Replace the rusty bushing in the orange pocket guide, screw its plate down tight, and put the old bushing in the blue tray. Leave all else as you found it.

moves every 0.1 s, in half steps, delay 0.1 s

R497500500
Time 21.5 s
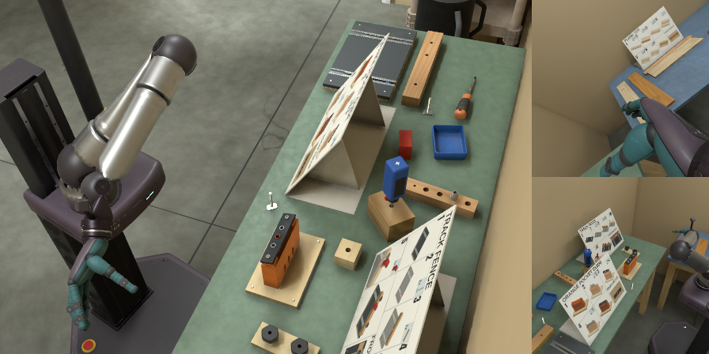C549 R400758396556541428417526450096t515488623i521606624m504606625r487607622l472604602e431710525

R497498500
R497490500e500490500
R497478500e500478500
R497466500e502464499
R497454500e502454499
R496444498e498444501
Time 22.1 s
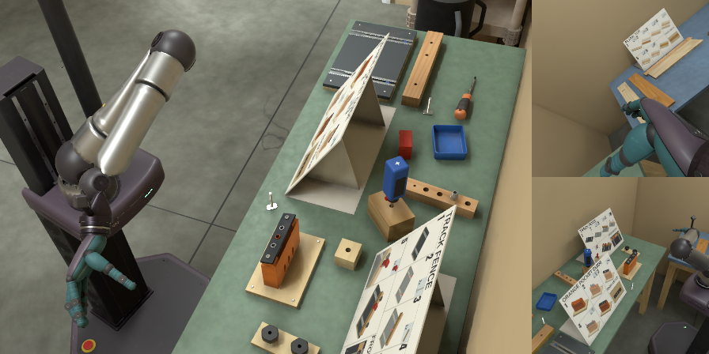C549 R400755396556541428417526450096t515488623i521606624m504606625r487607622l472604602e431707525

R496432498e491438505
R497432500e489436506
R497436500e495440504
R499438498e497440503
R497444497e502444499
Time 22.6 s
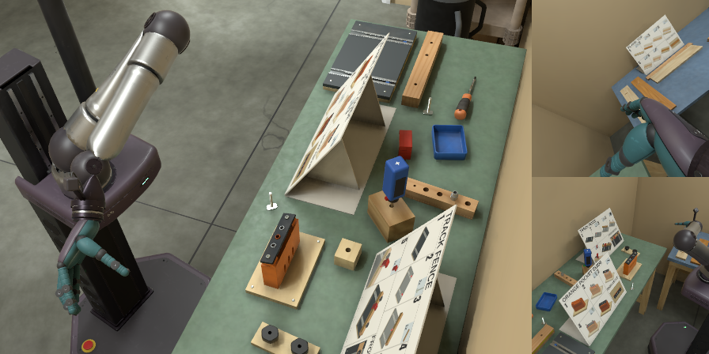C549 R400742396556541428417526450096t515488623i521606624m504606625r487607622l472604602e429695525

R497444497e500444500
R497446500e500446500
R497444500e500444500
R497442500e500442500
R497442500e500442500
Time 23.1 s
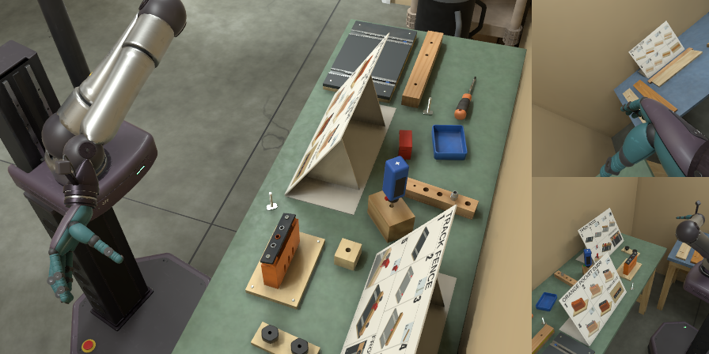C549 R400730396556541428417526450096t515488623i521606624m504606625r487607622l472604602e429683525

R496440498e500442500
R497444500e502444499
R497442500e500442500
R497444500e502442499
R496442498e502442499
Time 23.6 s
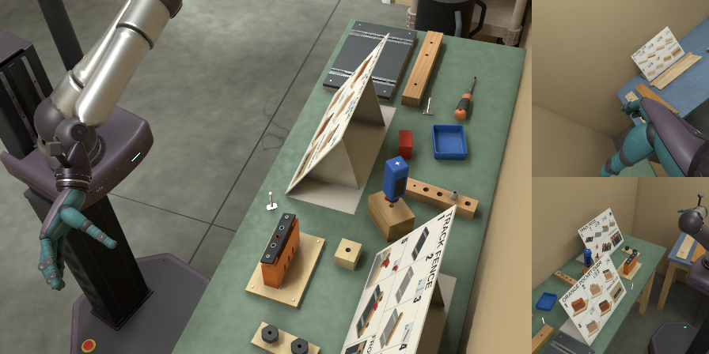C549 R400719396556541428417526450096t515488623i521606624m504606625r487607622l472604602e429671525

R496442498e500442500
R496444498e500444500
R497444500e500446500
R497444500e500446500
R497448500e503448497
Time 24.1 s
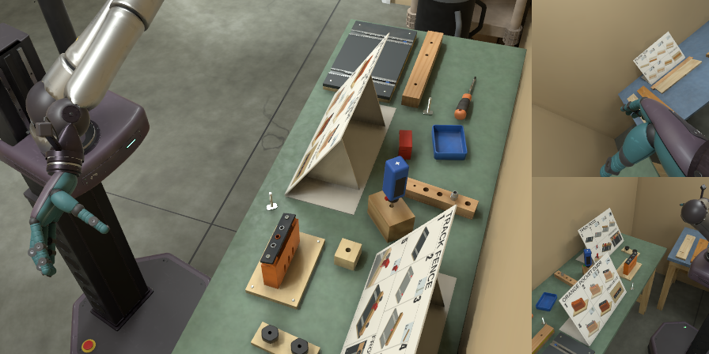C549 R400707396556541428417526450096t515488623i521606624m504606625r487607622l472604602e429660525

R496456498e509452495
R496466498e511462494
R496478498e506476495
hold
R497496500
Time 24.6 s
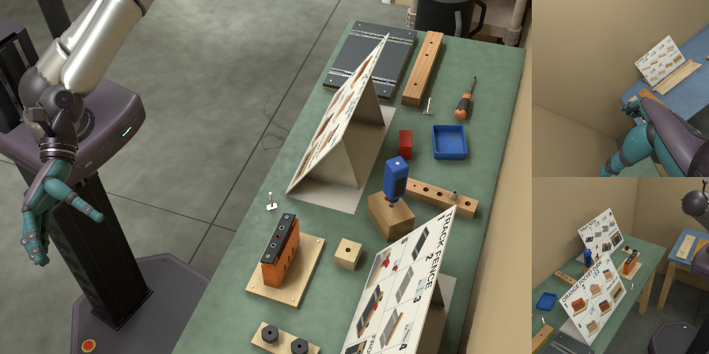C549 R400700396556541428417526450096t515488623i521606624m504606625r487607622l472604602e431651525

hold
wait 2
B500505500
B500513500
B501522500
B501530500
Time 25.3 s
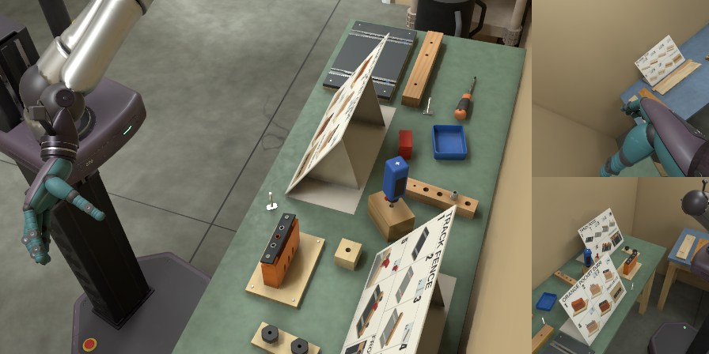C549 R401700397556542428417526450096t515488623i521606624m504606625r487607622l472604602e432651527

B501538500
B501545499
B501551499
B501556500
B501560500
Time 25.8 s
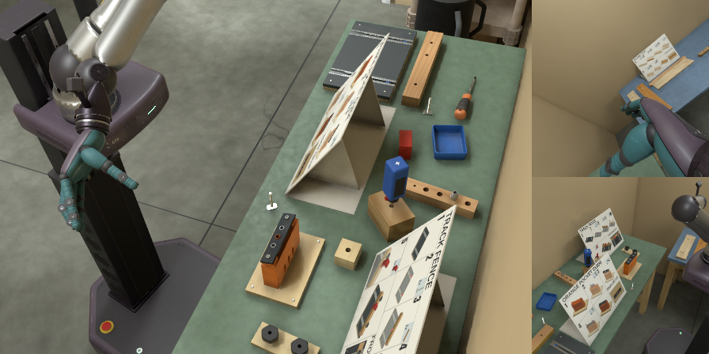C549 R415699414556541428417526451096t515488623i521606624m504606625r487607622l472604602e445651544

B502563499
B502565499
B502565500
B501565500
B501564499
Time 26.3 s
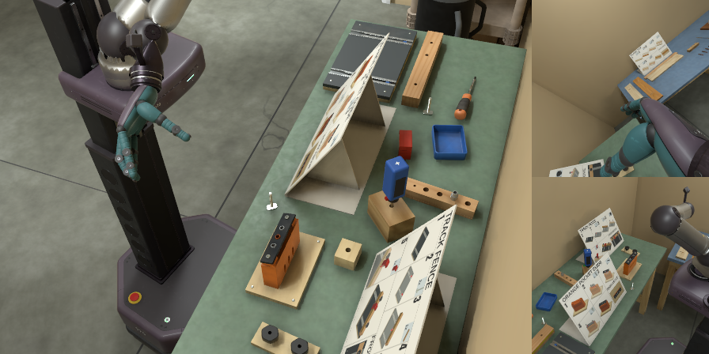C549 R436699442556541428417526451096t515488623i521606624m504606625r487607622l472604602e467651571

B501561499
B501557500
B501552500
B502546499
B501539499
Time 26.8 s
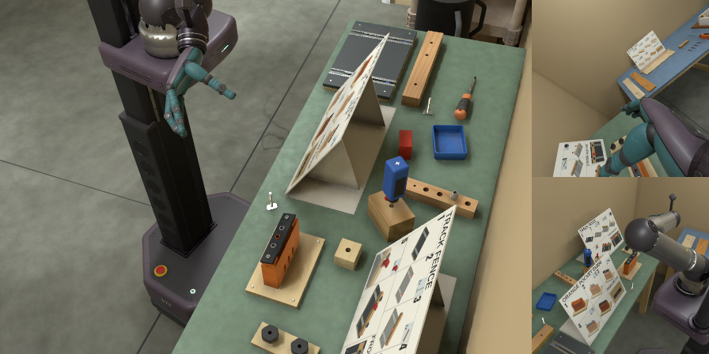C549 R455699468555541428417526451096t515488623i521606624m504606625r487607622l472604602e486650597

B501532500
B501524500
B500515500
B500507500
hold
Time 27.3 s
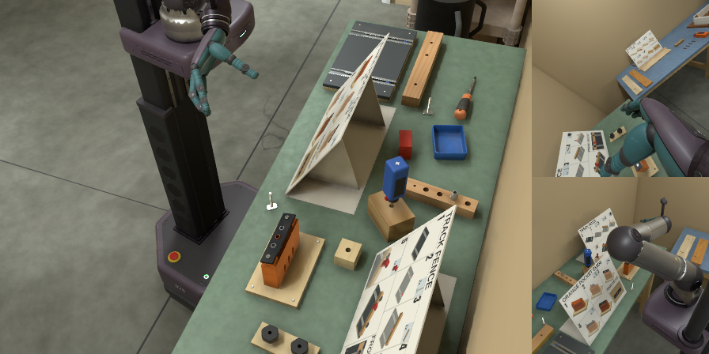C549 R465699481555541428417526451096t515488623i521606624m504606625r487607622l472604602e496650609

hold
hold
hold
R500506497501496507500t500503501i500497501m500496500r500497500l500498501
R505518491503494516500t500512501i500488501m500488500r500488500l500491505
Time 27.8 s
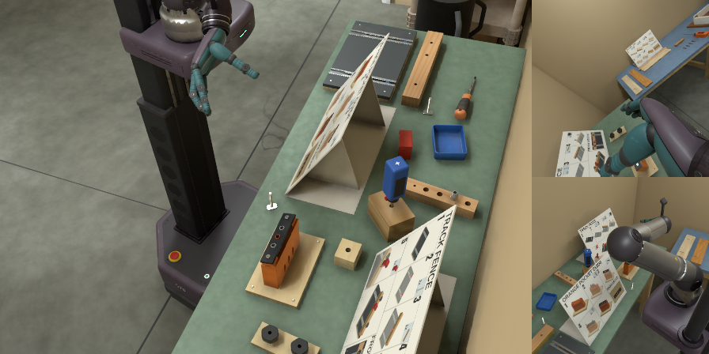C549 R465699481555542428417526451096t515488623i521606624m504606625r487607622l472604602e497651609

R519538476504492530500m500488500r500488500l500492504
R533558462506492539500t500512500i500489500m500488500r500489500l501493503
R550576448506492545500t500511500i500489500m500488500r500488500l501489503
R560590440507494546500t500502500i500499500m500499500r500494500l500495502
R567598437505492547500t500512500i500494500m500497500r500494500l499496500
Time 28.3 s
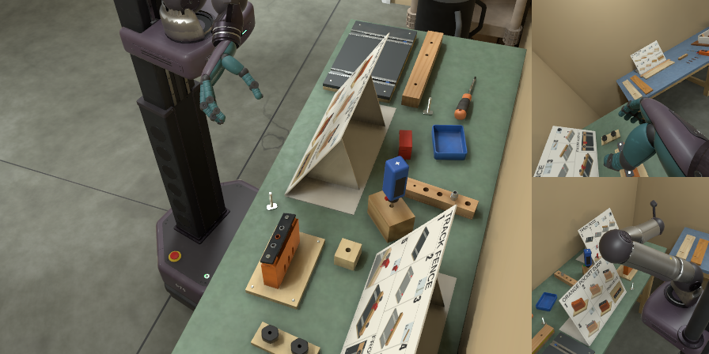C549 R470708476549554432416510447070t515504624i521589626m504589625r488590622l473590609e504658604

R571602436504490546500t500505500m500495500r500496500l499500499
R577602436503488544500t500504500i500496500m500495500l500498499e542566444
R581598438503486541500m500499500e538570448
R588594443502482540500t501515498i500492499m500497499e538594464
R593590446502478540500t500500499i500500499m500499500e536618475
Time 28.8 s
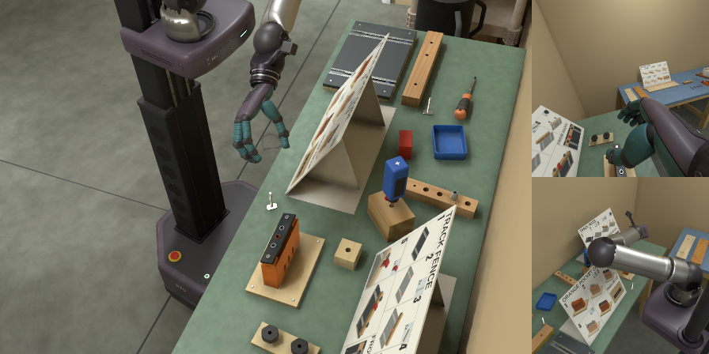C549 R485729463534569436420485441058t515511625i521584626m504584625r488583622l473585609e514672593

R598582455501472538500t500510499i500494500m500495500e527604483
R598572465498468535500t499492501i500503501m500500501e514556473
R596558481498462533500
R595542492500460528500i500503500m500501500
R594522508500458526500
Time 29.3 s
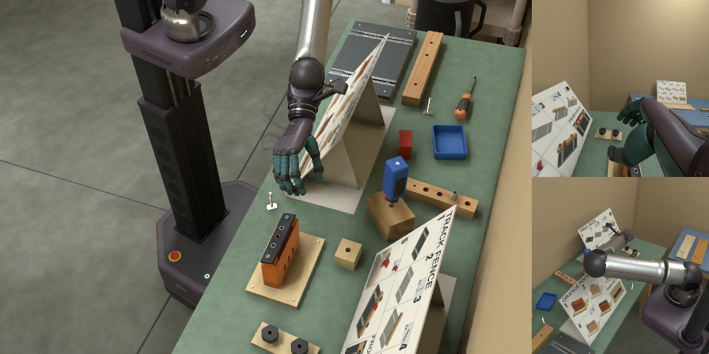C549 R505746455525577442440466428053t515514625i521581626m504582626r488583622l473584609e519687587

R593506519501456523500
R591492529502454522500
R586484535505454519500
R583476541509456521500
R578472544512458521500
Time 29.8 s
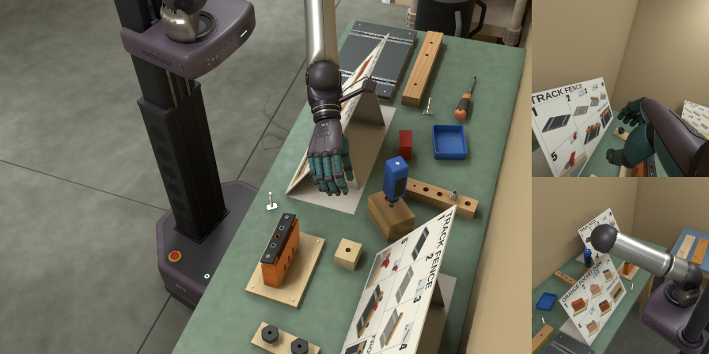C549 R524748459528583451471459414056t515511625i521582626m504582625r488583622l473584609e513666579

R575470547516460523500
R571470548519462523500
R567472546523464525500
R564474543524466526500
R562480540527468527500
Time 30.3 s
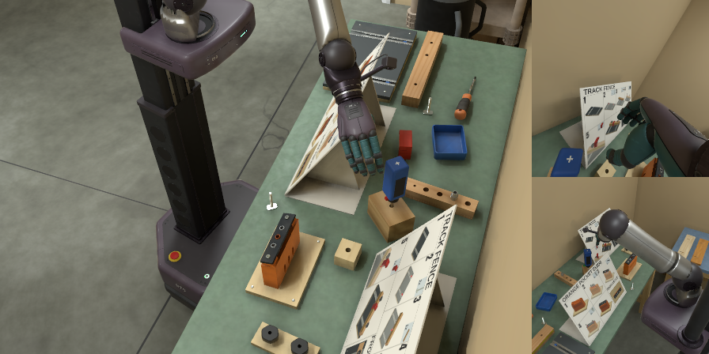C549 R540743469525592469503467406056t515511625i521582626m504582625r488583622l473584609e505653579

R558486535529470528500
R551494530529474528500
R543504524529476528500
R532512517523480525500
R522516511517484520500
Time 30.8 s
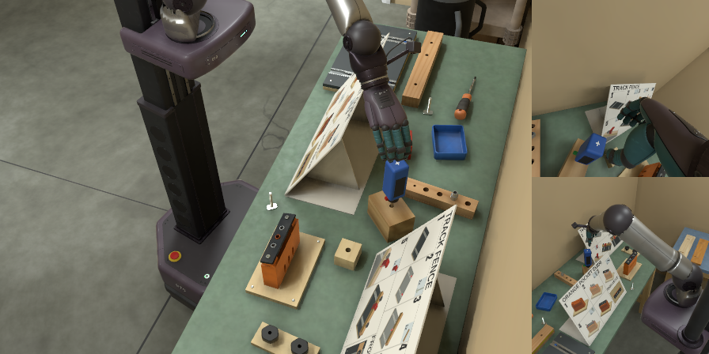C549 R552741477510599491527489404056t515511625i521582626m504582625r488583622l473584609e503650577

R512516505510488512500
R505512503506492508500
hold
hold
hold
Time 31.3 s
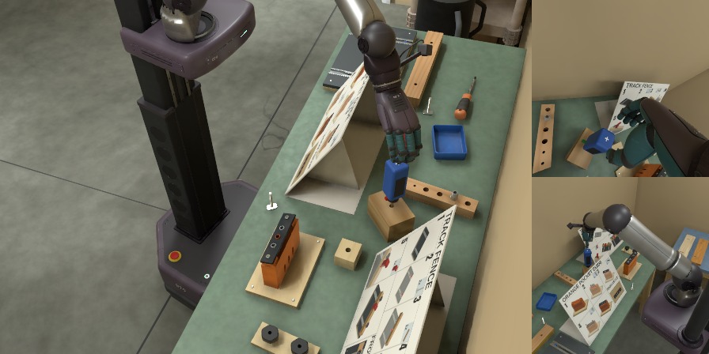C549 R555744479500600500535500406056t515511625i521582626m504582625r488583622l473584609e504652573

hold
hold
hold
R493498498
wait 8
R497498500
R497506500
R498522501
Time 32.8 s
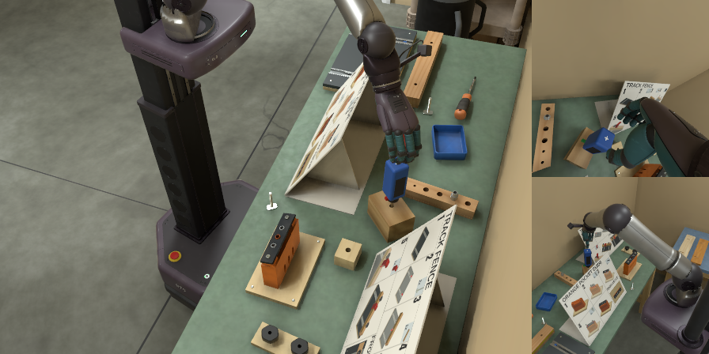C549 R554744479500600500536500407056t515511625i521582626m504582625r488583622l473584609e504651572

R501540502500498500500
R503552503
R503558503
R501562502
R498566501t501504500i500499500m500499500r500496500l500496500
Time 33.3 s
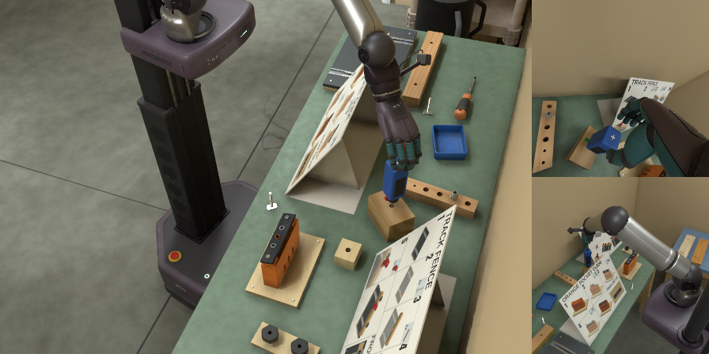C549 R555752479500600500536500407056t515511625i521582626m504582625r488583622l473584609e506655571

R497566500t501516498i500492499m500496499
R496564498500500500500t501505500i500498500m500498500
R496558498t501518497i500490499m500493499
R497544500t500494500i500501500m500499500
R496526501
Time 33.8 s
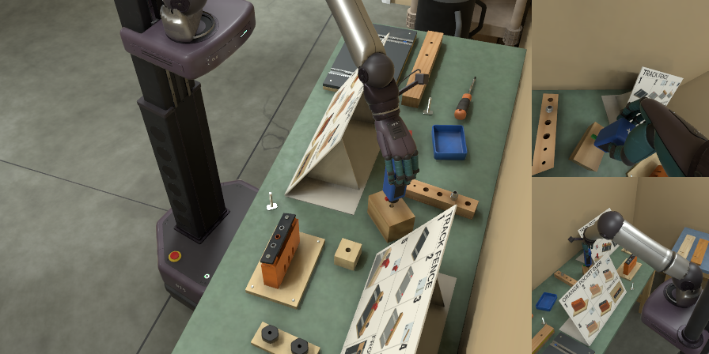C549 R555765479500600500536500407041t516522624i521577625m504578625r488579622l473581609e510662567

Rt499491501
hold
Rt500504500i500495500m500496500r500495500l500494500
R497498500t500506500
Rt500506500m500496500r500495500l500495500
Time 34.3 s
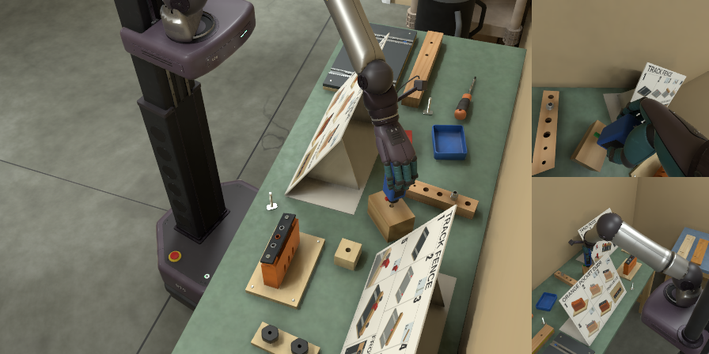C549 R555769479500600500536500407047t515515625i521577625m504577625r488578622l473579609e511663566

Rt500504500i500496500m500496500r500495500l500495500
Rt500499500i500501500m500496500r500495500l500495500
Rt500506499i500498500m500499500r500498500l500498500
Rt502523495i500490498m500497499r500497499
Rt503537488i499482496m500493498r500495499
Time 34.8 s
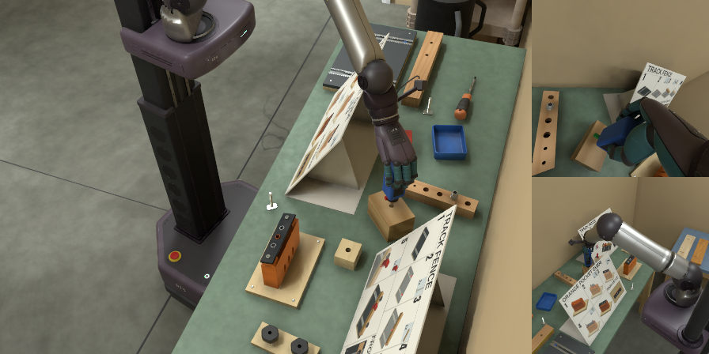C549 R555769479500600500536500407040t515518625i521574625m504573625r488572622l473571609e511663566

Rt504540485i499480495m500490497
Rt503540484i499477493m500488496r501494498l500499500
Ri500476493m501487496r501493498l500498500
Rt502538485
Rr501494499
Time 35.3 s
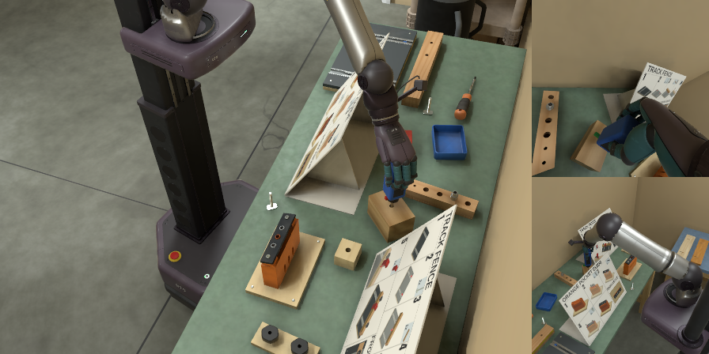C549 R555769479500600500537500407035t516523624i520573625m504573625r487572622l473571609e511663566

hold
R497496500
R497478500
R497452500
R499426498
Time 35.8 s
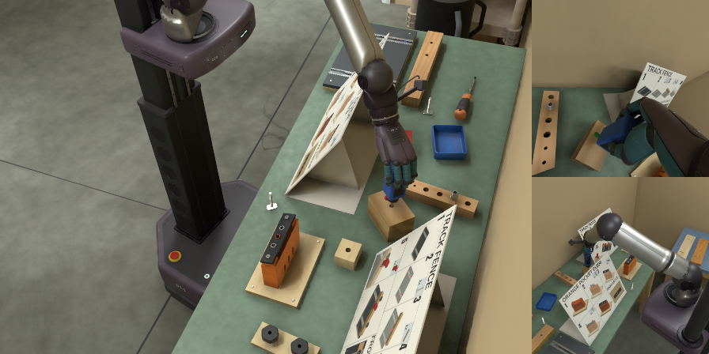C549 R555769479499600500536500407036t516522624i521573625m504573625r488572622l472570609e510663567

R497410500
R496408501
R489408499497502497500
R465420495491506489500t501539484
R437434493485510482500
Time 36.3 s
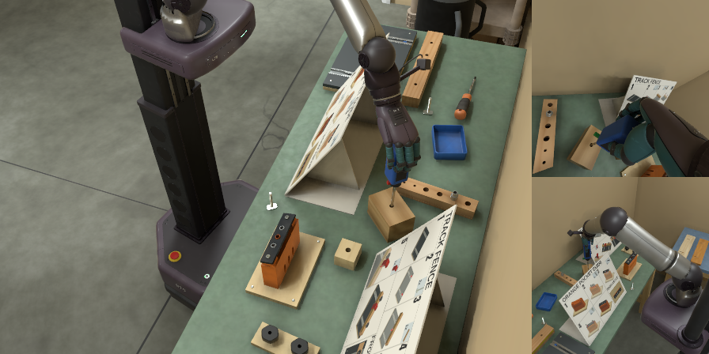C549 R555753479500600500536500407036t516522624i521573625m504573625r488572622l472570609e506655570

R409450490478512474500
R389460485475514469500
R378466484472514469500
R372470484469516469500
R369470483469518471500
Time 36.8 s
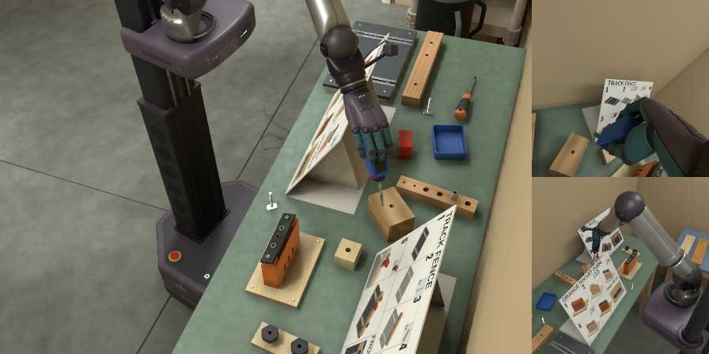C549 R539742476517597484527480406035t516522624i521573625m504573625r488572622l473570609e493639570

R368470485471520475500
R365470484482520481500
R364472483495520488500
R361476483512520495500
R361480485524518501500
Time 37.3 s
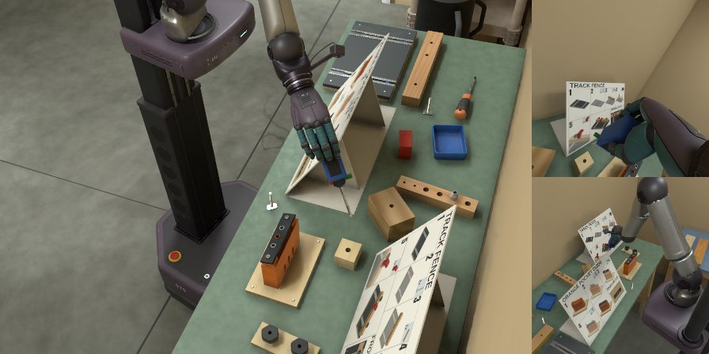C549 R513736472528590466509462408035t516522624i521573625m504573625r488572622l472570609e477628561

R364486486534514503500t500539484
R370492488537512503500
R387500489533510502500
R411506493527508501500
R441510494518506500500
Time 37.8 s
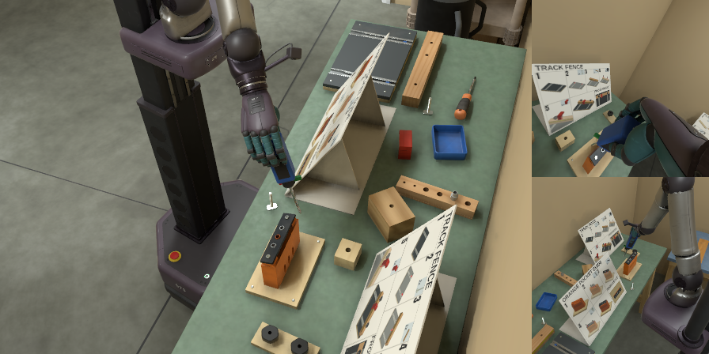C549 R486735469525595482500482402036t514522624i521573625m504573625r488573622l472570609e457621557

R466512497510504500500
R483508498504504499500
hold
Rt503539485
R498498501500500500500
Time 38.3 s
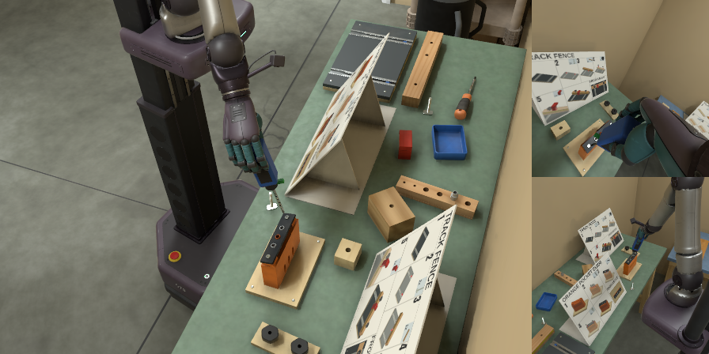C549 R479737468525596490496490401036t514522624i521573625m504573625r488573622l472570609e451620553

hold
hold
R497496503
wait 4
R500504500
R504510499
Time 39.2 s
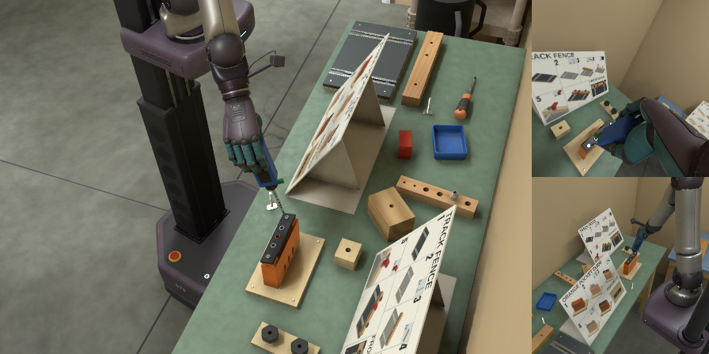C549 R479737469525596490496490401036t514522624i521573625m504573625r488573622l472570609e451620553

R504514499
R504512499
R503510500
R501510502
R503512500
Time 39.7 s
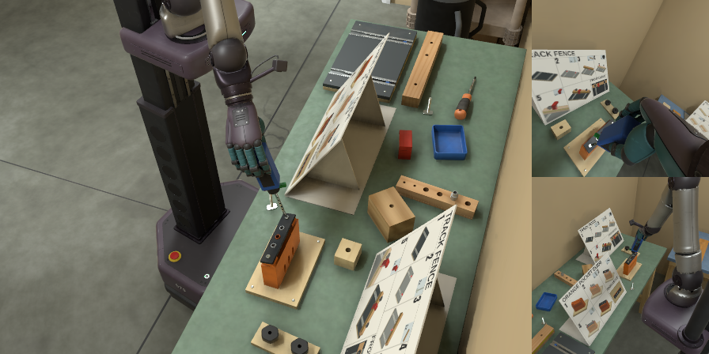C549 R480740468525596490496490401036t514522624i521573625m504573625r488573622l472570609e453622551

R503516500
hold
hold
hold
hold
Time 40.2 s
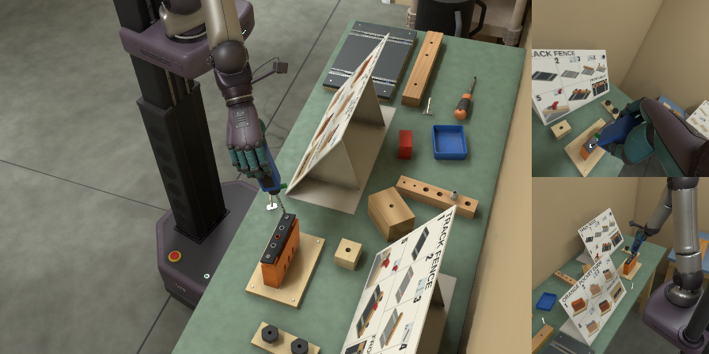C549 R480741468525596489496490401035t515522624i521573625m504573625r488573622l472570609e454622549

R501512502
hold
hold
hold
hold
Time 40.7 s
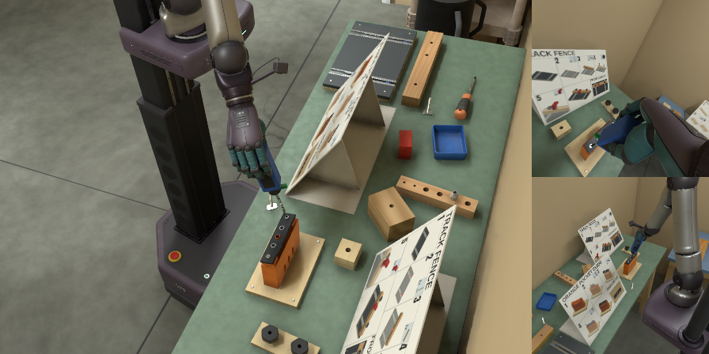C549 R480741468525596489496490401035t515522624i521573625m504573625r488572622l472570609e454623549

hold
hold
hold
hold
hold
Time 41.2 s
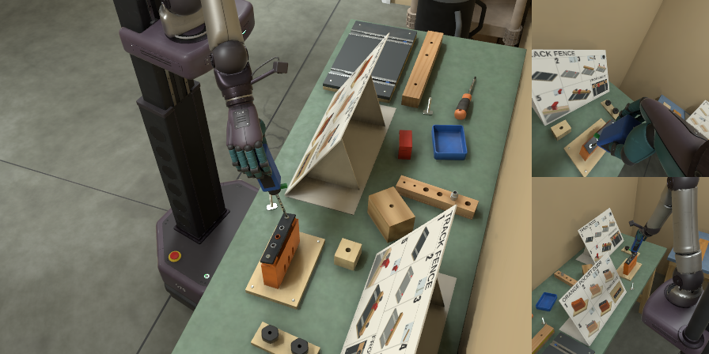C549 R480741468525596489496490401035t515522624i521573625m504573625r488572622l472570609e454622549

hold
hold
hold
Rt503539485
hold
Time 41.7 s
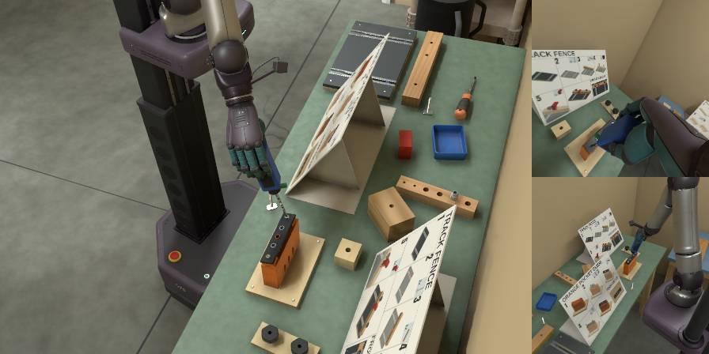C549 R480741468525596489496490401035t515522624i521573625m504573625r488572622l472570609e454622549

hold
hold
hold
hold
Rt504540484i499478494m500488497
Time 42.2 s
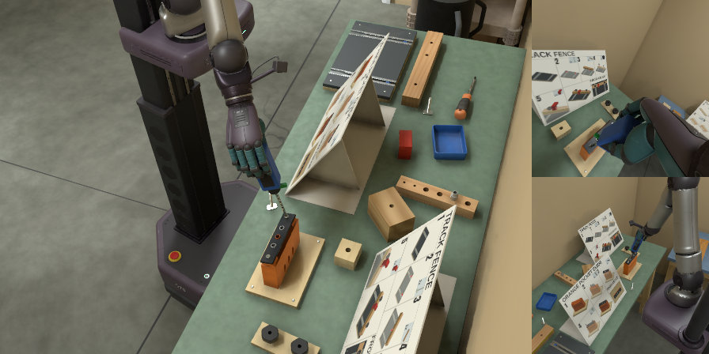C549 R480740468525596489496490401035t516522624i521573625m504573625r488572622l472570609e454622550

hold
hold
hold
hold
hold
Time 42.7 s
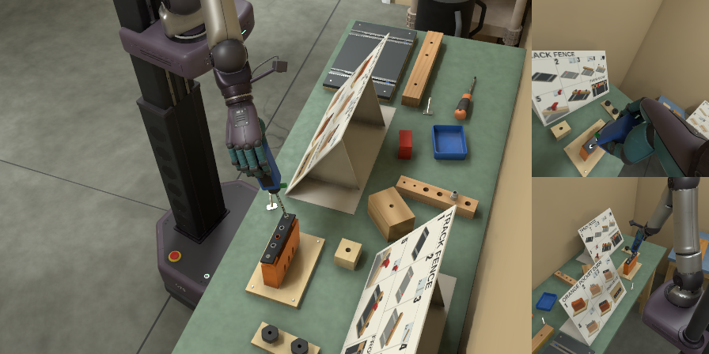C549 R480740468525596489496489401035t518523624i521573625m504572625r488571622l472570609e454622550

hold
hold
hold
hold
hold
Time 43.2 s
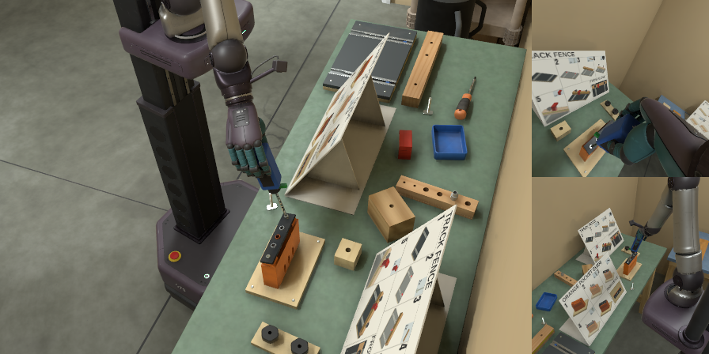C549 R480740468525596489496489401035t519523624i521574625m504572625r488571622l472570609e454622550

hold
hold
hold
hold
hold
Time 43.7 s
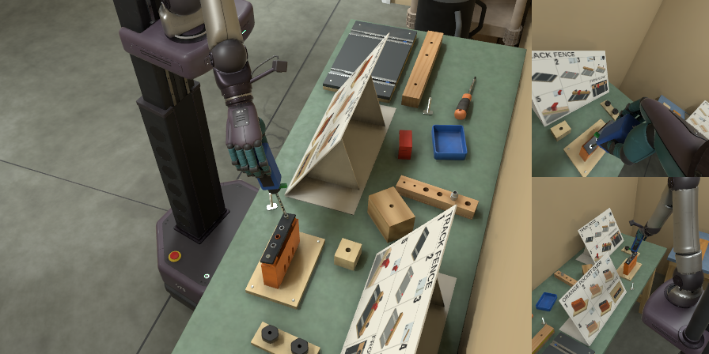C549 R480740468525596489496489401035t519523624i521574625m504572625r488571622l472570609e454622550

hold
hold
R501516502
hold
hold
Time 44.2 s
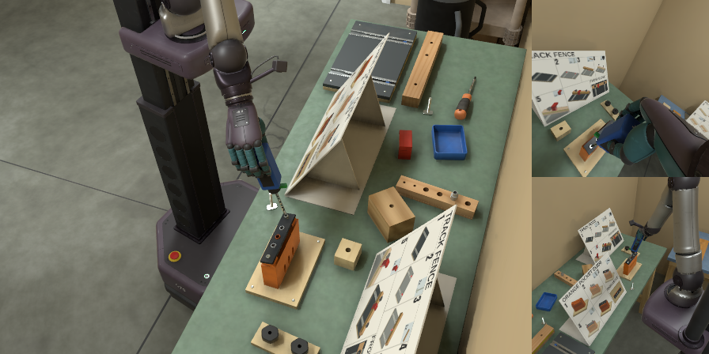C549 R480740468525596489496489401035t519523624i521574625m504572625r488571622l472570609e454622550

hold
R503514503
hold
hold
hold
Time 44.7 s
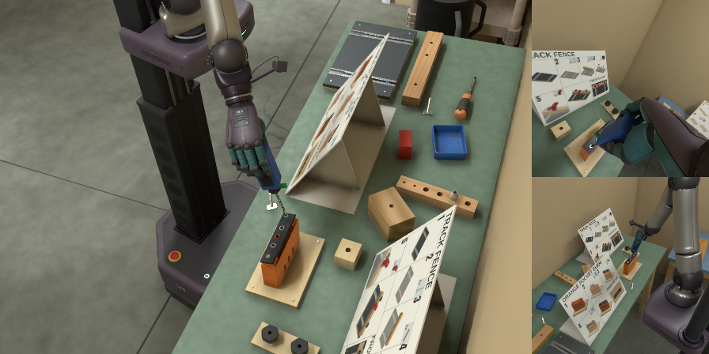C549 R480740468525596489496490401035t519523624i521574625m504572625r488571622l472570609e454622550

R501516502
hold
hold
hold
hold
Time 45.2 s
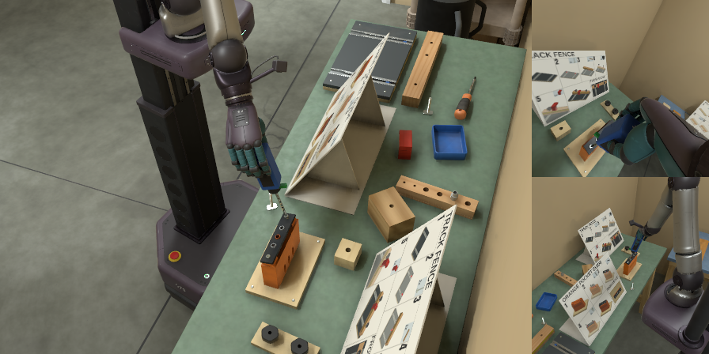C549 R480740468525596489496490401035t519523624i521574625m504572625r488571622l472570609e454622550

hold
hold
R503514503
hold
hold
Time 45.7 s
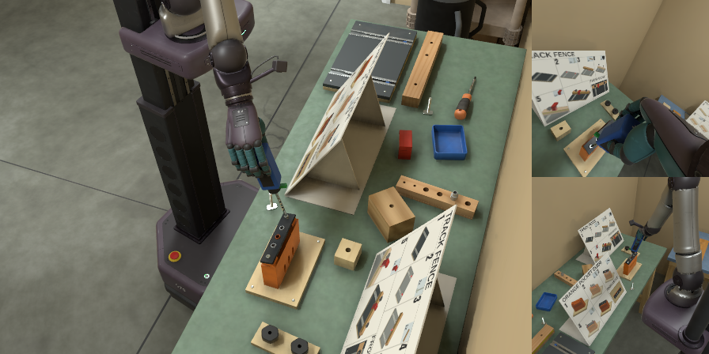C549 R480740468525596489496490401035t519523624i521574625m504572625r488571622l472570609e454622550

R501516502
hold
hold
hold
hold
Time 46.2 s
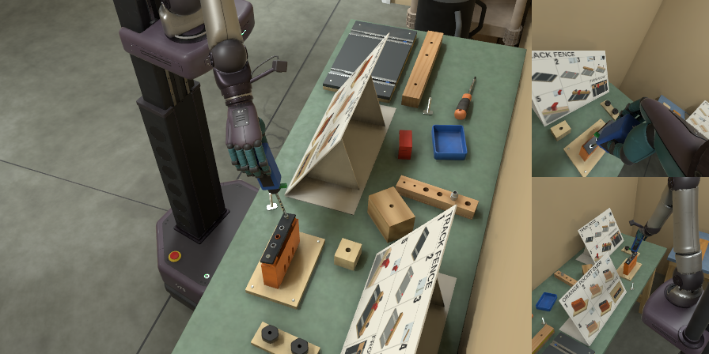C549 R480740468525596489496490401035t519523624i521574625m504572625r488571622l472570609e454622550

hold
hold
hold
hold
hold
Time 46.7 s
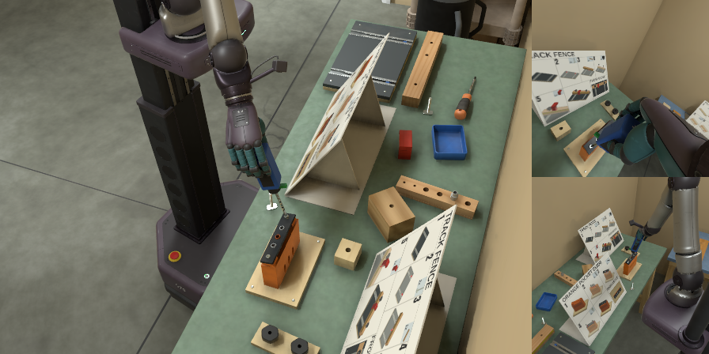C549 R480740468525596489496490401035t519523624i521574625m504572625r488571622l472570609e454622550

hold
hold
hold
hold
hold
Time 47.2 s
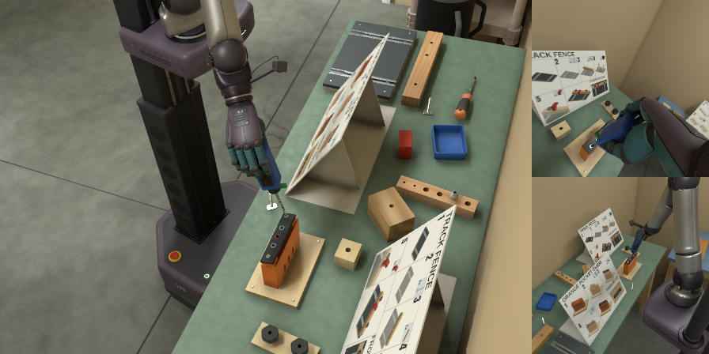C549 R480740468525596489496490401035t519523624i521574625m504572625r488571622l472570609e454622550

hold
R498498504
R493484504
R485474491
R477470472
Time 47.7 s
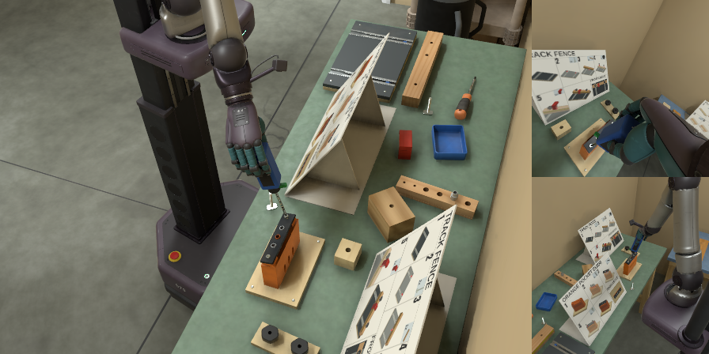C549 R480739468525596490496490401035t519523624i521574626m504573625r488571622l472570609e453622551

R467478444
R459488419
R454496403
R453500399
R459500412
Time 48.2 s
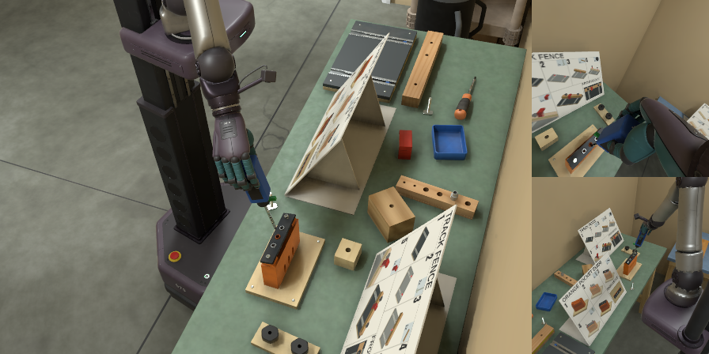C549 R473737454524596490497491400035t519523624i521574626m504573625r488571622l472570609e446623544

R465498430
R477496454
R484496472
hold
hold
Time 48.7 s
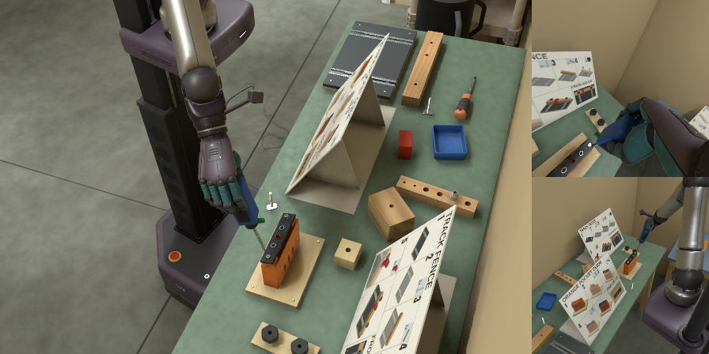C549 R468737442525596490496491401035t519523624i521574626m504573625r488571622l472570609e437627534

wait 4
R501498504
R502498506
hold
hold
hold
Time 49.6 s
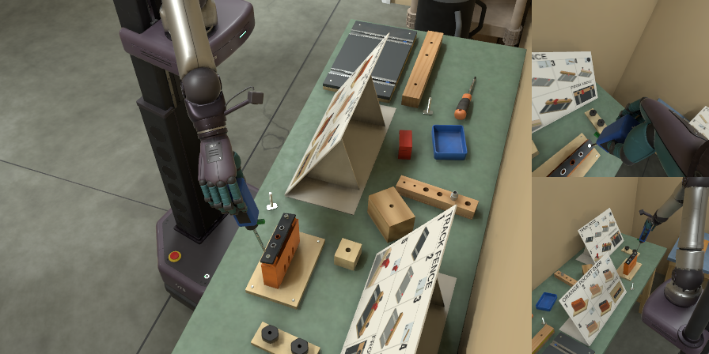C549 R468737442525596490496490401035t519523624i521574626m504573625r488571622l472570609e438627534

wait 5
R500504500
R504510499
R506514498
R504512499
R503510500
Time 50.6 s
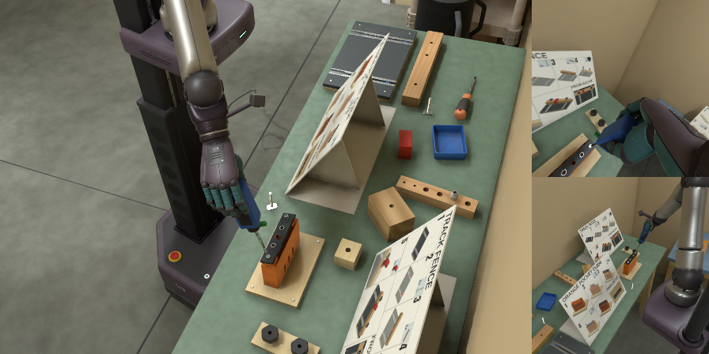C549 R469739441525596490496490401035t519523624i521574626m504573625r488571622l472570609e439628533

R501510502
R503512500
R503514500
R503514500
hold
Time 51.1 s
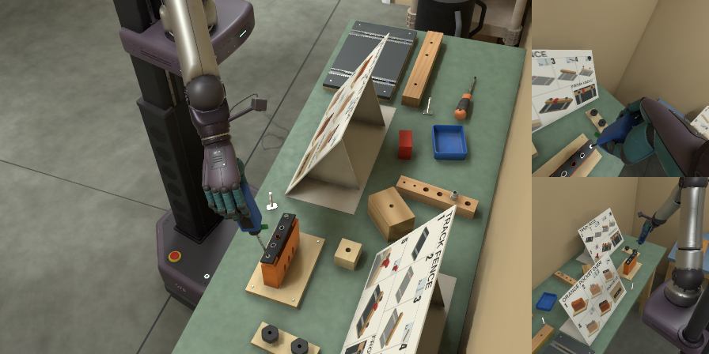C549 R470741441525596489496490401035t519523624i521574626m504573625r488571622l472570609e440629531

hold
hold
hold
hold
hold
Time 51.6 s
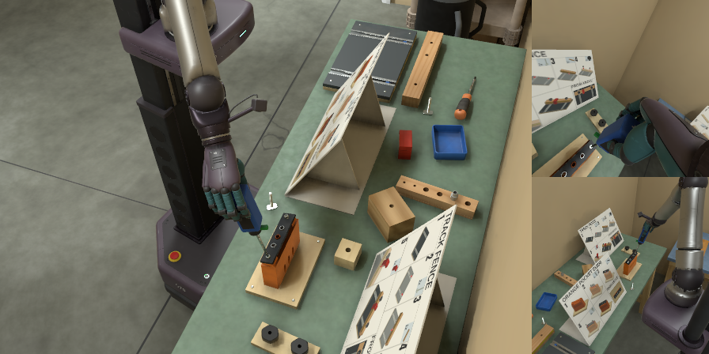C549 R470741441525596489496490401035t519523624i521574626m504572625r488571622l472570609e440629531

hold
hold
R501512504
hold
hold
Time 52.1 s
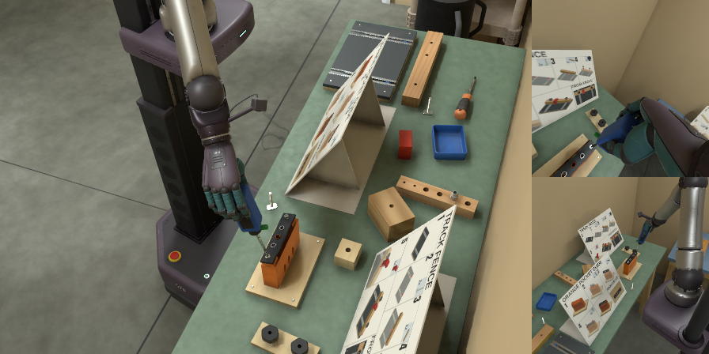C549 R470741441525596489496490401035t519523624i521574626m504572625r488571622l472570609e440629531

hold
hold
hold
hold
hold
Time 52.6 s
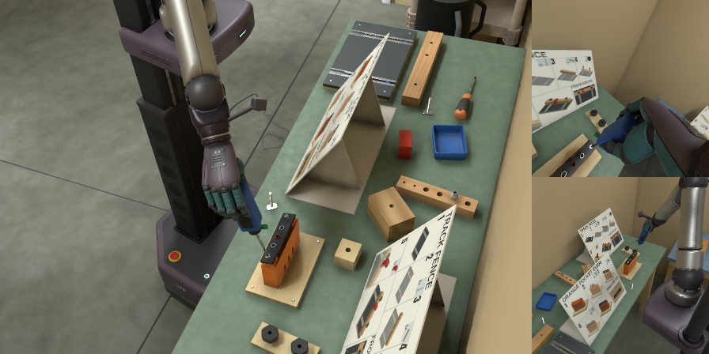C549 R469741441525596489496489401035t519523624i521574626m504572625r488571622l472570609e440629531

hold
hold
hold
hold
hold
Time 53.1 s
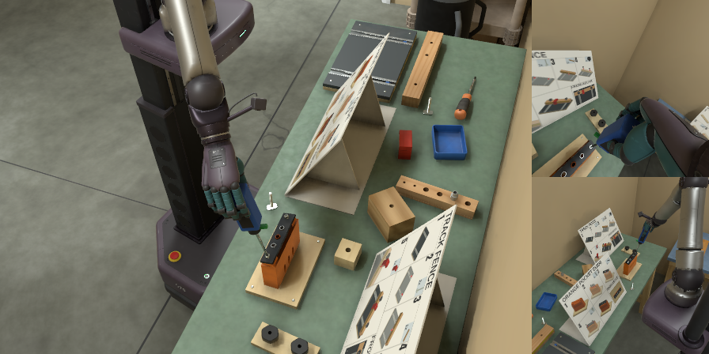C549 R469740441525596489496489401035t519523624i521574626m504572625r488571622l472570609e440629531

hold
hold
hold
hold
hold
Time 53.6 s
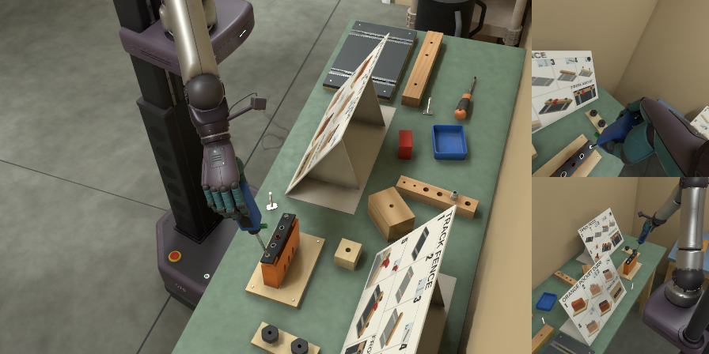C549 R469740441525596489496489401035t519523624i521574626m504572625r488571622l472570609e440629531

hold
hold
hold
hold
hold
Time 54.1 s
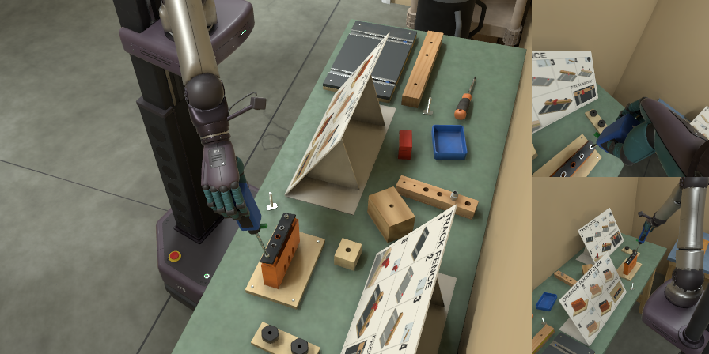C549 R469740441525596489496489401035t519523624i521574626m504572625r488571622l472570609e440629531

hold
hold
hold
hold
hold
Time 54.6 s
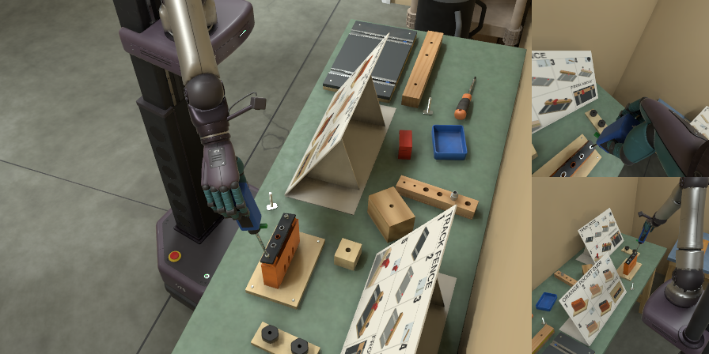C549 R469740441525596489496489401035t519523624i521574626m504572625r488571622l473570609e440629531

hold
hold
hold
hold
hold
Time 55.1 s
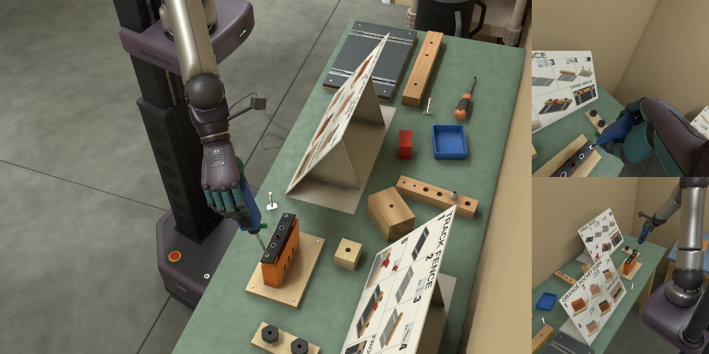C549 R469740441525596489496489401035t519523624i521574626m504572625r488571622l472570609e440629531

R504518502
hold
hold
R503518503
hold
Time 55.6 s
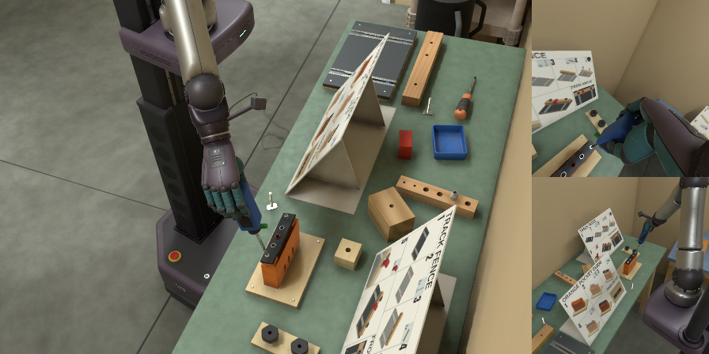C549 R469740441525596489496489401035t519523624i521574626m504572625r488571622l472570609e440629531

hold
hold
R504516505
hold
hold
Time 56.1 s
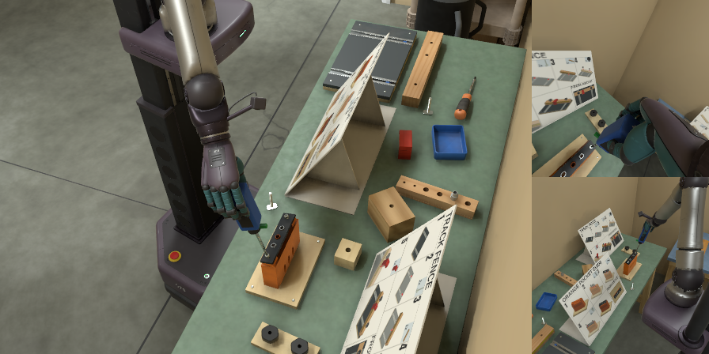C549 R469740441525596489496489401035t519523624i521574626m504572625r488571622l472570609e440629531

R504518502
hold
R503516503
hold
R503518503
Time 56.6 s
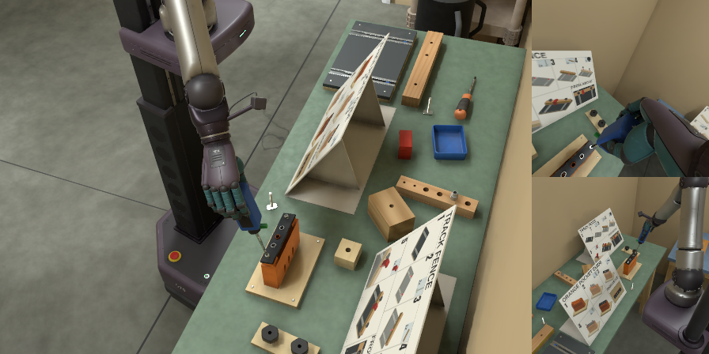C549 R469740441525596489496489401035t519523624i521574626m504572625r488571622l472570609e440629531

hold
hold
R503516503
hold
hold
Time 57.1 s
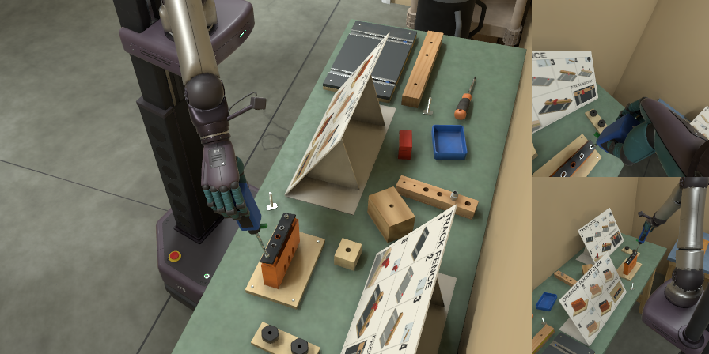C549 R469740441525596489496489401035t519523624i521574626m504572625r488571622l472570609e440629531

hold
hold
hold
hold
hold
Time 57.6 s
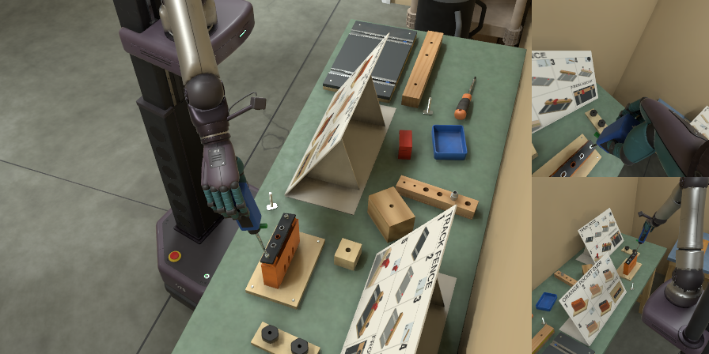C549 R469740441525596489496489401035t519523624i521574626m504572625r488571622l472570609e440629531

hold
hold
hold
hold
hold
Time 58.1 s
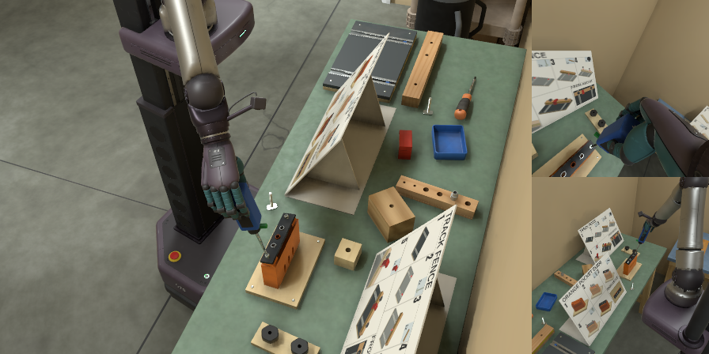C549 R469740441525596489496489401035t519523624i521574626m504572625r488571622l472570609e440629531

hold
hold
hold
hold
hold
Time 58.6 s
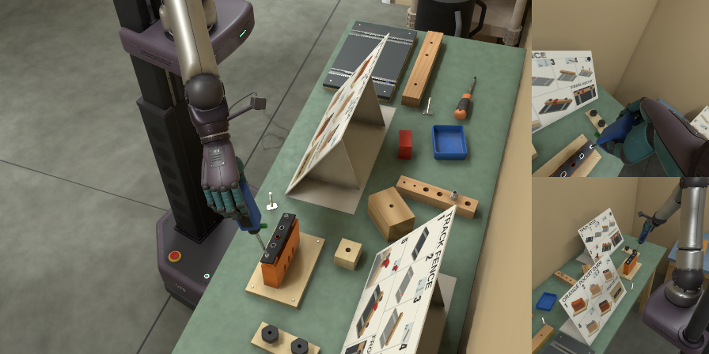C549 R469740441525596489496489401035t519523624i521574626m504572625r488571622l472570609e440629531

R501504504
R497490505
R495480507
R492470506
R492472506
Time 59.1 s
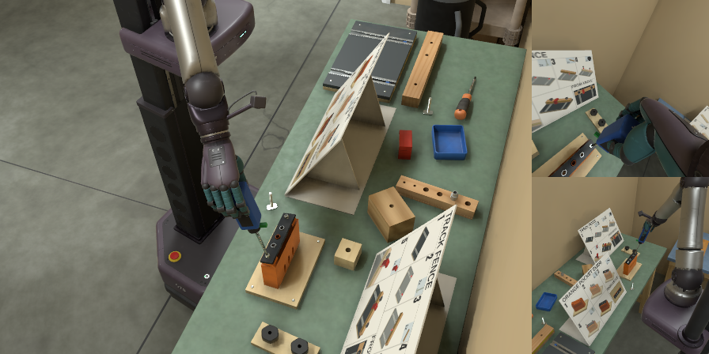C549 R469739441525596490496490401035t519523624i521574626m504572625r488571622l472570609e439628532

hold
hold
hold
R498496501
hold
R509490505500504500500
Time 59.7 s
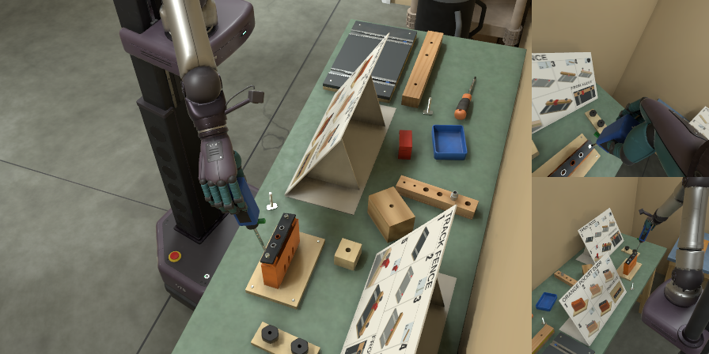C549 R468736442525596490496490401035t519523624i521574626m504572625r488571622l472570609e438627534

R529480510500510500500
R551472515499516498500
R569472518497520497500
R581474519495522497500
R588478518492524494500
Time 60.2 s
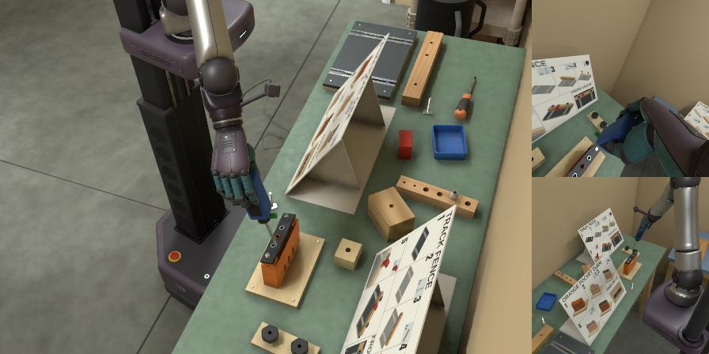C549 R477733444525596487488490401035t519523624i521574626m504572625r488571622l472570609e450626539

R596482519491526492500
R604486523488528489500
R615492529484530484500
R623498536481532480500
R626508546482530478500
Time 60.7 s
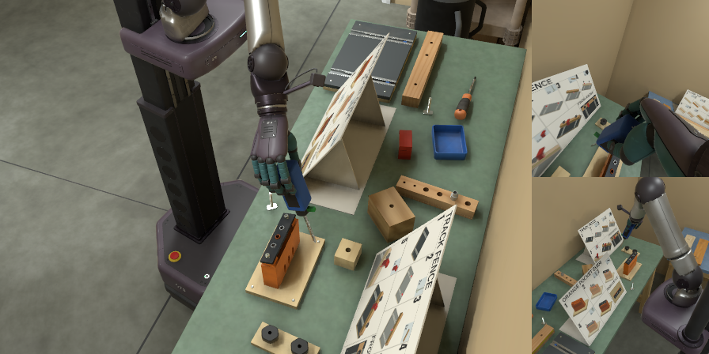C549 R497731447528593476468486406035t519523624i521574626m504572625r488571622l472570609e480632554

R624516553486526480500
R621524561497520490500
R616528565507516499500
R614532569518510509500
R613532570525508518500
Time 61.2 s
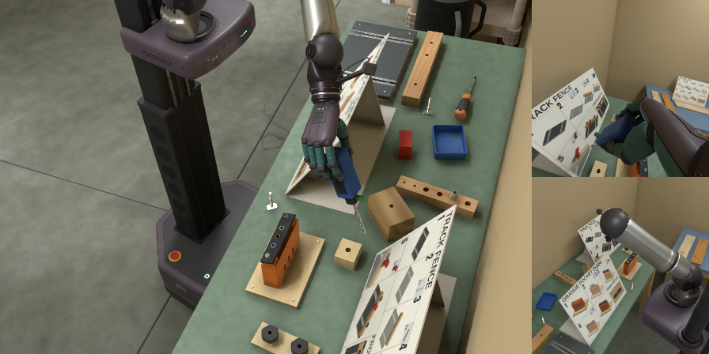C549 R523736458531589468452486414035t519523624i521574626m504572625r488571622l472570609e506653577

R610530567530506524500
R609528563531506529500
R604528557533506530500
R592528548531506529500
R573526538525506524500
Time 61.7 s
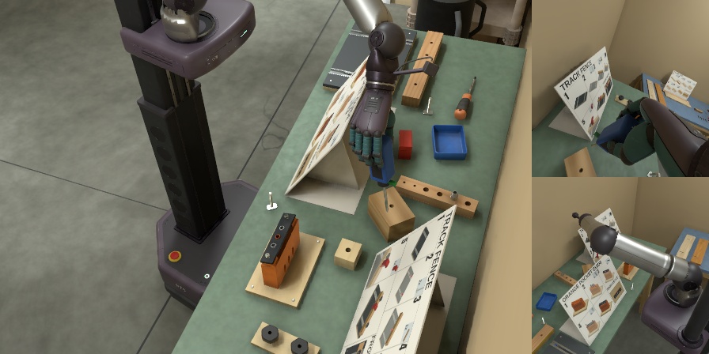C549 R545743472513598486449495414035t519523624i521574626m504572625r488571622l472570609e513667582

R551524528520506517500
R532518517513504513500
R518512509509504508500
R507506505t502539484r500494498
hold
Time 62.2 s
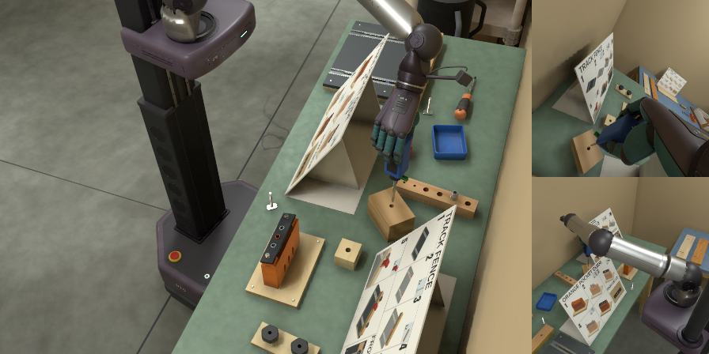C549 R554748477502600497446499416035t519523624i521574626m504572625r488571622l472570609e516675575

hold
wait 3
R496496498
R495496497
hold
R495496497
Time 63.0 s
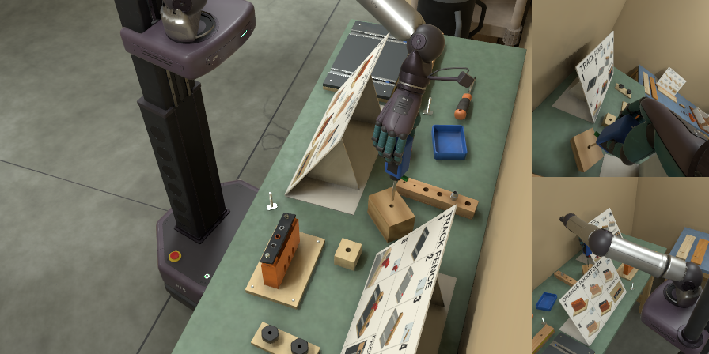C549 R555748477502600498446499416035t520523624i521574626m504572625r488570621l472570609e516675574

hold
hold
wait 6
R497510503500496500500
R497522503500494500500
R495528504
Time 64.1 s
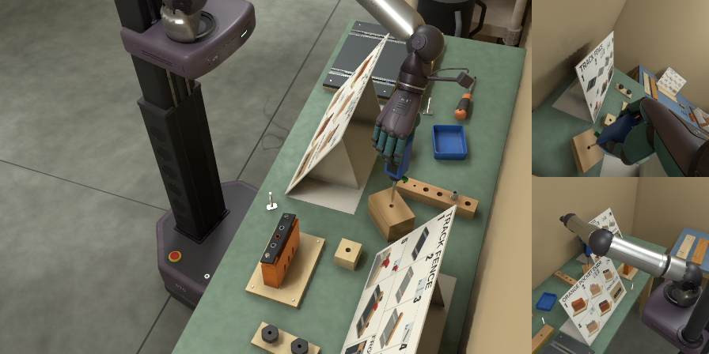C549 R554748477502600498446499416035t520523624i521574626m504572625r488570621l472570609e516675574

R497528503
R496532501
R497540500
R497552500
R497562500
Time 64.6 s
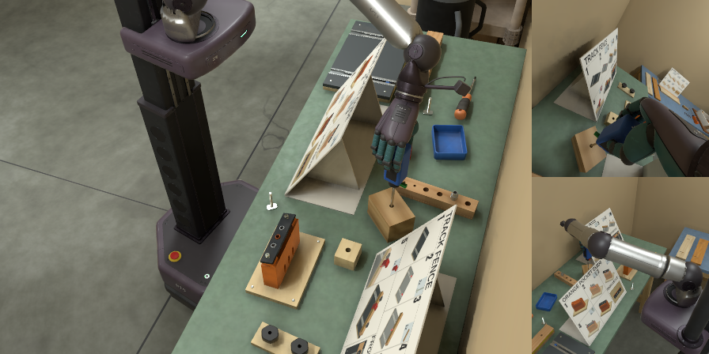C549 R554756478501600498448499414035t520523624i521574626m504572625r488570621l472570609e517678574

R497564500
R496558498t500530490i500482496m500491497r500496499
R494540499t500511498i500494499m500497499r500499500
Rt500499500i500501500m500501500r500501500l500501500
Rt500497500i500503500m500503500r500503500l500504500
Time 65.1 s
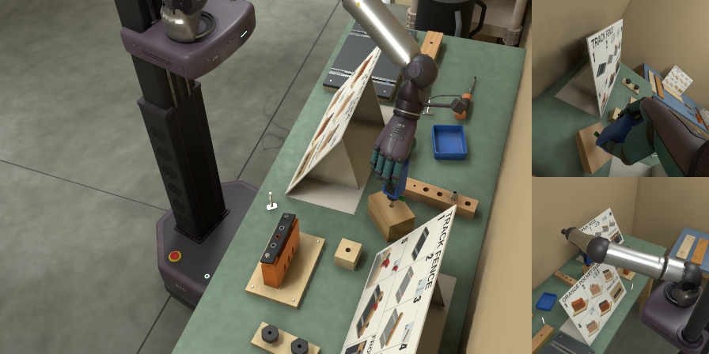C549 R554768478501600498448499414036t520522624i521574626m504572625r487570622l472570609e519685573

Rt500496500i500505500m500505500r500505500l500506500
Rt498490500i500509500m500509500r500509500l501510500
Rt496492500i500505500m500505500l500508500
Rt496496500i500501500l500506500
Ri500498500l500503500
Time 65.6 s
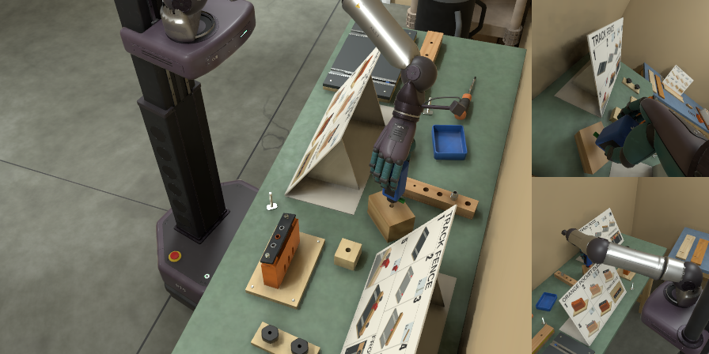C549 R554769478502600498448499414054t518513625i521583626m504581625r487579622l473580609e519686573

Rt499501500l500502500
Rt499501500
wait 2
R497476500t500497500i500502500m500503500r500503500l500503500
R496452501
R496428501
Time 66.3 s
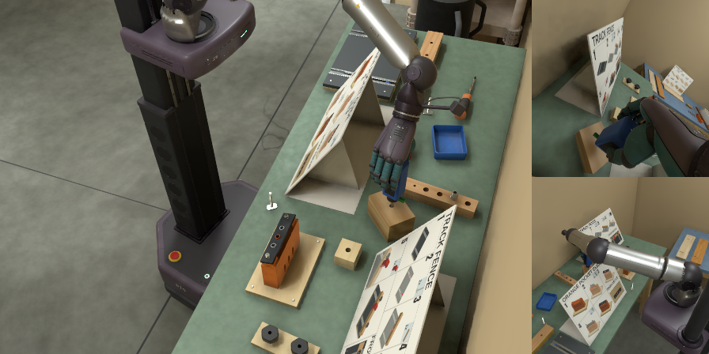C549 R554768478501600498448499414054t515513625i521581626m504581625r487581622l473584609e519685573

R493418501t500499500r500501500
R494422499
R496434501
R497458500
hold
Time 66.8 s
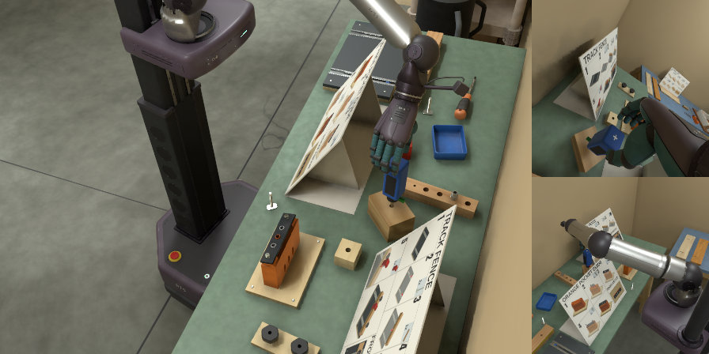C549 R554754478502600498448499414058t515510624i521583626m504583625r487583622l472586609e517677574

R497492500
hold
hold
hold
Rt500498500i501504500m501501500r500499500
Rt500491501i501511501m501507501r500484495l501493501
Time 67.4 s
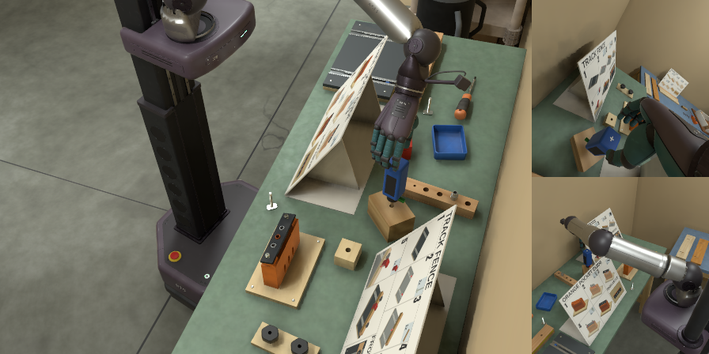C549 R554751478501600498448499414058t515510624i521583626m504583625r487583622l472586609e516675574

Rt500483500i502515500m502515501r501463477l504472495
Rt500481498i502518498m502519500r502461458l507454472
Rm502515499r504476456l505463455
Rl504484461
Rl500499478
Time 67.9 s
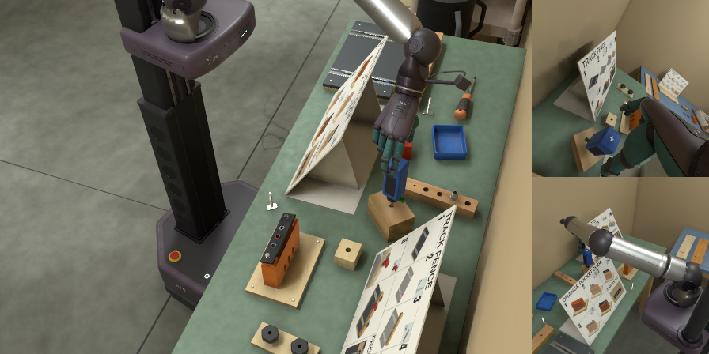C549 R554751478501600498448499414096t515489623i523605624m506604626r490540575l479537573e516675574

Rl500501495
Rm500501500r500500498l501500498
Rr500500498l501500499
Rr500500498
Rr500500498
Rr500500498l500501499
hold
hold
Rr500500499
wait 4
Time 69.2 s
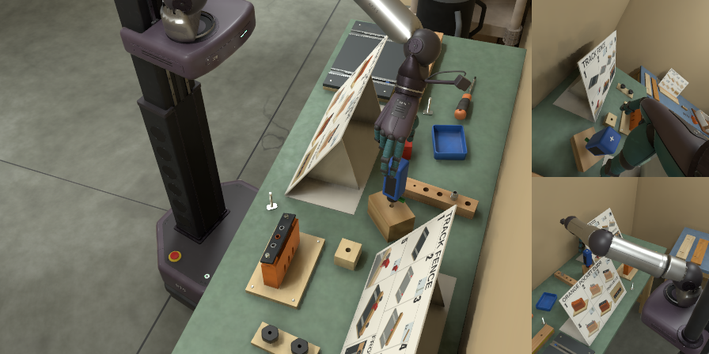C549 R554751478501600498448499414096t515488623i523606624m507606626r490540566l479539560e516675574

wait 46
R488484495496492498500t500508501i500496501m500495499
R478468489492484496500t500517501i500488501m500488499
R461452478485476491500t500516501i500487501m500488500
R448444468478470489500t500513501i500489500m500487501e479446541
R436444460474466488500t500514500i500489499m500487500e475442539
R431444454470464489500t500512500i500489500m500488500
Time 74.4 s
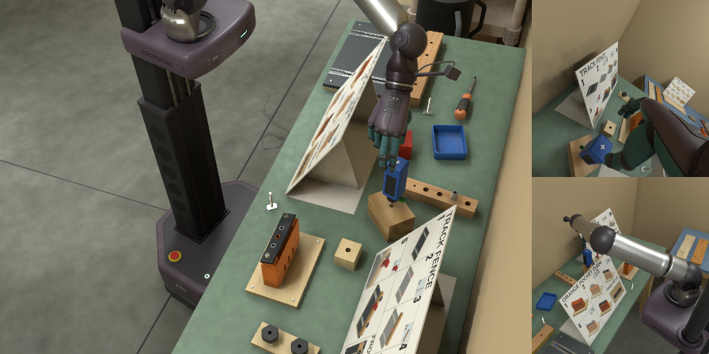C549 R550745475506599492458495409071t515506624i523592626m507593625r490540566l479539560e514669579

R425450450469464487500t500505500i500488500m500488500
R423452447467466488500t500503500i500495500m500495500
R423458447465466490500i500496500m500496500
R423462447464466491500t500509499i500496500m500496499r500501499l500500499
R423470447464466494500t500501500i500498500m500498500r500501500l499500500
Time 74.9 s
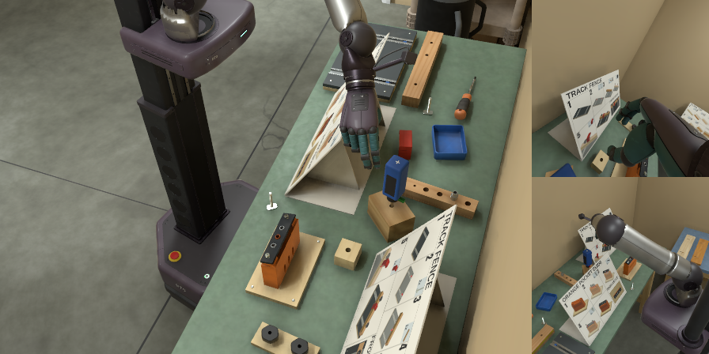C549 R536735464518595473481477405046t515517625i523578625m507578625r490540566l479539560e507656581

R421476448465466495500t501510498i500494499m500494499r500500499l500500499
R421486451466464500500t500496500i500501500m500501500r500500501l500500501
R423496454467464504500l501500500
R425514463472462510500m500503501
R427532472479460515500e479502409
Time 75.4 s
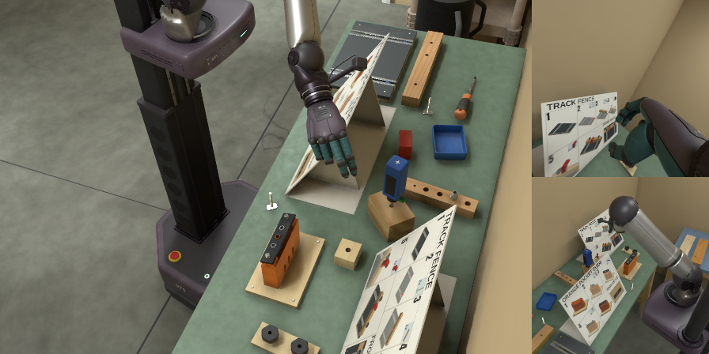C549 R521730452528586457503454411040t515520624i523575625m507575625r490540566l479539560e499645568

R429550483487458519500
R431562492494458521500r500500499
R433572498501458523500
R434576502505458522500
R434578505508456522500
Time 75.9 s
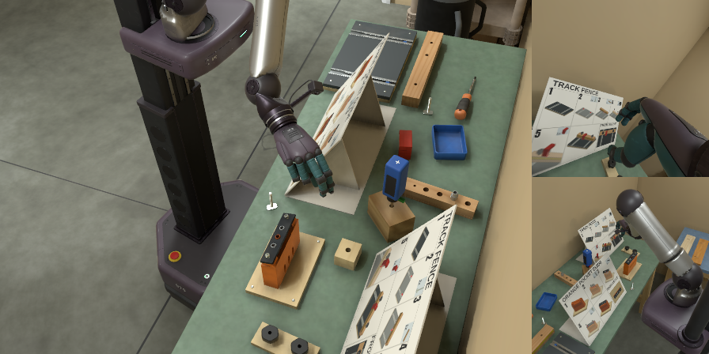C549 R507740448529585457534448421044t515517624i523576625m507576626r490540566l479539559e495647549

R434580508512456521500e480544413
R434578508512456518500
R435578507512456518500
R435578507513454515500
R437578505511454514500
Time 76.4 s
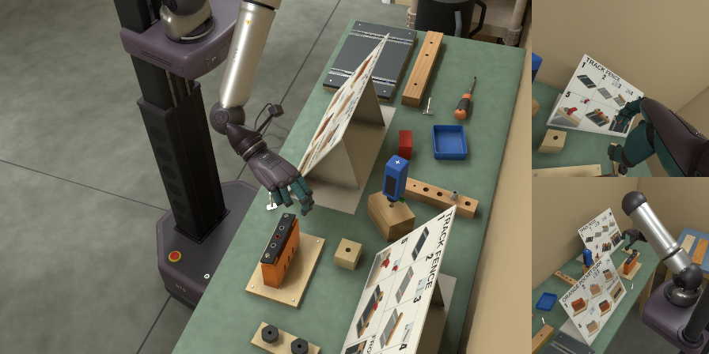C549 R495756450527592471563460434044t515517624i523576625m507576626r490540566l479539559e490656532

R439576504512454511500
R446572503510458510500
R459564500508464506500
R472552500504470505500
R484538500501480502500e490546469
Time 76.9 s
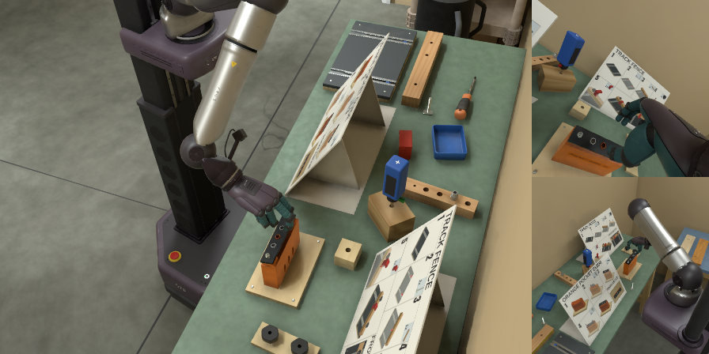C549 R483772451526596486584471454044t515517624i523576625m507576626r490540566l479539559e484669516

R493524501500486500500
hold
hold
R498500501
hold
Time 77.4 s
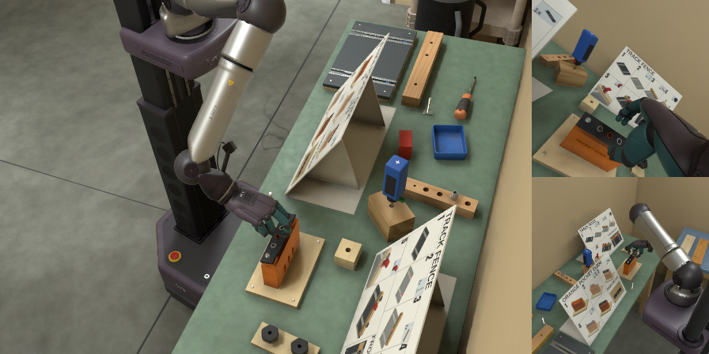C549 R482777451526596489588472463044t515517624i523576625m507576626r490540566l479539559e483675511

hold
hold
hold
R500498503
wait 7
R503514503t500502500i500499500m500498500
R507530502t501508499i500496500m500496499r500500499l500500499
R508540501t500503500i500498500m500498500r499500500l499500500
R509540498t500509499i500495499m500495499r500500498l500500499
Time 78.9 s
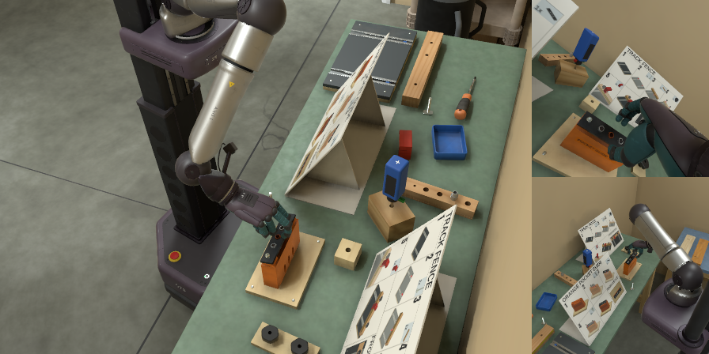C549 R482780451526596489588472463037t516521624i523574625m507574625r490540565l479539559e483678511

R507526499t499498501i501500500m500501500r500500501l500500501
R503514500m500501500
Rt500495501
Rt500505500i500496500m500496500
hold
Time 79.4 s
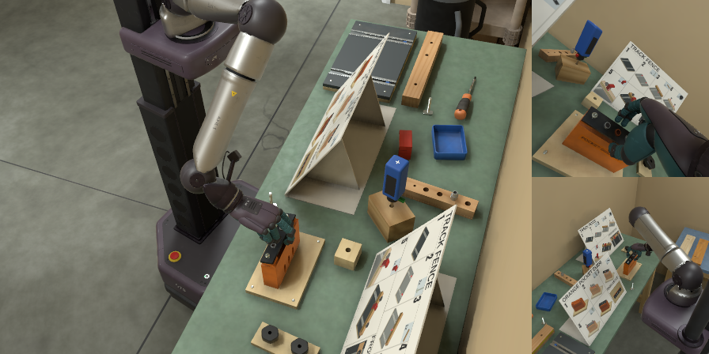C549 R484785451526596489588472463038t515520625i524573625m507573625r490540566l479539560e483680510

Rt500506500i500495500m500495500
Rt500501500i500495500m500496500
Rt500503499i499499500m500499500
Rt501511497i499497499m500497499r500500498l500500498
Rt502519495i499494498m499494498r500500497l501500497
Rt502519495i499492498m499492497r500500497
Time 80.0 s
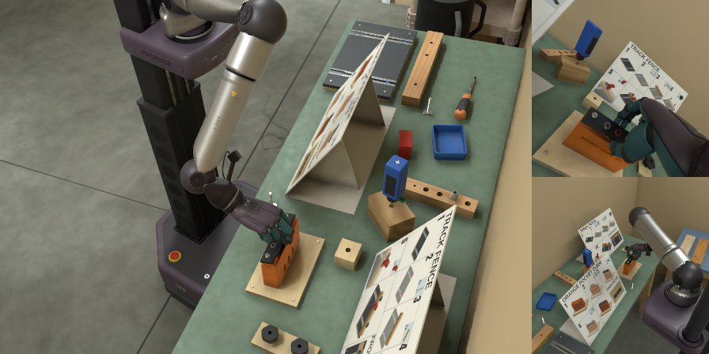C549 R484785450526596489588472463029t515525624i524569625m507569625r490540566l479539559e483680510

Ri499491498m499491497r500500497l501501497
Rm500491497r500500497
Rr500500497l500500498
Rt501518495r500500497l500500498
hold
Rr500501497l500501498
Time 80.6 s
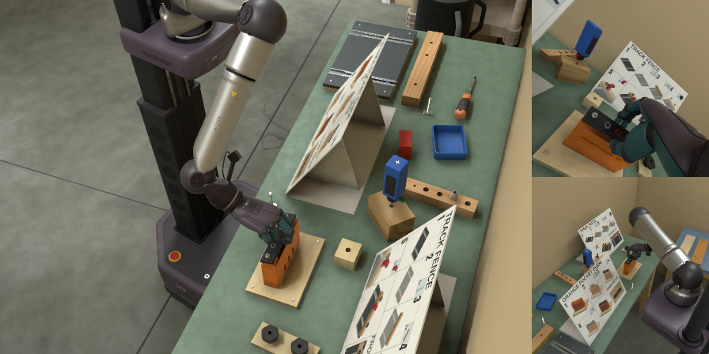C549 R484785450526596489588472463027t515526624i524568625m506568625r490540560l479540554e483680510

hold
R497494503
R495488504r499501499l500501499
R494480505
R492474506
R496462508r500501499l500501499
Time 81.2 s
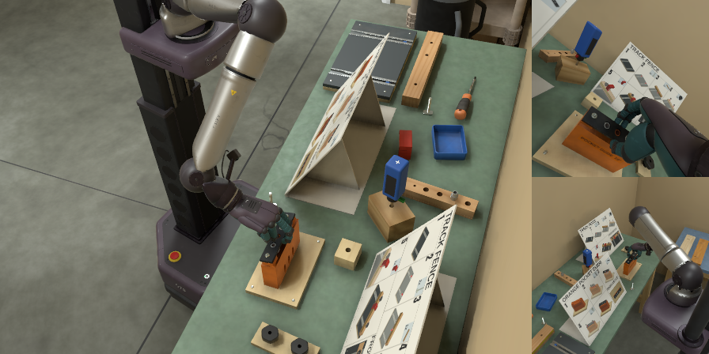C549 R483783451526596489588471463027t515527624i524568625m506568625r490542557l478541552e483679510

R505448509494498499500
R527432517487496497500
R556422527478494492500e529444551
R583416535473494489500
R601416541469494484500
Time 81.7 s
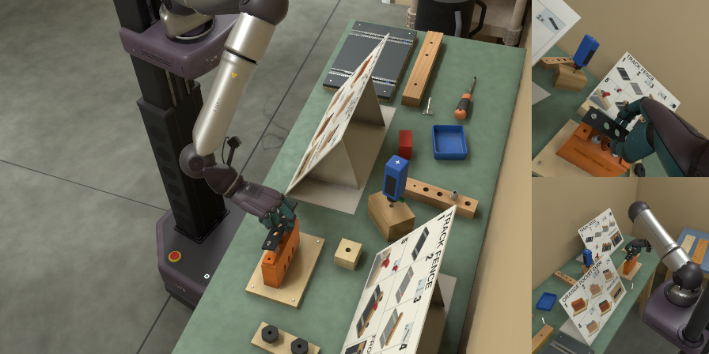C549 R488771453529594482588467467027t515526624i524568625m506568625r490542556l478542551e487668518

R608420546469498481500
R612424550471500480500
R613430555472502479500
R615434558475502479500e530456584
R616440562478504479500e530462584
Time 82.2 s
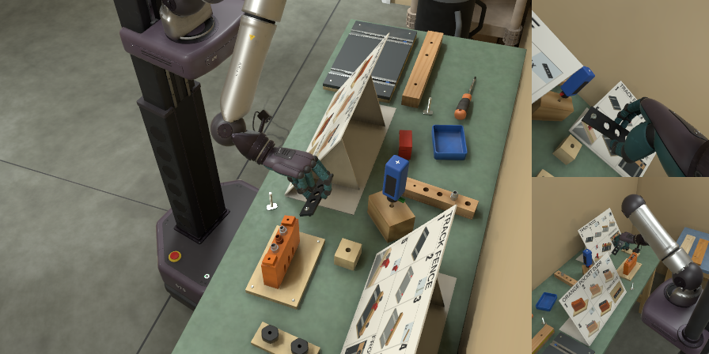C549 R509756461539585465584451476027t515526624i524568625m506568625r490542556l478542551e492658530

R616444568481506480500e529466585
R615452573486508480500e523468585
R613460578492510481500e522474583
R614470582496510483500e519480583
R614480587502510483500e519484580
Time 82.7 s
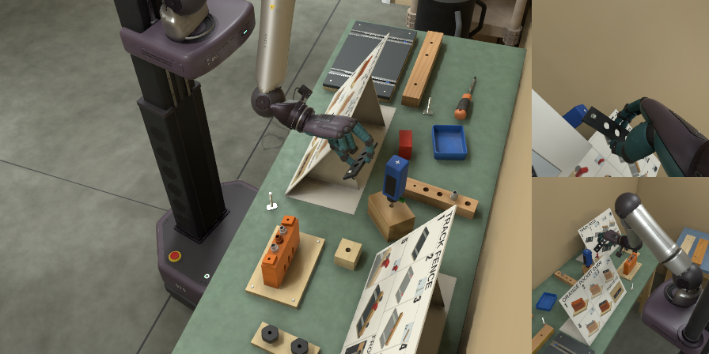C549 R533745474549574453575437479027t515526624i524568625m506568625r490542556l478542551e497651548

R612490592507508486500
R609502594511508491500
R605514595517506496500
R602526598521502501500
R597536596524500506500
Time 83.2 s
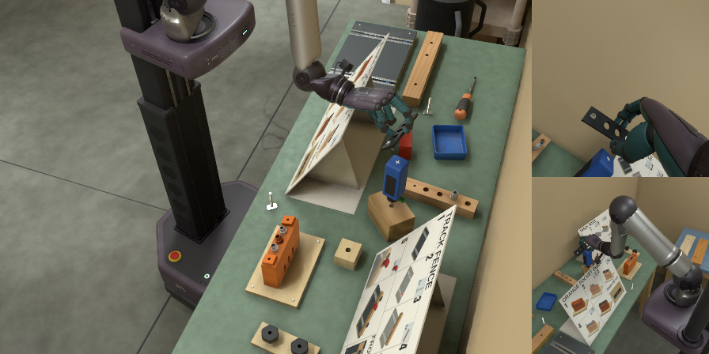C549 R557744492552572454568433471027t515526624i524568625m506568625r490542556l478542551e500648563

R596546594525496511500
R594554591527492517500
R593562587526488522500e519524520
R589570582526484525500
R588574578524480529500
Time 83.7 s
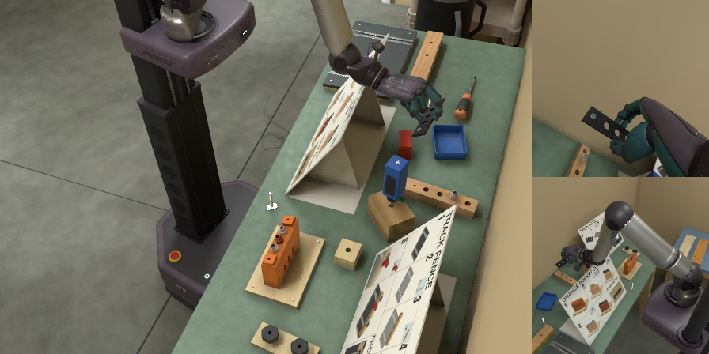C549 R577754512546583469575445463027t515526624i524568625m506568625r490542556l478542551e503651570

R587580574522478533500
R585584568522476536500
R584588563518474537500
R580592556516470538500
R575596550512470537500
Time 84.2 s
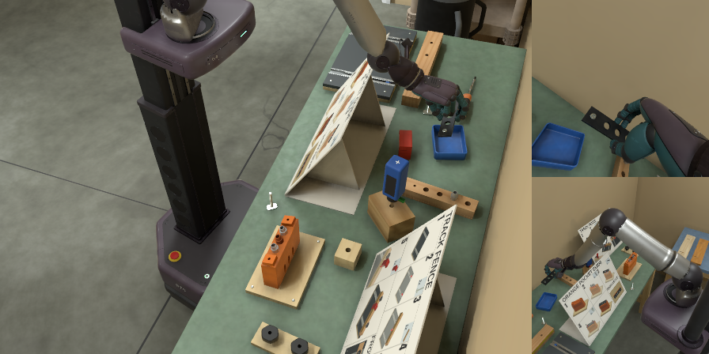C549 R595772528528596489590470469027t515526624i524568625m506568625r490542556l478542551e509660564

R569598539510470534500
R557594528507476528500
R540582517505482519500
R522564508503488513500
R511544504
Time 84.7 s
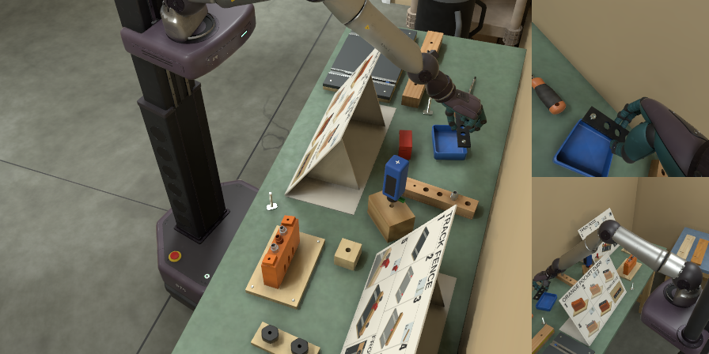C549 R608793537505600499599495485027t515527624i524568625m506568625r490542556l478542551e512683545

R504524502
hold
hold
R497500500
hold
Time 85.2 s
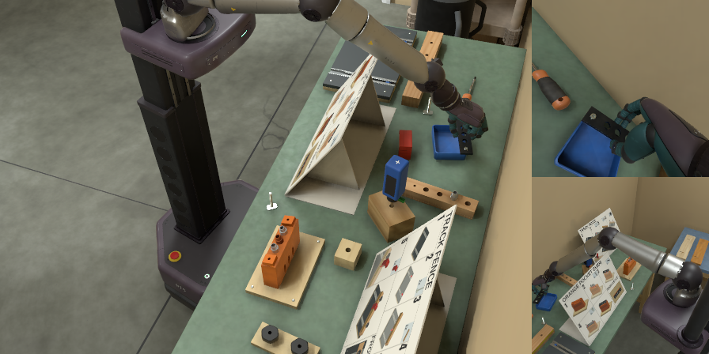C549 R610799537502600500599498488027t515527624i524568625m506568625r490542556l478542551e512691543

hold
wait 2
R496496501
R494496499
hold
hold
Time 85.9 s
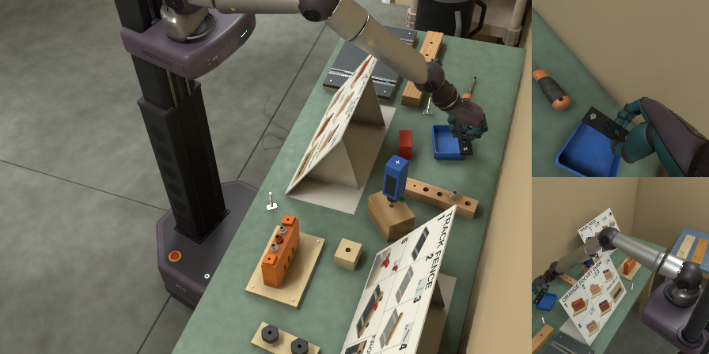C549 R609799537502600500599498488027t515527624i524568625m506568625r490542556l478542551e512691543

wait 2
R494512499502498499500
R493526501503496497500
R492536499
R492536499t501513497i499493499m500493498
R494524499502500499500t500504499i500498499m500498499
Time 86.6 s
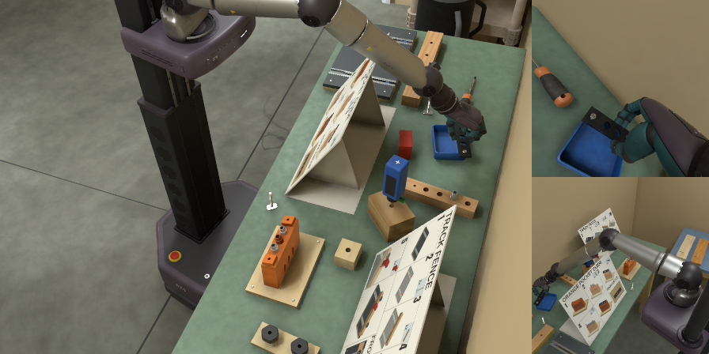C549 R609802537503600501599497490027t515527624i524568625m506568625r490542556l478542551e512694541

Rt500499500i500501500m500501500
R497502500t500497500i500503500m500503500
Rt500496500i500505500m500505500
Rt500493500i500506500m500506500r500500503l501498503
Rt500495500i500504500m500504500r500499504l501497504
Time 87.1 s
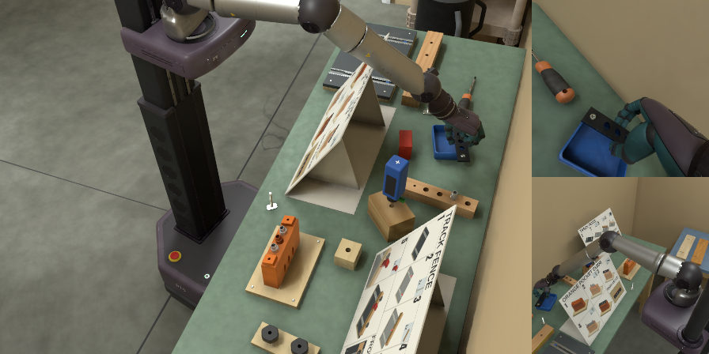C549 R609805537504600501599497490033t514523624i524572625m507572625r490542556l478542551e512697540

Rr500500505l500499503
Rr500499504l500499502
Rt501500500r500500503l500500502
hold
Rr500500502l500500502
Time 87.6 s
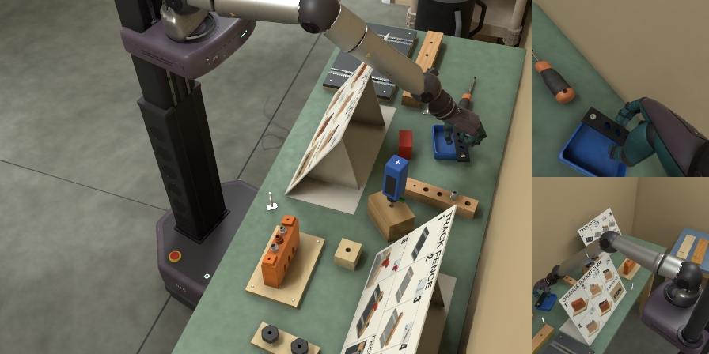C549 R609806537504600501599497490042t515518624i524575625m507576625r490541563l478540556e512697540

Rr500500502
Rl500500502
Rr500499501
R496484501t500505500i500495500m500495500r500499502l501499502
R494458499r500499501
R486424493499502496500i500495500m500495500
R475396482498502488500t500504500i500495500m500495500
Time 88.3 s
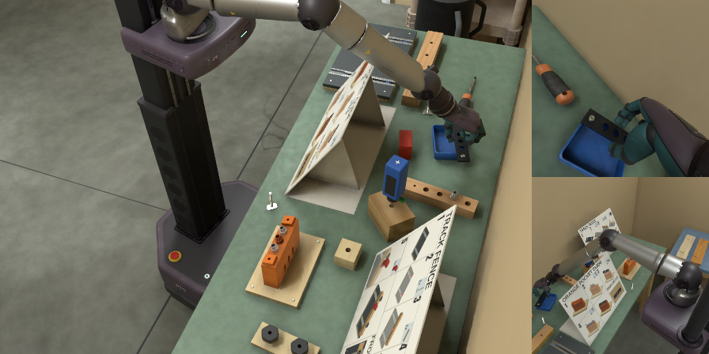C549 R608802537504600501599496490034t515522624i524571625m507571625r490540566l479539560e512695540

R459382469495504481500t500504500i500496500m500496500
R442378455494504474500t500504500
R429382442492506468500t500504499i500498499m500498499
R420390434489506465500t499500500i500499500m499500500
R413398429486506465500t500505498i500497499m500497499r500500499l500501499
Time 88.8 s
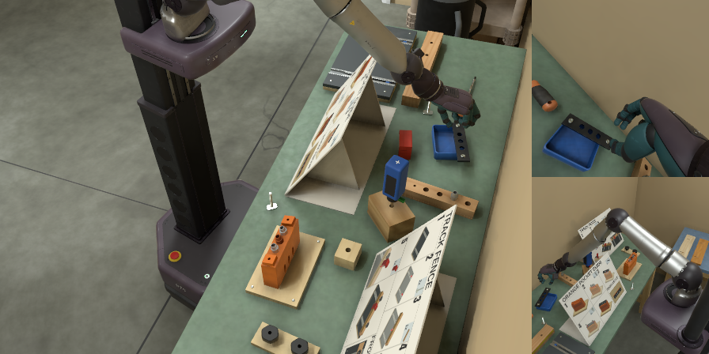C549 R598777528523597496596477487023t515528624i524566625m506566625r490540566l479539560e503665540

R409404425485506466500t501511497i499494499m500494498r500500497l501500497
R407410422483508467500t501515496i499493498m500493498l501500497
R404416418482508468500t500494502i500503501m500502501r500500501l500500501
R401422418480508470500t499490503m500505502l500500502
R400428417478508474500
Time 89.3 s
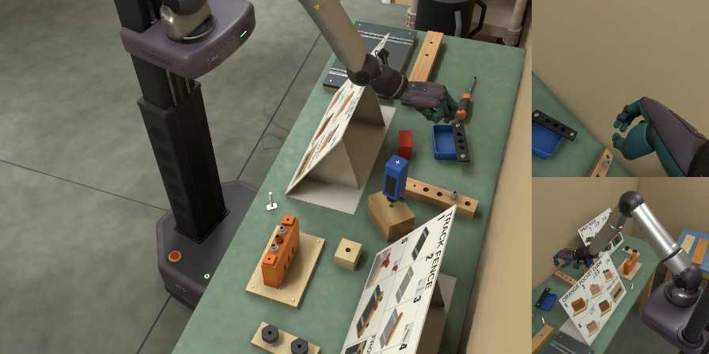C549 R583760513542589484589456486014t516534623i523563624m506563624r490540565l479539558e493652540

R397436416478508479500l500500501
R396442415478508482500
R392450413477508488500
R387458414478508492500
R385466414479510497500
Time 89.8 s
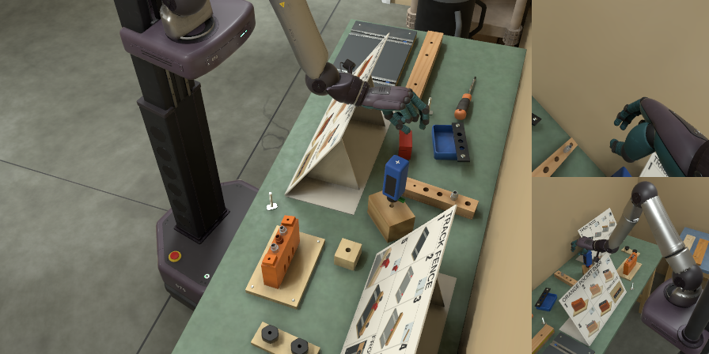C549 R562747495552579468581442490023t515527624i523566625m506566625r490540566l479539559e482643536

R383476418481510502500
R380490420485510507500
R378502422490510513500e466488484
R375514424496510517500
R375524430501510520500
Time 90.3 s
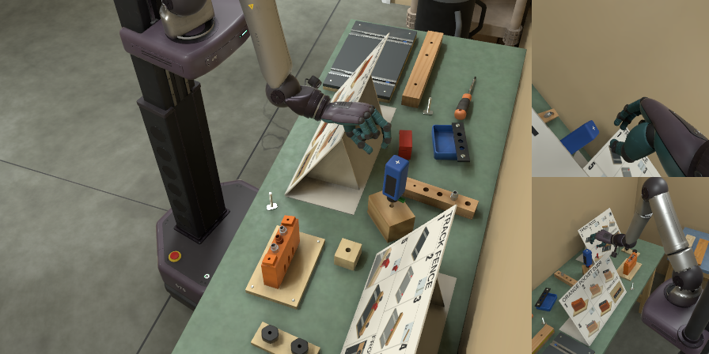C549 R538744478547577456582444491023t515527624i523566625m506566625r490540566l479539560e473639532

R374534433507510521500
R375542437514510520500
R375552440518510519500
R376558444525508518500
R379564447528508515500
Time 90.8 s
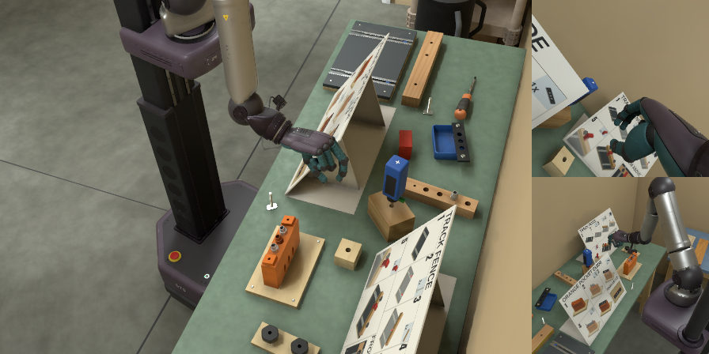C549 R513753465533585459588457482023t515527624i523566625m506566625r490540566l479539560e466640526

R381570448533508514500
R384576451535508510500
R391580453538508508500
R407578460535508505500
R429572471528506503500
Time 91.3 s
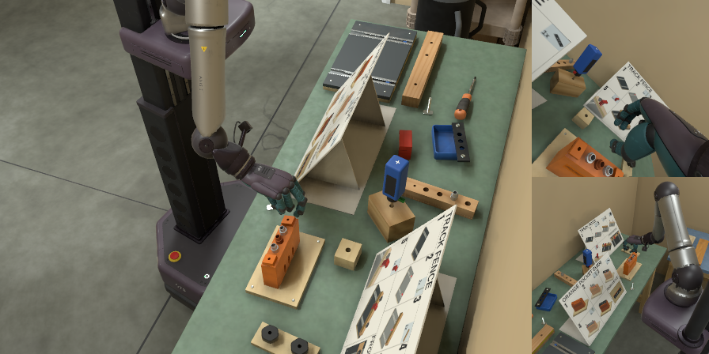C549 R489768455524595479590470468023t515527624i523566625m506566625r490540566l479539560e459649514

R453558481520504499500
R475540489512504498500
R488524495
hold
hold
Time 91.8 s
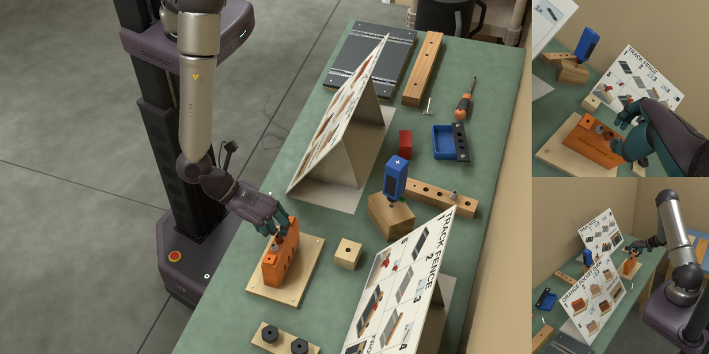C549 R482778451524597490589474462023t515527624i523566625m506566625r490540566l479539560e455659505

R498500501
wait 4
R501498504
hold
hold
hold
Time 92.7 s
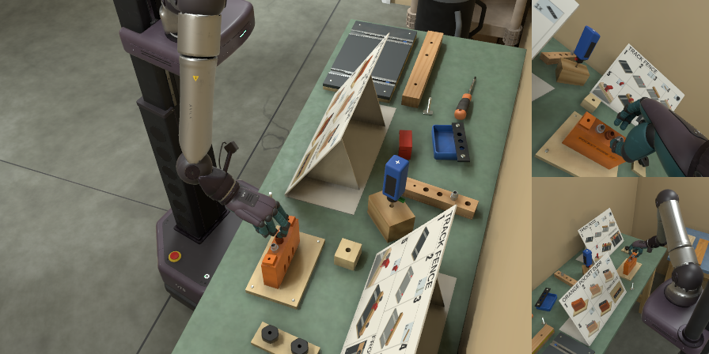C549 R482779451524597490589474462023t515527624i523566625m506566625r490540566l479539560e455659505

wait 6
R503512500t500503500i500499500m500499500
R504522499t501509498i500496499m500497499r500500499l500500499
R506530498t500504500i500498500m500499500r499500500l501500500
R506530498t501508498i500496499m500496499r500500498l500500498
R504522499t499496501i500501501m500500501r500500501l500500501
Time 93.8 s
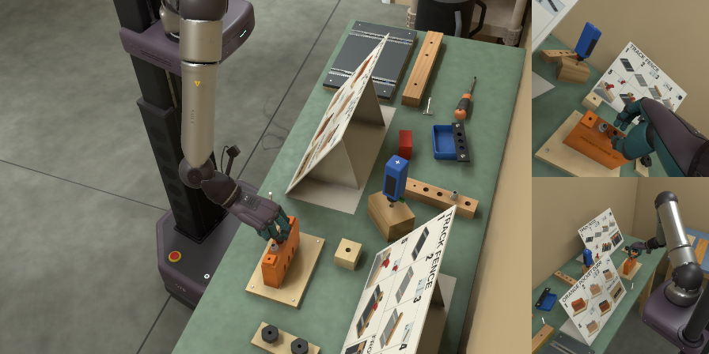C549 R483783451524597490589474462014t516534624i523563625m506564625r490540565l479539559e455663503

Rl500500501
hold
Rt500503501i500494500m500495500
Rt500505500
Rt500506500i500493500m500494500
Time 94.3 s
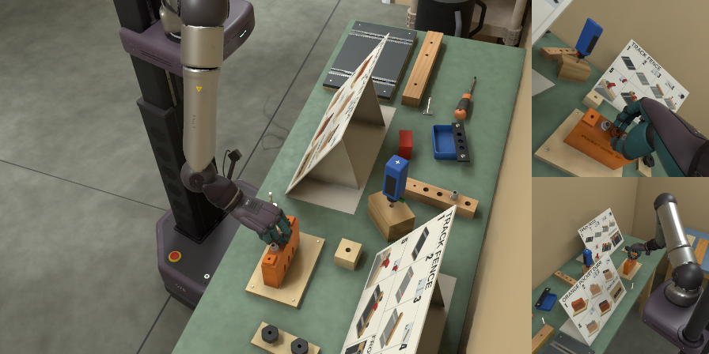C549 R483784450524597490589474462012t515533625i524560626m506560625r490540566l478539560e456664503

Rt500506500i500499500m500495500
Rt500501500m500495500
Rt500504499i499495499m500498499
Rt501509496i499492497m500496497r500500498l501500498
Rt501510497i499492498m499495497r500500497l501500497
Rt501512496i499492498m499493497
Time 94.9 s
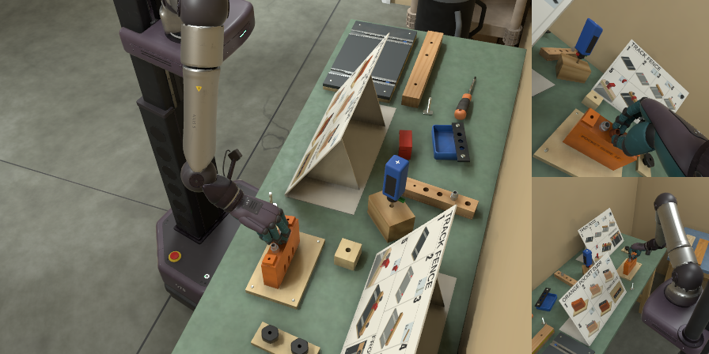C549 R483784450524597490589474462007t515536625i524558626m507557626r490540566l479539559e456664503

Rt502513496r500500497l501500497
Rt502514496i498491497m500493497r500500497
Rt502514495l500500498
Rt502515494i497490496m500493496r500500497l500500498
Rt502516494m500492496l500501498
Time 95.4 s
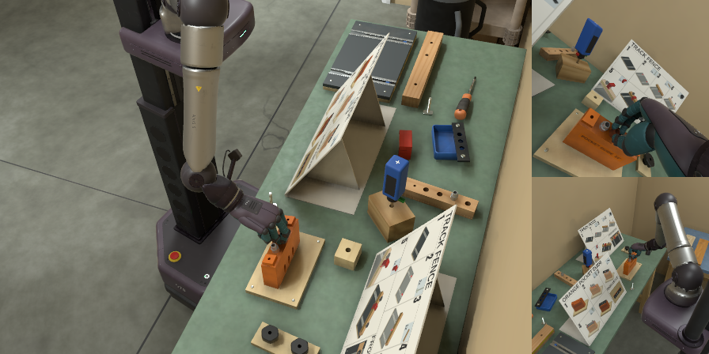C549 R483784450524597490589474462004t515537624i524557626m506556625r490540561l479539555e456664503

Rt502517494i497489496r500501497l500501498
R498494504
R495484504
R492470506i498489496r500501498l500501499
R488454507
R489440512498498501500t502511496i498491497m500494497l500501499
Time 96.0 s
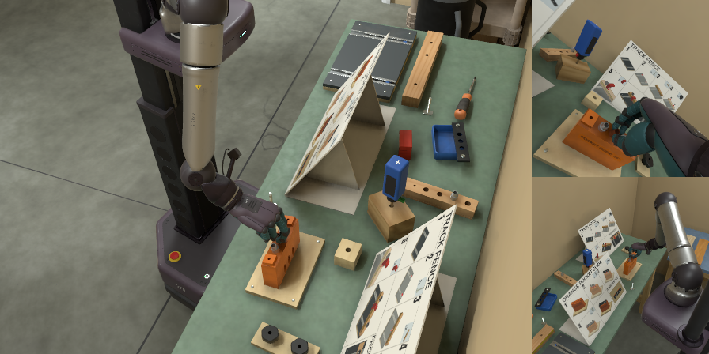C549 R482782451524597490589474462004t515537624i524557626m506556625r490541557l478541552e455661504

R494430515496494501500r499501499l500501499
R512424524488490505500
R538420536477484506500r500501499
R565418550468478508500
R582418562462476508500i498490496m500498499r500501500
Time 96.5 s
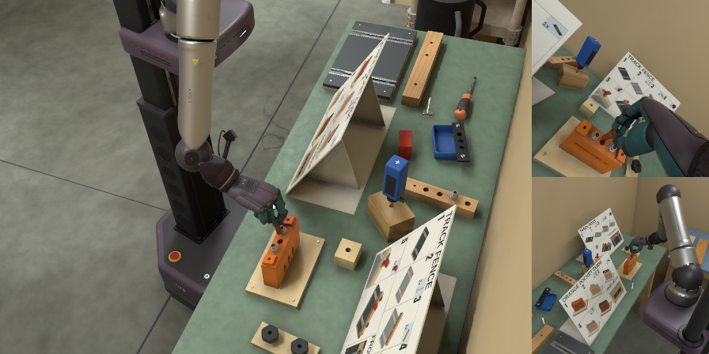C549 R483769454523596485591474468003t514537624i524557626m506554624r490542556l478542551e456651511

R592420567460474505500
R596424569460472502500
R600430571463468499500
R602436574465466498500t504512496
R604442575468464496500
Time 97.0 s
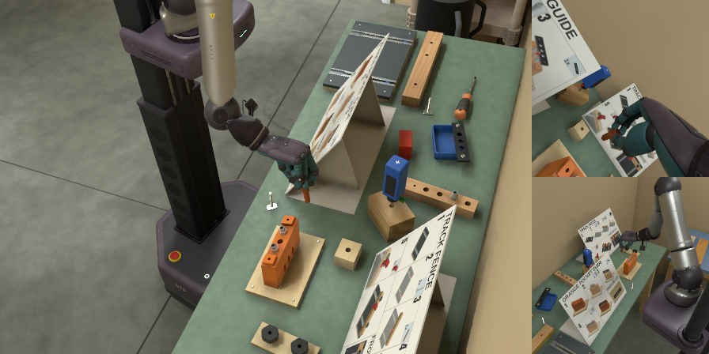C549 R502753466525590464595471493003t514537624i525557626m507554624r490543556l478542551e461637526

R604448575469462494500t504513496m499497499
R605456577475458492500i497490496
R603466578480456491500i497489496
R603478581485454491500t503513496
R603488584488452492500i497488495
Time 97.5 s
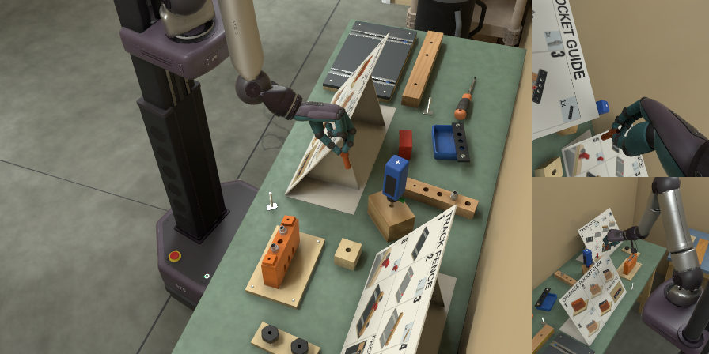C549 R524743480539580455592469525002t515538624i525557626m506553624r490543556l478542551e465632536

R603500586493452495500t504514495i497487495
R601508588497454497500
R601518591504456502500
R599528592507460505500
R598536593509464511500t504515495i496487495
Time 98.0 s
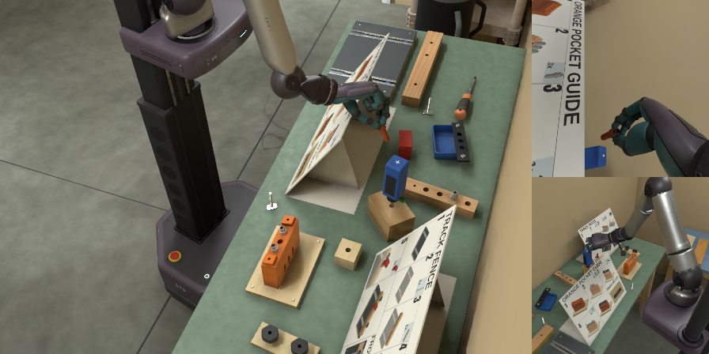C549 R546743498554577467578468554001t514538624i525557626m506553624r490543556l478542551e472636537

R595540593510468515500t504516494i496486494
R593544594512472521500
R592548593513476525500t505515494
R592552593511480529500
R594554591511484532500
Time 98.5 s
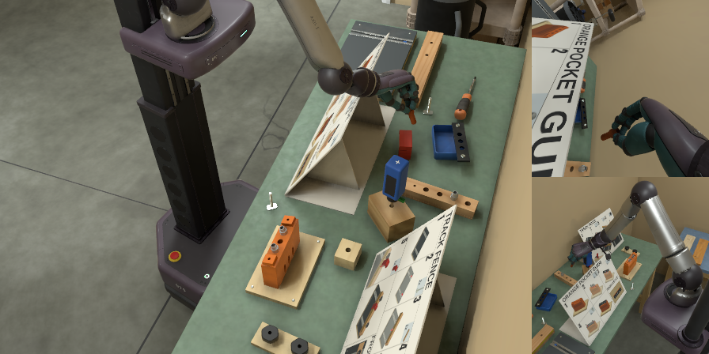C549 R566752518550585485567472569001t514539624i525557626m506553624r490543556l478542551e484643539

R592558590509488536500
R591562588509490539500
R589570585509492542500
R587578584509494542500
R578588576508494540500
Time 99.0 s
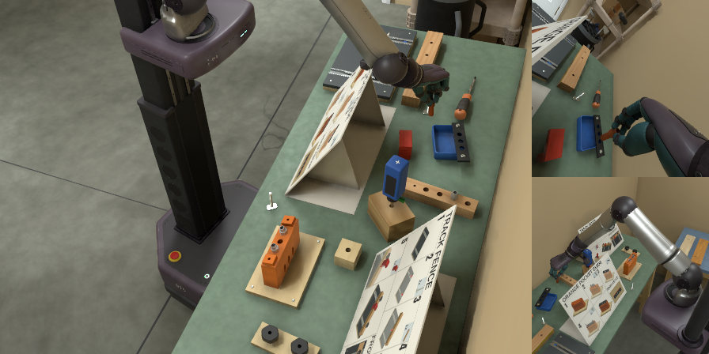C549 R586767538524597497566486574001t514539623i525557626m506553624r490543556l478542551e505661551

R566596565504494536500t506515495i496485494
R548594549501494530500
R531584534501494520500
R517564520500496513500
R506544511
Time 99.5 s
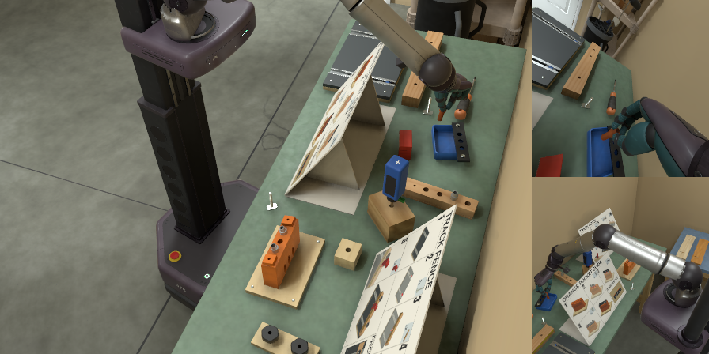C549 R597784549503600500564498576001t515539624i526557626m506553624r490543556l478542551e516682558

R502524506
Ri495484494
hold
hold
hold
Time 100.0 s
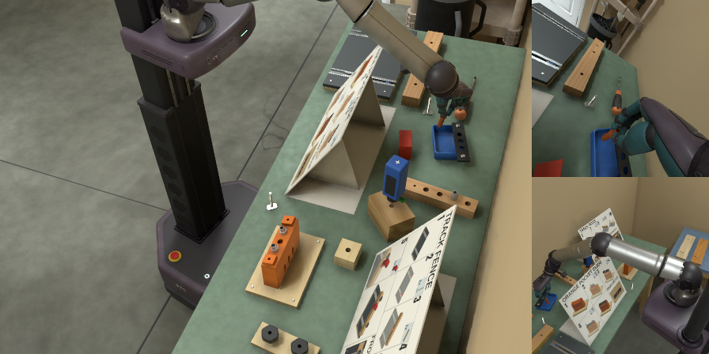C549 R598790550500600500564500577000t515539624i525556626m505553624r490543556l478542551e517689558

Rt504512496i496487495m501500501
Rt504510496i496489495m501501501
R495498497i496488495
hold
hold
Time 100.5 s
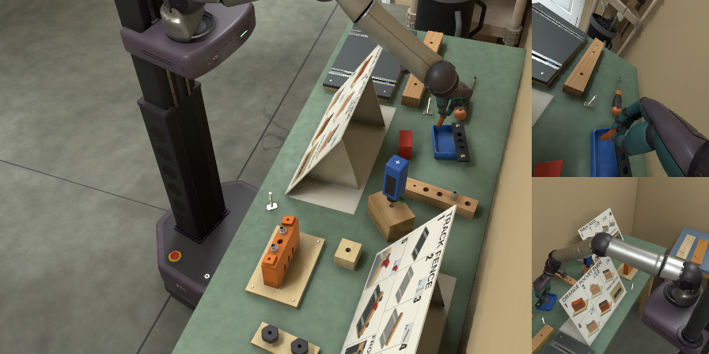C549 R598790550500600500564500577001t516539624i525558626m506553624r490543556l478542551e517689558

hold
hold
R495506497506500492500t502511496i496486494
R491516495513500487500t502512496
R491526495513500487500i497487495
R493530495
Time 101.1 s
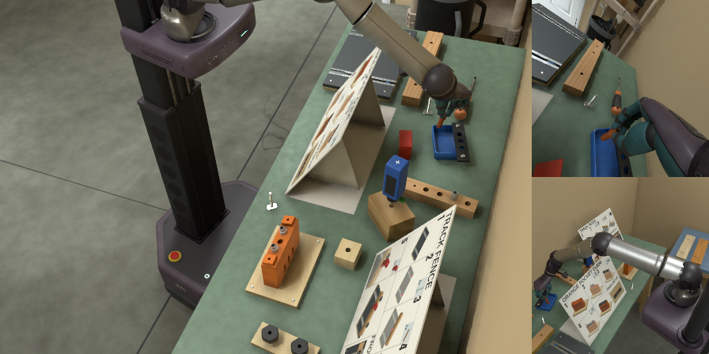C549 R598791550503600503564496577001t516539624i524558626m506553624r490543556l478542551e517689556

R496532498t502513496
R497530500t502509497i497489496
R497520500t501503499i498496499m500499500
Rt500498500i500501500m500501500
Rt500497500i500503500m500503500
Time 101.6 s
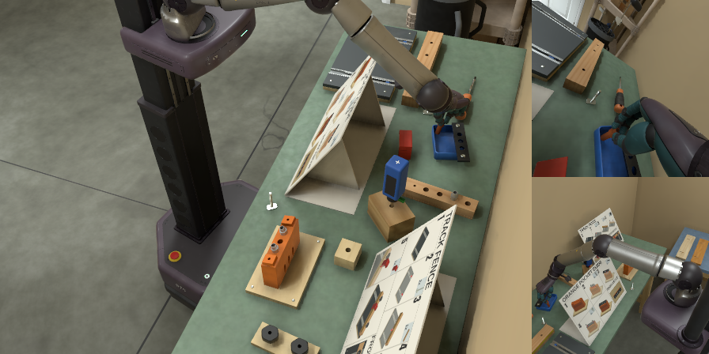C549 R597798550506600506564491577001t516539624i525558626m506553624r490543556l478542551e517694553

Rt500495500i500505499m500506500
Rt500489500i499509499m500513501r500498503l500498504
Rt499492500i499506499r500497504l500499503
Ri499503500r500499505l501498506
Rr500499503l501500503
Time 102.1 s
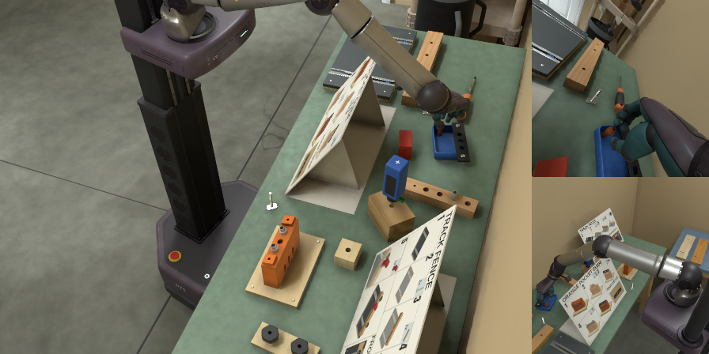C549 R597798549506600506564491577021t516529624i525567625m506564625r490541559l478540554e517694553

Rl500500503
Rr500500502l500500502
Rr500500502
Rr500500502
Rr500500502l501500501
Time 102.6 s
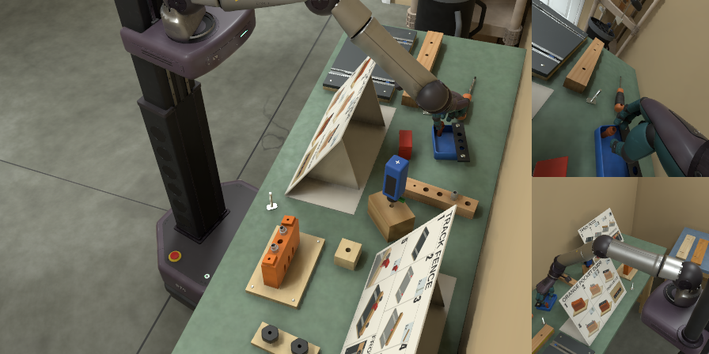C549 R597798549506600506564491577024t515528624i524567626m506566625r490540563l478540558e517694553

Rr500500502
Rr500500502
Rl500499501
R496486498t500497501i499502500m500503500
R495462497502502499500
R501438489501510494500t500497500i500502500
R509426480502520483500
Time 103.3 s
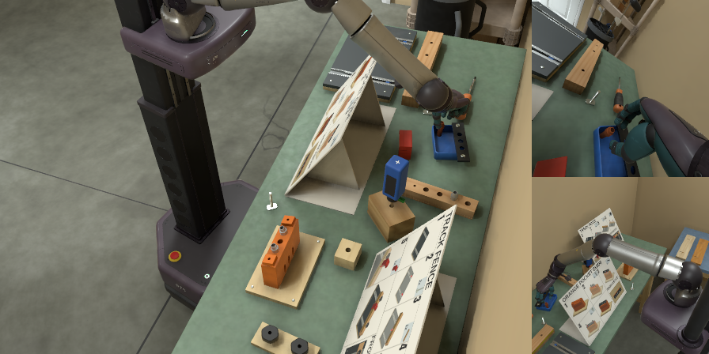C549 R597793549507600507565490576029t515525625i523569626m506569625r490540566l479539560e516690553

R517422468502526475500
R522422458503530469500e471432462
R527422451502532465500
R526424450501534463500
R525426448499534464500
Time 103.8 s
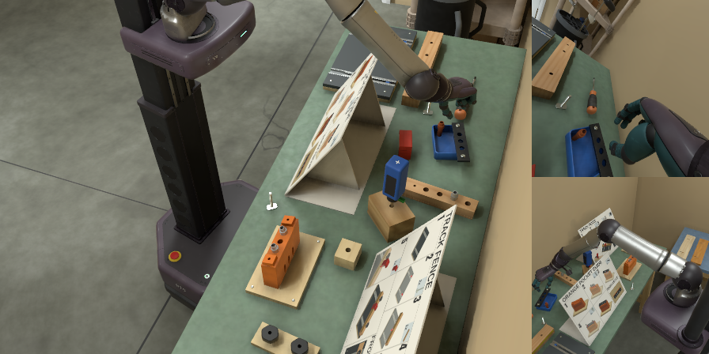C549 R604778541529595504575474561030t515524624i524569626m506569625r490540566l479539560e510676547

R522428445499536464500
R518430441498536466500
R512434436497538468500
R504442432497542474500
R495450429498544478500
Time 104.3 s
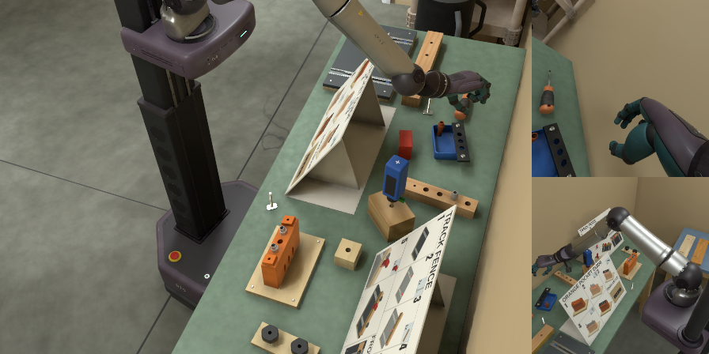C549 R609765530549587494580458543030t515524624i524569626m506569625r490540566l479539560e504669540

R487466425500546487500
R478484420502548496500
R472504419505548506500
R468520423509546514500
R466538427514542520500
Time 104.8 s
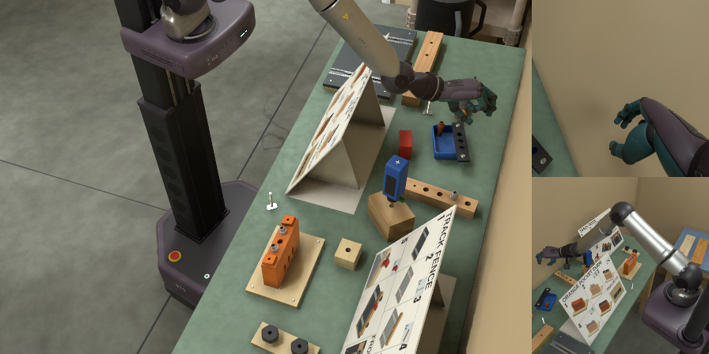C549 R606761513549585479587454515030t515524624i524569626m506569625r490540566l479539560e501664539

R465550430518540524500
R466558434520538527500
R469564437523534528500
R471568443524532529500
R474572446524530529500
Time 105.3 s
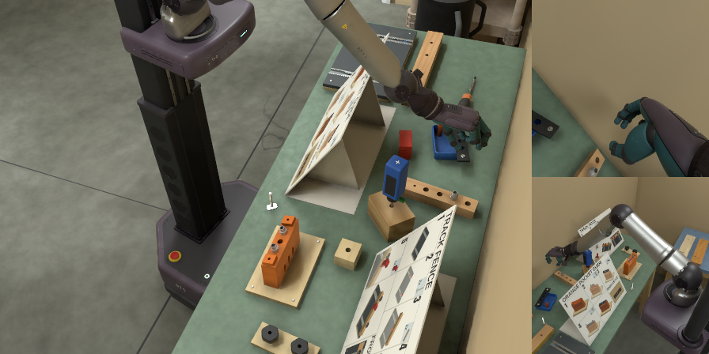C549 R599772500527594481594470485030t515524624i524569626m506569625r490540566l479539560e501667536

R478574448526530528500
R480574451526530528500
R484568459525526524500
R487558469521522519500
R491542479515518511500
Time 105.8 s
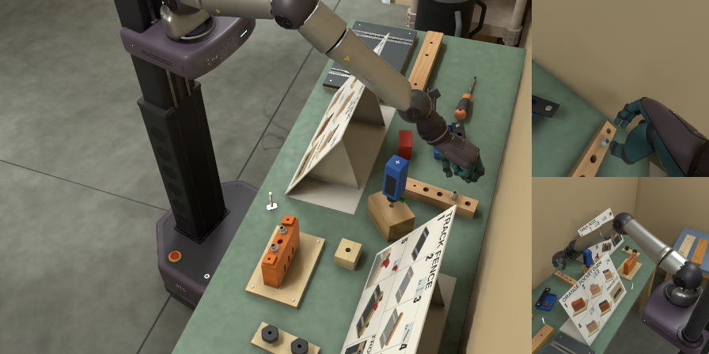C549 R595788491505600495593494463030t515524624i524569626m506569625r490540566l479539560e499682525

R494528487508512506500
R498516494504508505500
hold
hold
hold
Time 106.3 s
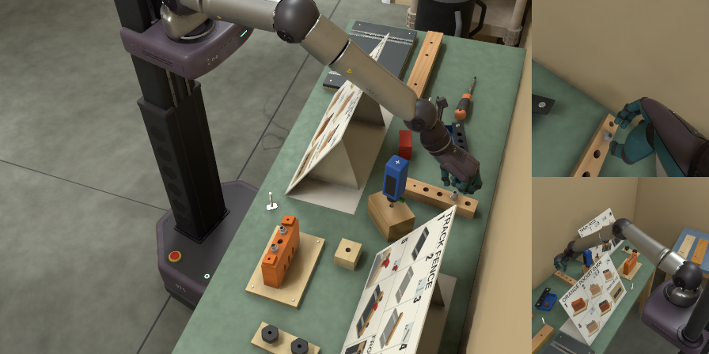C549 R594793488500600500590500456030t515524624i524569626m506569625r490540566l479539560e500689523

R496498501
hold
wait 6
R497512500
R497526500t500501500i500499500
R496538501t501506499i499496499m500497499r500500499l500500499
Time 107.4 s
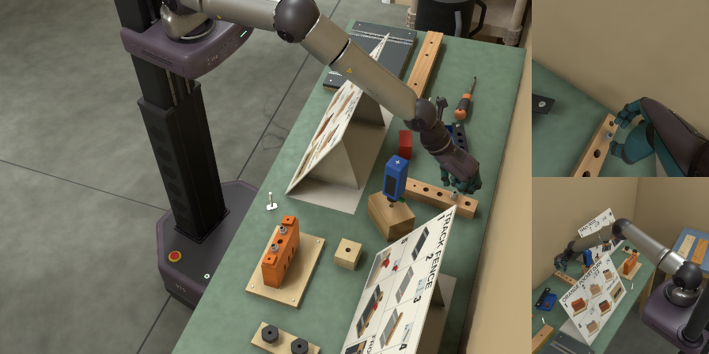C549 R594793488500600500590500456030t515524624i524569626m506569625r490540566l479539560e500690523

R497540500t501500500i500499500m500499500r500500501
R497538500t501506499i500497499m500497499r500500499
R496536501t500498500i500501500m500501500r500500501l501500500
R497524500t500505499i500497499m500498499r500500499
Rt500510498i499495499m500495499r500500497l501501498
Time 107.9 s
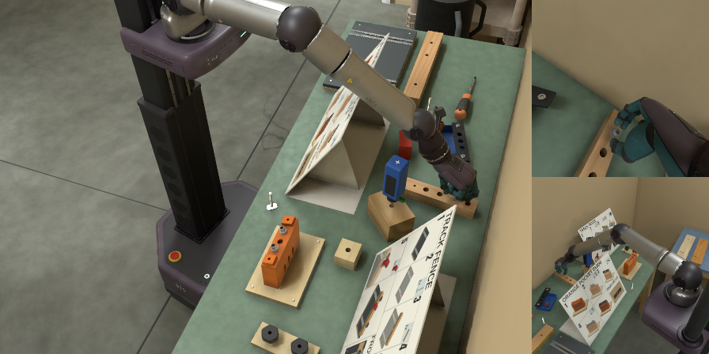C549 R594802488499600500590501456024t516528623i524566625m506568625r490540566l479539559e501697523

Rt501514496i499493498m500493498l501500497
Rt499498501i500499501m500498501r500500501l500500501
Rt499492502i501504501m500499502
Rm500499502
Rt500496501m500496500
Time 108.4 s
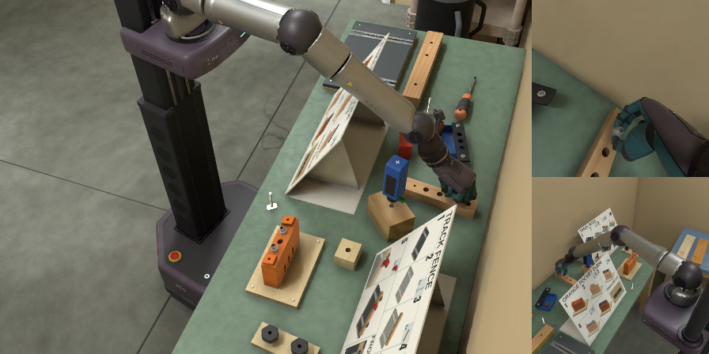C549 R594803488500600500590500456017t515531623i523564625m506563625r490540565l479539559e501698523

Ri500501500m500495500
Rm500495500
Rm500495500
Rt501504500i500499500m500499499
R497498503t501511498i499496499m500497498r500500498l500500498
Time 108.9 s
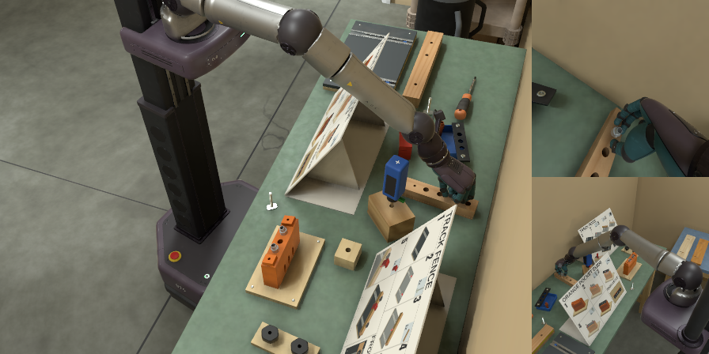C549 R594803488500600500590500456019t515527624i524567625m506557625r490540566l479539560e501698523

Rt502516496i499493499m500495497r500500497
Rt501515495i499492498m500493497r500500497l501500497
Rt500507498i500495499m500497499r500500497
Ri499493498r500500497l501501497
Rt501505499m500501501r500500497
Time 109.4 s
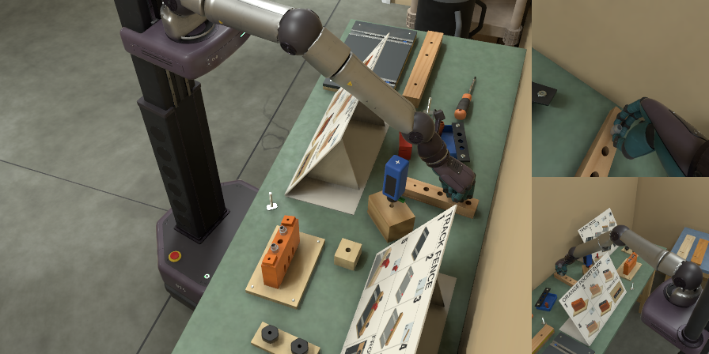C549 R594803489500600500590500456005t515537622i524564625m506551623r490540563l479539557e501698524

Rt501506498m500500501r500500497l500500498
R497498500i499493498r500501497l500500498
Rt501507498i499492498l500500498
Rr500501498l500501498
hold
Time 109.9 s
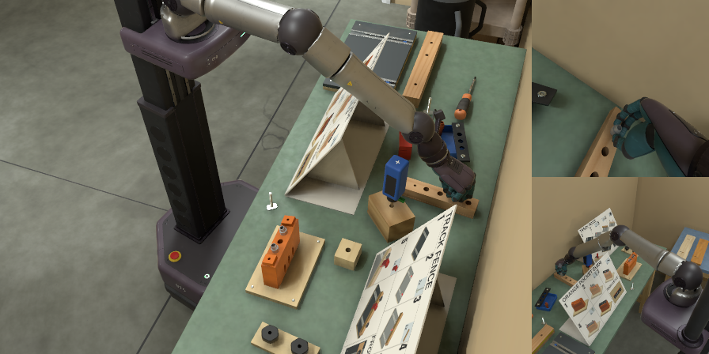C549 R594803488500600500590500456005t515537623i524564625m506551623r490541558l479540553e501698524

R497492500t502507498m500499500r499501499l500501499
R497484500r499501499l500501499
R497468500
R496452501
R493434498497500497500t501508498i498492498r500501499
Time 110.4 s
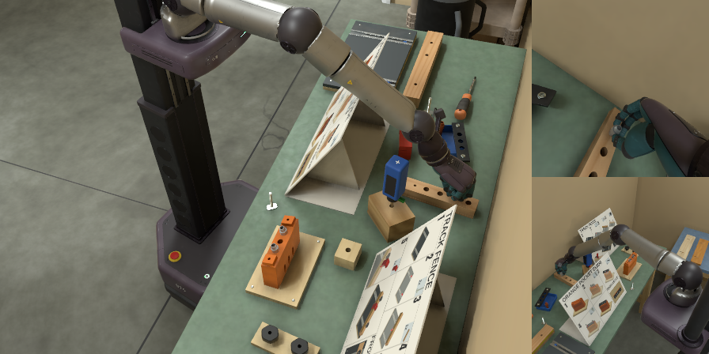C549 R594801488500600500590500456005t515537623i524564625m506550624r490542556l478541551e501696523

R489418493496498493500
R480400483493498485500
R469386471488496476500
R455378462483496470500
R445376455478496464500t502509497i499491497
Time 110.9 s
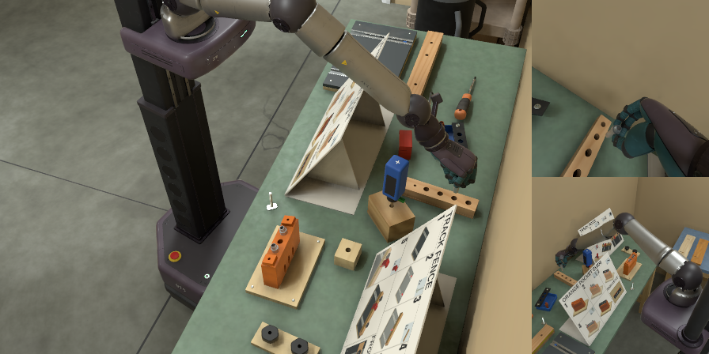C549 R591782485509599495590490458005t515537623i523564625m506550624r490543556l478541551e495675523

R435380450477496462500
R430388449474496462500t502511496i499490497m500499500
R420396447469494463500t502512496i498489497e463424521
R411406446468496464500t502514495m500498499e463438515
R399418446466496468500i498488496
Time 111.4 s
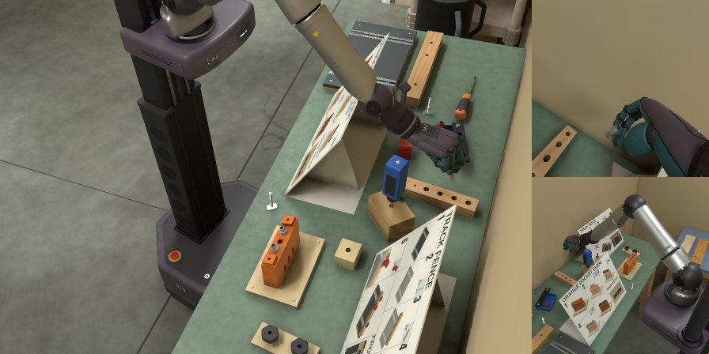C549 R581761475532592480585462464004t515537623i524563625m506550624r490543556l478541551e489659526

R387434448466498474500i498487496
R375456453469500484500t503513496m500499500
R368480459474500493500
R364504467480502501500
R362522474488502507500
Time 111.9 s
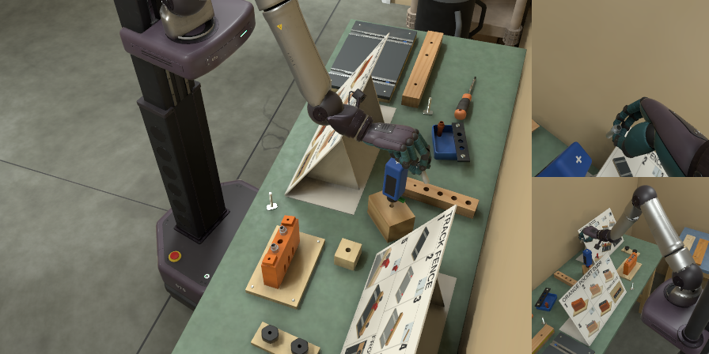C549 R559748464547579461578442476003t515538623i524563626m506549623r490543556l478541551e480649526

R364534480497502513500
R365542482504502515500
R368548485511502517500t504508497i498489496m500502501
R368552485514502517500
R368552485518502516500
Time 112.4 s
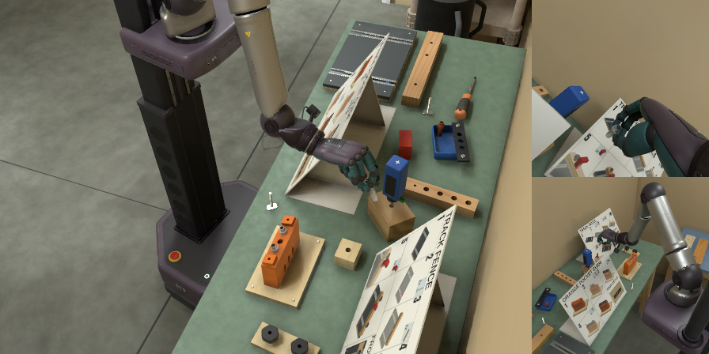C549 R531755459540581458582448477004t515538623i524564626m506549624r490543556l478541551e472648522

R367552483523500515500
R367550480527500514500
R366548476530500511500t502511496i498490497
R369546473532500507500t502510497
R373544472534498503500
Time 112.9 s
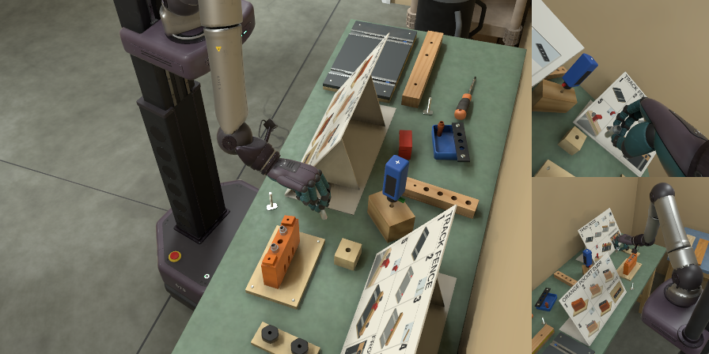C549 R504766456531591471587460470005t516536624i524563625m506550624r490543556l478541551e462650514

R385540473531498500500
R406536477527498498500
R432530484520498499500
R460522489512500498500
R478514495507500499500
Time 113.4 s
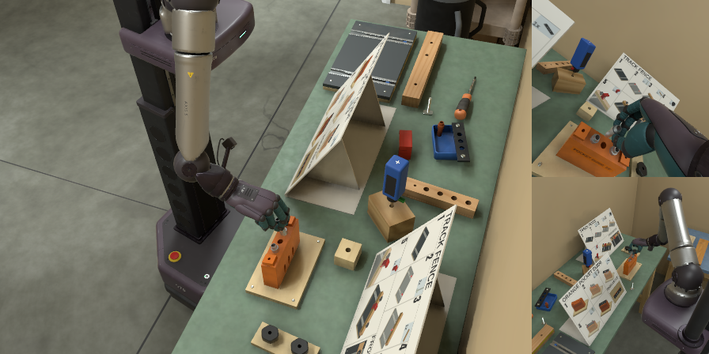C549 R483774451531595491587468463005t516536624i524563625m506550624r490543556l478541551e452658505

hold
R496502501
hold
hold
hold
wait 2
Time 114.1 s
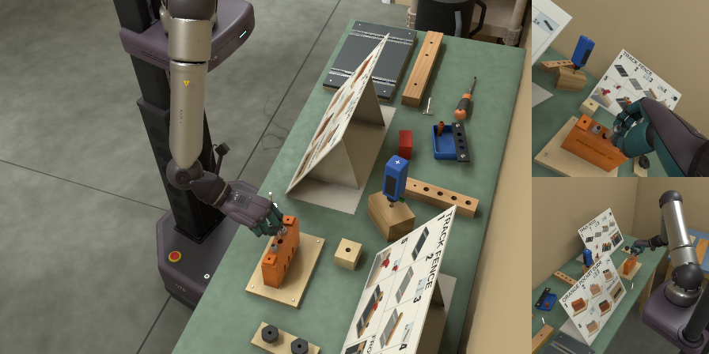C549 R480776450531595494587469462005t516536624i524563625m506550624r490543556l478541551e451661503

R501498504
hold
R503498503499500498500
hold
hold
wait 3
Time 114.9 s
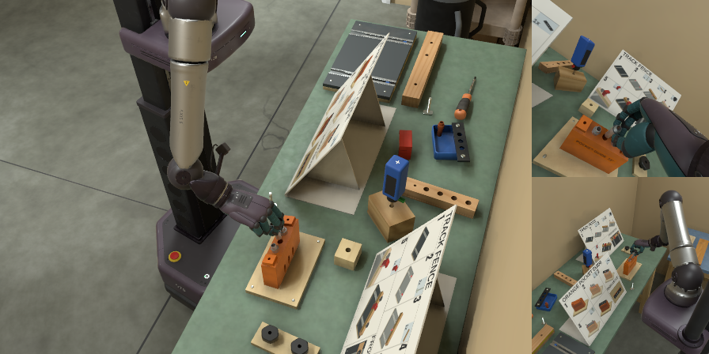C549 R480776450532595493587468462005t516536624i524563625m506550624r490543556l478541551e451661503

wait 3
R500504503498500501500
R503510503498500504500
R504512502
R504512502
R503510500
R501510502
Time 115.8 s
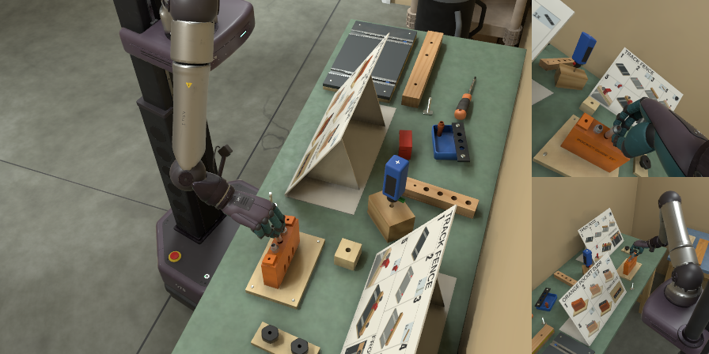C549 R481778450530595493588469463005t516536624i524563625m506550624r490543556l478541551e451662503

R501508502m500502501
R501508502
hold
hold
hold
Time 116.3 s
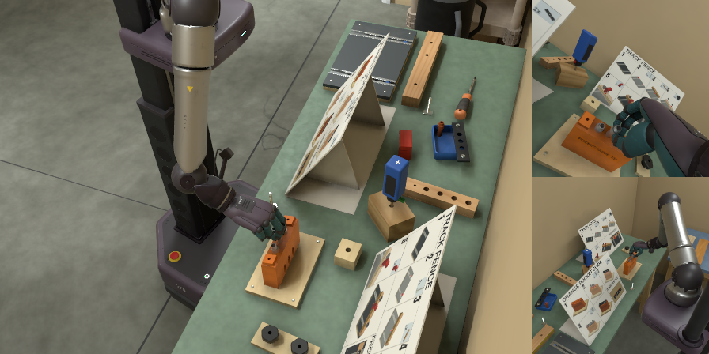C549 R481780450530595493588469463006t516537624i524563625m506551625r490543556l478541551e452663502

Rm500499500
hold
hold
R501510502
R506520501
R507528499
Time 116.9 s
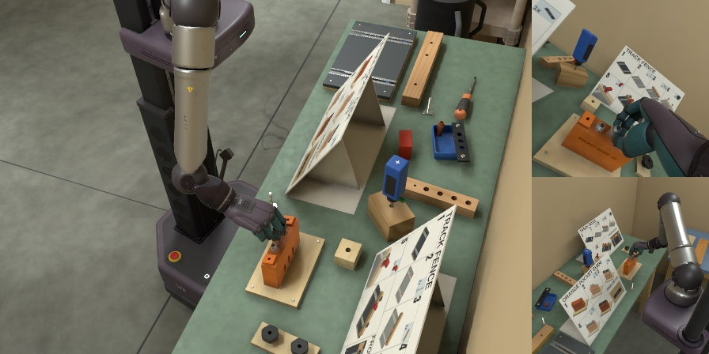C549 R482781450530595493588469463005t516536624i524563625m506551625r490543556l478541551e452664502

R507528499t502507498i499492498
R504520499t501502499i500497499
R501516502t500499500i500501500m500502501
Rt500497500i500504500m500505502
Rt500496500i500506500m500508503
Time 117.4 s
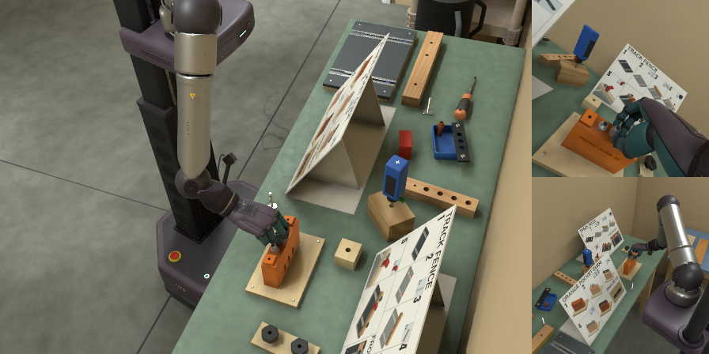C549 R483784449531595492588469463007t515534624i524564625m506548622r490543556l478541551e452667500

Rt500491500i500508500m500522504r500500503l500500503
Rt500493500i500503500m500524504r500499504l500499503
Ri500499500m501527505r500498507l501498506
Rm501525506r500499504l500499504
Rm501513504r500500504
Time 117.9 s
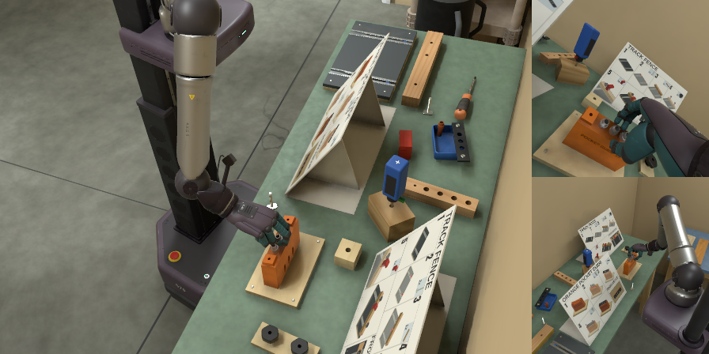C549 R482786450530595492588469463029t515526624i524569625m506572624r490541562l478540556e452668500

Rt500500501m500495501r500500502l500500502
Rm500489500r500500502
Rm500491499r500500502
Rl501500501
Rr500499501
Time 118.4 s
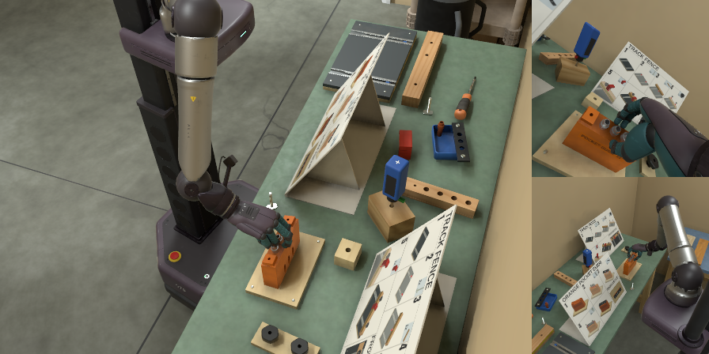C549 R483786449530595493588469463027t515526625i524568625m506568625r490541566l479540559e452668500

hold
Rl500499501
R495486504t500497500i500503500m500503500
R489464506
R498440510494498502500t500492500i499507500m500508500
R518424516485494504500m500506500
R550418526474492506500i500504500
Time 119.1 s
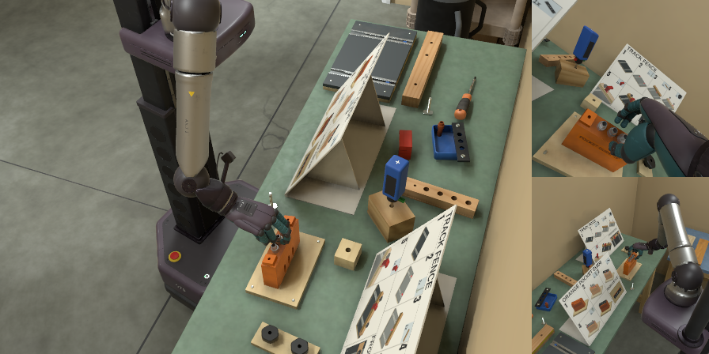C549 R482782450530595492588469463035t515522625i524572625m506572625r490540566l478539560e452664502

R578416534465490505500
R597418542461490503500
R606420547462492501500
R609424550463492497500
R611430553468494493500
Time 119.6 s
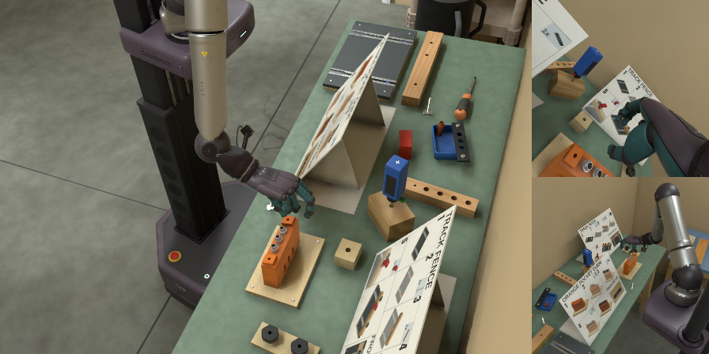C549 R497765455528592473590465476043t515518625i524576625m506576625r490540566l478539560e458649514

R611436556471494490500
R612440560476494486500
R612446563480494485500
R613452568485494482500
R613460570490494482500
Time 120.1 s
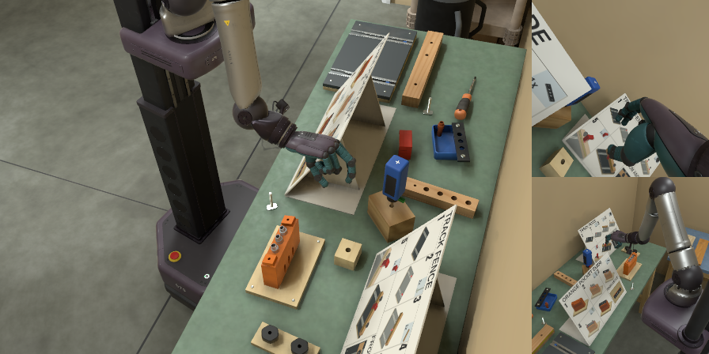C549 R520752466536583457588455487043t515518625i524576625m506576625r490540566l478539560e466641525

R611466574495496481500
R611474577499496480500
R610482583505494481500
R609492584510494484500
R608500587514494486500
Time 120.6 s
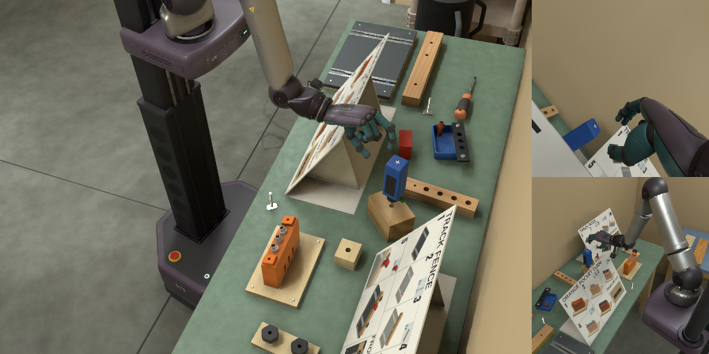C549 R544745481548576455582444492043t515518625i524576625m506576625r490540566l478539560e474640531

R605510590518494490500
R602520589521494493500
R601526588522494498500
R600536589524494504500
R597542589523492509500
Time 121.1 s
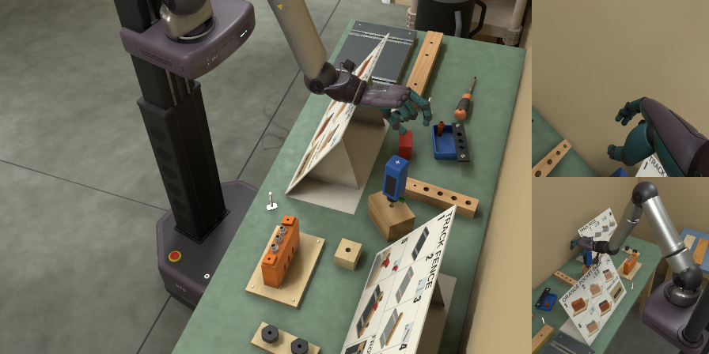C549 R566748499554577467579440488043t515518625i524576625m506576625r490540566l478539560e483644535

R594550588523492515500
R591556585522492521500
R590564581522492526500
R588570578521492532500
R585576575519490536500
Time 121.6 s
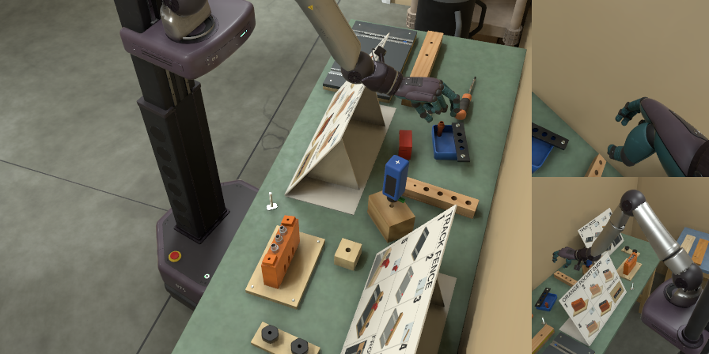C549 R586759517546587483586451483043t515518625i524576625m506576625r490540566l478539560e493652539

R583584572518490540500
R579592567514490543500
R571598558512490542500
R559602550508490540500
R543598537504492533500
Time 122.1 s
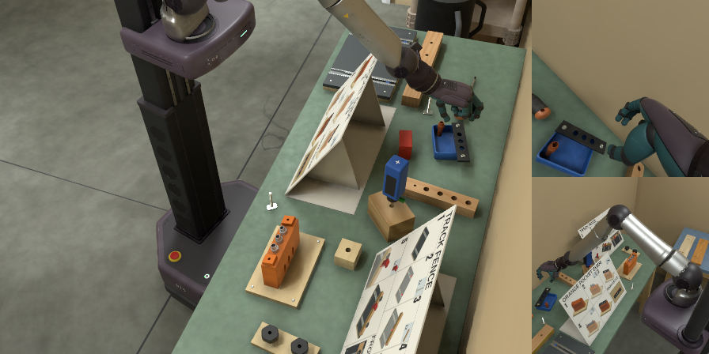C549 R603777532521598497597479485043t515518625i524576625m506576625r490540566l478539560e505667543

R529584525503494523500
R516564513501496514500
R506542508
R503524503
hold
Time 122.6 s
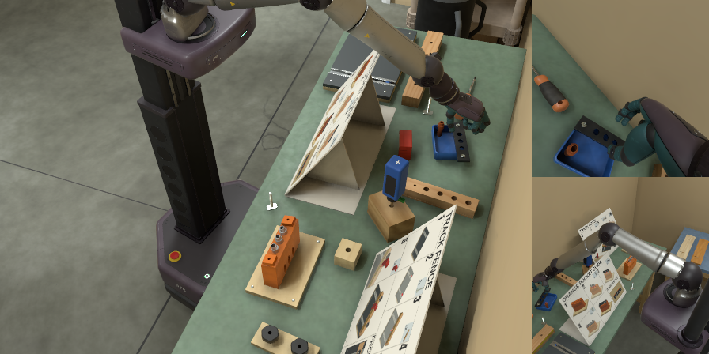C549 R609794537503600500599497489043t515518625i524576625m506576625r490540566l478539560e512685544

R497504500500500500500
R497500500
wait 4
R496498498
R493498498
hold
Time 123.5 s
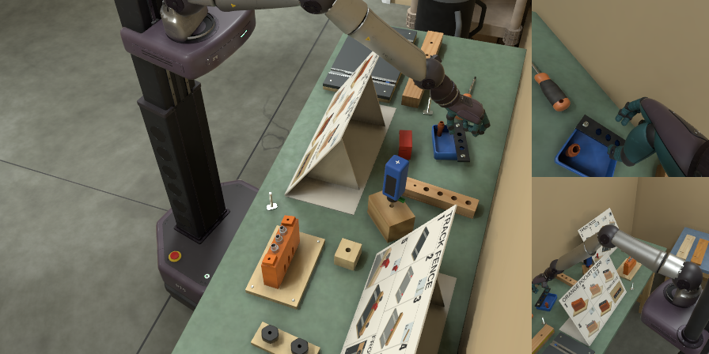C549 R609796537503600500599497489043t515518625i524576625m506576625r490540566l478539560e512687545

R496496498
hold
hold
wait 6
R497512500
R497526500500498500500t500503500i500499500m500499500
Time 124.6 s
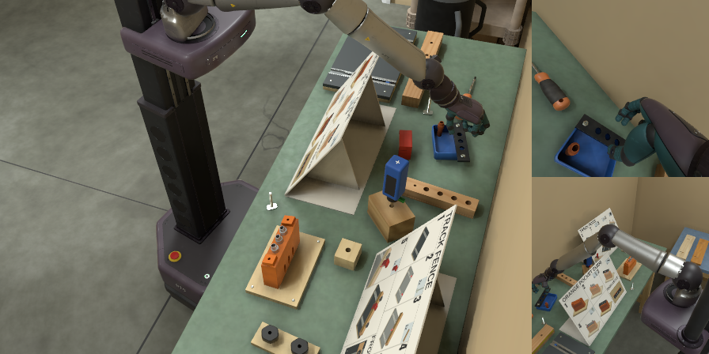C549 R609796537503600500599497489043t515518625i524576625m506576625r490540566l478539560e512687544

R497538500t500502500i500498500m500498500
R497540500500498500500
R496538498
R497532500m500499500
R496522501
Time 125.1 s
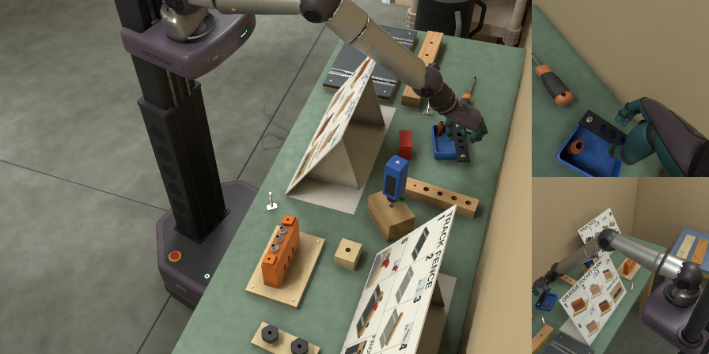C549 R609802537503600500600497490039t515520625i524574625m506574625r490540566l478539560e513693544

hold
hold
Rt500506500i500495500m500495500
hold
Rt500506500i500495500m500495500
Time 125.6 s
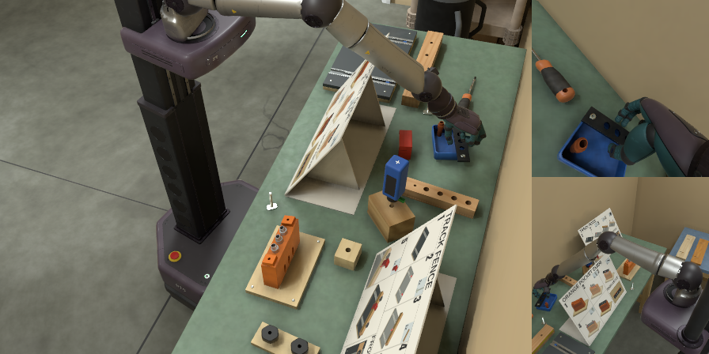C549 R609805537503600500600497490037t515521625i524573625m506573625r490540566l478539560e513696544

Rt500506500i500495500m500495500
Rt500502500i500499500m500499500
Rt500508498i499497499m500497499r500500499l500501499
Rt501516495i499493498m500494497r500500497l501500497
Rt501520493i499490497m499491496l501500497
Rt502519494r500500497l501501497
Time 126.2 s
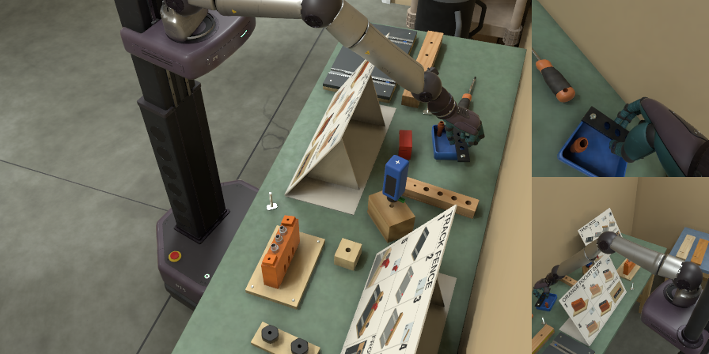C549 R609806537503600500600497490027t515526624i524569625m507569625r490540564l479539558e513696544

Rm499490497r500500497l501501497
Rt502519495
Rr500500497l500500498
hold
Rm500491497r500501497l500500498
hold
R497494500
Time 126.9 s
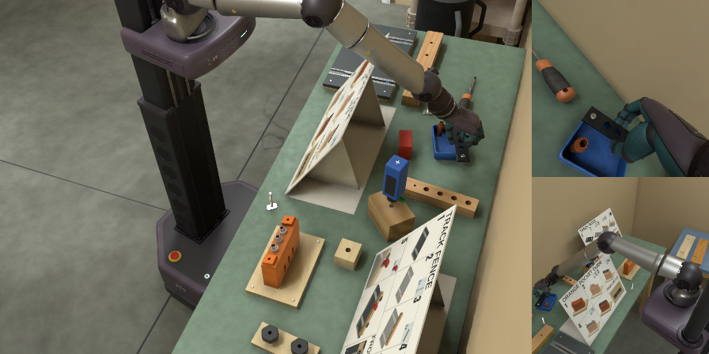C549 R609806537503600500600497490027t515526624i524568625m506568625r490540558l479540553e513696544

R497486500r500501499l500501499
R497478500
R497472500
R496460498r499501499l500501499
R492442496500500497500
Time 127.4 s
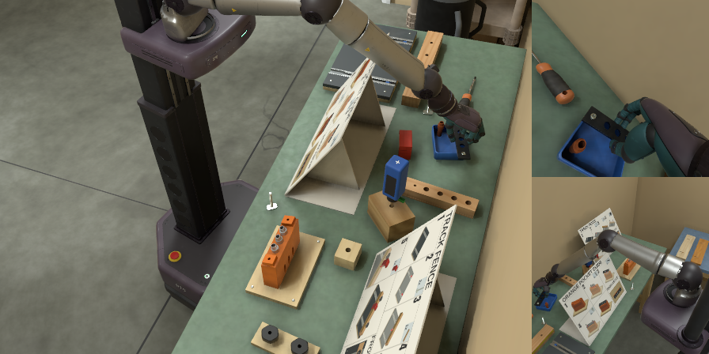C549 R609803537503600500600497490027t515526624i524568625m506568625r490541557l478541552e513693544

R484422490500502490500
R473398480498506481500
R458386468495508473500
R442382455495510465500
R429386442491512461500
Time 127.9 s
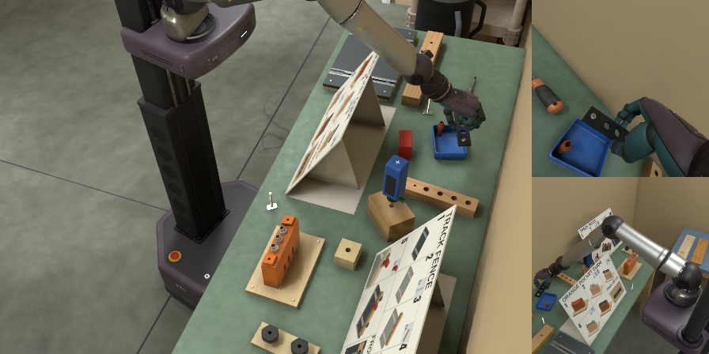C549 R605785534514599498598486488027t515526624i524568625m506568625r490542556l478542551e509677543

R421392436488512458500e444400492
R415400432487514459500
R412408428485514460500
R408414423485514463500
R405420420482514466500
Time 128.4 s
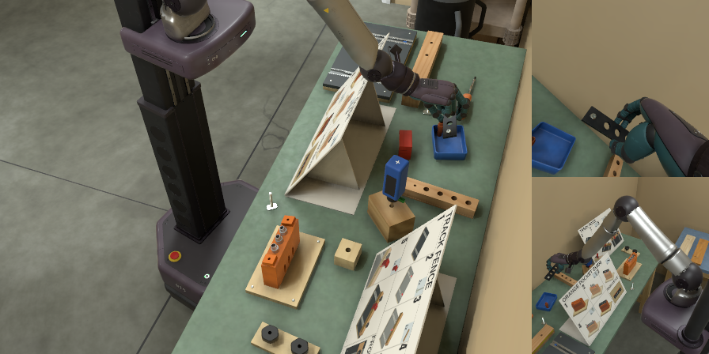C549 R588762518543589486587455481027t515526624i524568625m506568625r490542556l478542551e495654540

R403426417481514471500
R400434417480516475500
R397442414481516480500
R396448415480514485500
R393456412482514491500
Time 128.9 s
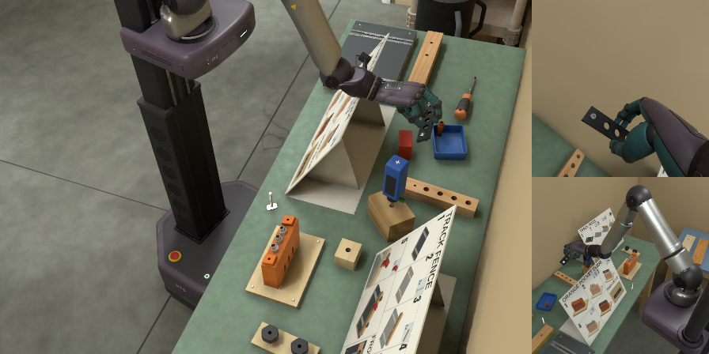C549 R571749502555578470577439480027t515526624i524568625m506568625r490542556l478542551e487647537

R392464413485514497500
R387474414487512503500
R384484417488512507500
R381494416492510512500
R380504420494510515500
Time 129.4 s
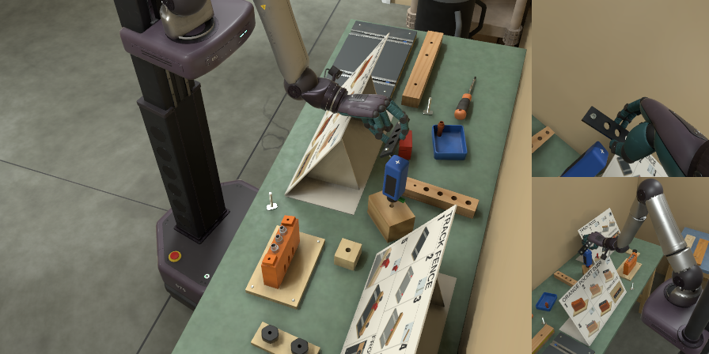C549 R549743484552574458575437480027t515526624i524568625m506568625r490542556l478542551e477641534

R379512423500508518500
R378522425504506520500
R377530430509504521500
R377538433514502520500
R377546436518500519500
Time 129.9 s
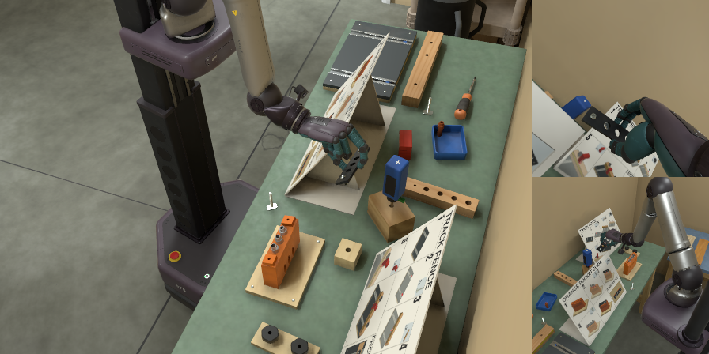C549 R522748467538582458582449475027t515526624i524568625m506568625r490542556l478542551e466640527

R378554440522500518500
R380560443524498516500
R383566446528498515500
R388574450530498511500
R395580455533498509500
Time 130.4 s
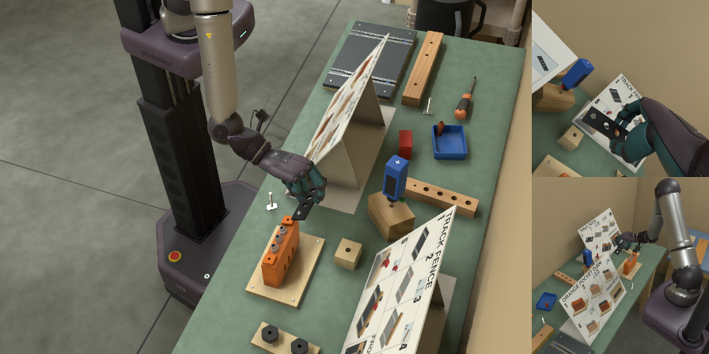C549 R500760456530591471587462469027t515526624i524568625m506568625r490542556l478542551e459644518

R413580463529498504500
R433572472523498502500
R458558483516500500500
R477540491510500500500
R489524496
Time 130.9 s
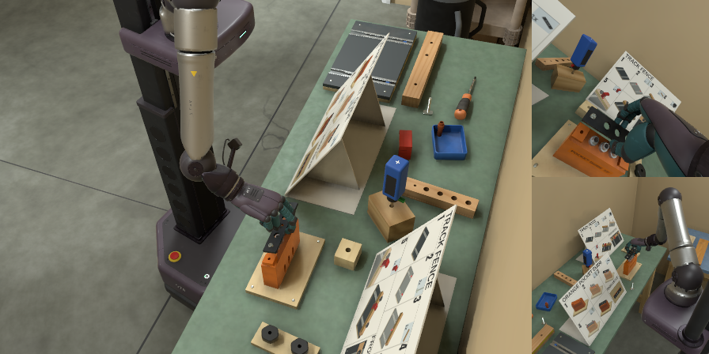C549 R485775450528595488588470464027t515526624i524568625m506568625r490542556l478542551e453657506

hold
hold
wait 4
R501498504
hold
hold
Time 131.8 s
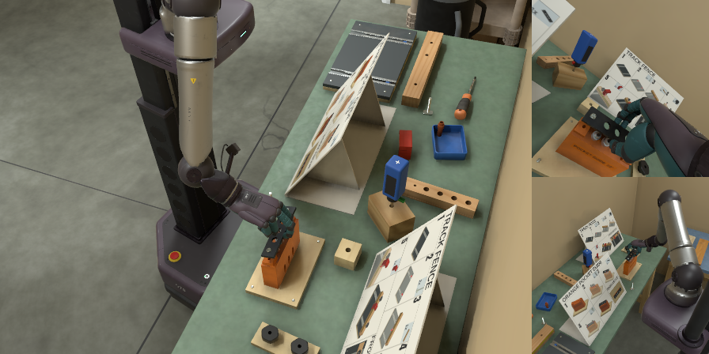C549 R485777450528595490588470464027t515526624i524568625m506568625r490542556l478542551e452660504

R501498504
hold
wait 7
R495504504
R491510505498502501500
R488516505
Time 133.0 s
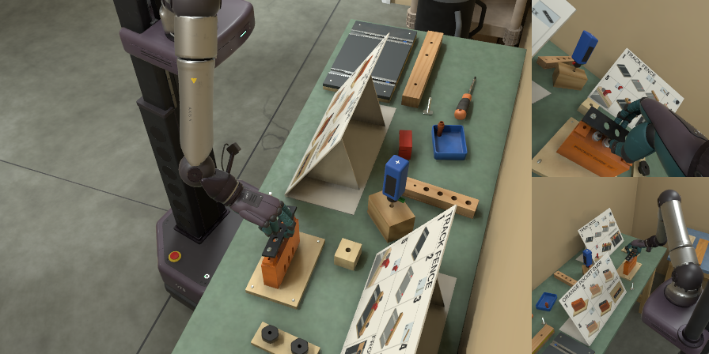C549 R485778450528595490588470464027t515526624i524568625m506568625r490542556l478542551e452660504

R488516505
R491514505
R495512504
R500508503
R501506502
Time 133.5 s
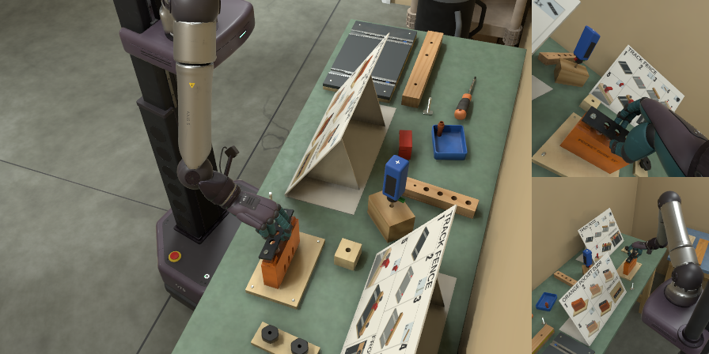C549 R483781451527596489588471463027t515526624i524568625m506568625r490542556l478542551e452662503

R501504502
R500504503
R501504504
R501504504
hold
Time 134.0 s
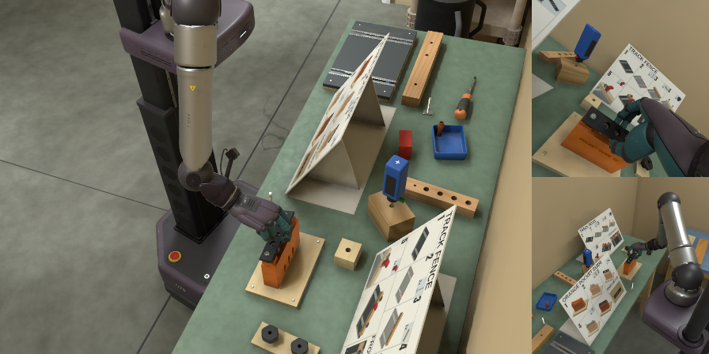C549 R483782451527596489588471463027t515526624i524568625m506568625r490542556l478542551e452663502

hold
hold
hold
R500502500
R500504500
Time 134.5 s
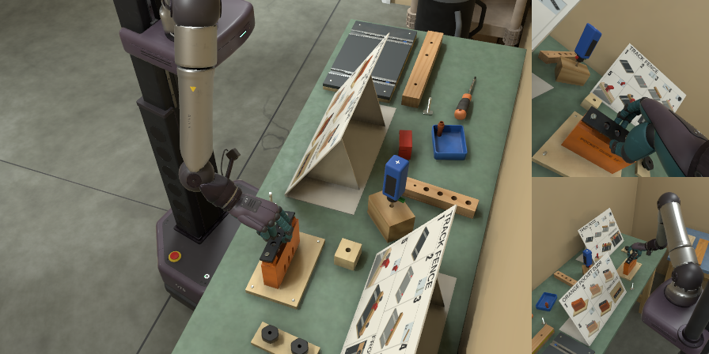C549 R483783451527596489588471463027t515526624i524568625m506568625r490542556l478542551e452663502

R500506500
R500506500
R500504503
R501500504
R499498506
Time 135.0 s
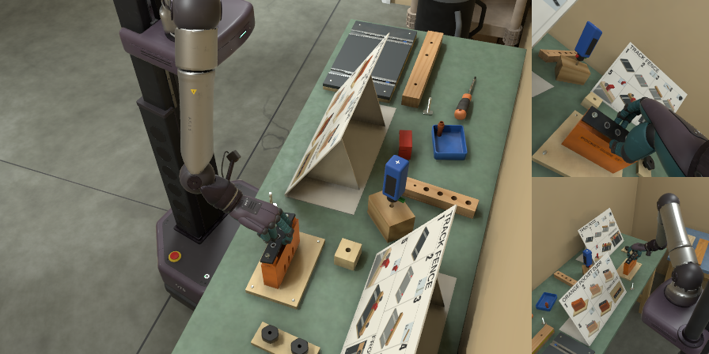C549 R484784450527596489588471463027t515526624i524568625m506568625r490542556l478542551e452665501

R498498504
R498498501
R503498500
hold
R503500500t501514496i499493498m500493497r500501500
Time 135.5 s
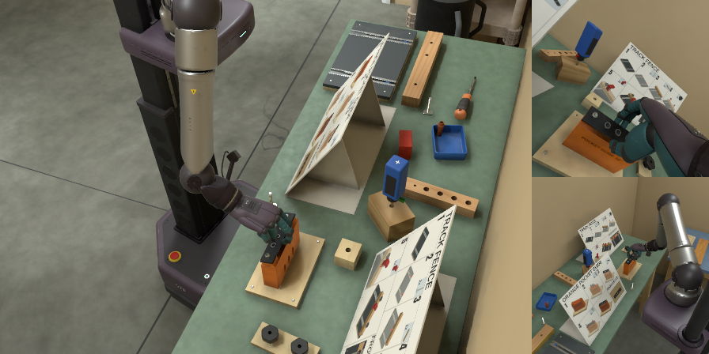C549 R484784451527596489588471463027t515526624i524568625m506568625r490542556l478542551e452665501

Rt500505499i500498499m500497499
Rt500499500i500501500m500501500r500499500
Rt500497500i500503500m500504500r500499500
Rt500496500i500505500m500505500
Rt500493500i500507500m500507500r500500503l500498504
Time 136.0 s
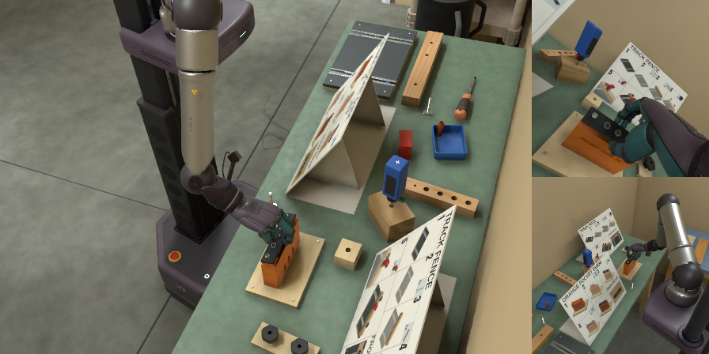C549 R484785450527596489588471463031t515524624i524569625m506570625r490542556l478542551e452665501

Rt500495500i500504500m500504500r500499504l500499503
Rr500499507l501498506
Rl501499504
Rt500501500r500500504l501499504
Rr500500502
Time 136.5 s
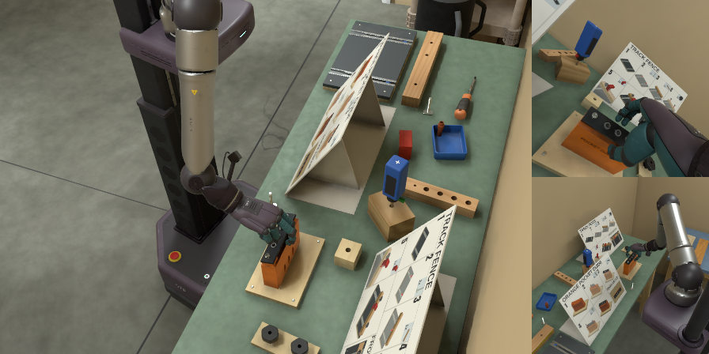C549 R484785450527596489588471463042t515518624i524575625m506575625r490540563l479539557e452665501

Rr500500502l500500502
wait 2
R494480505t500497500i500503500m500503500
R488462507
R476444509t500497500
R469440513
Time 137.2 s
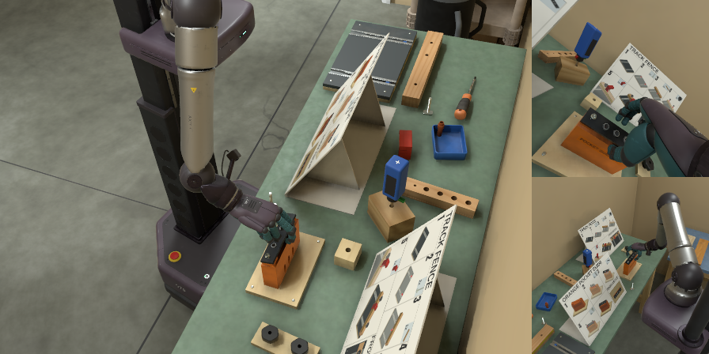C549 R483782450527596489588470463045t515517624i524577625m506578625r490541566l478539560e452663502

R466446510
R471458509
R479474507
hold
hold
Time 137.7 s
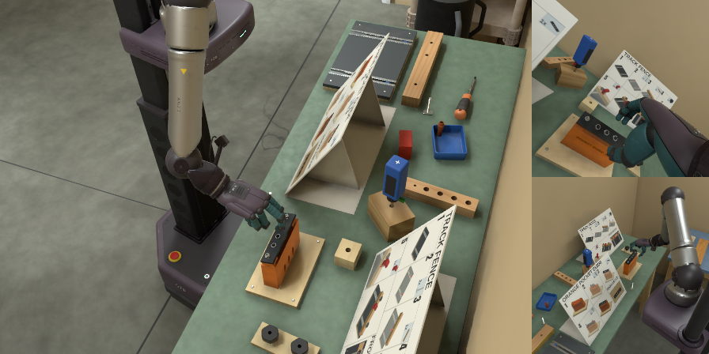C549 R478773452527596489588470463047t515516624i524578625m506578625r490541566l478539560e450655506

hold
R498498501
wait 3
Rt500497500i499505501m500502500r500499501
Rt500489501i499511502m499509501r500497512l501499504
Rt500479500i498520501m499518501r499508537l501500525
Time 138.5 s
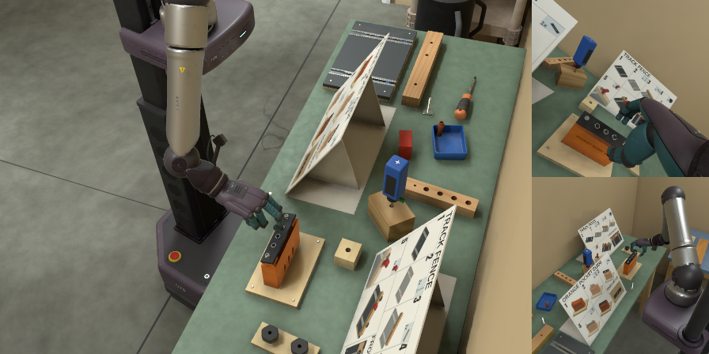C549 R477772452527596489588471463051t515514625i524581626m506580625r490540567l478539560e449655506

Rt500477498i498519499m498523500r495544553l497523546
Rt500483498i498513498m498519499r498568540l492558539
Ri499508498l492562516
Rr501523500l497537497
Rr500508498l500515494
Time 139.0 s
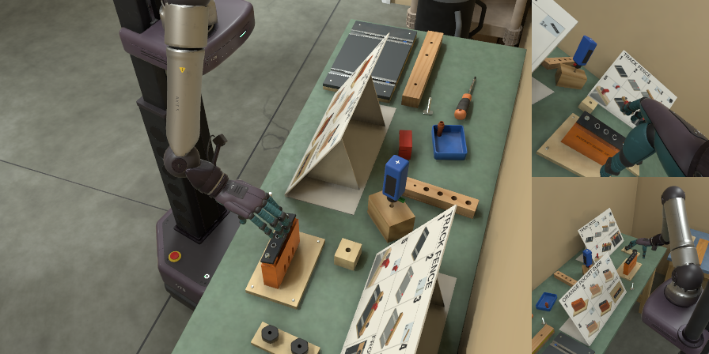C549 R477772452527596489588471463096t515488623i521605625m504606625r487602623l472595607e450655506

R501496504500502500500t500510501i500495501m500494500r500497499l501496502
R509482511501506494500t500517501i500488501m500488500r500490499l500495502
R519468520500512490500t500515501i500489500m500488500r500488500l500491504
R541464531497522484500t500506500i500492499m500488500r500490500l500497501
R562468537493530479500t500502500i500499499m500495500l500497501
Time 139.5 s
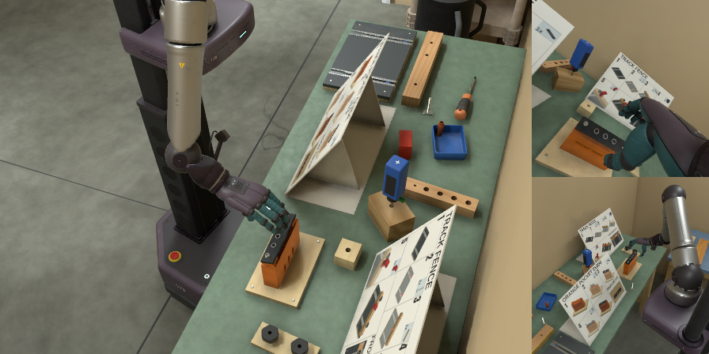C549 R479769453530595488586468460074t515504624i521592626m504594625r488593621l472593608e449653508

R582478539490536482500t500502500m501500500r500497500
R595486536491542486500t500507500i500498500m500501500
R602492532498544491500t500501500i500497500m500497500
R605494527505546496500t500506500i500496500m500497500
R607492520513544500500t500497500i500499500
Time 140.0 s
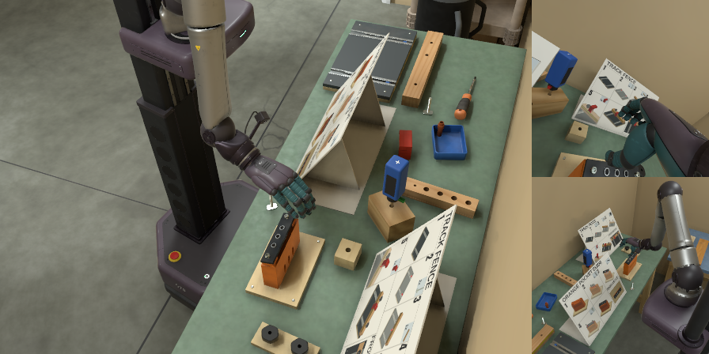C549 R499765460534590474566457438066t515508624i521589625m504589625r488589622l473588610e458647515

R608488517523540502500
R606480516531532503500
R602470514538524502500
R595464515543516498500
R586458517544510497500
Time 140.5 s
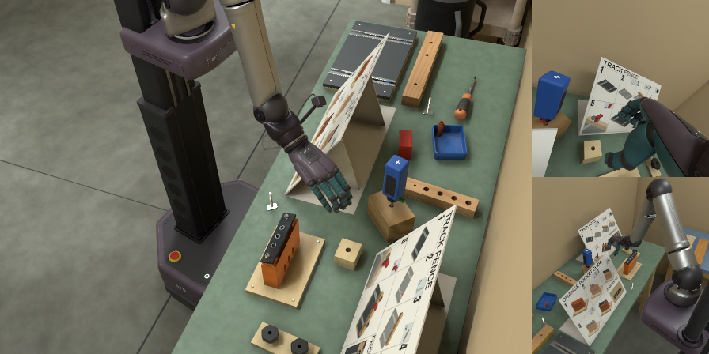C549 R519763463528595485551472419068t515506624i521589625m504589625r488589622l473588610e467643523

R577456517546504496500
R571452517547498495500
R564452517546494493500
R558450517546492490500
R555450519544488487500
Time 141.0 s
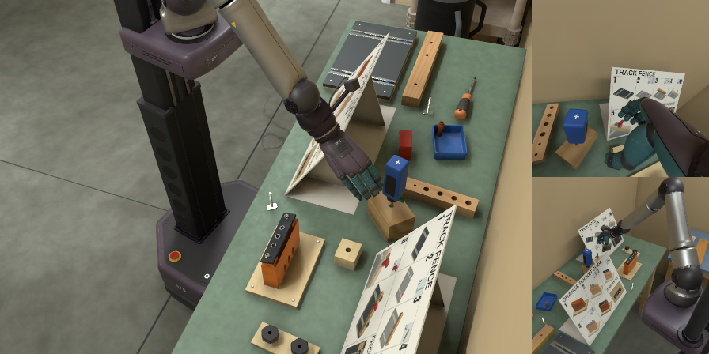C549 R535755468531594516550499414068t515505624i521589625m504589625r488589622l473588610e455642518

R553452521543486486500
R552454522544484484500
R549460525543484483500
R544468526541484484500
R540478524538484484500
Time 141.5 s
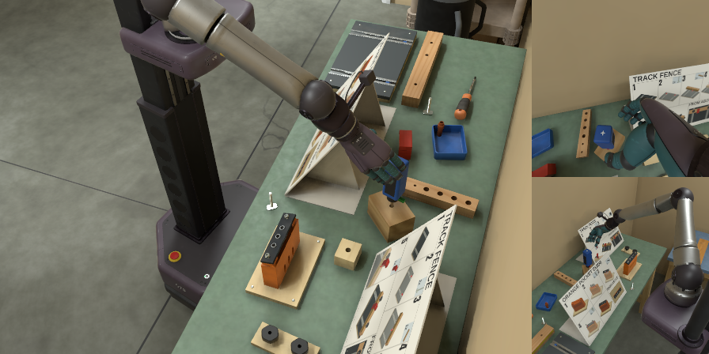C549 R546745473536581547559519422068t515505624i521589625m504589625r488589622l473588610e439656504

R532490520533486486500
R524502516527490488500
R513508513516494492500
R508510509511498494500
hold
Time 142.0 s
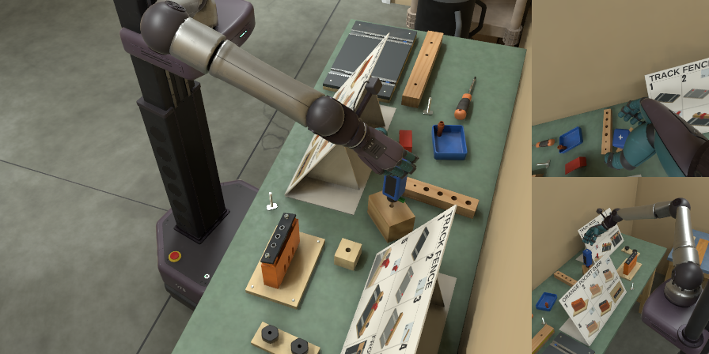C549 R552744477537567564567528431068t515505624i521589625m504589625r488589622l473588610e437671497

R501504504
hold
hold
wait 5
R501520502
R504540502498500501500
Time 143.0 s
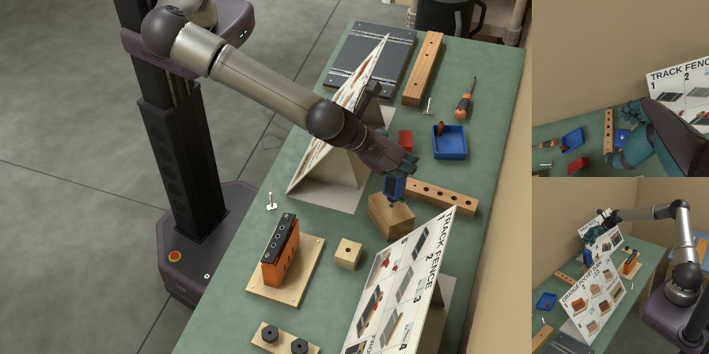C549 R553745477538566565567529432068t515505624i521589625m504589625r488589622l473588610e437673496

R506564501
R506576501498498501500
R503588500
R500596500
R498602501
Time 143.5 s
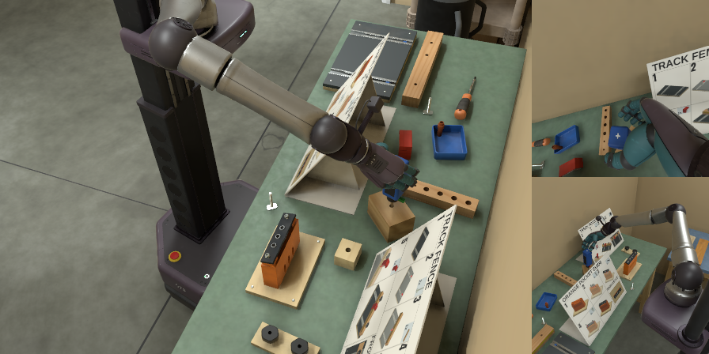C549 R554757477537566565567529432068t515505624i521589625m504589625r488589622l473588610e440680494

R498602501
R498600504e508578491
R497596503
R497580503
R498562501
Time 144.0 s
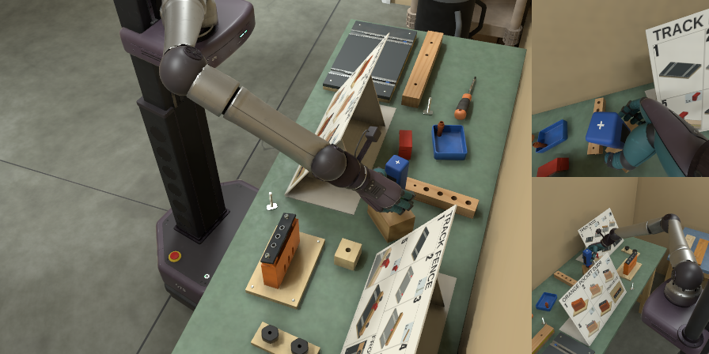C549 R553778477537566565568529432068t515505624i521589625m504589625r488589622l473588610e442695491

R498538501
hold
hold
Rt500505500i500495500m500495500r500495500l499498500
Rl499498500
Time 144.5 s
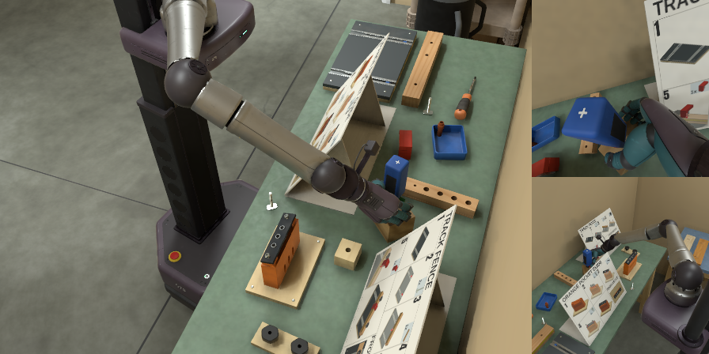C549 R553786477537566565567529432068t515505624i521589625m504589625r488589622l473588610e443702491

Ri500495500m500495500r500495500l499500499
Rt500504500i500498500m500499500r500498500l499502498
Rt500504500i500495500m500496500r500496500l499504498
R498498504t500504500i500495500m500495500r500495500l500495498
R497498505t500504500i500495500r500495500l500496499
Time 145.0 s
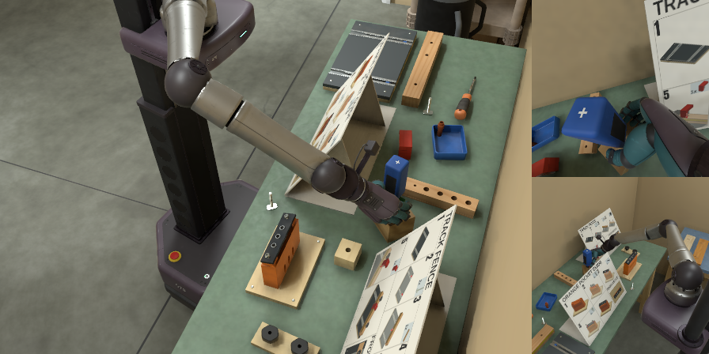C549 R553786477537566565567529432055t515512624i521582625m504583625r488583622l472584610e443702491

R492498506t500504500i500501500m500495500r500495500l500495500
R492498506t500504500i500501500m500495500r500496500l500497500
Ri500497500m499500500r500496500l500496500
Rt500507499i500492499m500500499r500498500
Rt501512498i499489499m500499499l500499500
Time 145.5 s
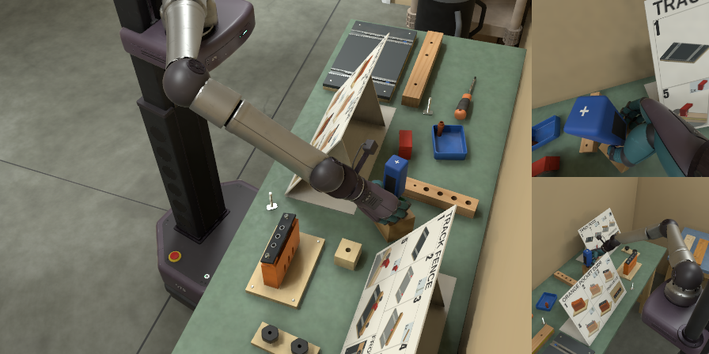C549 R553786477537566565567529432047t515517624i521583625m504576625r488575622l473577609e442701491

hold
Rt501513498i500491500m500496500r500497500l500497500
Rt500503500i500498500m500499500r500499500l500499500
Rt500497500i500502500m500502500r500501500l500501500
Rt500494500i500504499m500505500r500504500l500504500
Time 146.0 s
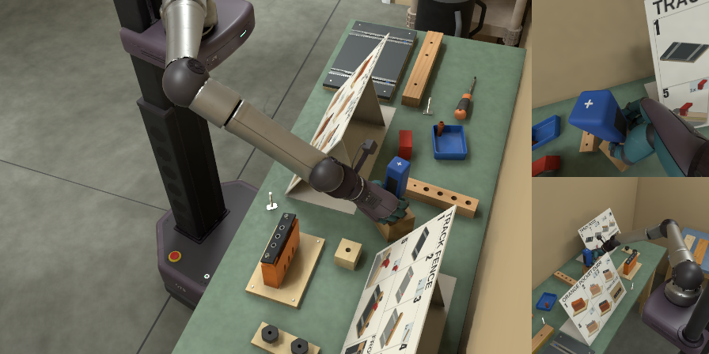C549 R552786477537566565567529432038t516522624i521577625m504574625r488573622l472575609e442701491

Rt500493500i500506500m500506500r500506500l500506500
Rt500492500i500505500m500506500r500509500l500509500
R498498504t500493500i500502500l501505500
Rm500503500l500504500
Rm500502501
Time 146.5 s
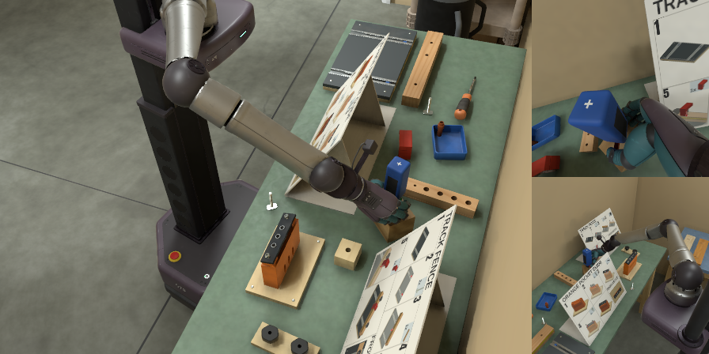C549 R553786478537566565567529432055t516512624i521583625m504582625r488583622l473584609e442701491

Rt500499501
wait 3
R498474501t500494500i500506501m500505500r500506500l500505500
R498450501m500506500
R498420501i500505500
R500408503498500501500l501501500
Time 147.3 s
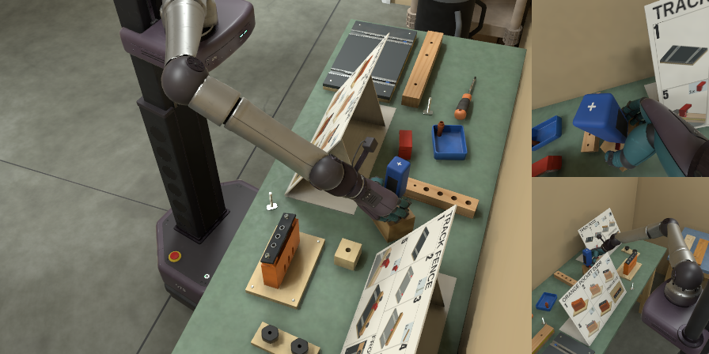C549 R552783478537566565567529432066t515506625i521588626m504588626r488588622l472591609e441699491

R501414504493498504500
R502432506484494508500
R504454507473490512500
R506468508466488515500
R506478508463488518500
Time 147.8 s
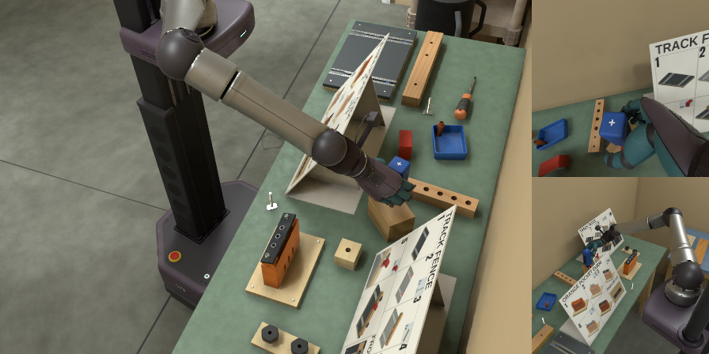C549 R553768478533572560568526431070t515505625i521589625m504589625r488589622l473591608e442683493

R508482509460488518500
R508484509458488519500
R506486511458486519500
R505488509458486519500
R505488509458488519500
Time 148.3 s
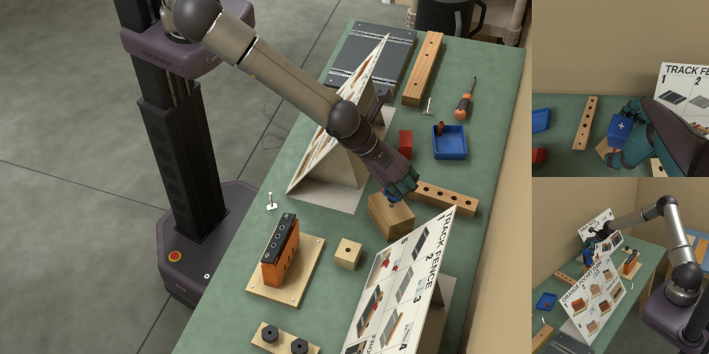C549 R554766479518590540571516432070t515504625i521589625m504589625r488589622l473591608e454666501

R506490508458488519500
R508490509460488518500t500505500i500493500m500494500r500494500l500494501
R506494508460488518500t500503500i500497500m500499500
R505500509462488516500t500516499i500491500m500496499r500494500l500495500
R502514506470490514500t500504500i500495500m500495500r500495500l500496500
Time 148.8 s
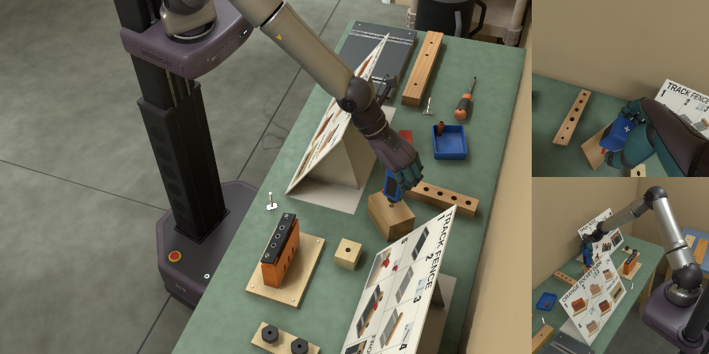C549 R555765479502599512576506436063t516508625i521585625m504587625r488584622l473586609e474651520

R501526504481494508500t500503500i500495500m500495500r500495500l500496500
R498524501t499500500i500498500m500495500
Rt500507499i500496500m500499500
R497504500t501522496i500489499m500495499
Rt500504500i500497500m500498500r500495500l500494500
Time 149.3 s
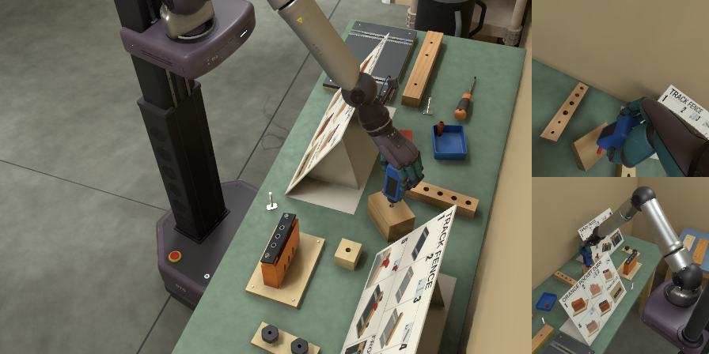C549 R555769480498600501578502438046t515518624i521577625m504581625r488579622l473581609e482651526

Rt501512498i500493499m500494499r500494500l500493500
Rt502525493i499484497m500492499
Rt504536487i499479495m500490498r500494499
Rr500494499
Rt504537486i500476494m500489498l500496500
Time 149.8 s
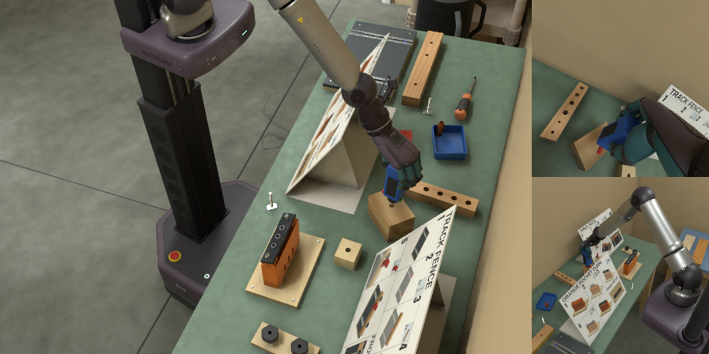C549 R555769480497600501578502438036t515523624i521574625m504575625r487575622l473574609e482651527

Rr501494499
Rm500489497
Rt503537485
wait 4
R497500500
hold
hold
R498476501e482492494
R498450501e469478494
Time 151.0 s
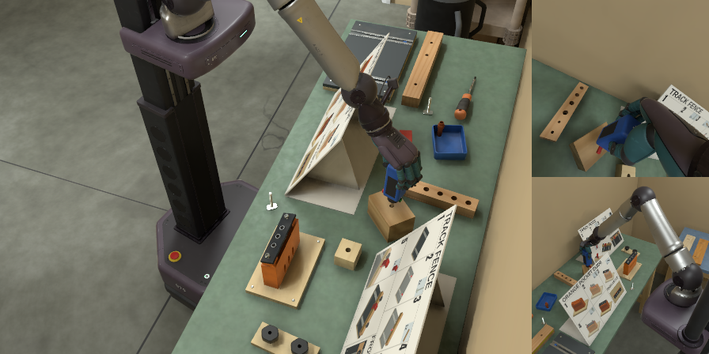C549 R555769479498600501578502438036t516523624i522574625m504574625r488573622l473571609e482651526

R500422500t501537485
R499404498
R494402499499502498500
R486404496498504494500
R458414490494504484500
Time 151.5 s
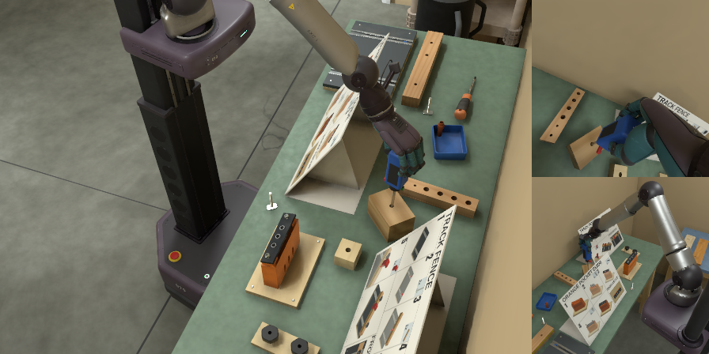C549 R555754479498600500578502437036t516523624i522574626m504574625r488574622l473571609e472643527

R428422485490506472500
R398432478485508463500
R383440478481508458500
R374448477478512458500
R370452481477516459500
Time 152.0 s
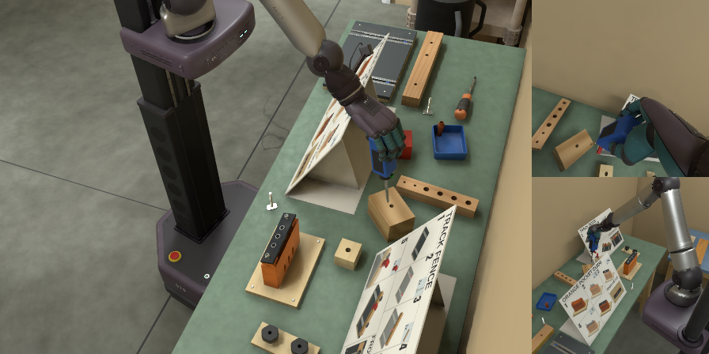C549 R542740475516598492574483435036t516523624i522574626m504574625r488574622l473571609e463632535

R364458483479526465500
R359462487486534473500
R360474491496540485500
R364484496506544495500
R368494497515542503500
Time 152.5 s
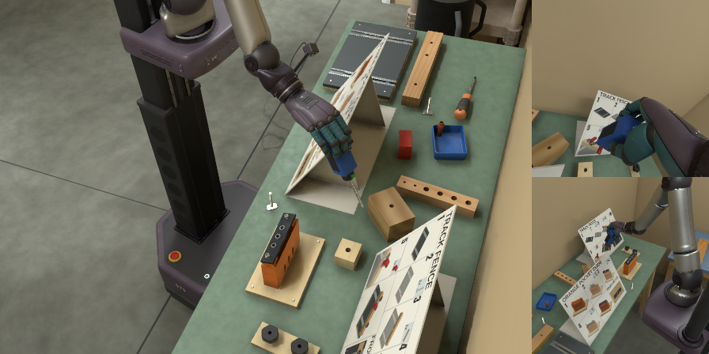C549 R516732471535591476555459427036t516523624i522574626m504574625r488574622l473571609e457624546

R374498498524540506500
R375504497529538507500
R381508494529534507500
R397512494527528504500
R420514494523522502500
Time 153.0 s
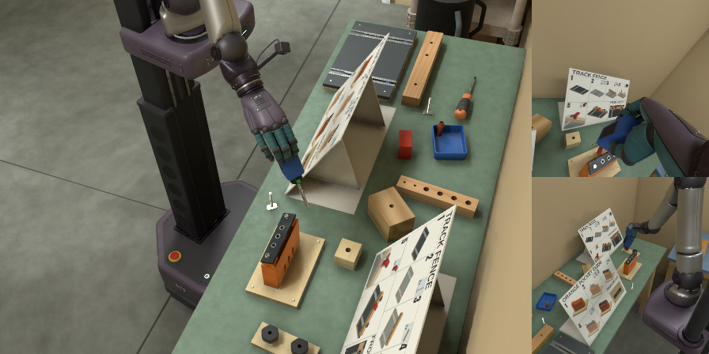C549 R490733470526595481533473409036t515523624i522574626m504574625r488574622l473571609e448620552

R446514495516516500500
R471512496
R486508499
hold
R497500503500502500500
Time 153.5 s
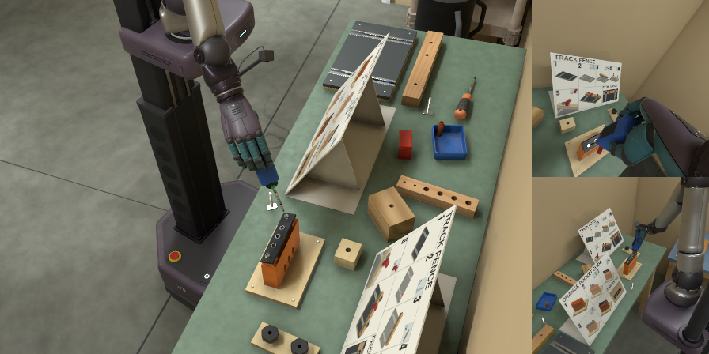C549 R479736469524597489523484404036t515523624i522574626m504574625r488574622l473571609e443620550

hold
hold
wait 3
R498496501
hold
hold
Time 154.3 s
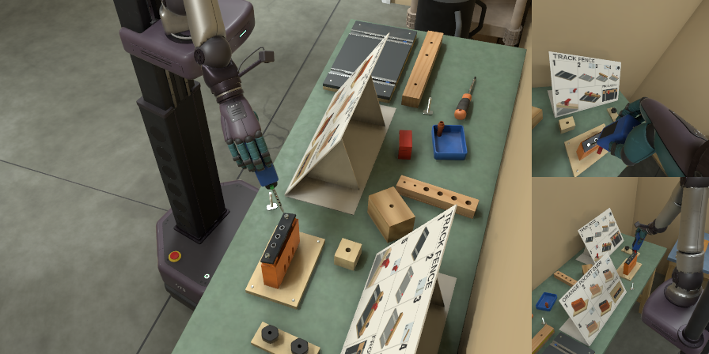C549 R479736469523597489522484404036t515523624i522574626m504574625r488574622l473571609e444620550

hold
R501504502
R504510502
R506514501
R506512501
R503510500
R500510500
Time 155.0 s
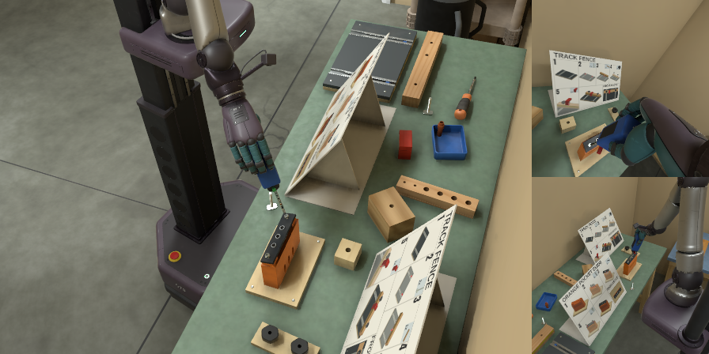C549 R480738469523597489522484404036t515523624i522574626m504574625r488574622l473571609e446621548

R501512502
R503514500
R501514502
hold
hold
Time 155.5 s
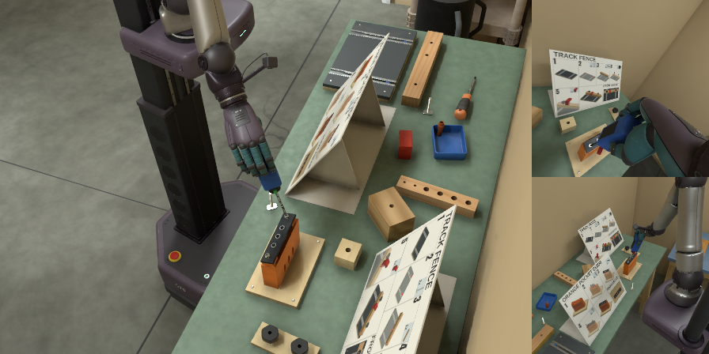C549 R480740469524596489522483404036t515523624i522574626m504574625r488574622l473571609e447622547

hold
hold
hold
hold
hold
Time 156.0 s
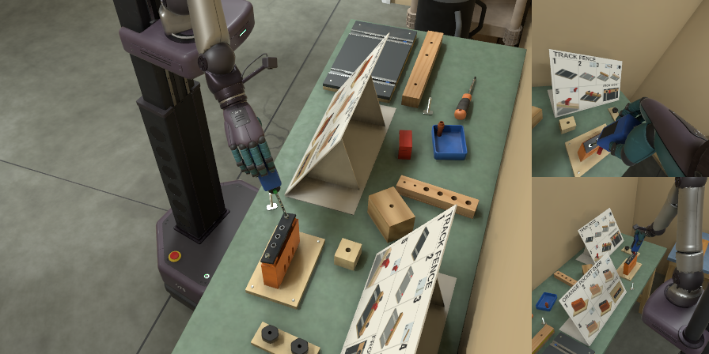C549 R480740469524596489522483404036t515523624i522574626m504574625r488574622l473571609e447622547

Ri498477493m501489497
hold
hold
hold
hold
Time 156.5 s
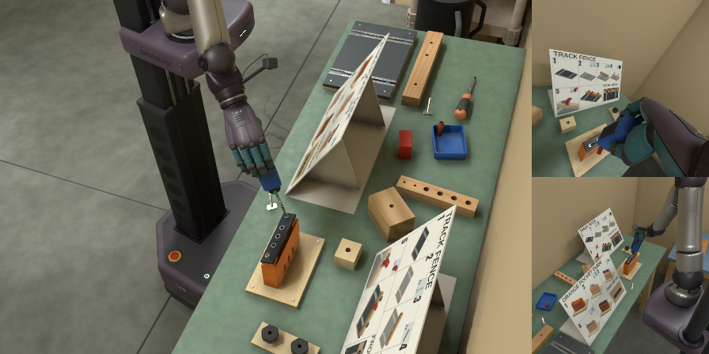C549 R480740469524597489522483404035t515523624i520574625m504574625r487574622l473571609e448622546

hold
hold
hold
hold
hold
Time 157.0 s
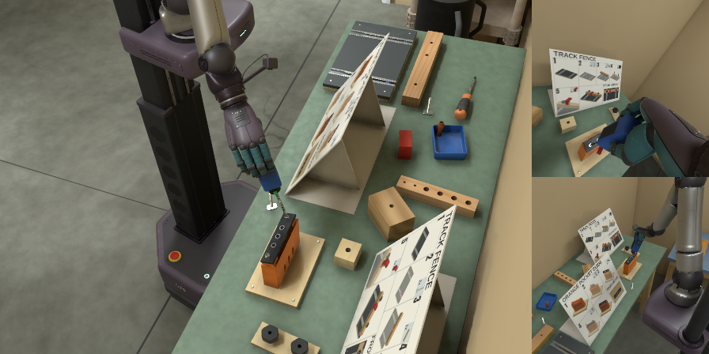C549 R480740469524597489522484404035t515523624i520574625m504574625r487574622l473571609e448622546

hold
hold
hold
hold
hold
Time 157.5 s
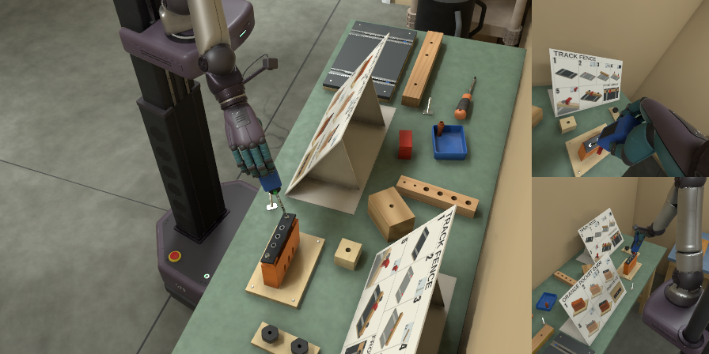C549 R480741469524597489522484404035t515523624i520574625m504574625r487574622l473571609e448622546

hold
hold
hold
hold
hold
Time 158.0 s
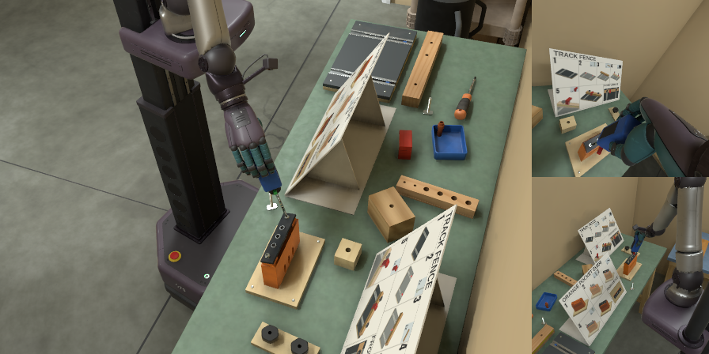C549 R480741469524597489522484404036t515523624i520574625m504574625r487574622l473571609e448622546

hold
hold
hold
hold
hold
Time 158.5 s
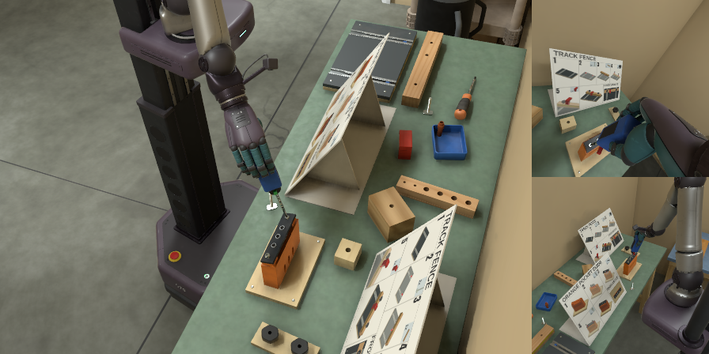C549 R480741469524597489522484404036t515523624i520574625m504574625r487574622l473571609e448622546

hold
hold
hold
hold
hold
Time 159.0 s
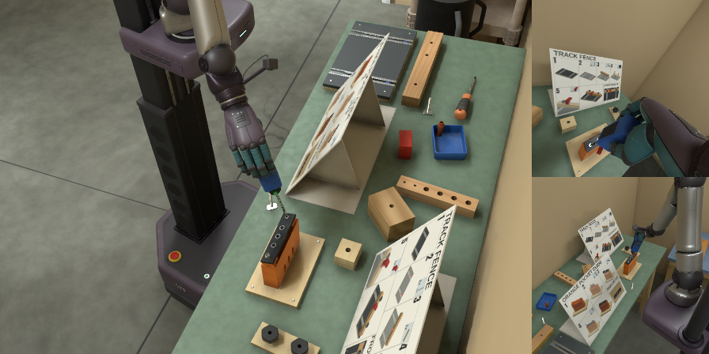C549 R481741469524597489522484404036t515523624i520574625m504574625r487574622l473571609e448622546

hold
hold
hold
R500508500
R500510500
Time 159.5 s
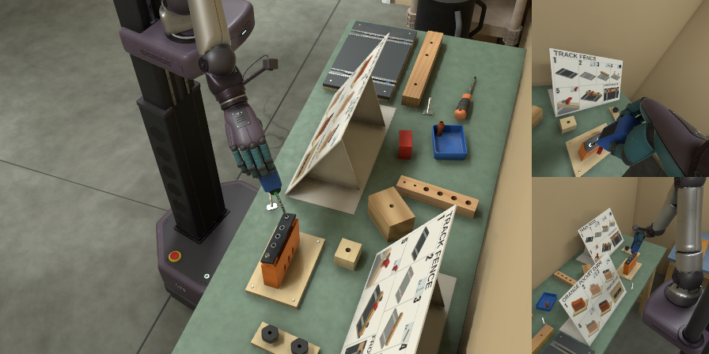C549 R481741469524597489522484404036t515523624i520574625m504574625r487574622l473571609e448622546

R501512502t501537485i501477493
R501512502
hold
hold
R501512502t505538485i499479494r500494499
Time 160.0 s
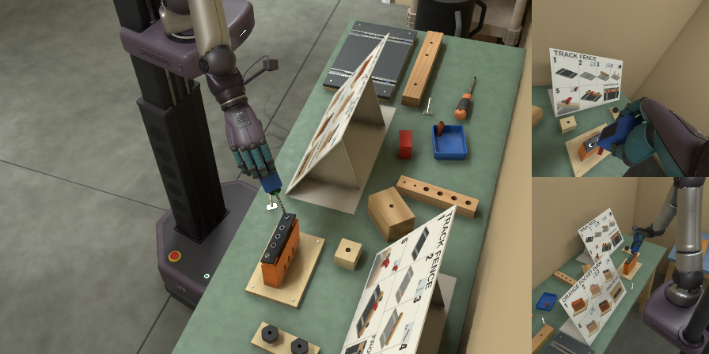C549 R481741469524597489522483404036t511523624i522572625m505574625r488575622l473571609e448622545

hold
R500512500t509538486i498481495
R500512500t513538486
R500514500
Rt519539485i498484495
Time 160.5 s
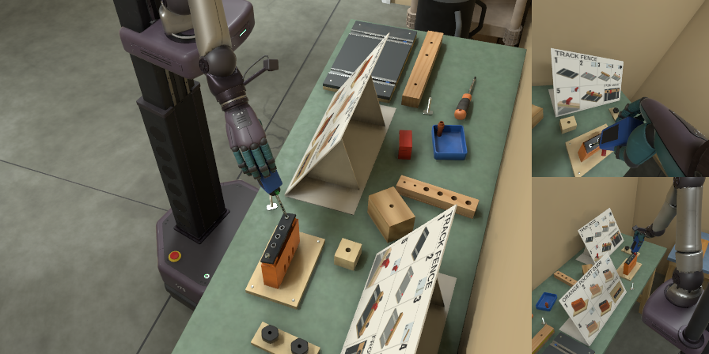C549 R481741469524596488523483404035t502522622i522569625m506575625r487577622l473571609e448623545

Rt523540485i498486496
Rt527540485r501492498
Rt528541484
Rt529541484m497487497
hold
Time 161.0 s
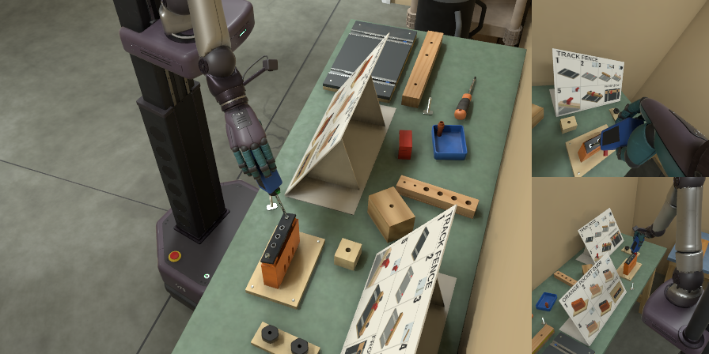C549 R481742469524596488524482405034t500522622i522568624m507575625r486576622l473571609e448623545

hold
hold
hold
hold
hold
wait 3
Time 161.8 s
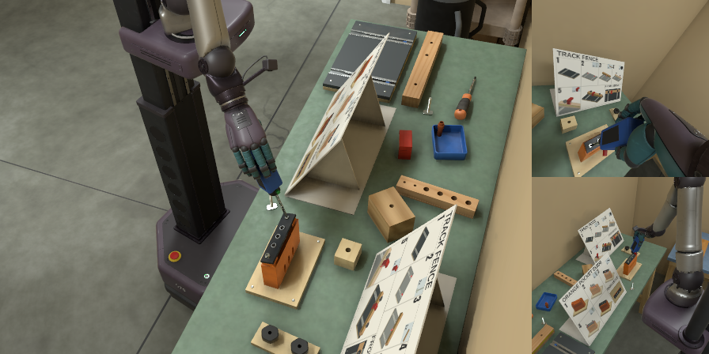C549 R481742469524596488524483405035t502522622i522568625m506575625r486575622l473571609e448623545

hold
hold
Rt523541483i498482494m498487496
hold
hold
R500512500498490501500
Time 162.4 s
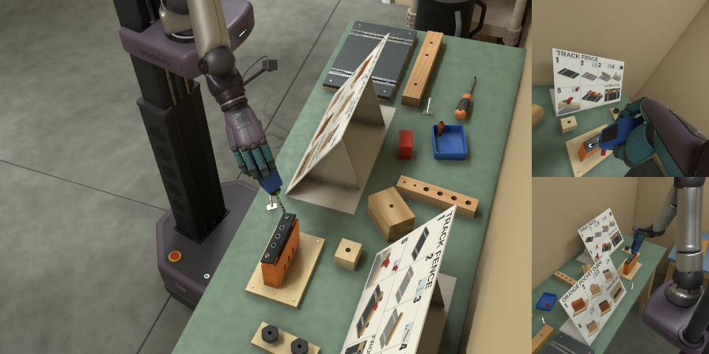C549 R481742469524597489524483404036t507522623i522570625m505576625r486574622l473571609e448623545

R498508501494476502500
R497506503493466504500
R498504504490460503500
R498502504490458503500
R499500506490460503500t516539483i498478494m499487497
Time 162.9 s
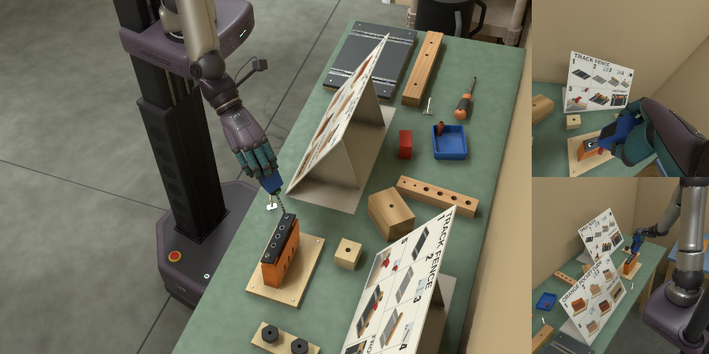C549 R480742469524596488544479413036t516523624i521573625m504575624r486572621l473571609e443623542

R498496504494470502500
R497492505496482501500
R497488505t510537484i499475493m500489497r501498500
R495482507
R491470505499504498500t507537485r501498500
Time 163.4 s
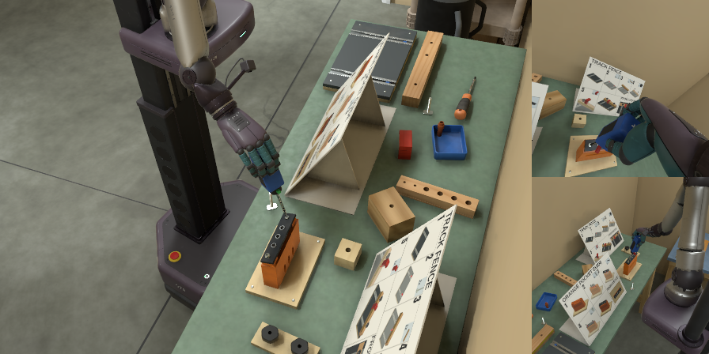C549 R480741469524596489559476423035t523524624i520575625m503574625r487570621l473571609e438624540

R487460500500508497500
R482458484502518496500t497536485i501476494m502489497r501495499
R476460465502528496500
R476468442502538496500
R481494427505542496500
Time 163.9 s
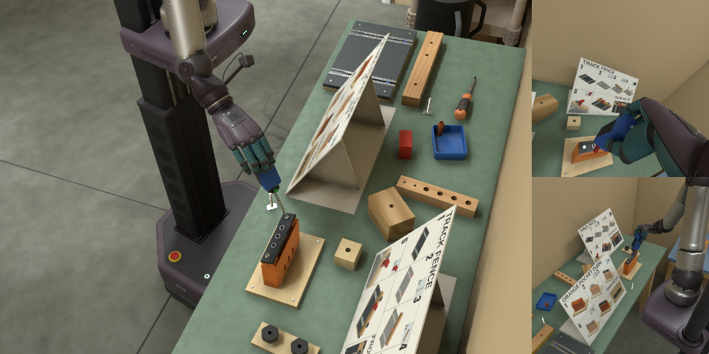C549 R477736466524596488551476417035t524524624i521574626m504573625r487569621l473571609e437622543

R485498416507546496500
R480496416510546497500
R468490423513544497500
R458488431513540494500
R456490443512534493500
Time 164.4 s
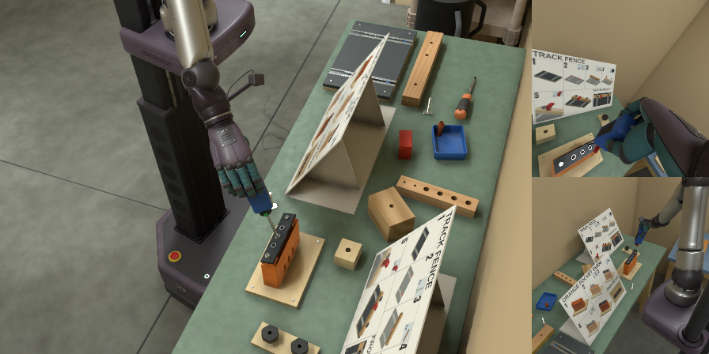C549 R473736450522597487523482404035t523524624i521574626m504574625r487569621l473571609e439624539

R463494458509526492500
R476498474506518495500t498537485
R487500487
hold
R498498501500502500500
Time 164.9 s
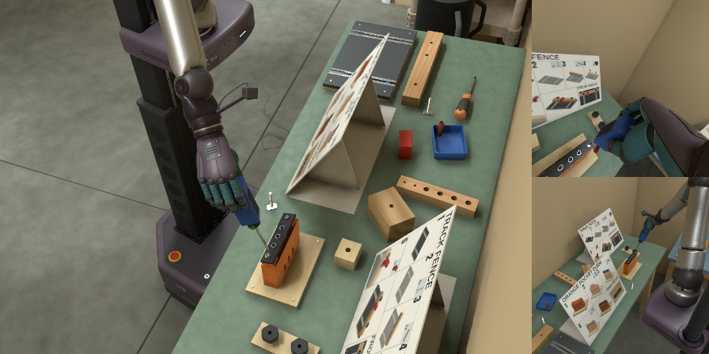C549 R468736442524596490508487401035t523524624i521574626m504574625r487569621l473571609e433627534

hold
hold
hold
Rt499537485m500490497r501495499
hold
R498496504
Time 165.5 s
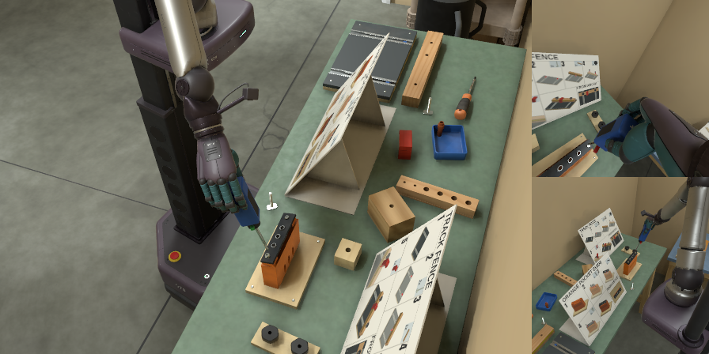C549 R468736442524596490507488401035t524524624i521574626m504574625r487569621l473571609e434627534

hold
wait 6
R492502499
R487506497
R487510497
R492510499
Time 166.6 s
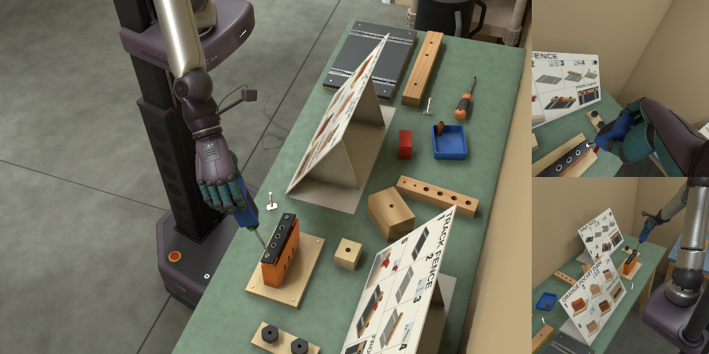C549 R467737442524597490507487401035t524524624i521574626m504573625r487569621l473571609e433627533

R498510501t500537485
R501510502
R504514502
R503514500
R501510502
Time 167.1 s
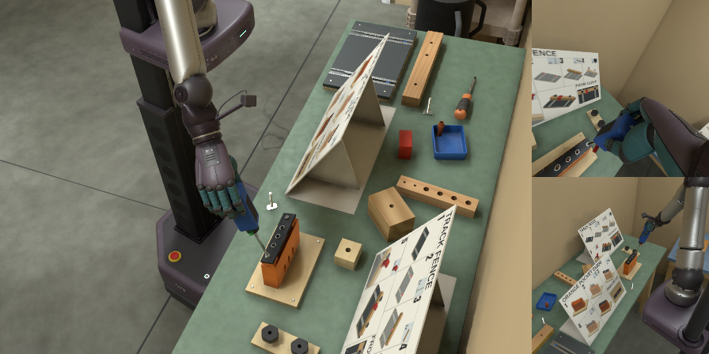C549 R467740441524596489507487401034t526524624i521575626m504573625r488568621l473571609e436628532

hold
hold
hold
hold
Rt497536485i499476493
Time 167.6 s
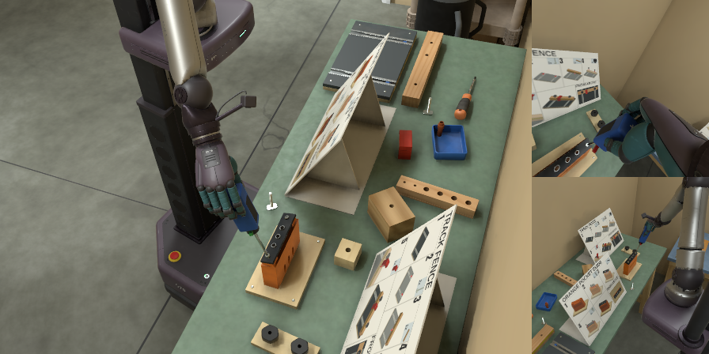C549 R466740441524596489507487401034t526524624i521575626m504573625r488568621l473571609e437628531

hold
hold
hold
R503506503
hold
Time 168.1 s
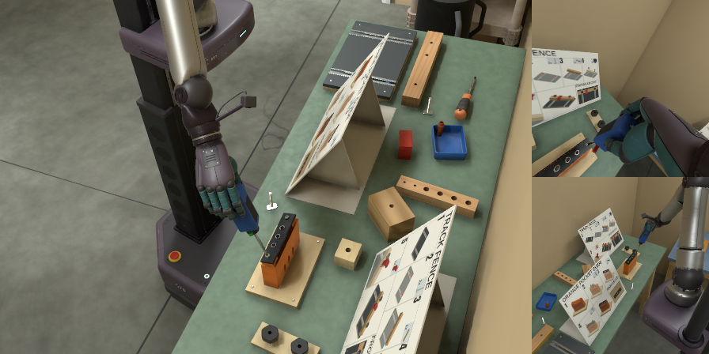C549 R467740441524596489507487401034t526525624i520575625m503573625r487568621l473571609e437628531

hold
hold
Rt496535485r501496499
hold
hold
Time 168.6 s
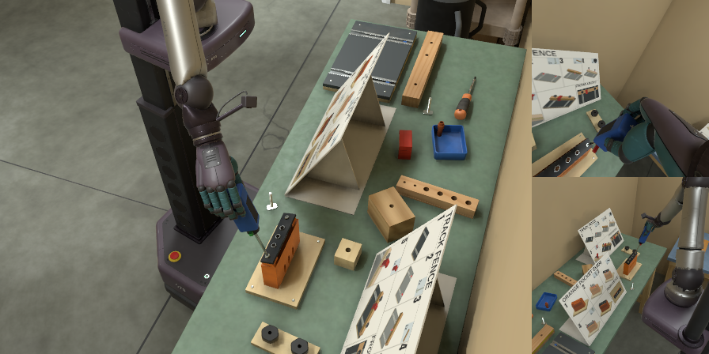C549 R467740441524596489507487401034t526525624i520575625m503573625r488568621l473571609e437628531

hold
hold
hold
hold
Rt495535486
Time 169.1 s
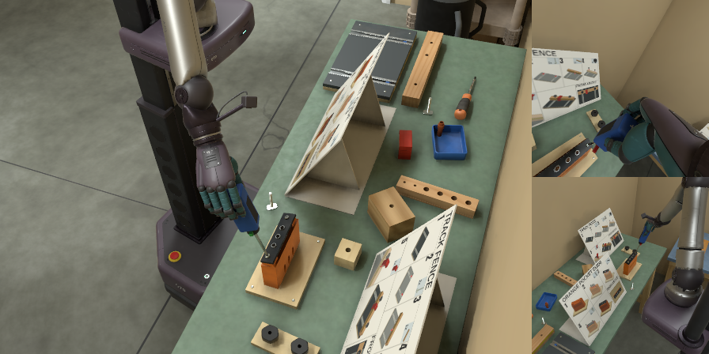C549 R467740441524596489507487401034t526525624i520575625m503573625r488568621l473571609e438629531

hold
hold
hold
hold
hold
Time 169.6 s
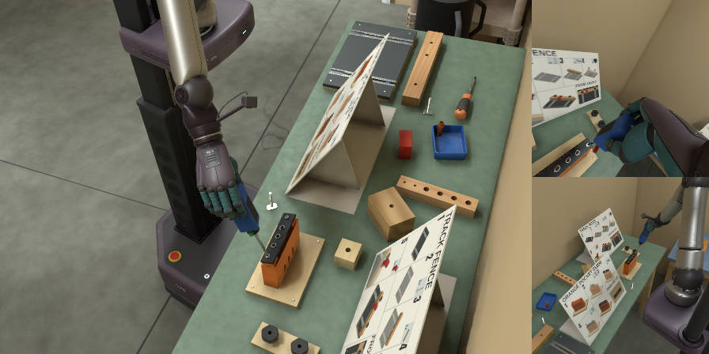C549 R467740441524596489507487401034t525525624i520575625m503573625r488568621l473571609e438629531

hold
hold
hold
hold
hold
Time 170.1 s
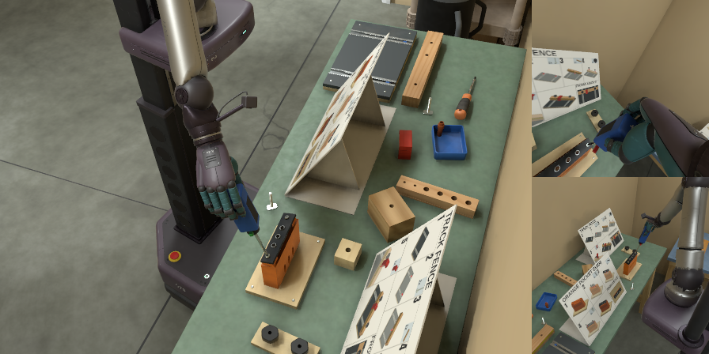C549 R467740441524596489507487401034t525525624i520575625m503573625r488568621l473571609e438629531

R500504503
hold
hold
hold
hold
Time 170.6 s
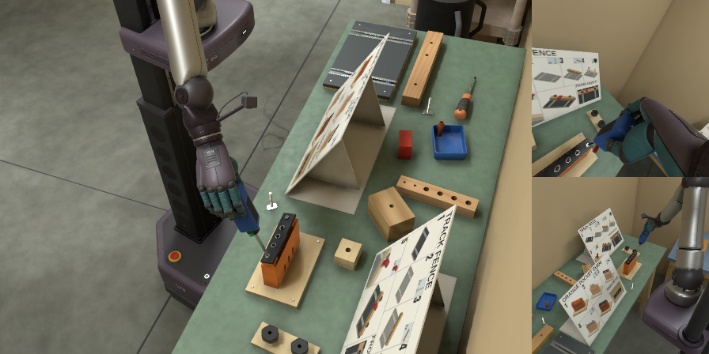C549 R467740441524596489507487401034t525525624i520575625m503573625r488568621l473571609e438629531

Rt494535486
hold
hold
hold
hold
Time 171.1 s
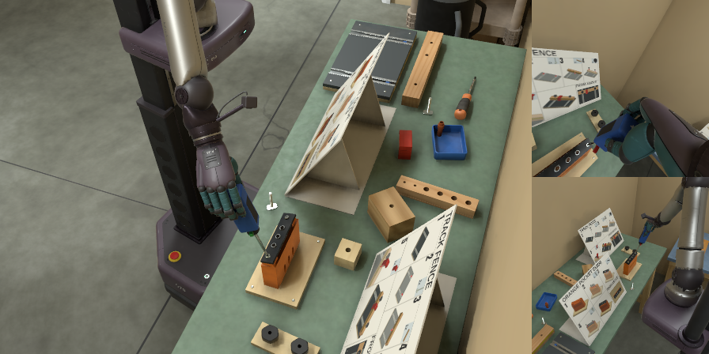C549 R467740441524596489507487401034t524524624i520575625m503573625r488569621l473571609e438629531

hold
R500504503
R500508503
R501510502
R501512502
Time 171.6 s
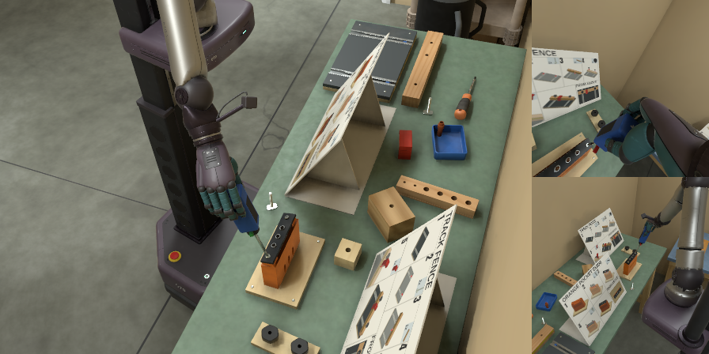C549 R467740441524596489507487401034t524524624i520574625m503573625r487569621l473571609e438629531

hold
R503514503
hold
hold
hold
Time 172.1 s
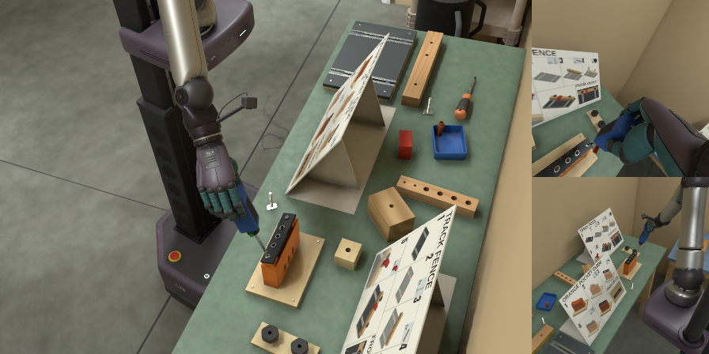C549 R467741441524596489507487401034t524524624i520574625m503573625r488569621l473571609e438629531

R504514502
hold
hold
R503514503
hold
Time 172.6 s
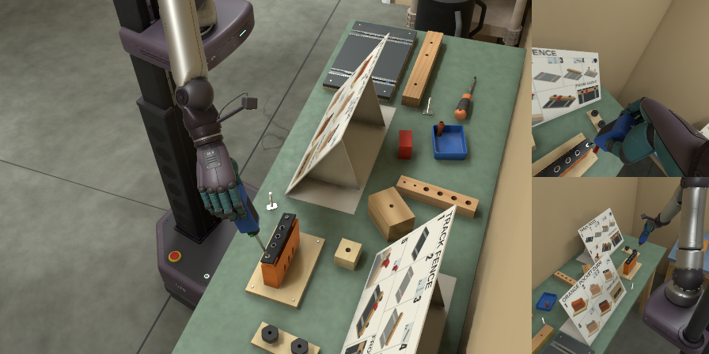C549 R467741441524596489507487401034t524524624i520574625m503573625r488569621l473571609e439629530

R503514503
R504514502
hold
Rt502538485i500479494
Rt513541485i499485496r501492498
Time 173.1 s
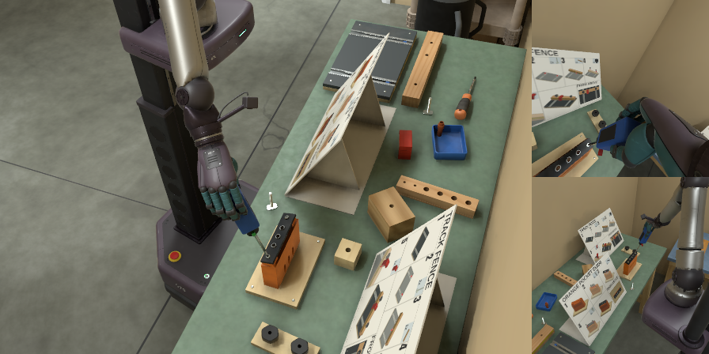C549 R468741442524596489508486401037t507520623i521568624m505575625r487573622l473571609e439629530

R497514497t523542484i499488497m498488497
R499516498t525543484
hold
hold
R499514498
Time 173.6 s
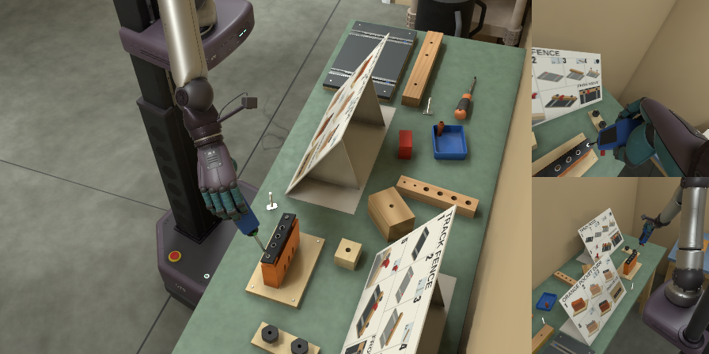C549 R467741441524596488510486401037t505520623i522568624m506575625r488572622l473571609e439629530

Rt524543483i498487496m497487497r500493498
hold
hold
hold
hold
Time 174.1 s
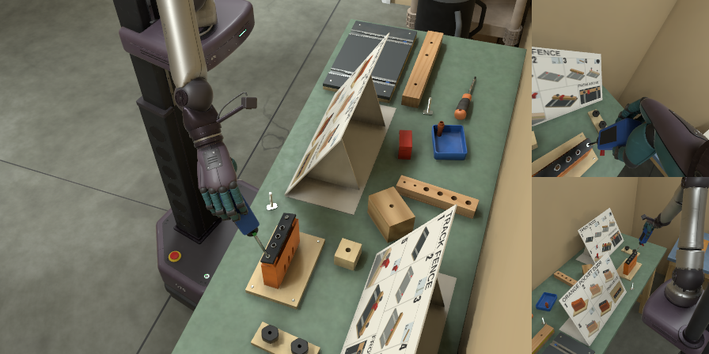C549 R467741441524596489510486402037t506520623i521568624m504575625r487571621l473571609e438629530

hold
R500512500498492501500
R500512500495476504500i498485496
R500510500493464504500
R502508499493460504500
R503506500490458503500
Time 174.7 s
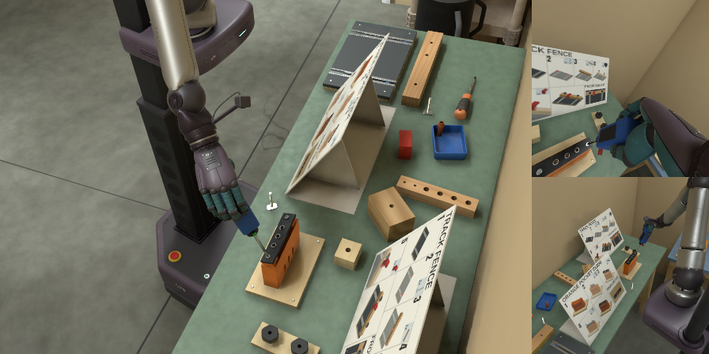C549 R467741442524596489525483405037t513521624i521571625m503575625r486570621l473571609e432630529

R503504500490456503500t517541483i499481495m499488497r501495499
R504502502488454505500
R504500502488456505500
R503496503493466504500t509538484i499477493r501500500
R500492503494478502500t506536485i499475493r501503501
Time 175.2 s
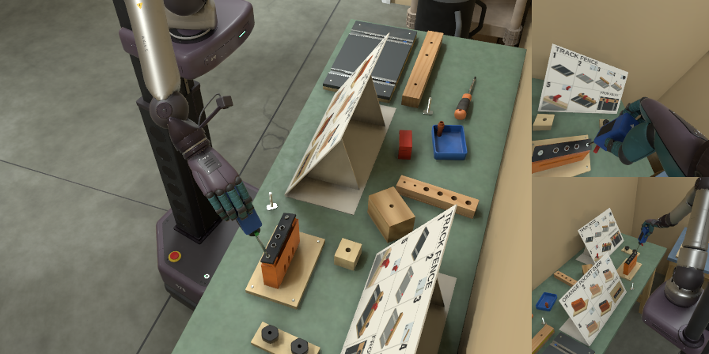C549 R467741441525596489555477420034t526525623i520575626m502574625r487565621l473571609e423633525

R498488504r501505501
R497482505498496501500
R497468505498498501500
R499454506497500505500m501491498r501495498
R521440503492500512500t492535486i502476494m503490497r501495499
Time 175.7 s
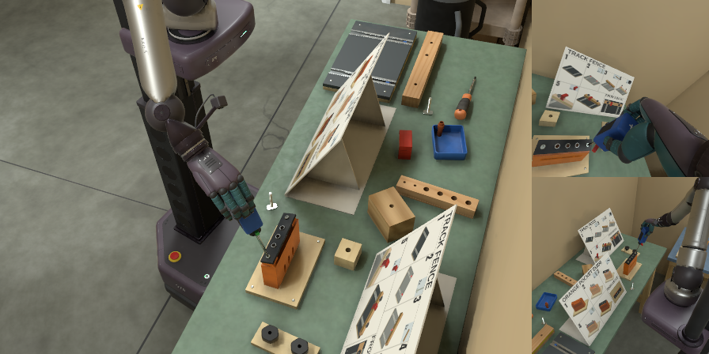C549 R468740441524597490562477425033t529525624i518575626m501573625r487569621l473571609e424633526

R546428499483500520500
R580440496477500529500
R605464489473500533500
R605478486472498529500e542498504
R589486494475494523500t495535485r500495499e551502502
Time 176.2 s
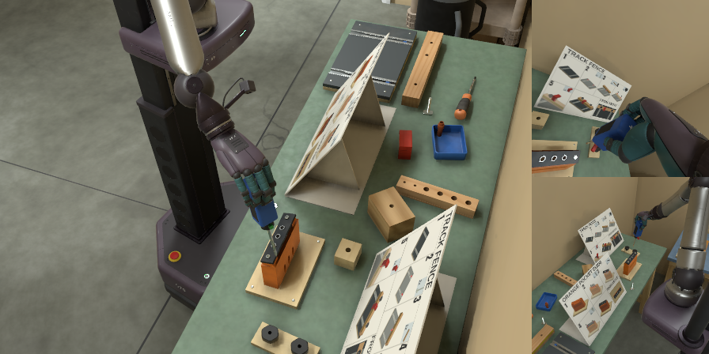C549 R482730439507596474566477429034t527525624i519575626m503573625r488568622l473571609e433628532

R575494500478492518500e576502507
R571498501479490515500e601504512
R582506502475482510500r501497499e618512514
R592514504472472507500e616520508
R587524511473464505500e590528496
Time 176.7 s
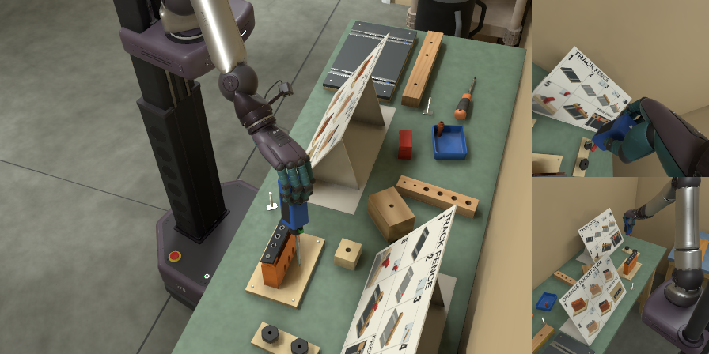C549 R496730438500592462574474438034t527525624i519575626m503573625r487568622l473571609e447629533

R578530519476458502500t496535485r500495499
R563534526480454498500
R555534532486452496500
R550534539492450496500t496535485r501498499
R548534546496450498500
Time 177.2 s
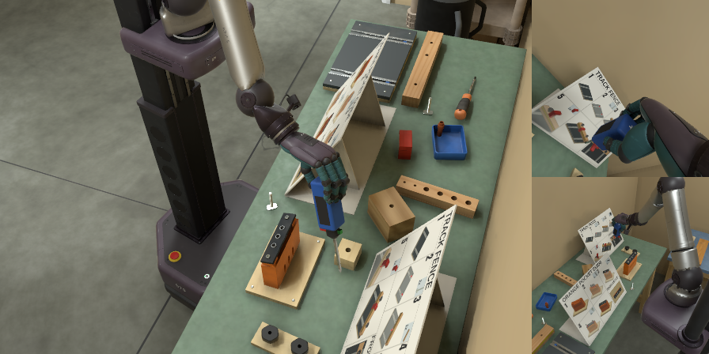C549 R513737442516585450590467471033t529525623i519575626m503573625r487567621l473571609e459635528

R546530550500450500500
R549528556504450502500r500496499
R550522557507452505500
R554520562509452508500e525518490
R561512564513454513500e541516502
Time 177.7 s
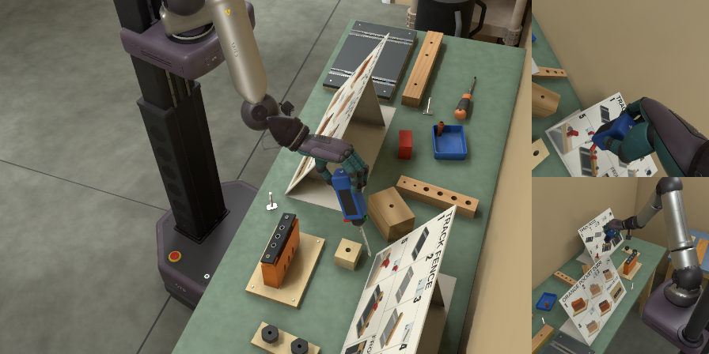C549 R523743452529587459595468499033t529526623i519575626m503573625r487567621l473571609e459639524

R563510567517456517500
R569504568519460520500t496535485m500491497r501498499
R569500568520462525500
R572496565521466529500
R572496562523468531500t496534486i501476493r500496499
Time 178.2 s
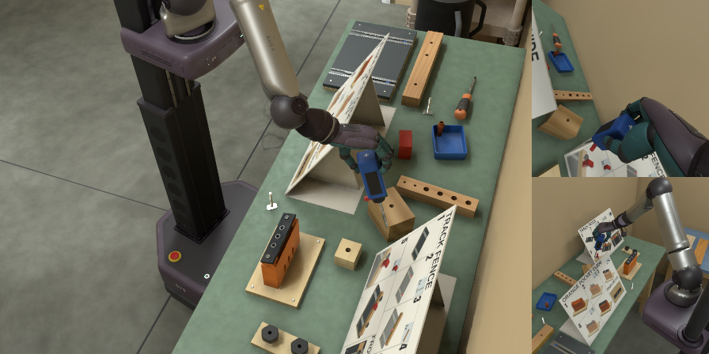C549 R537745466526594479595479525033t530526623i519575626m503573625r488567621l473571609e468642525

R571496558521472532500
R567498553521476532500
R556502542517480527500r501498500
R541506531512484521500
R525508518509488514500
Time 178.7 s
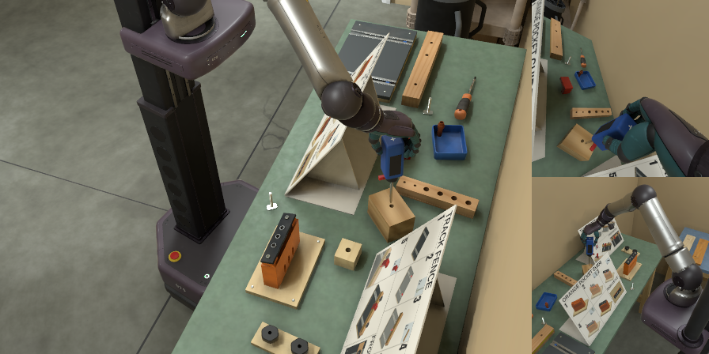C549 R550746478507600496591495540033t530526623i520575626m503572625r488567621l473571609e482649529

R515506511
R505502506503496503500
hold
R498496501
hold
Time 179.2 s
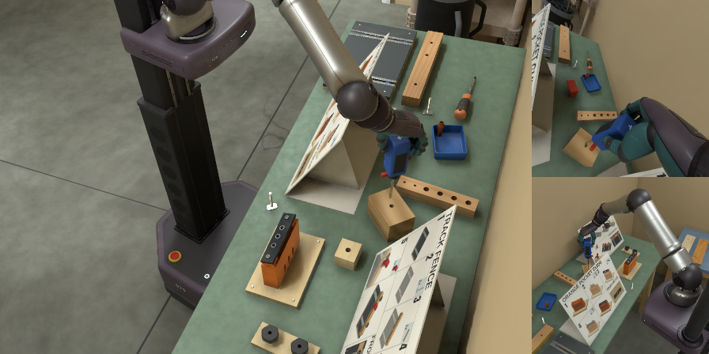C549 R552748480503600499590498544033t530526623i520575626m503572625r488567621l473571609e486653529

hold
hold
hold
R497496500
hold
hold
hold
R497498500
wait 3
R496504498496486498500
R496512495493476495500
R495520494495478497500
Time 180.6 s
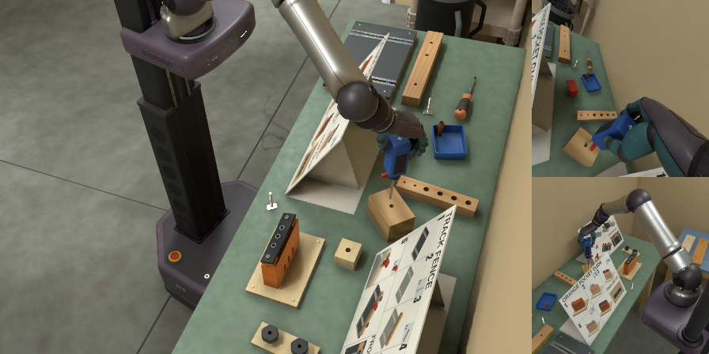C549 R552748479503600498588498548033t530526623i520575626m503572625r488567621l473571609e486654528

R497524497497486497500
R497530500
R498538501
R497552503
R497562500
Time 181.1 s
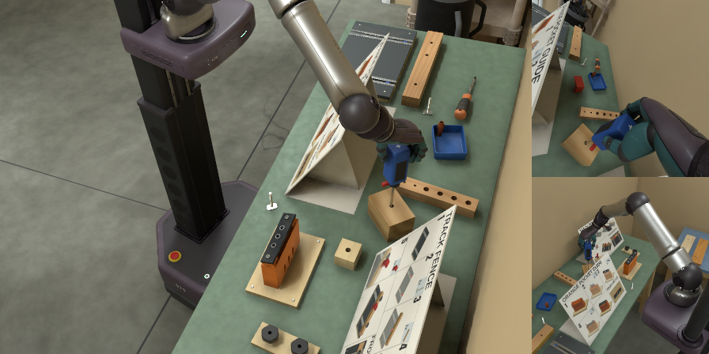C549 R552754478505600497584497555033t530526623i520575626m503572625r488567621l473571609e487658525

R494578502t490534486m502491497r500499500
R499572498500500500500t493526491i501481496m501493498e506540479
R497538500t497509498i500494499m500498499r500499500
Rt502499500i500501500m499500500r500500499l500501500
R497502503t502498500i500503500m499503500r500503500l500504500
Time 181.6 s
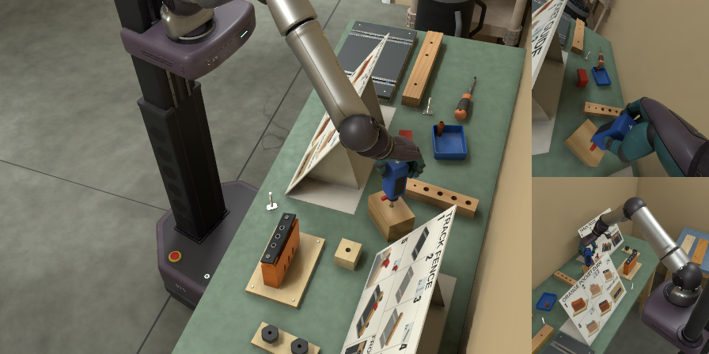C549 R552766478505600497584497555034t529525623i520576626m503573625r488568622l473571609e489665522

Rt501496500i500505500m500505500r500505500l500506500
Rt493489501i500509500m501509500r500513500l500509500
Rt488490501i501506500m501504500l500508500
Rt488493501i501499500r500507500l500506500
Rt492498500
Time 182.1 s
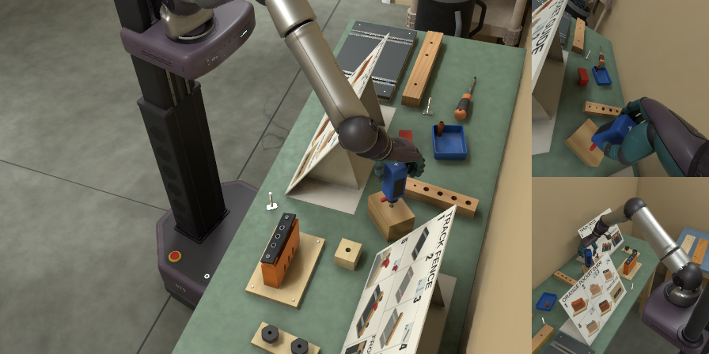C549 R552767478505600497584497555053t525515624i520585626m503581625r488579622l473580609e489665522

Rt495500500m501500500
hold
hold
R496472501t499497500i500502500m500503500r500503500l500503500
R494444502t500494500i500506500m500506500r500506500l500506500
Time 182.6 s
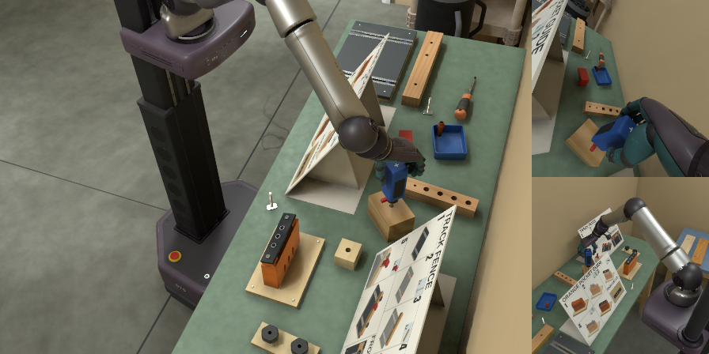C549 R552767478505600497584497555052t515513625i521581626m504581625r488581622l473583609e489665522

R494412505499502498500t500482500i500517500m500517500r500518500l500514496
R495398509499504496500t500477498i500520499m500522500r500520500l500515494
R503398516497512487500t500482498m500518500
R512408521497520477500i500508499r500508499
R521416532494526468500i500504499r500505500l499506497e451422535
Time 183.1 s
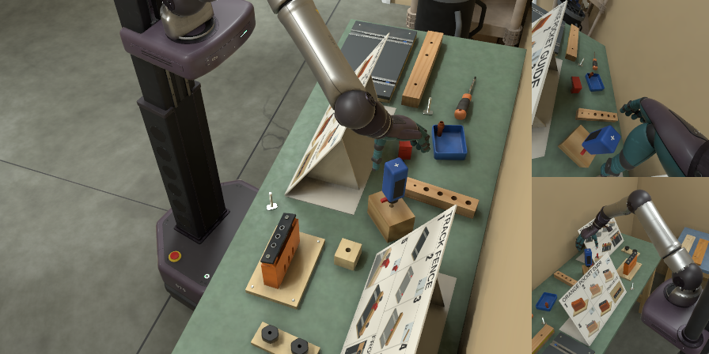C549 R552750480509599495586494552096t515489623i521603625m504605625r488603622l473598606e486655527

R529418541493530464500r500503500l499506497
R531422553494530461500
R531424560494530461500
R528430568495530460500
R523436575497532461500
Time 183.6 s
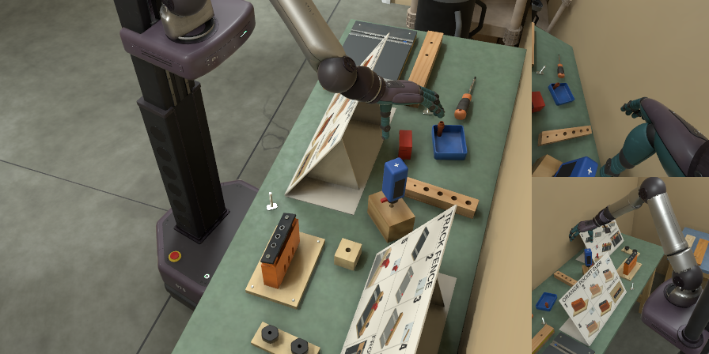C549 R560733488533593487590473534096t515488623i521606624m504606625r487607622l472604602e475639535

R514446582499534464500
R502456587502536467500
R482476582508538472500
R463494572511542478500
R442512546516546484500
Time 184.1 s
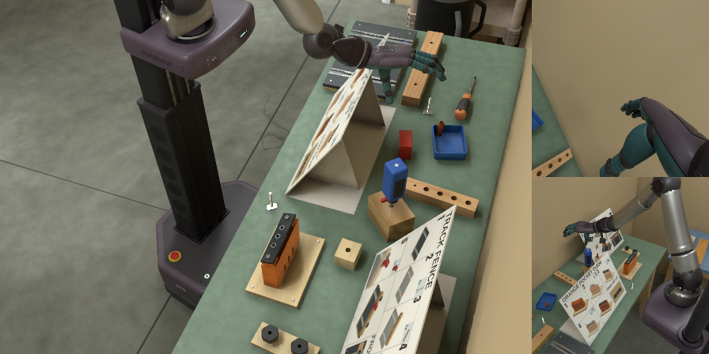C549 R561723506551583477586450508096t515488623i521606624m504606625r488607622l472604602e465627547

R427522519517548489500
R419526487516548492500
R415524464515548490500
R421516446514546489500
R426508436511546485500
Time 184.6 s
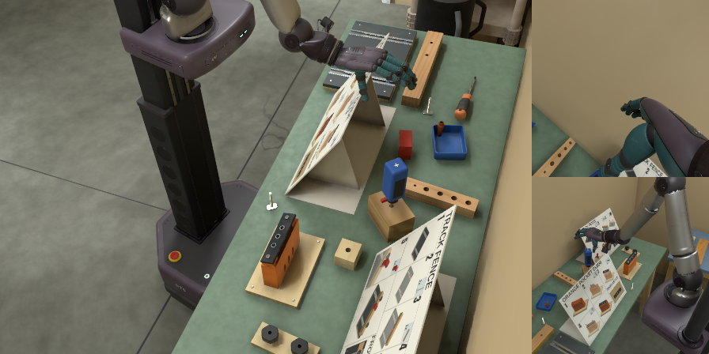C549 R548728505548582471580445477096t515488623i521606624m504606625r488607622l472604602e464625552

R436500436510544484500
R446494441507542484500
R460490455506534485500
R471488472503526487500
R483490486501516492500
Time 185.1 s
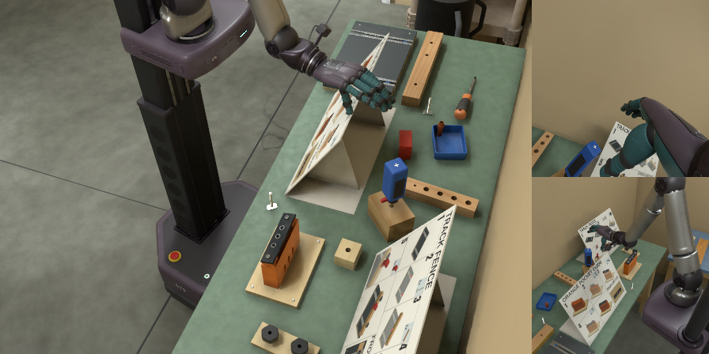C549 R537727493548579462563439452096t515488623i521606624m504606625r488607622l472604602e464625551

hold
hold
hold
hold
hold
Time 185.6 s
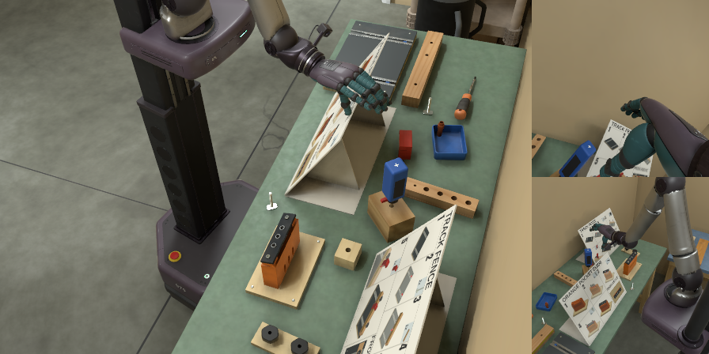C549 R536726492548578460560438450096t515488623i521606624m504606625r488607622l472604602e464625552

hold
hold
hold
hold
hold
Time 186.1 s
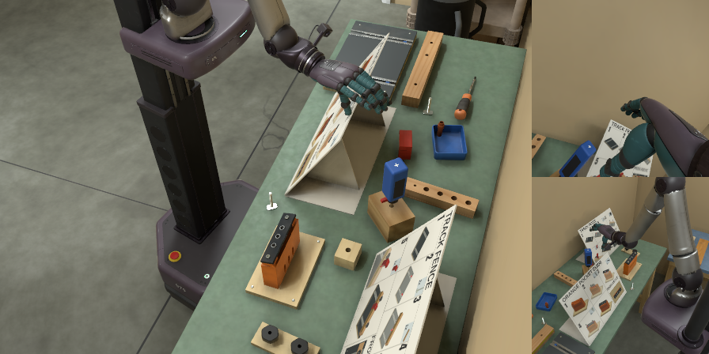C549 R536726492548578460560438450096t515488623i521606624m504606625r488607622l472604602e464625552

hold
hold
hold
hold
hold
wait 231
done
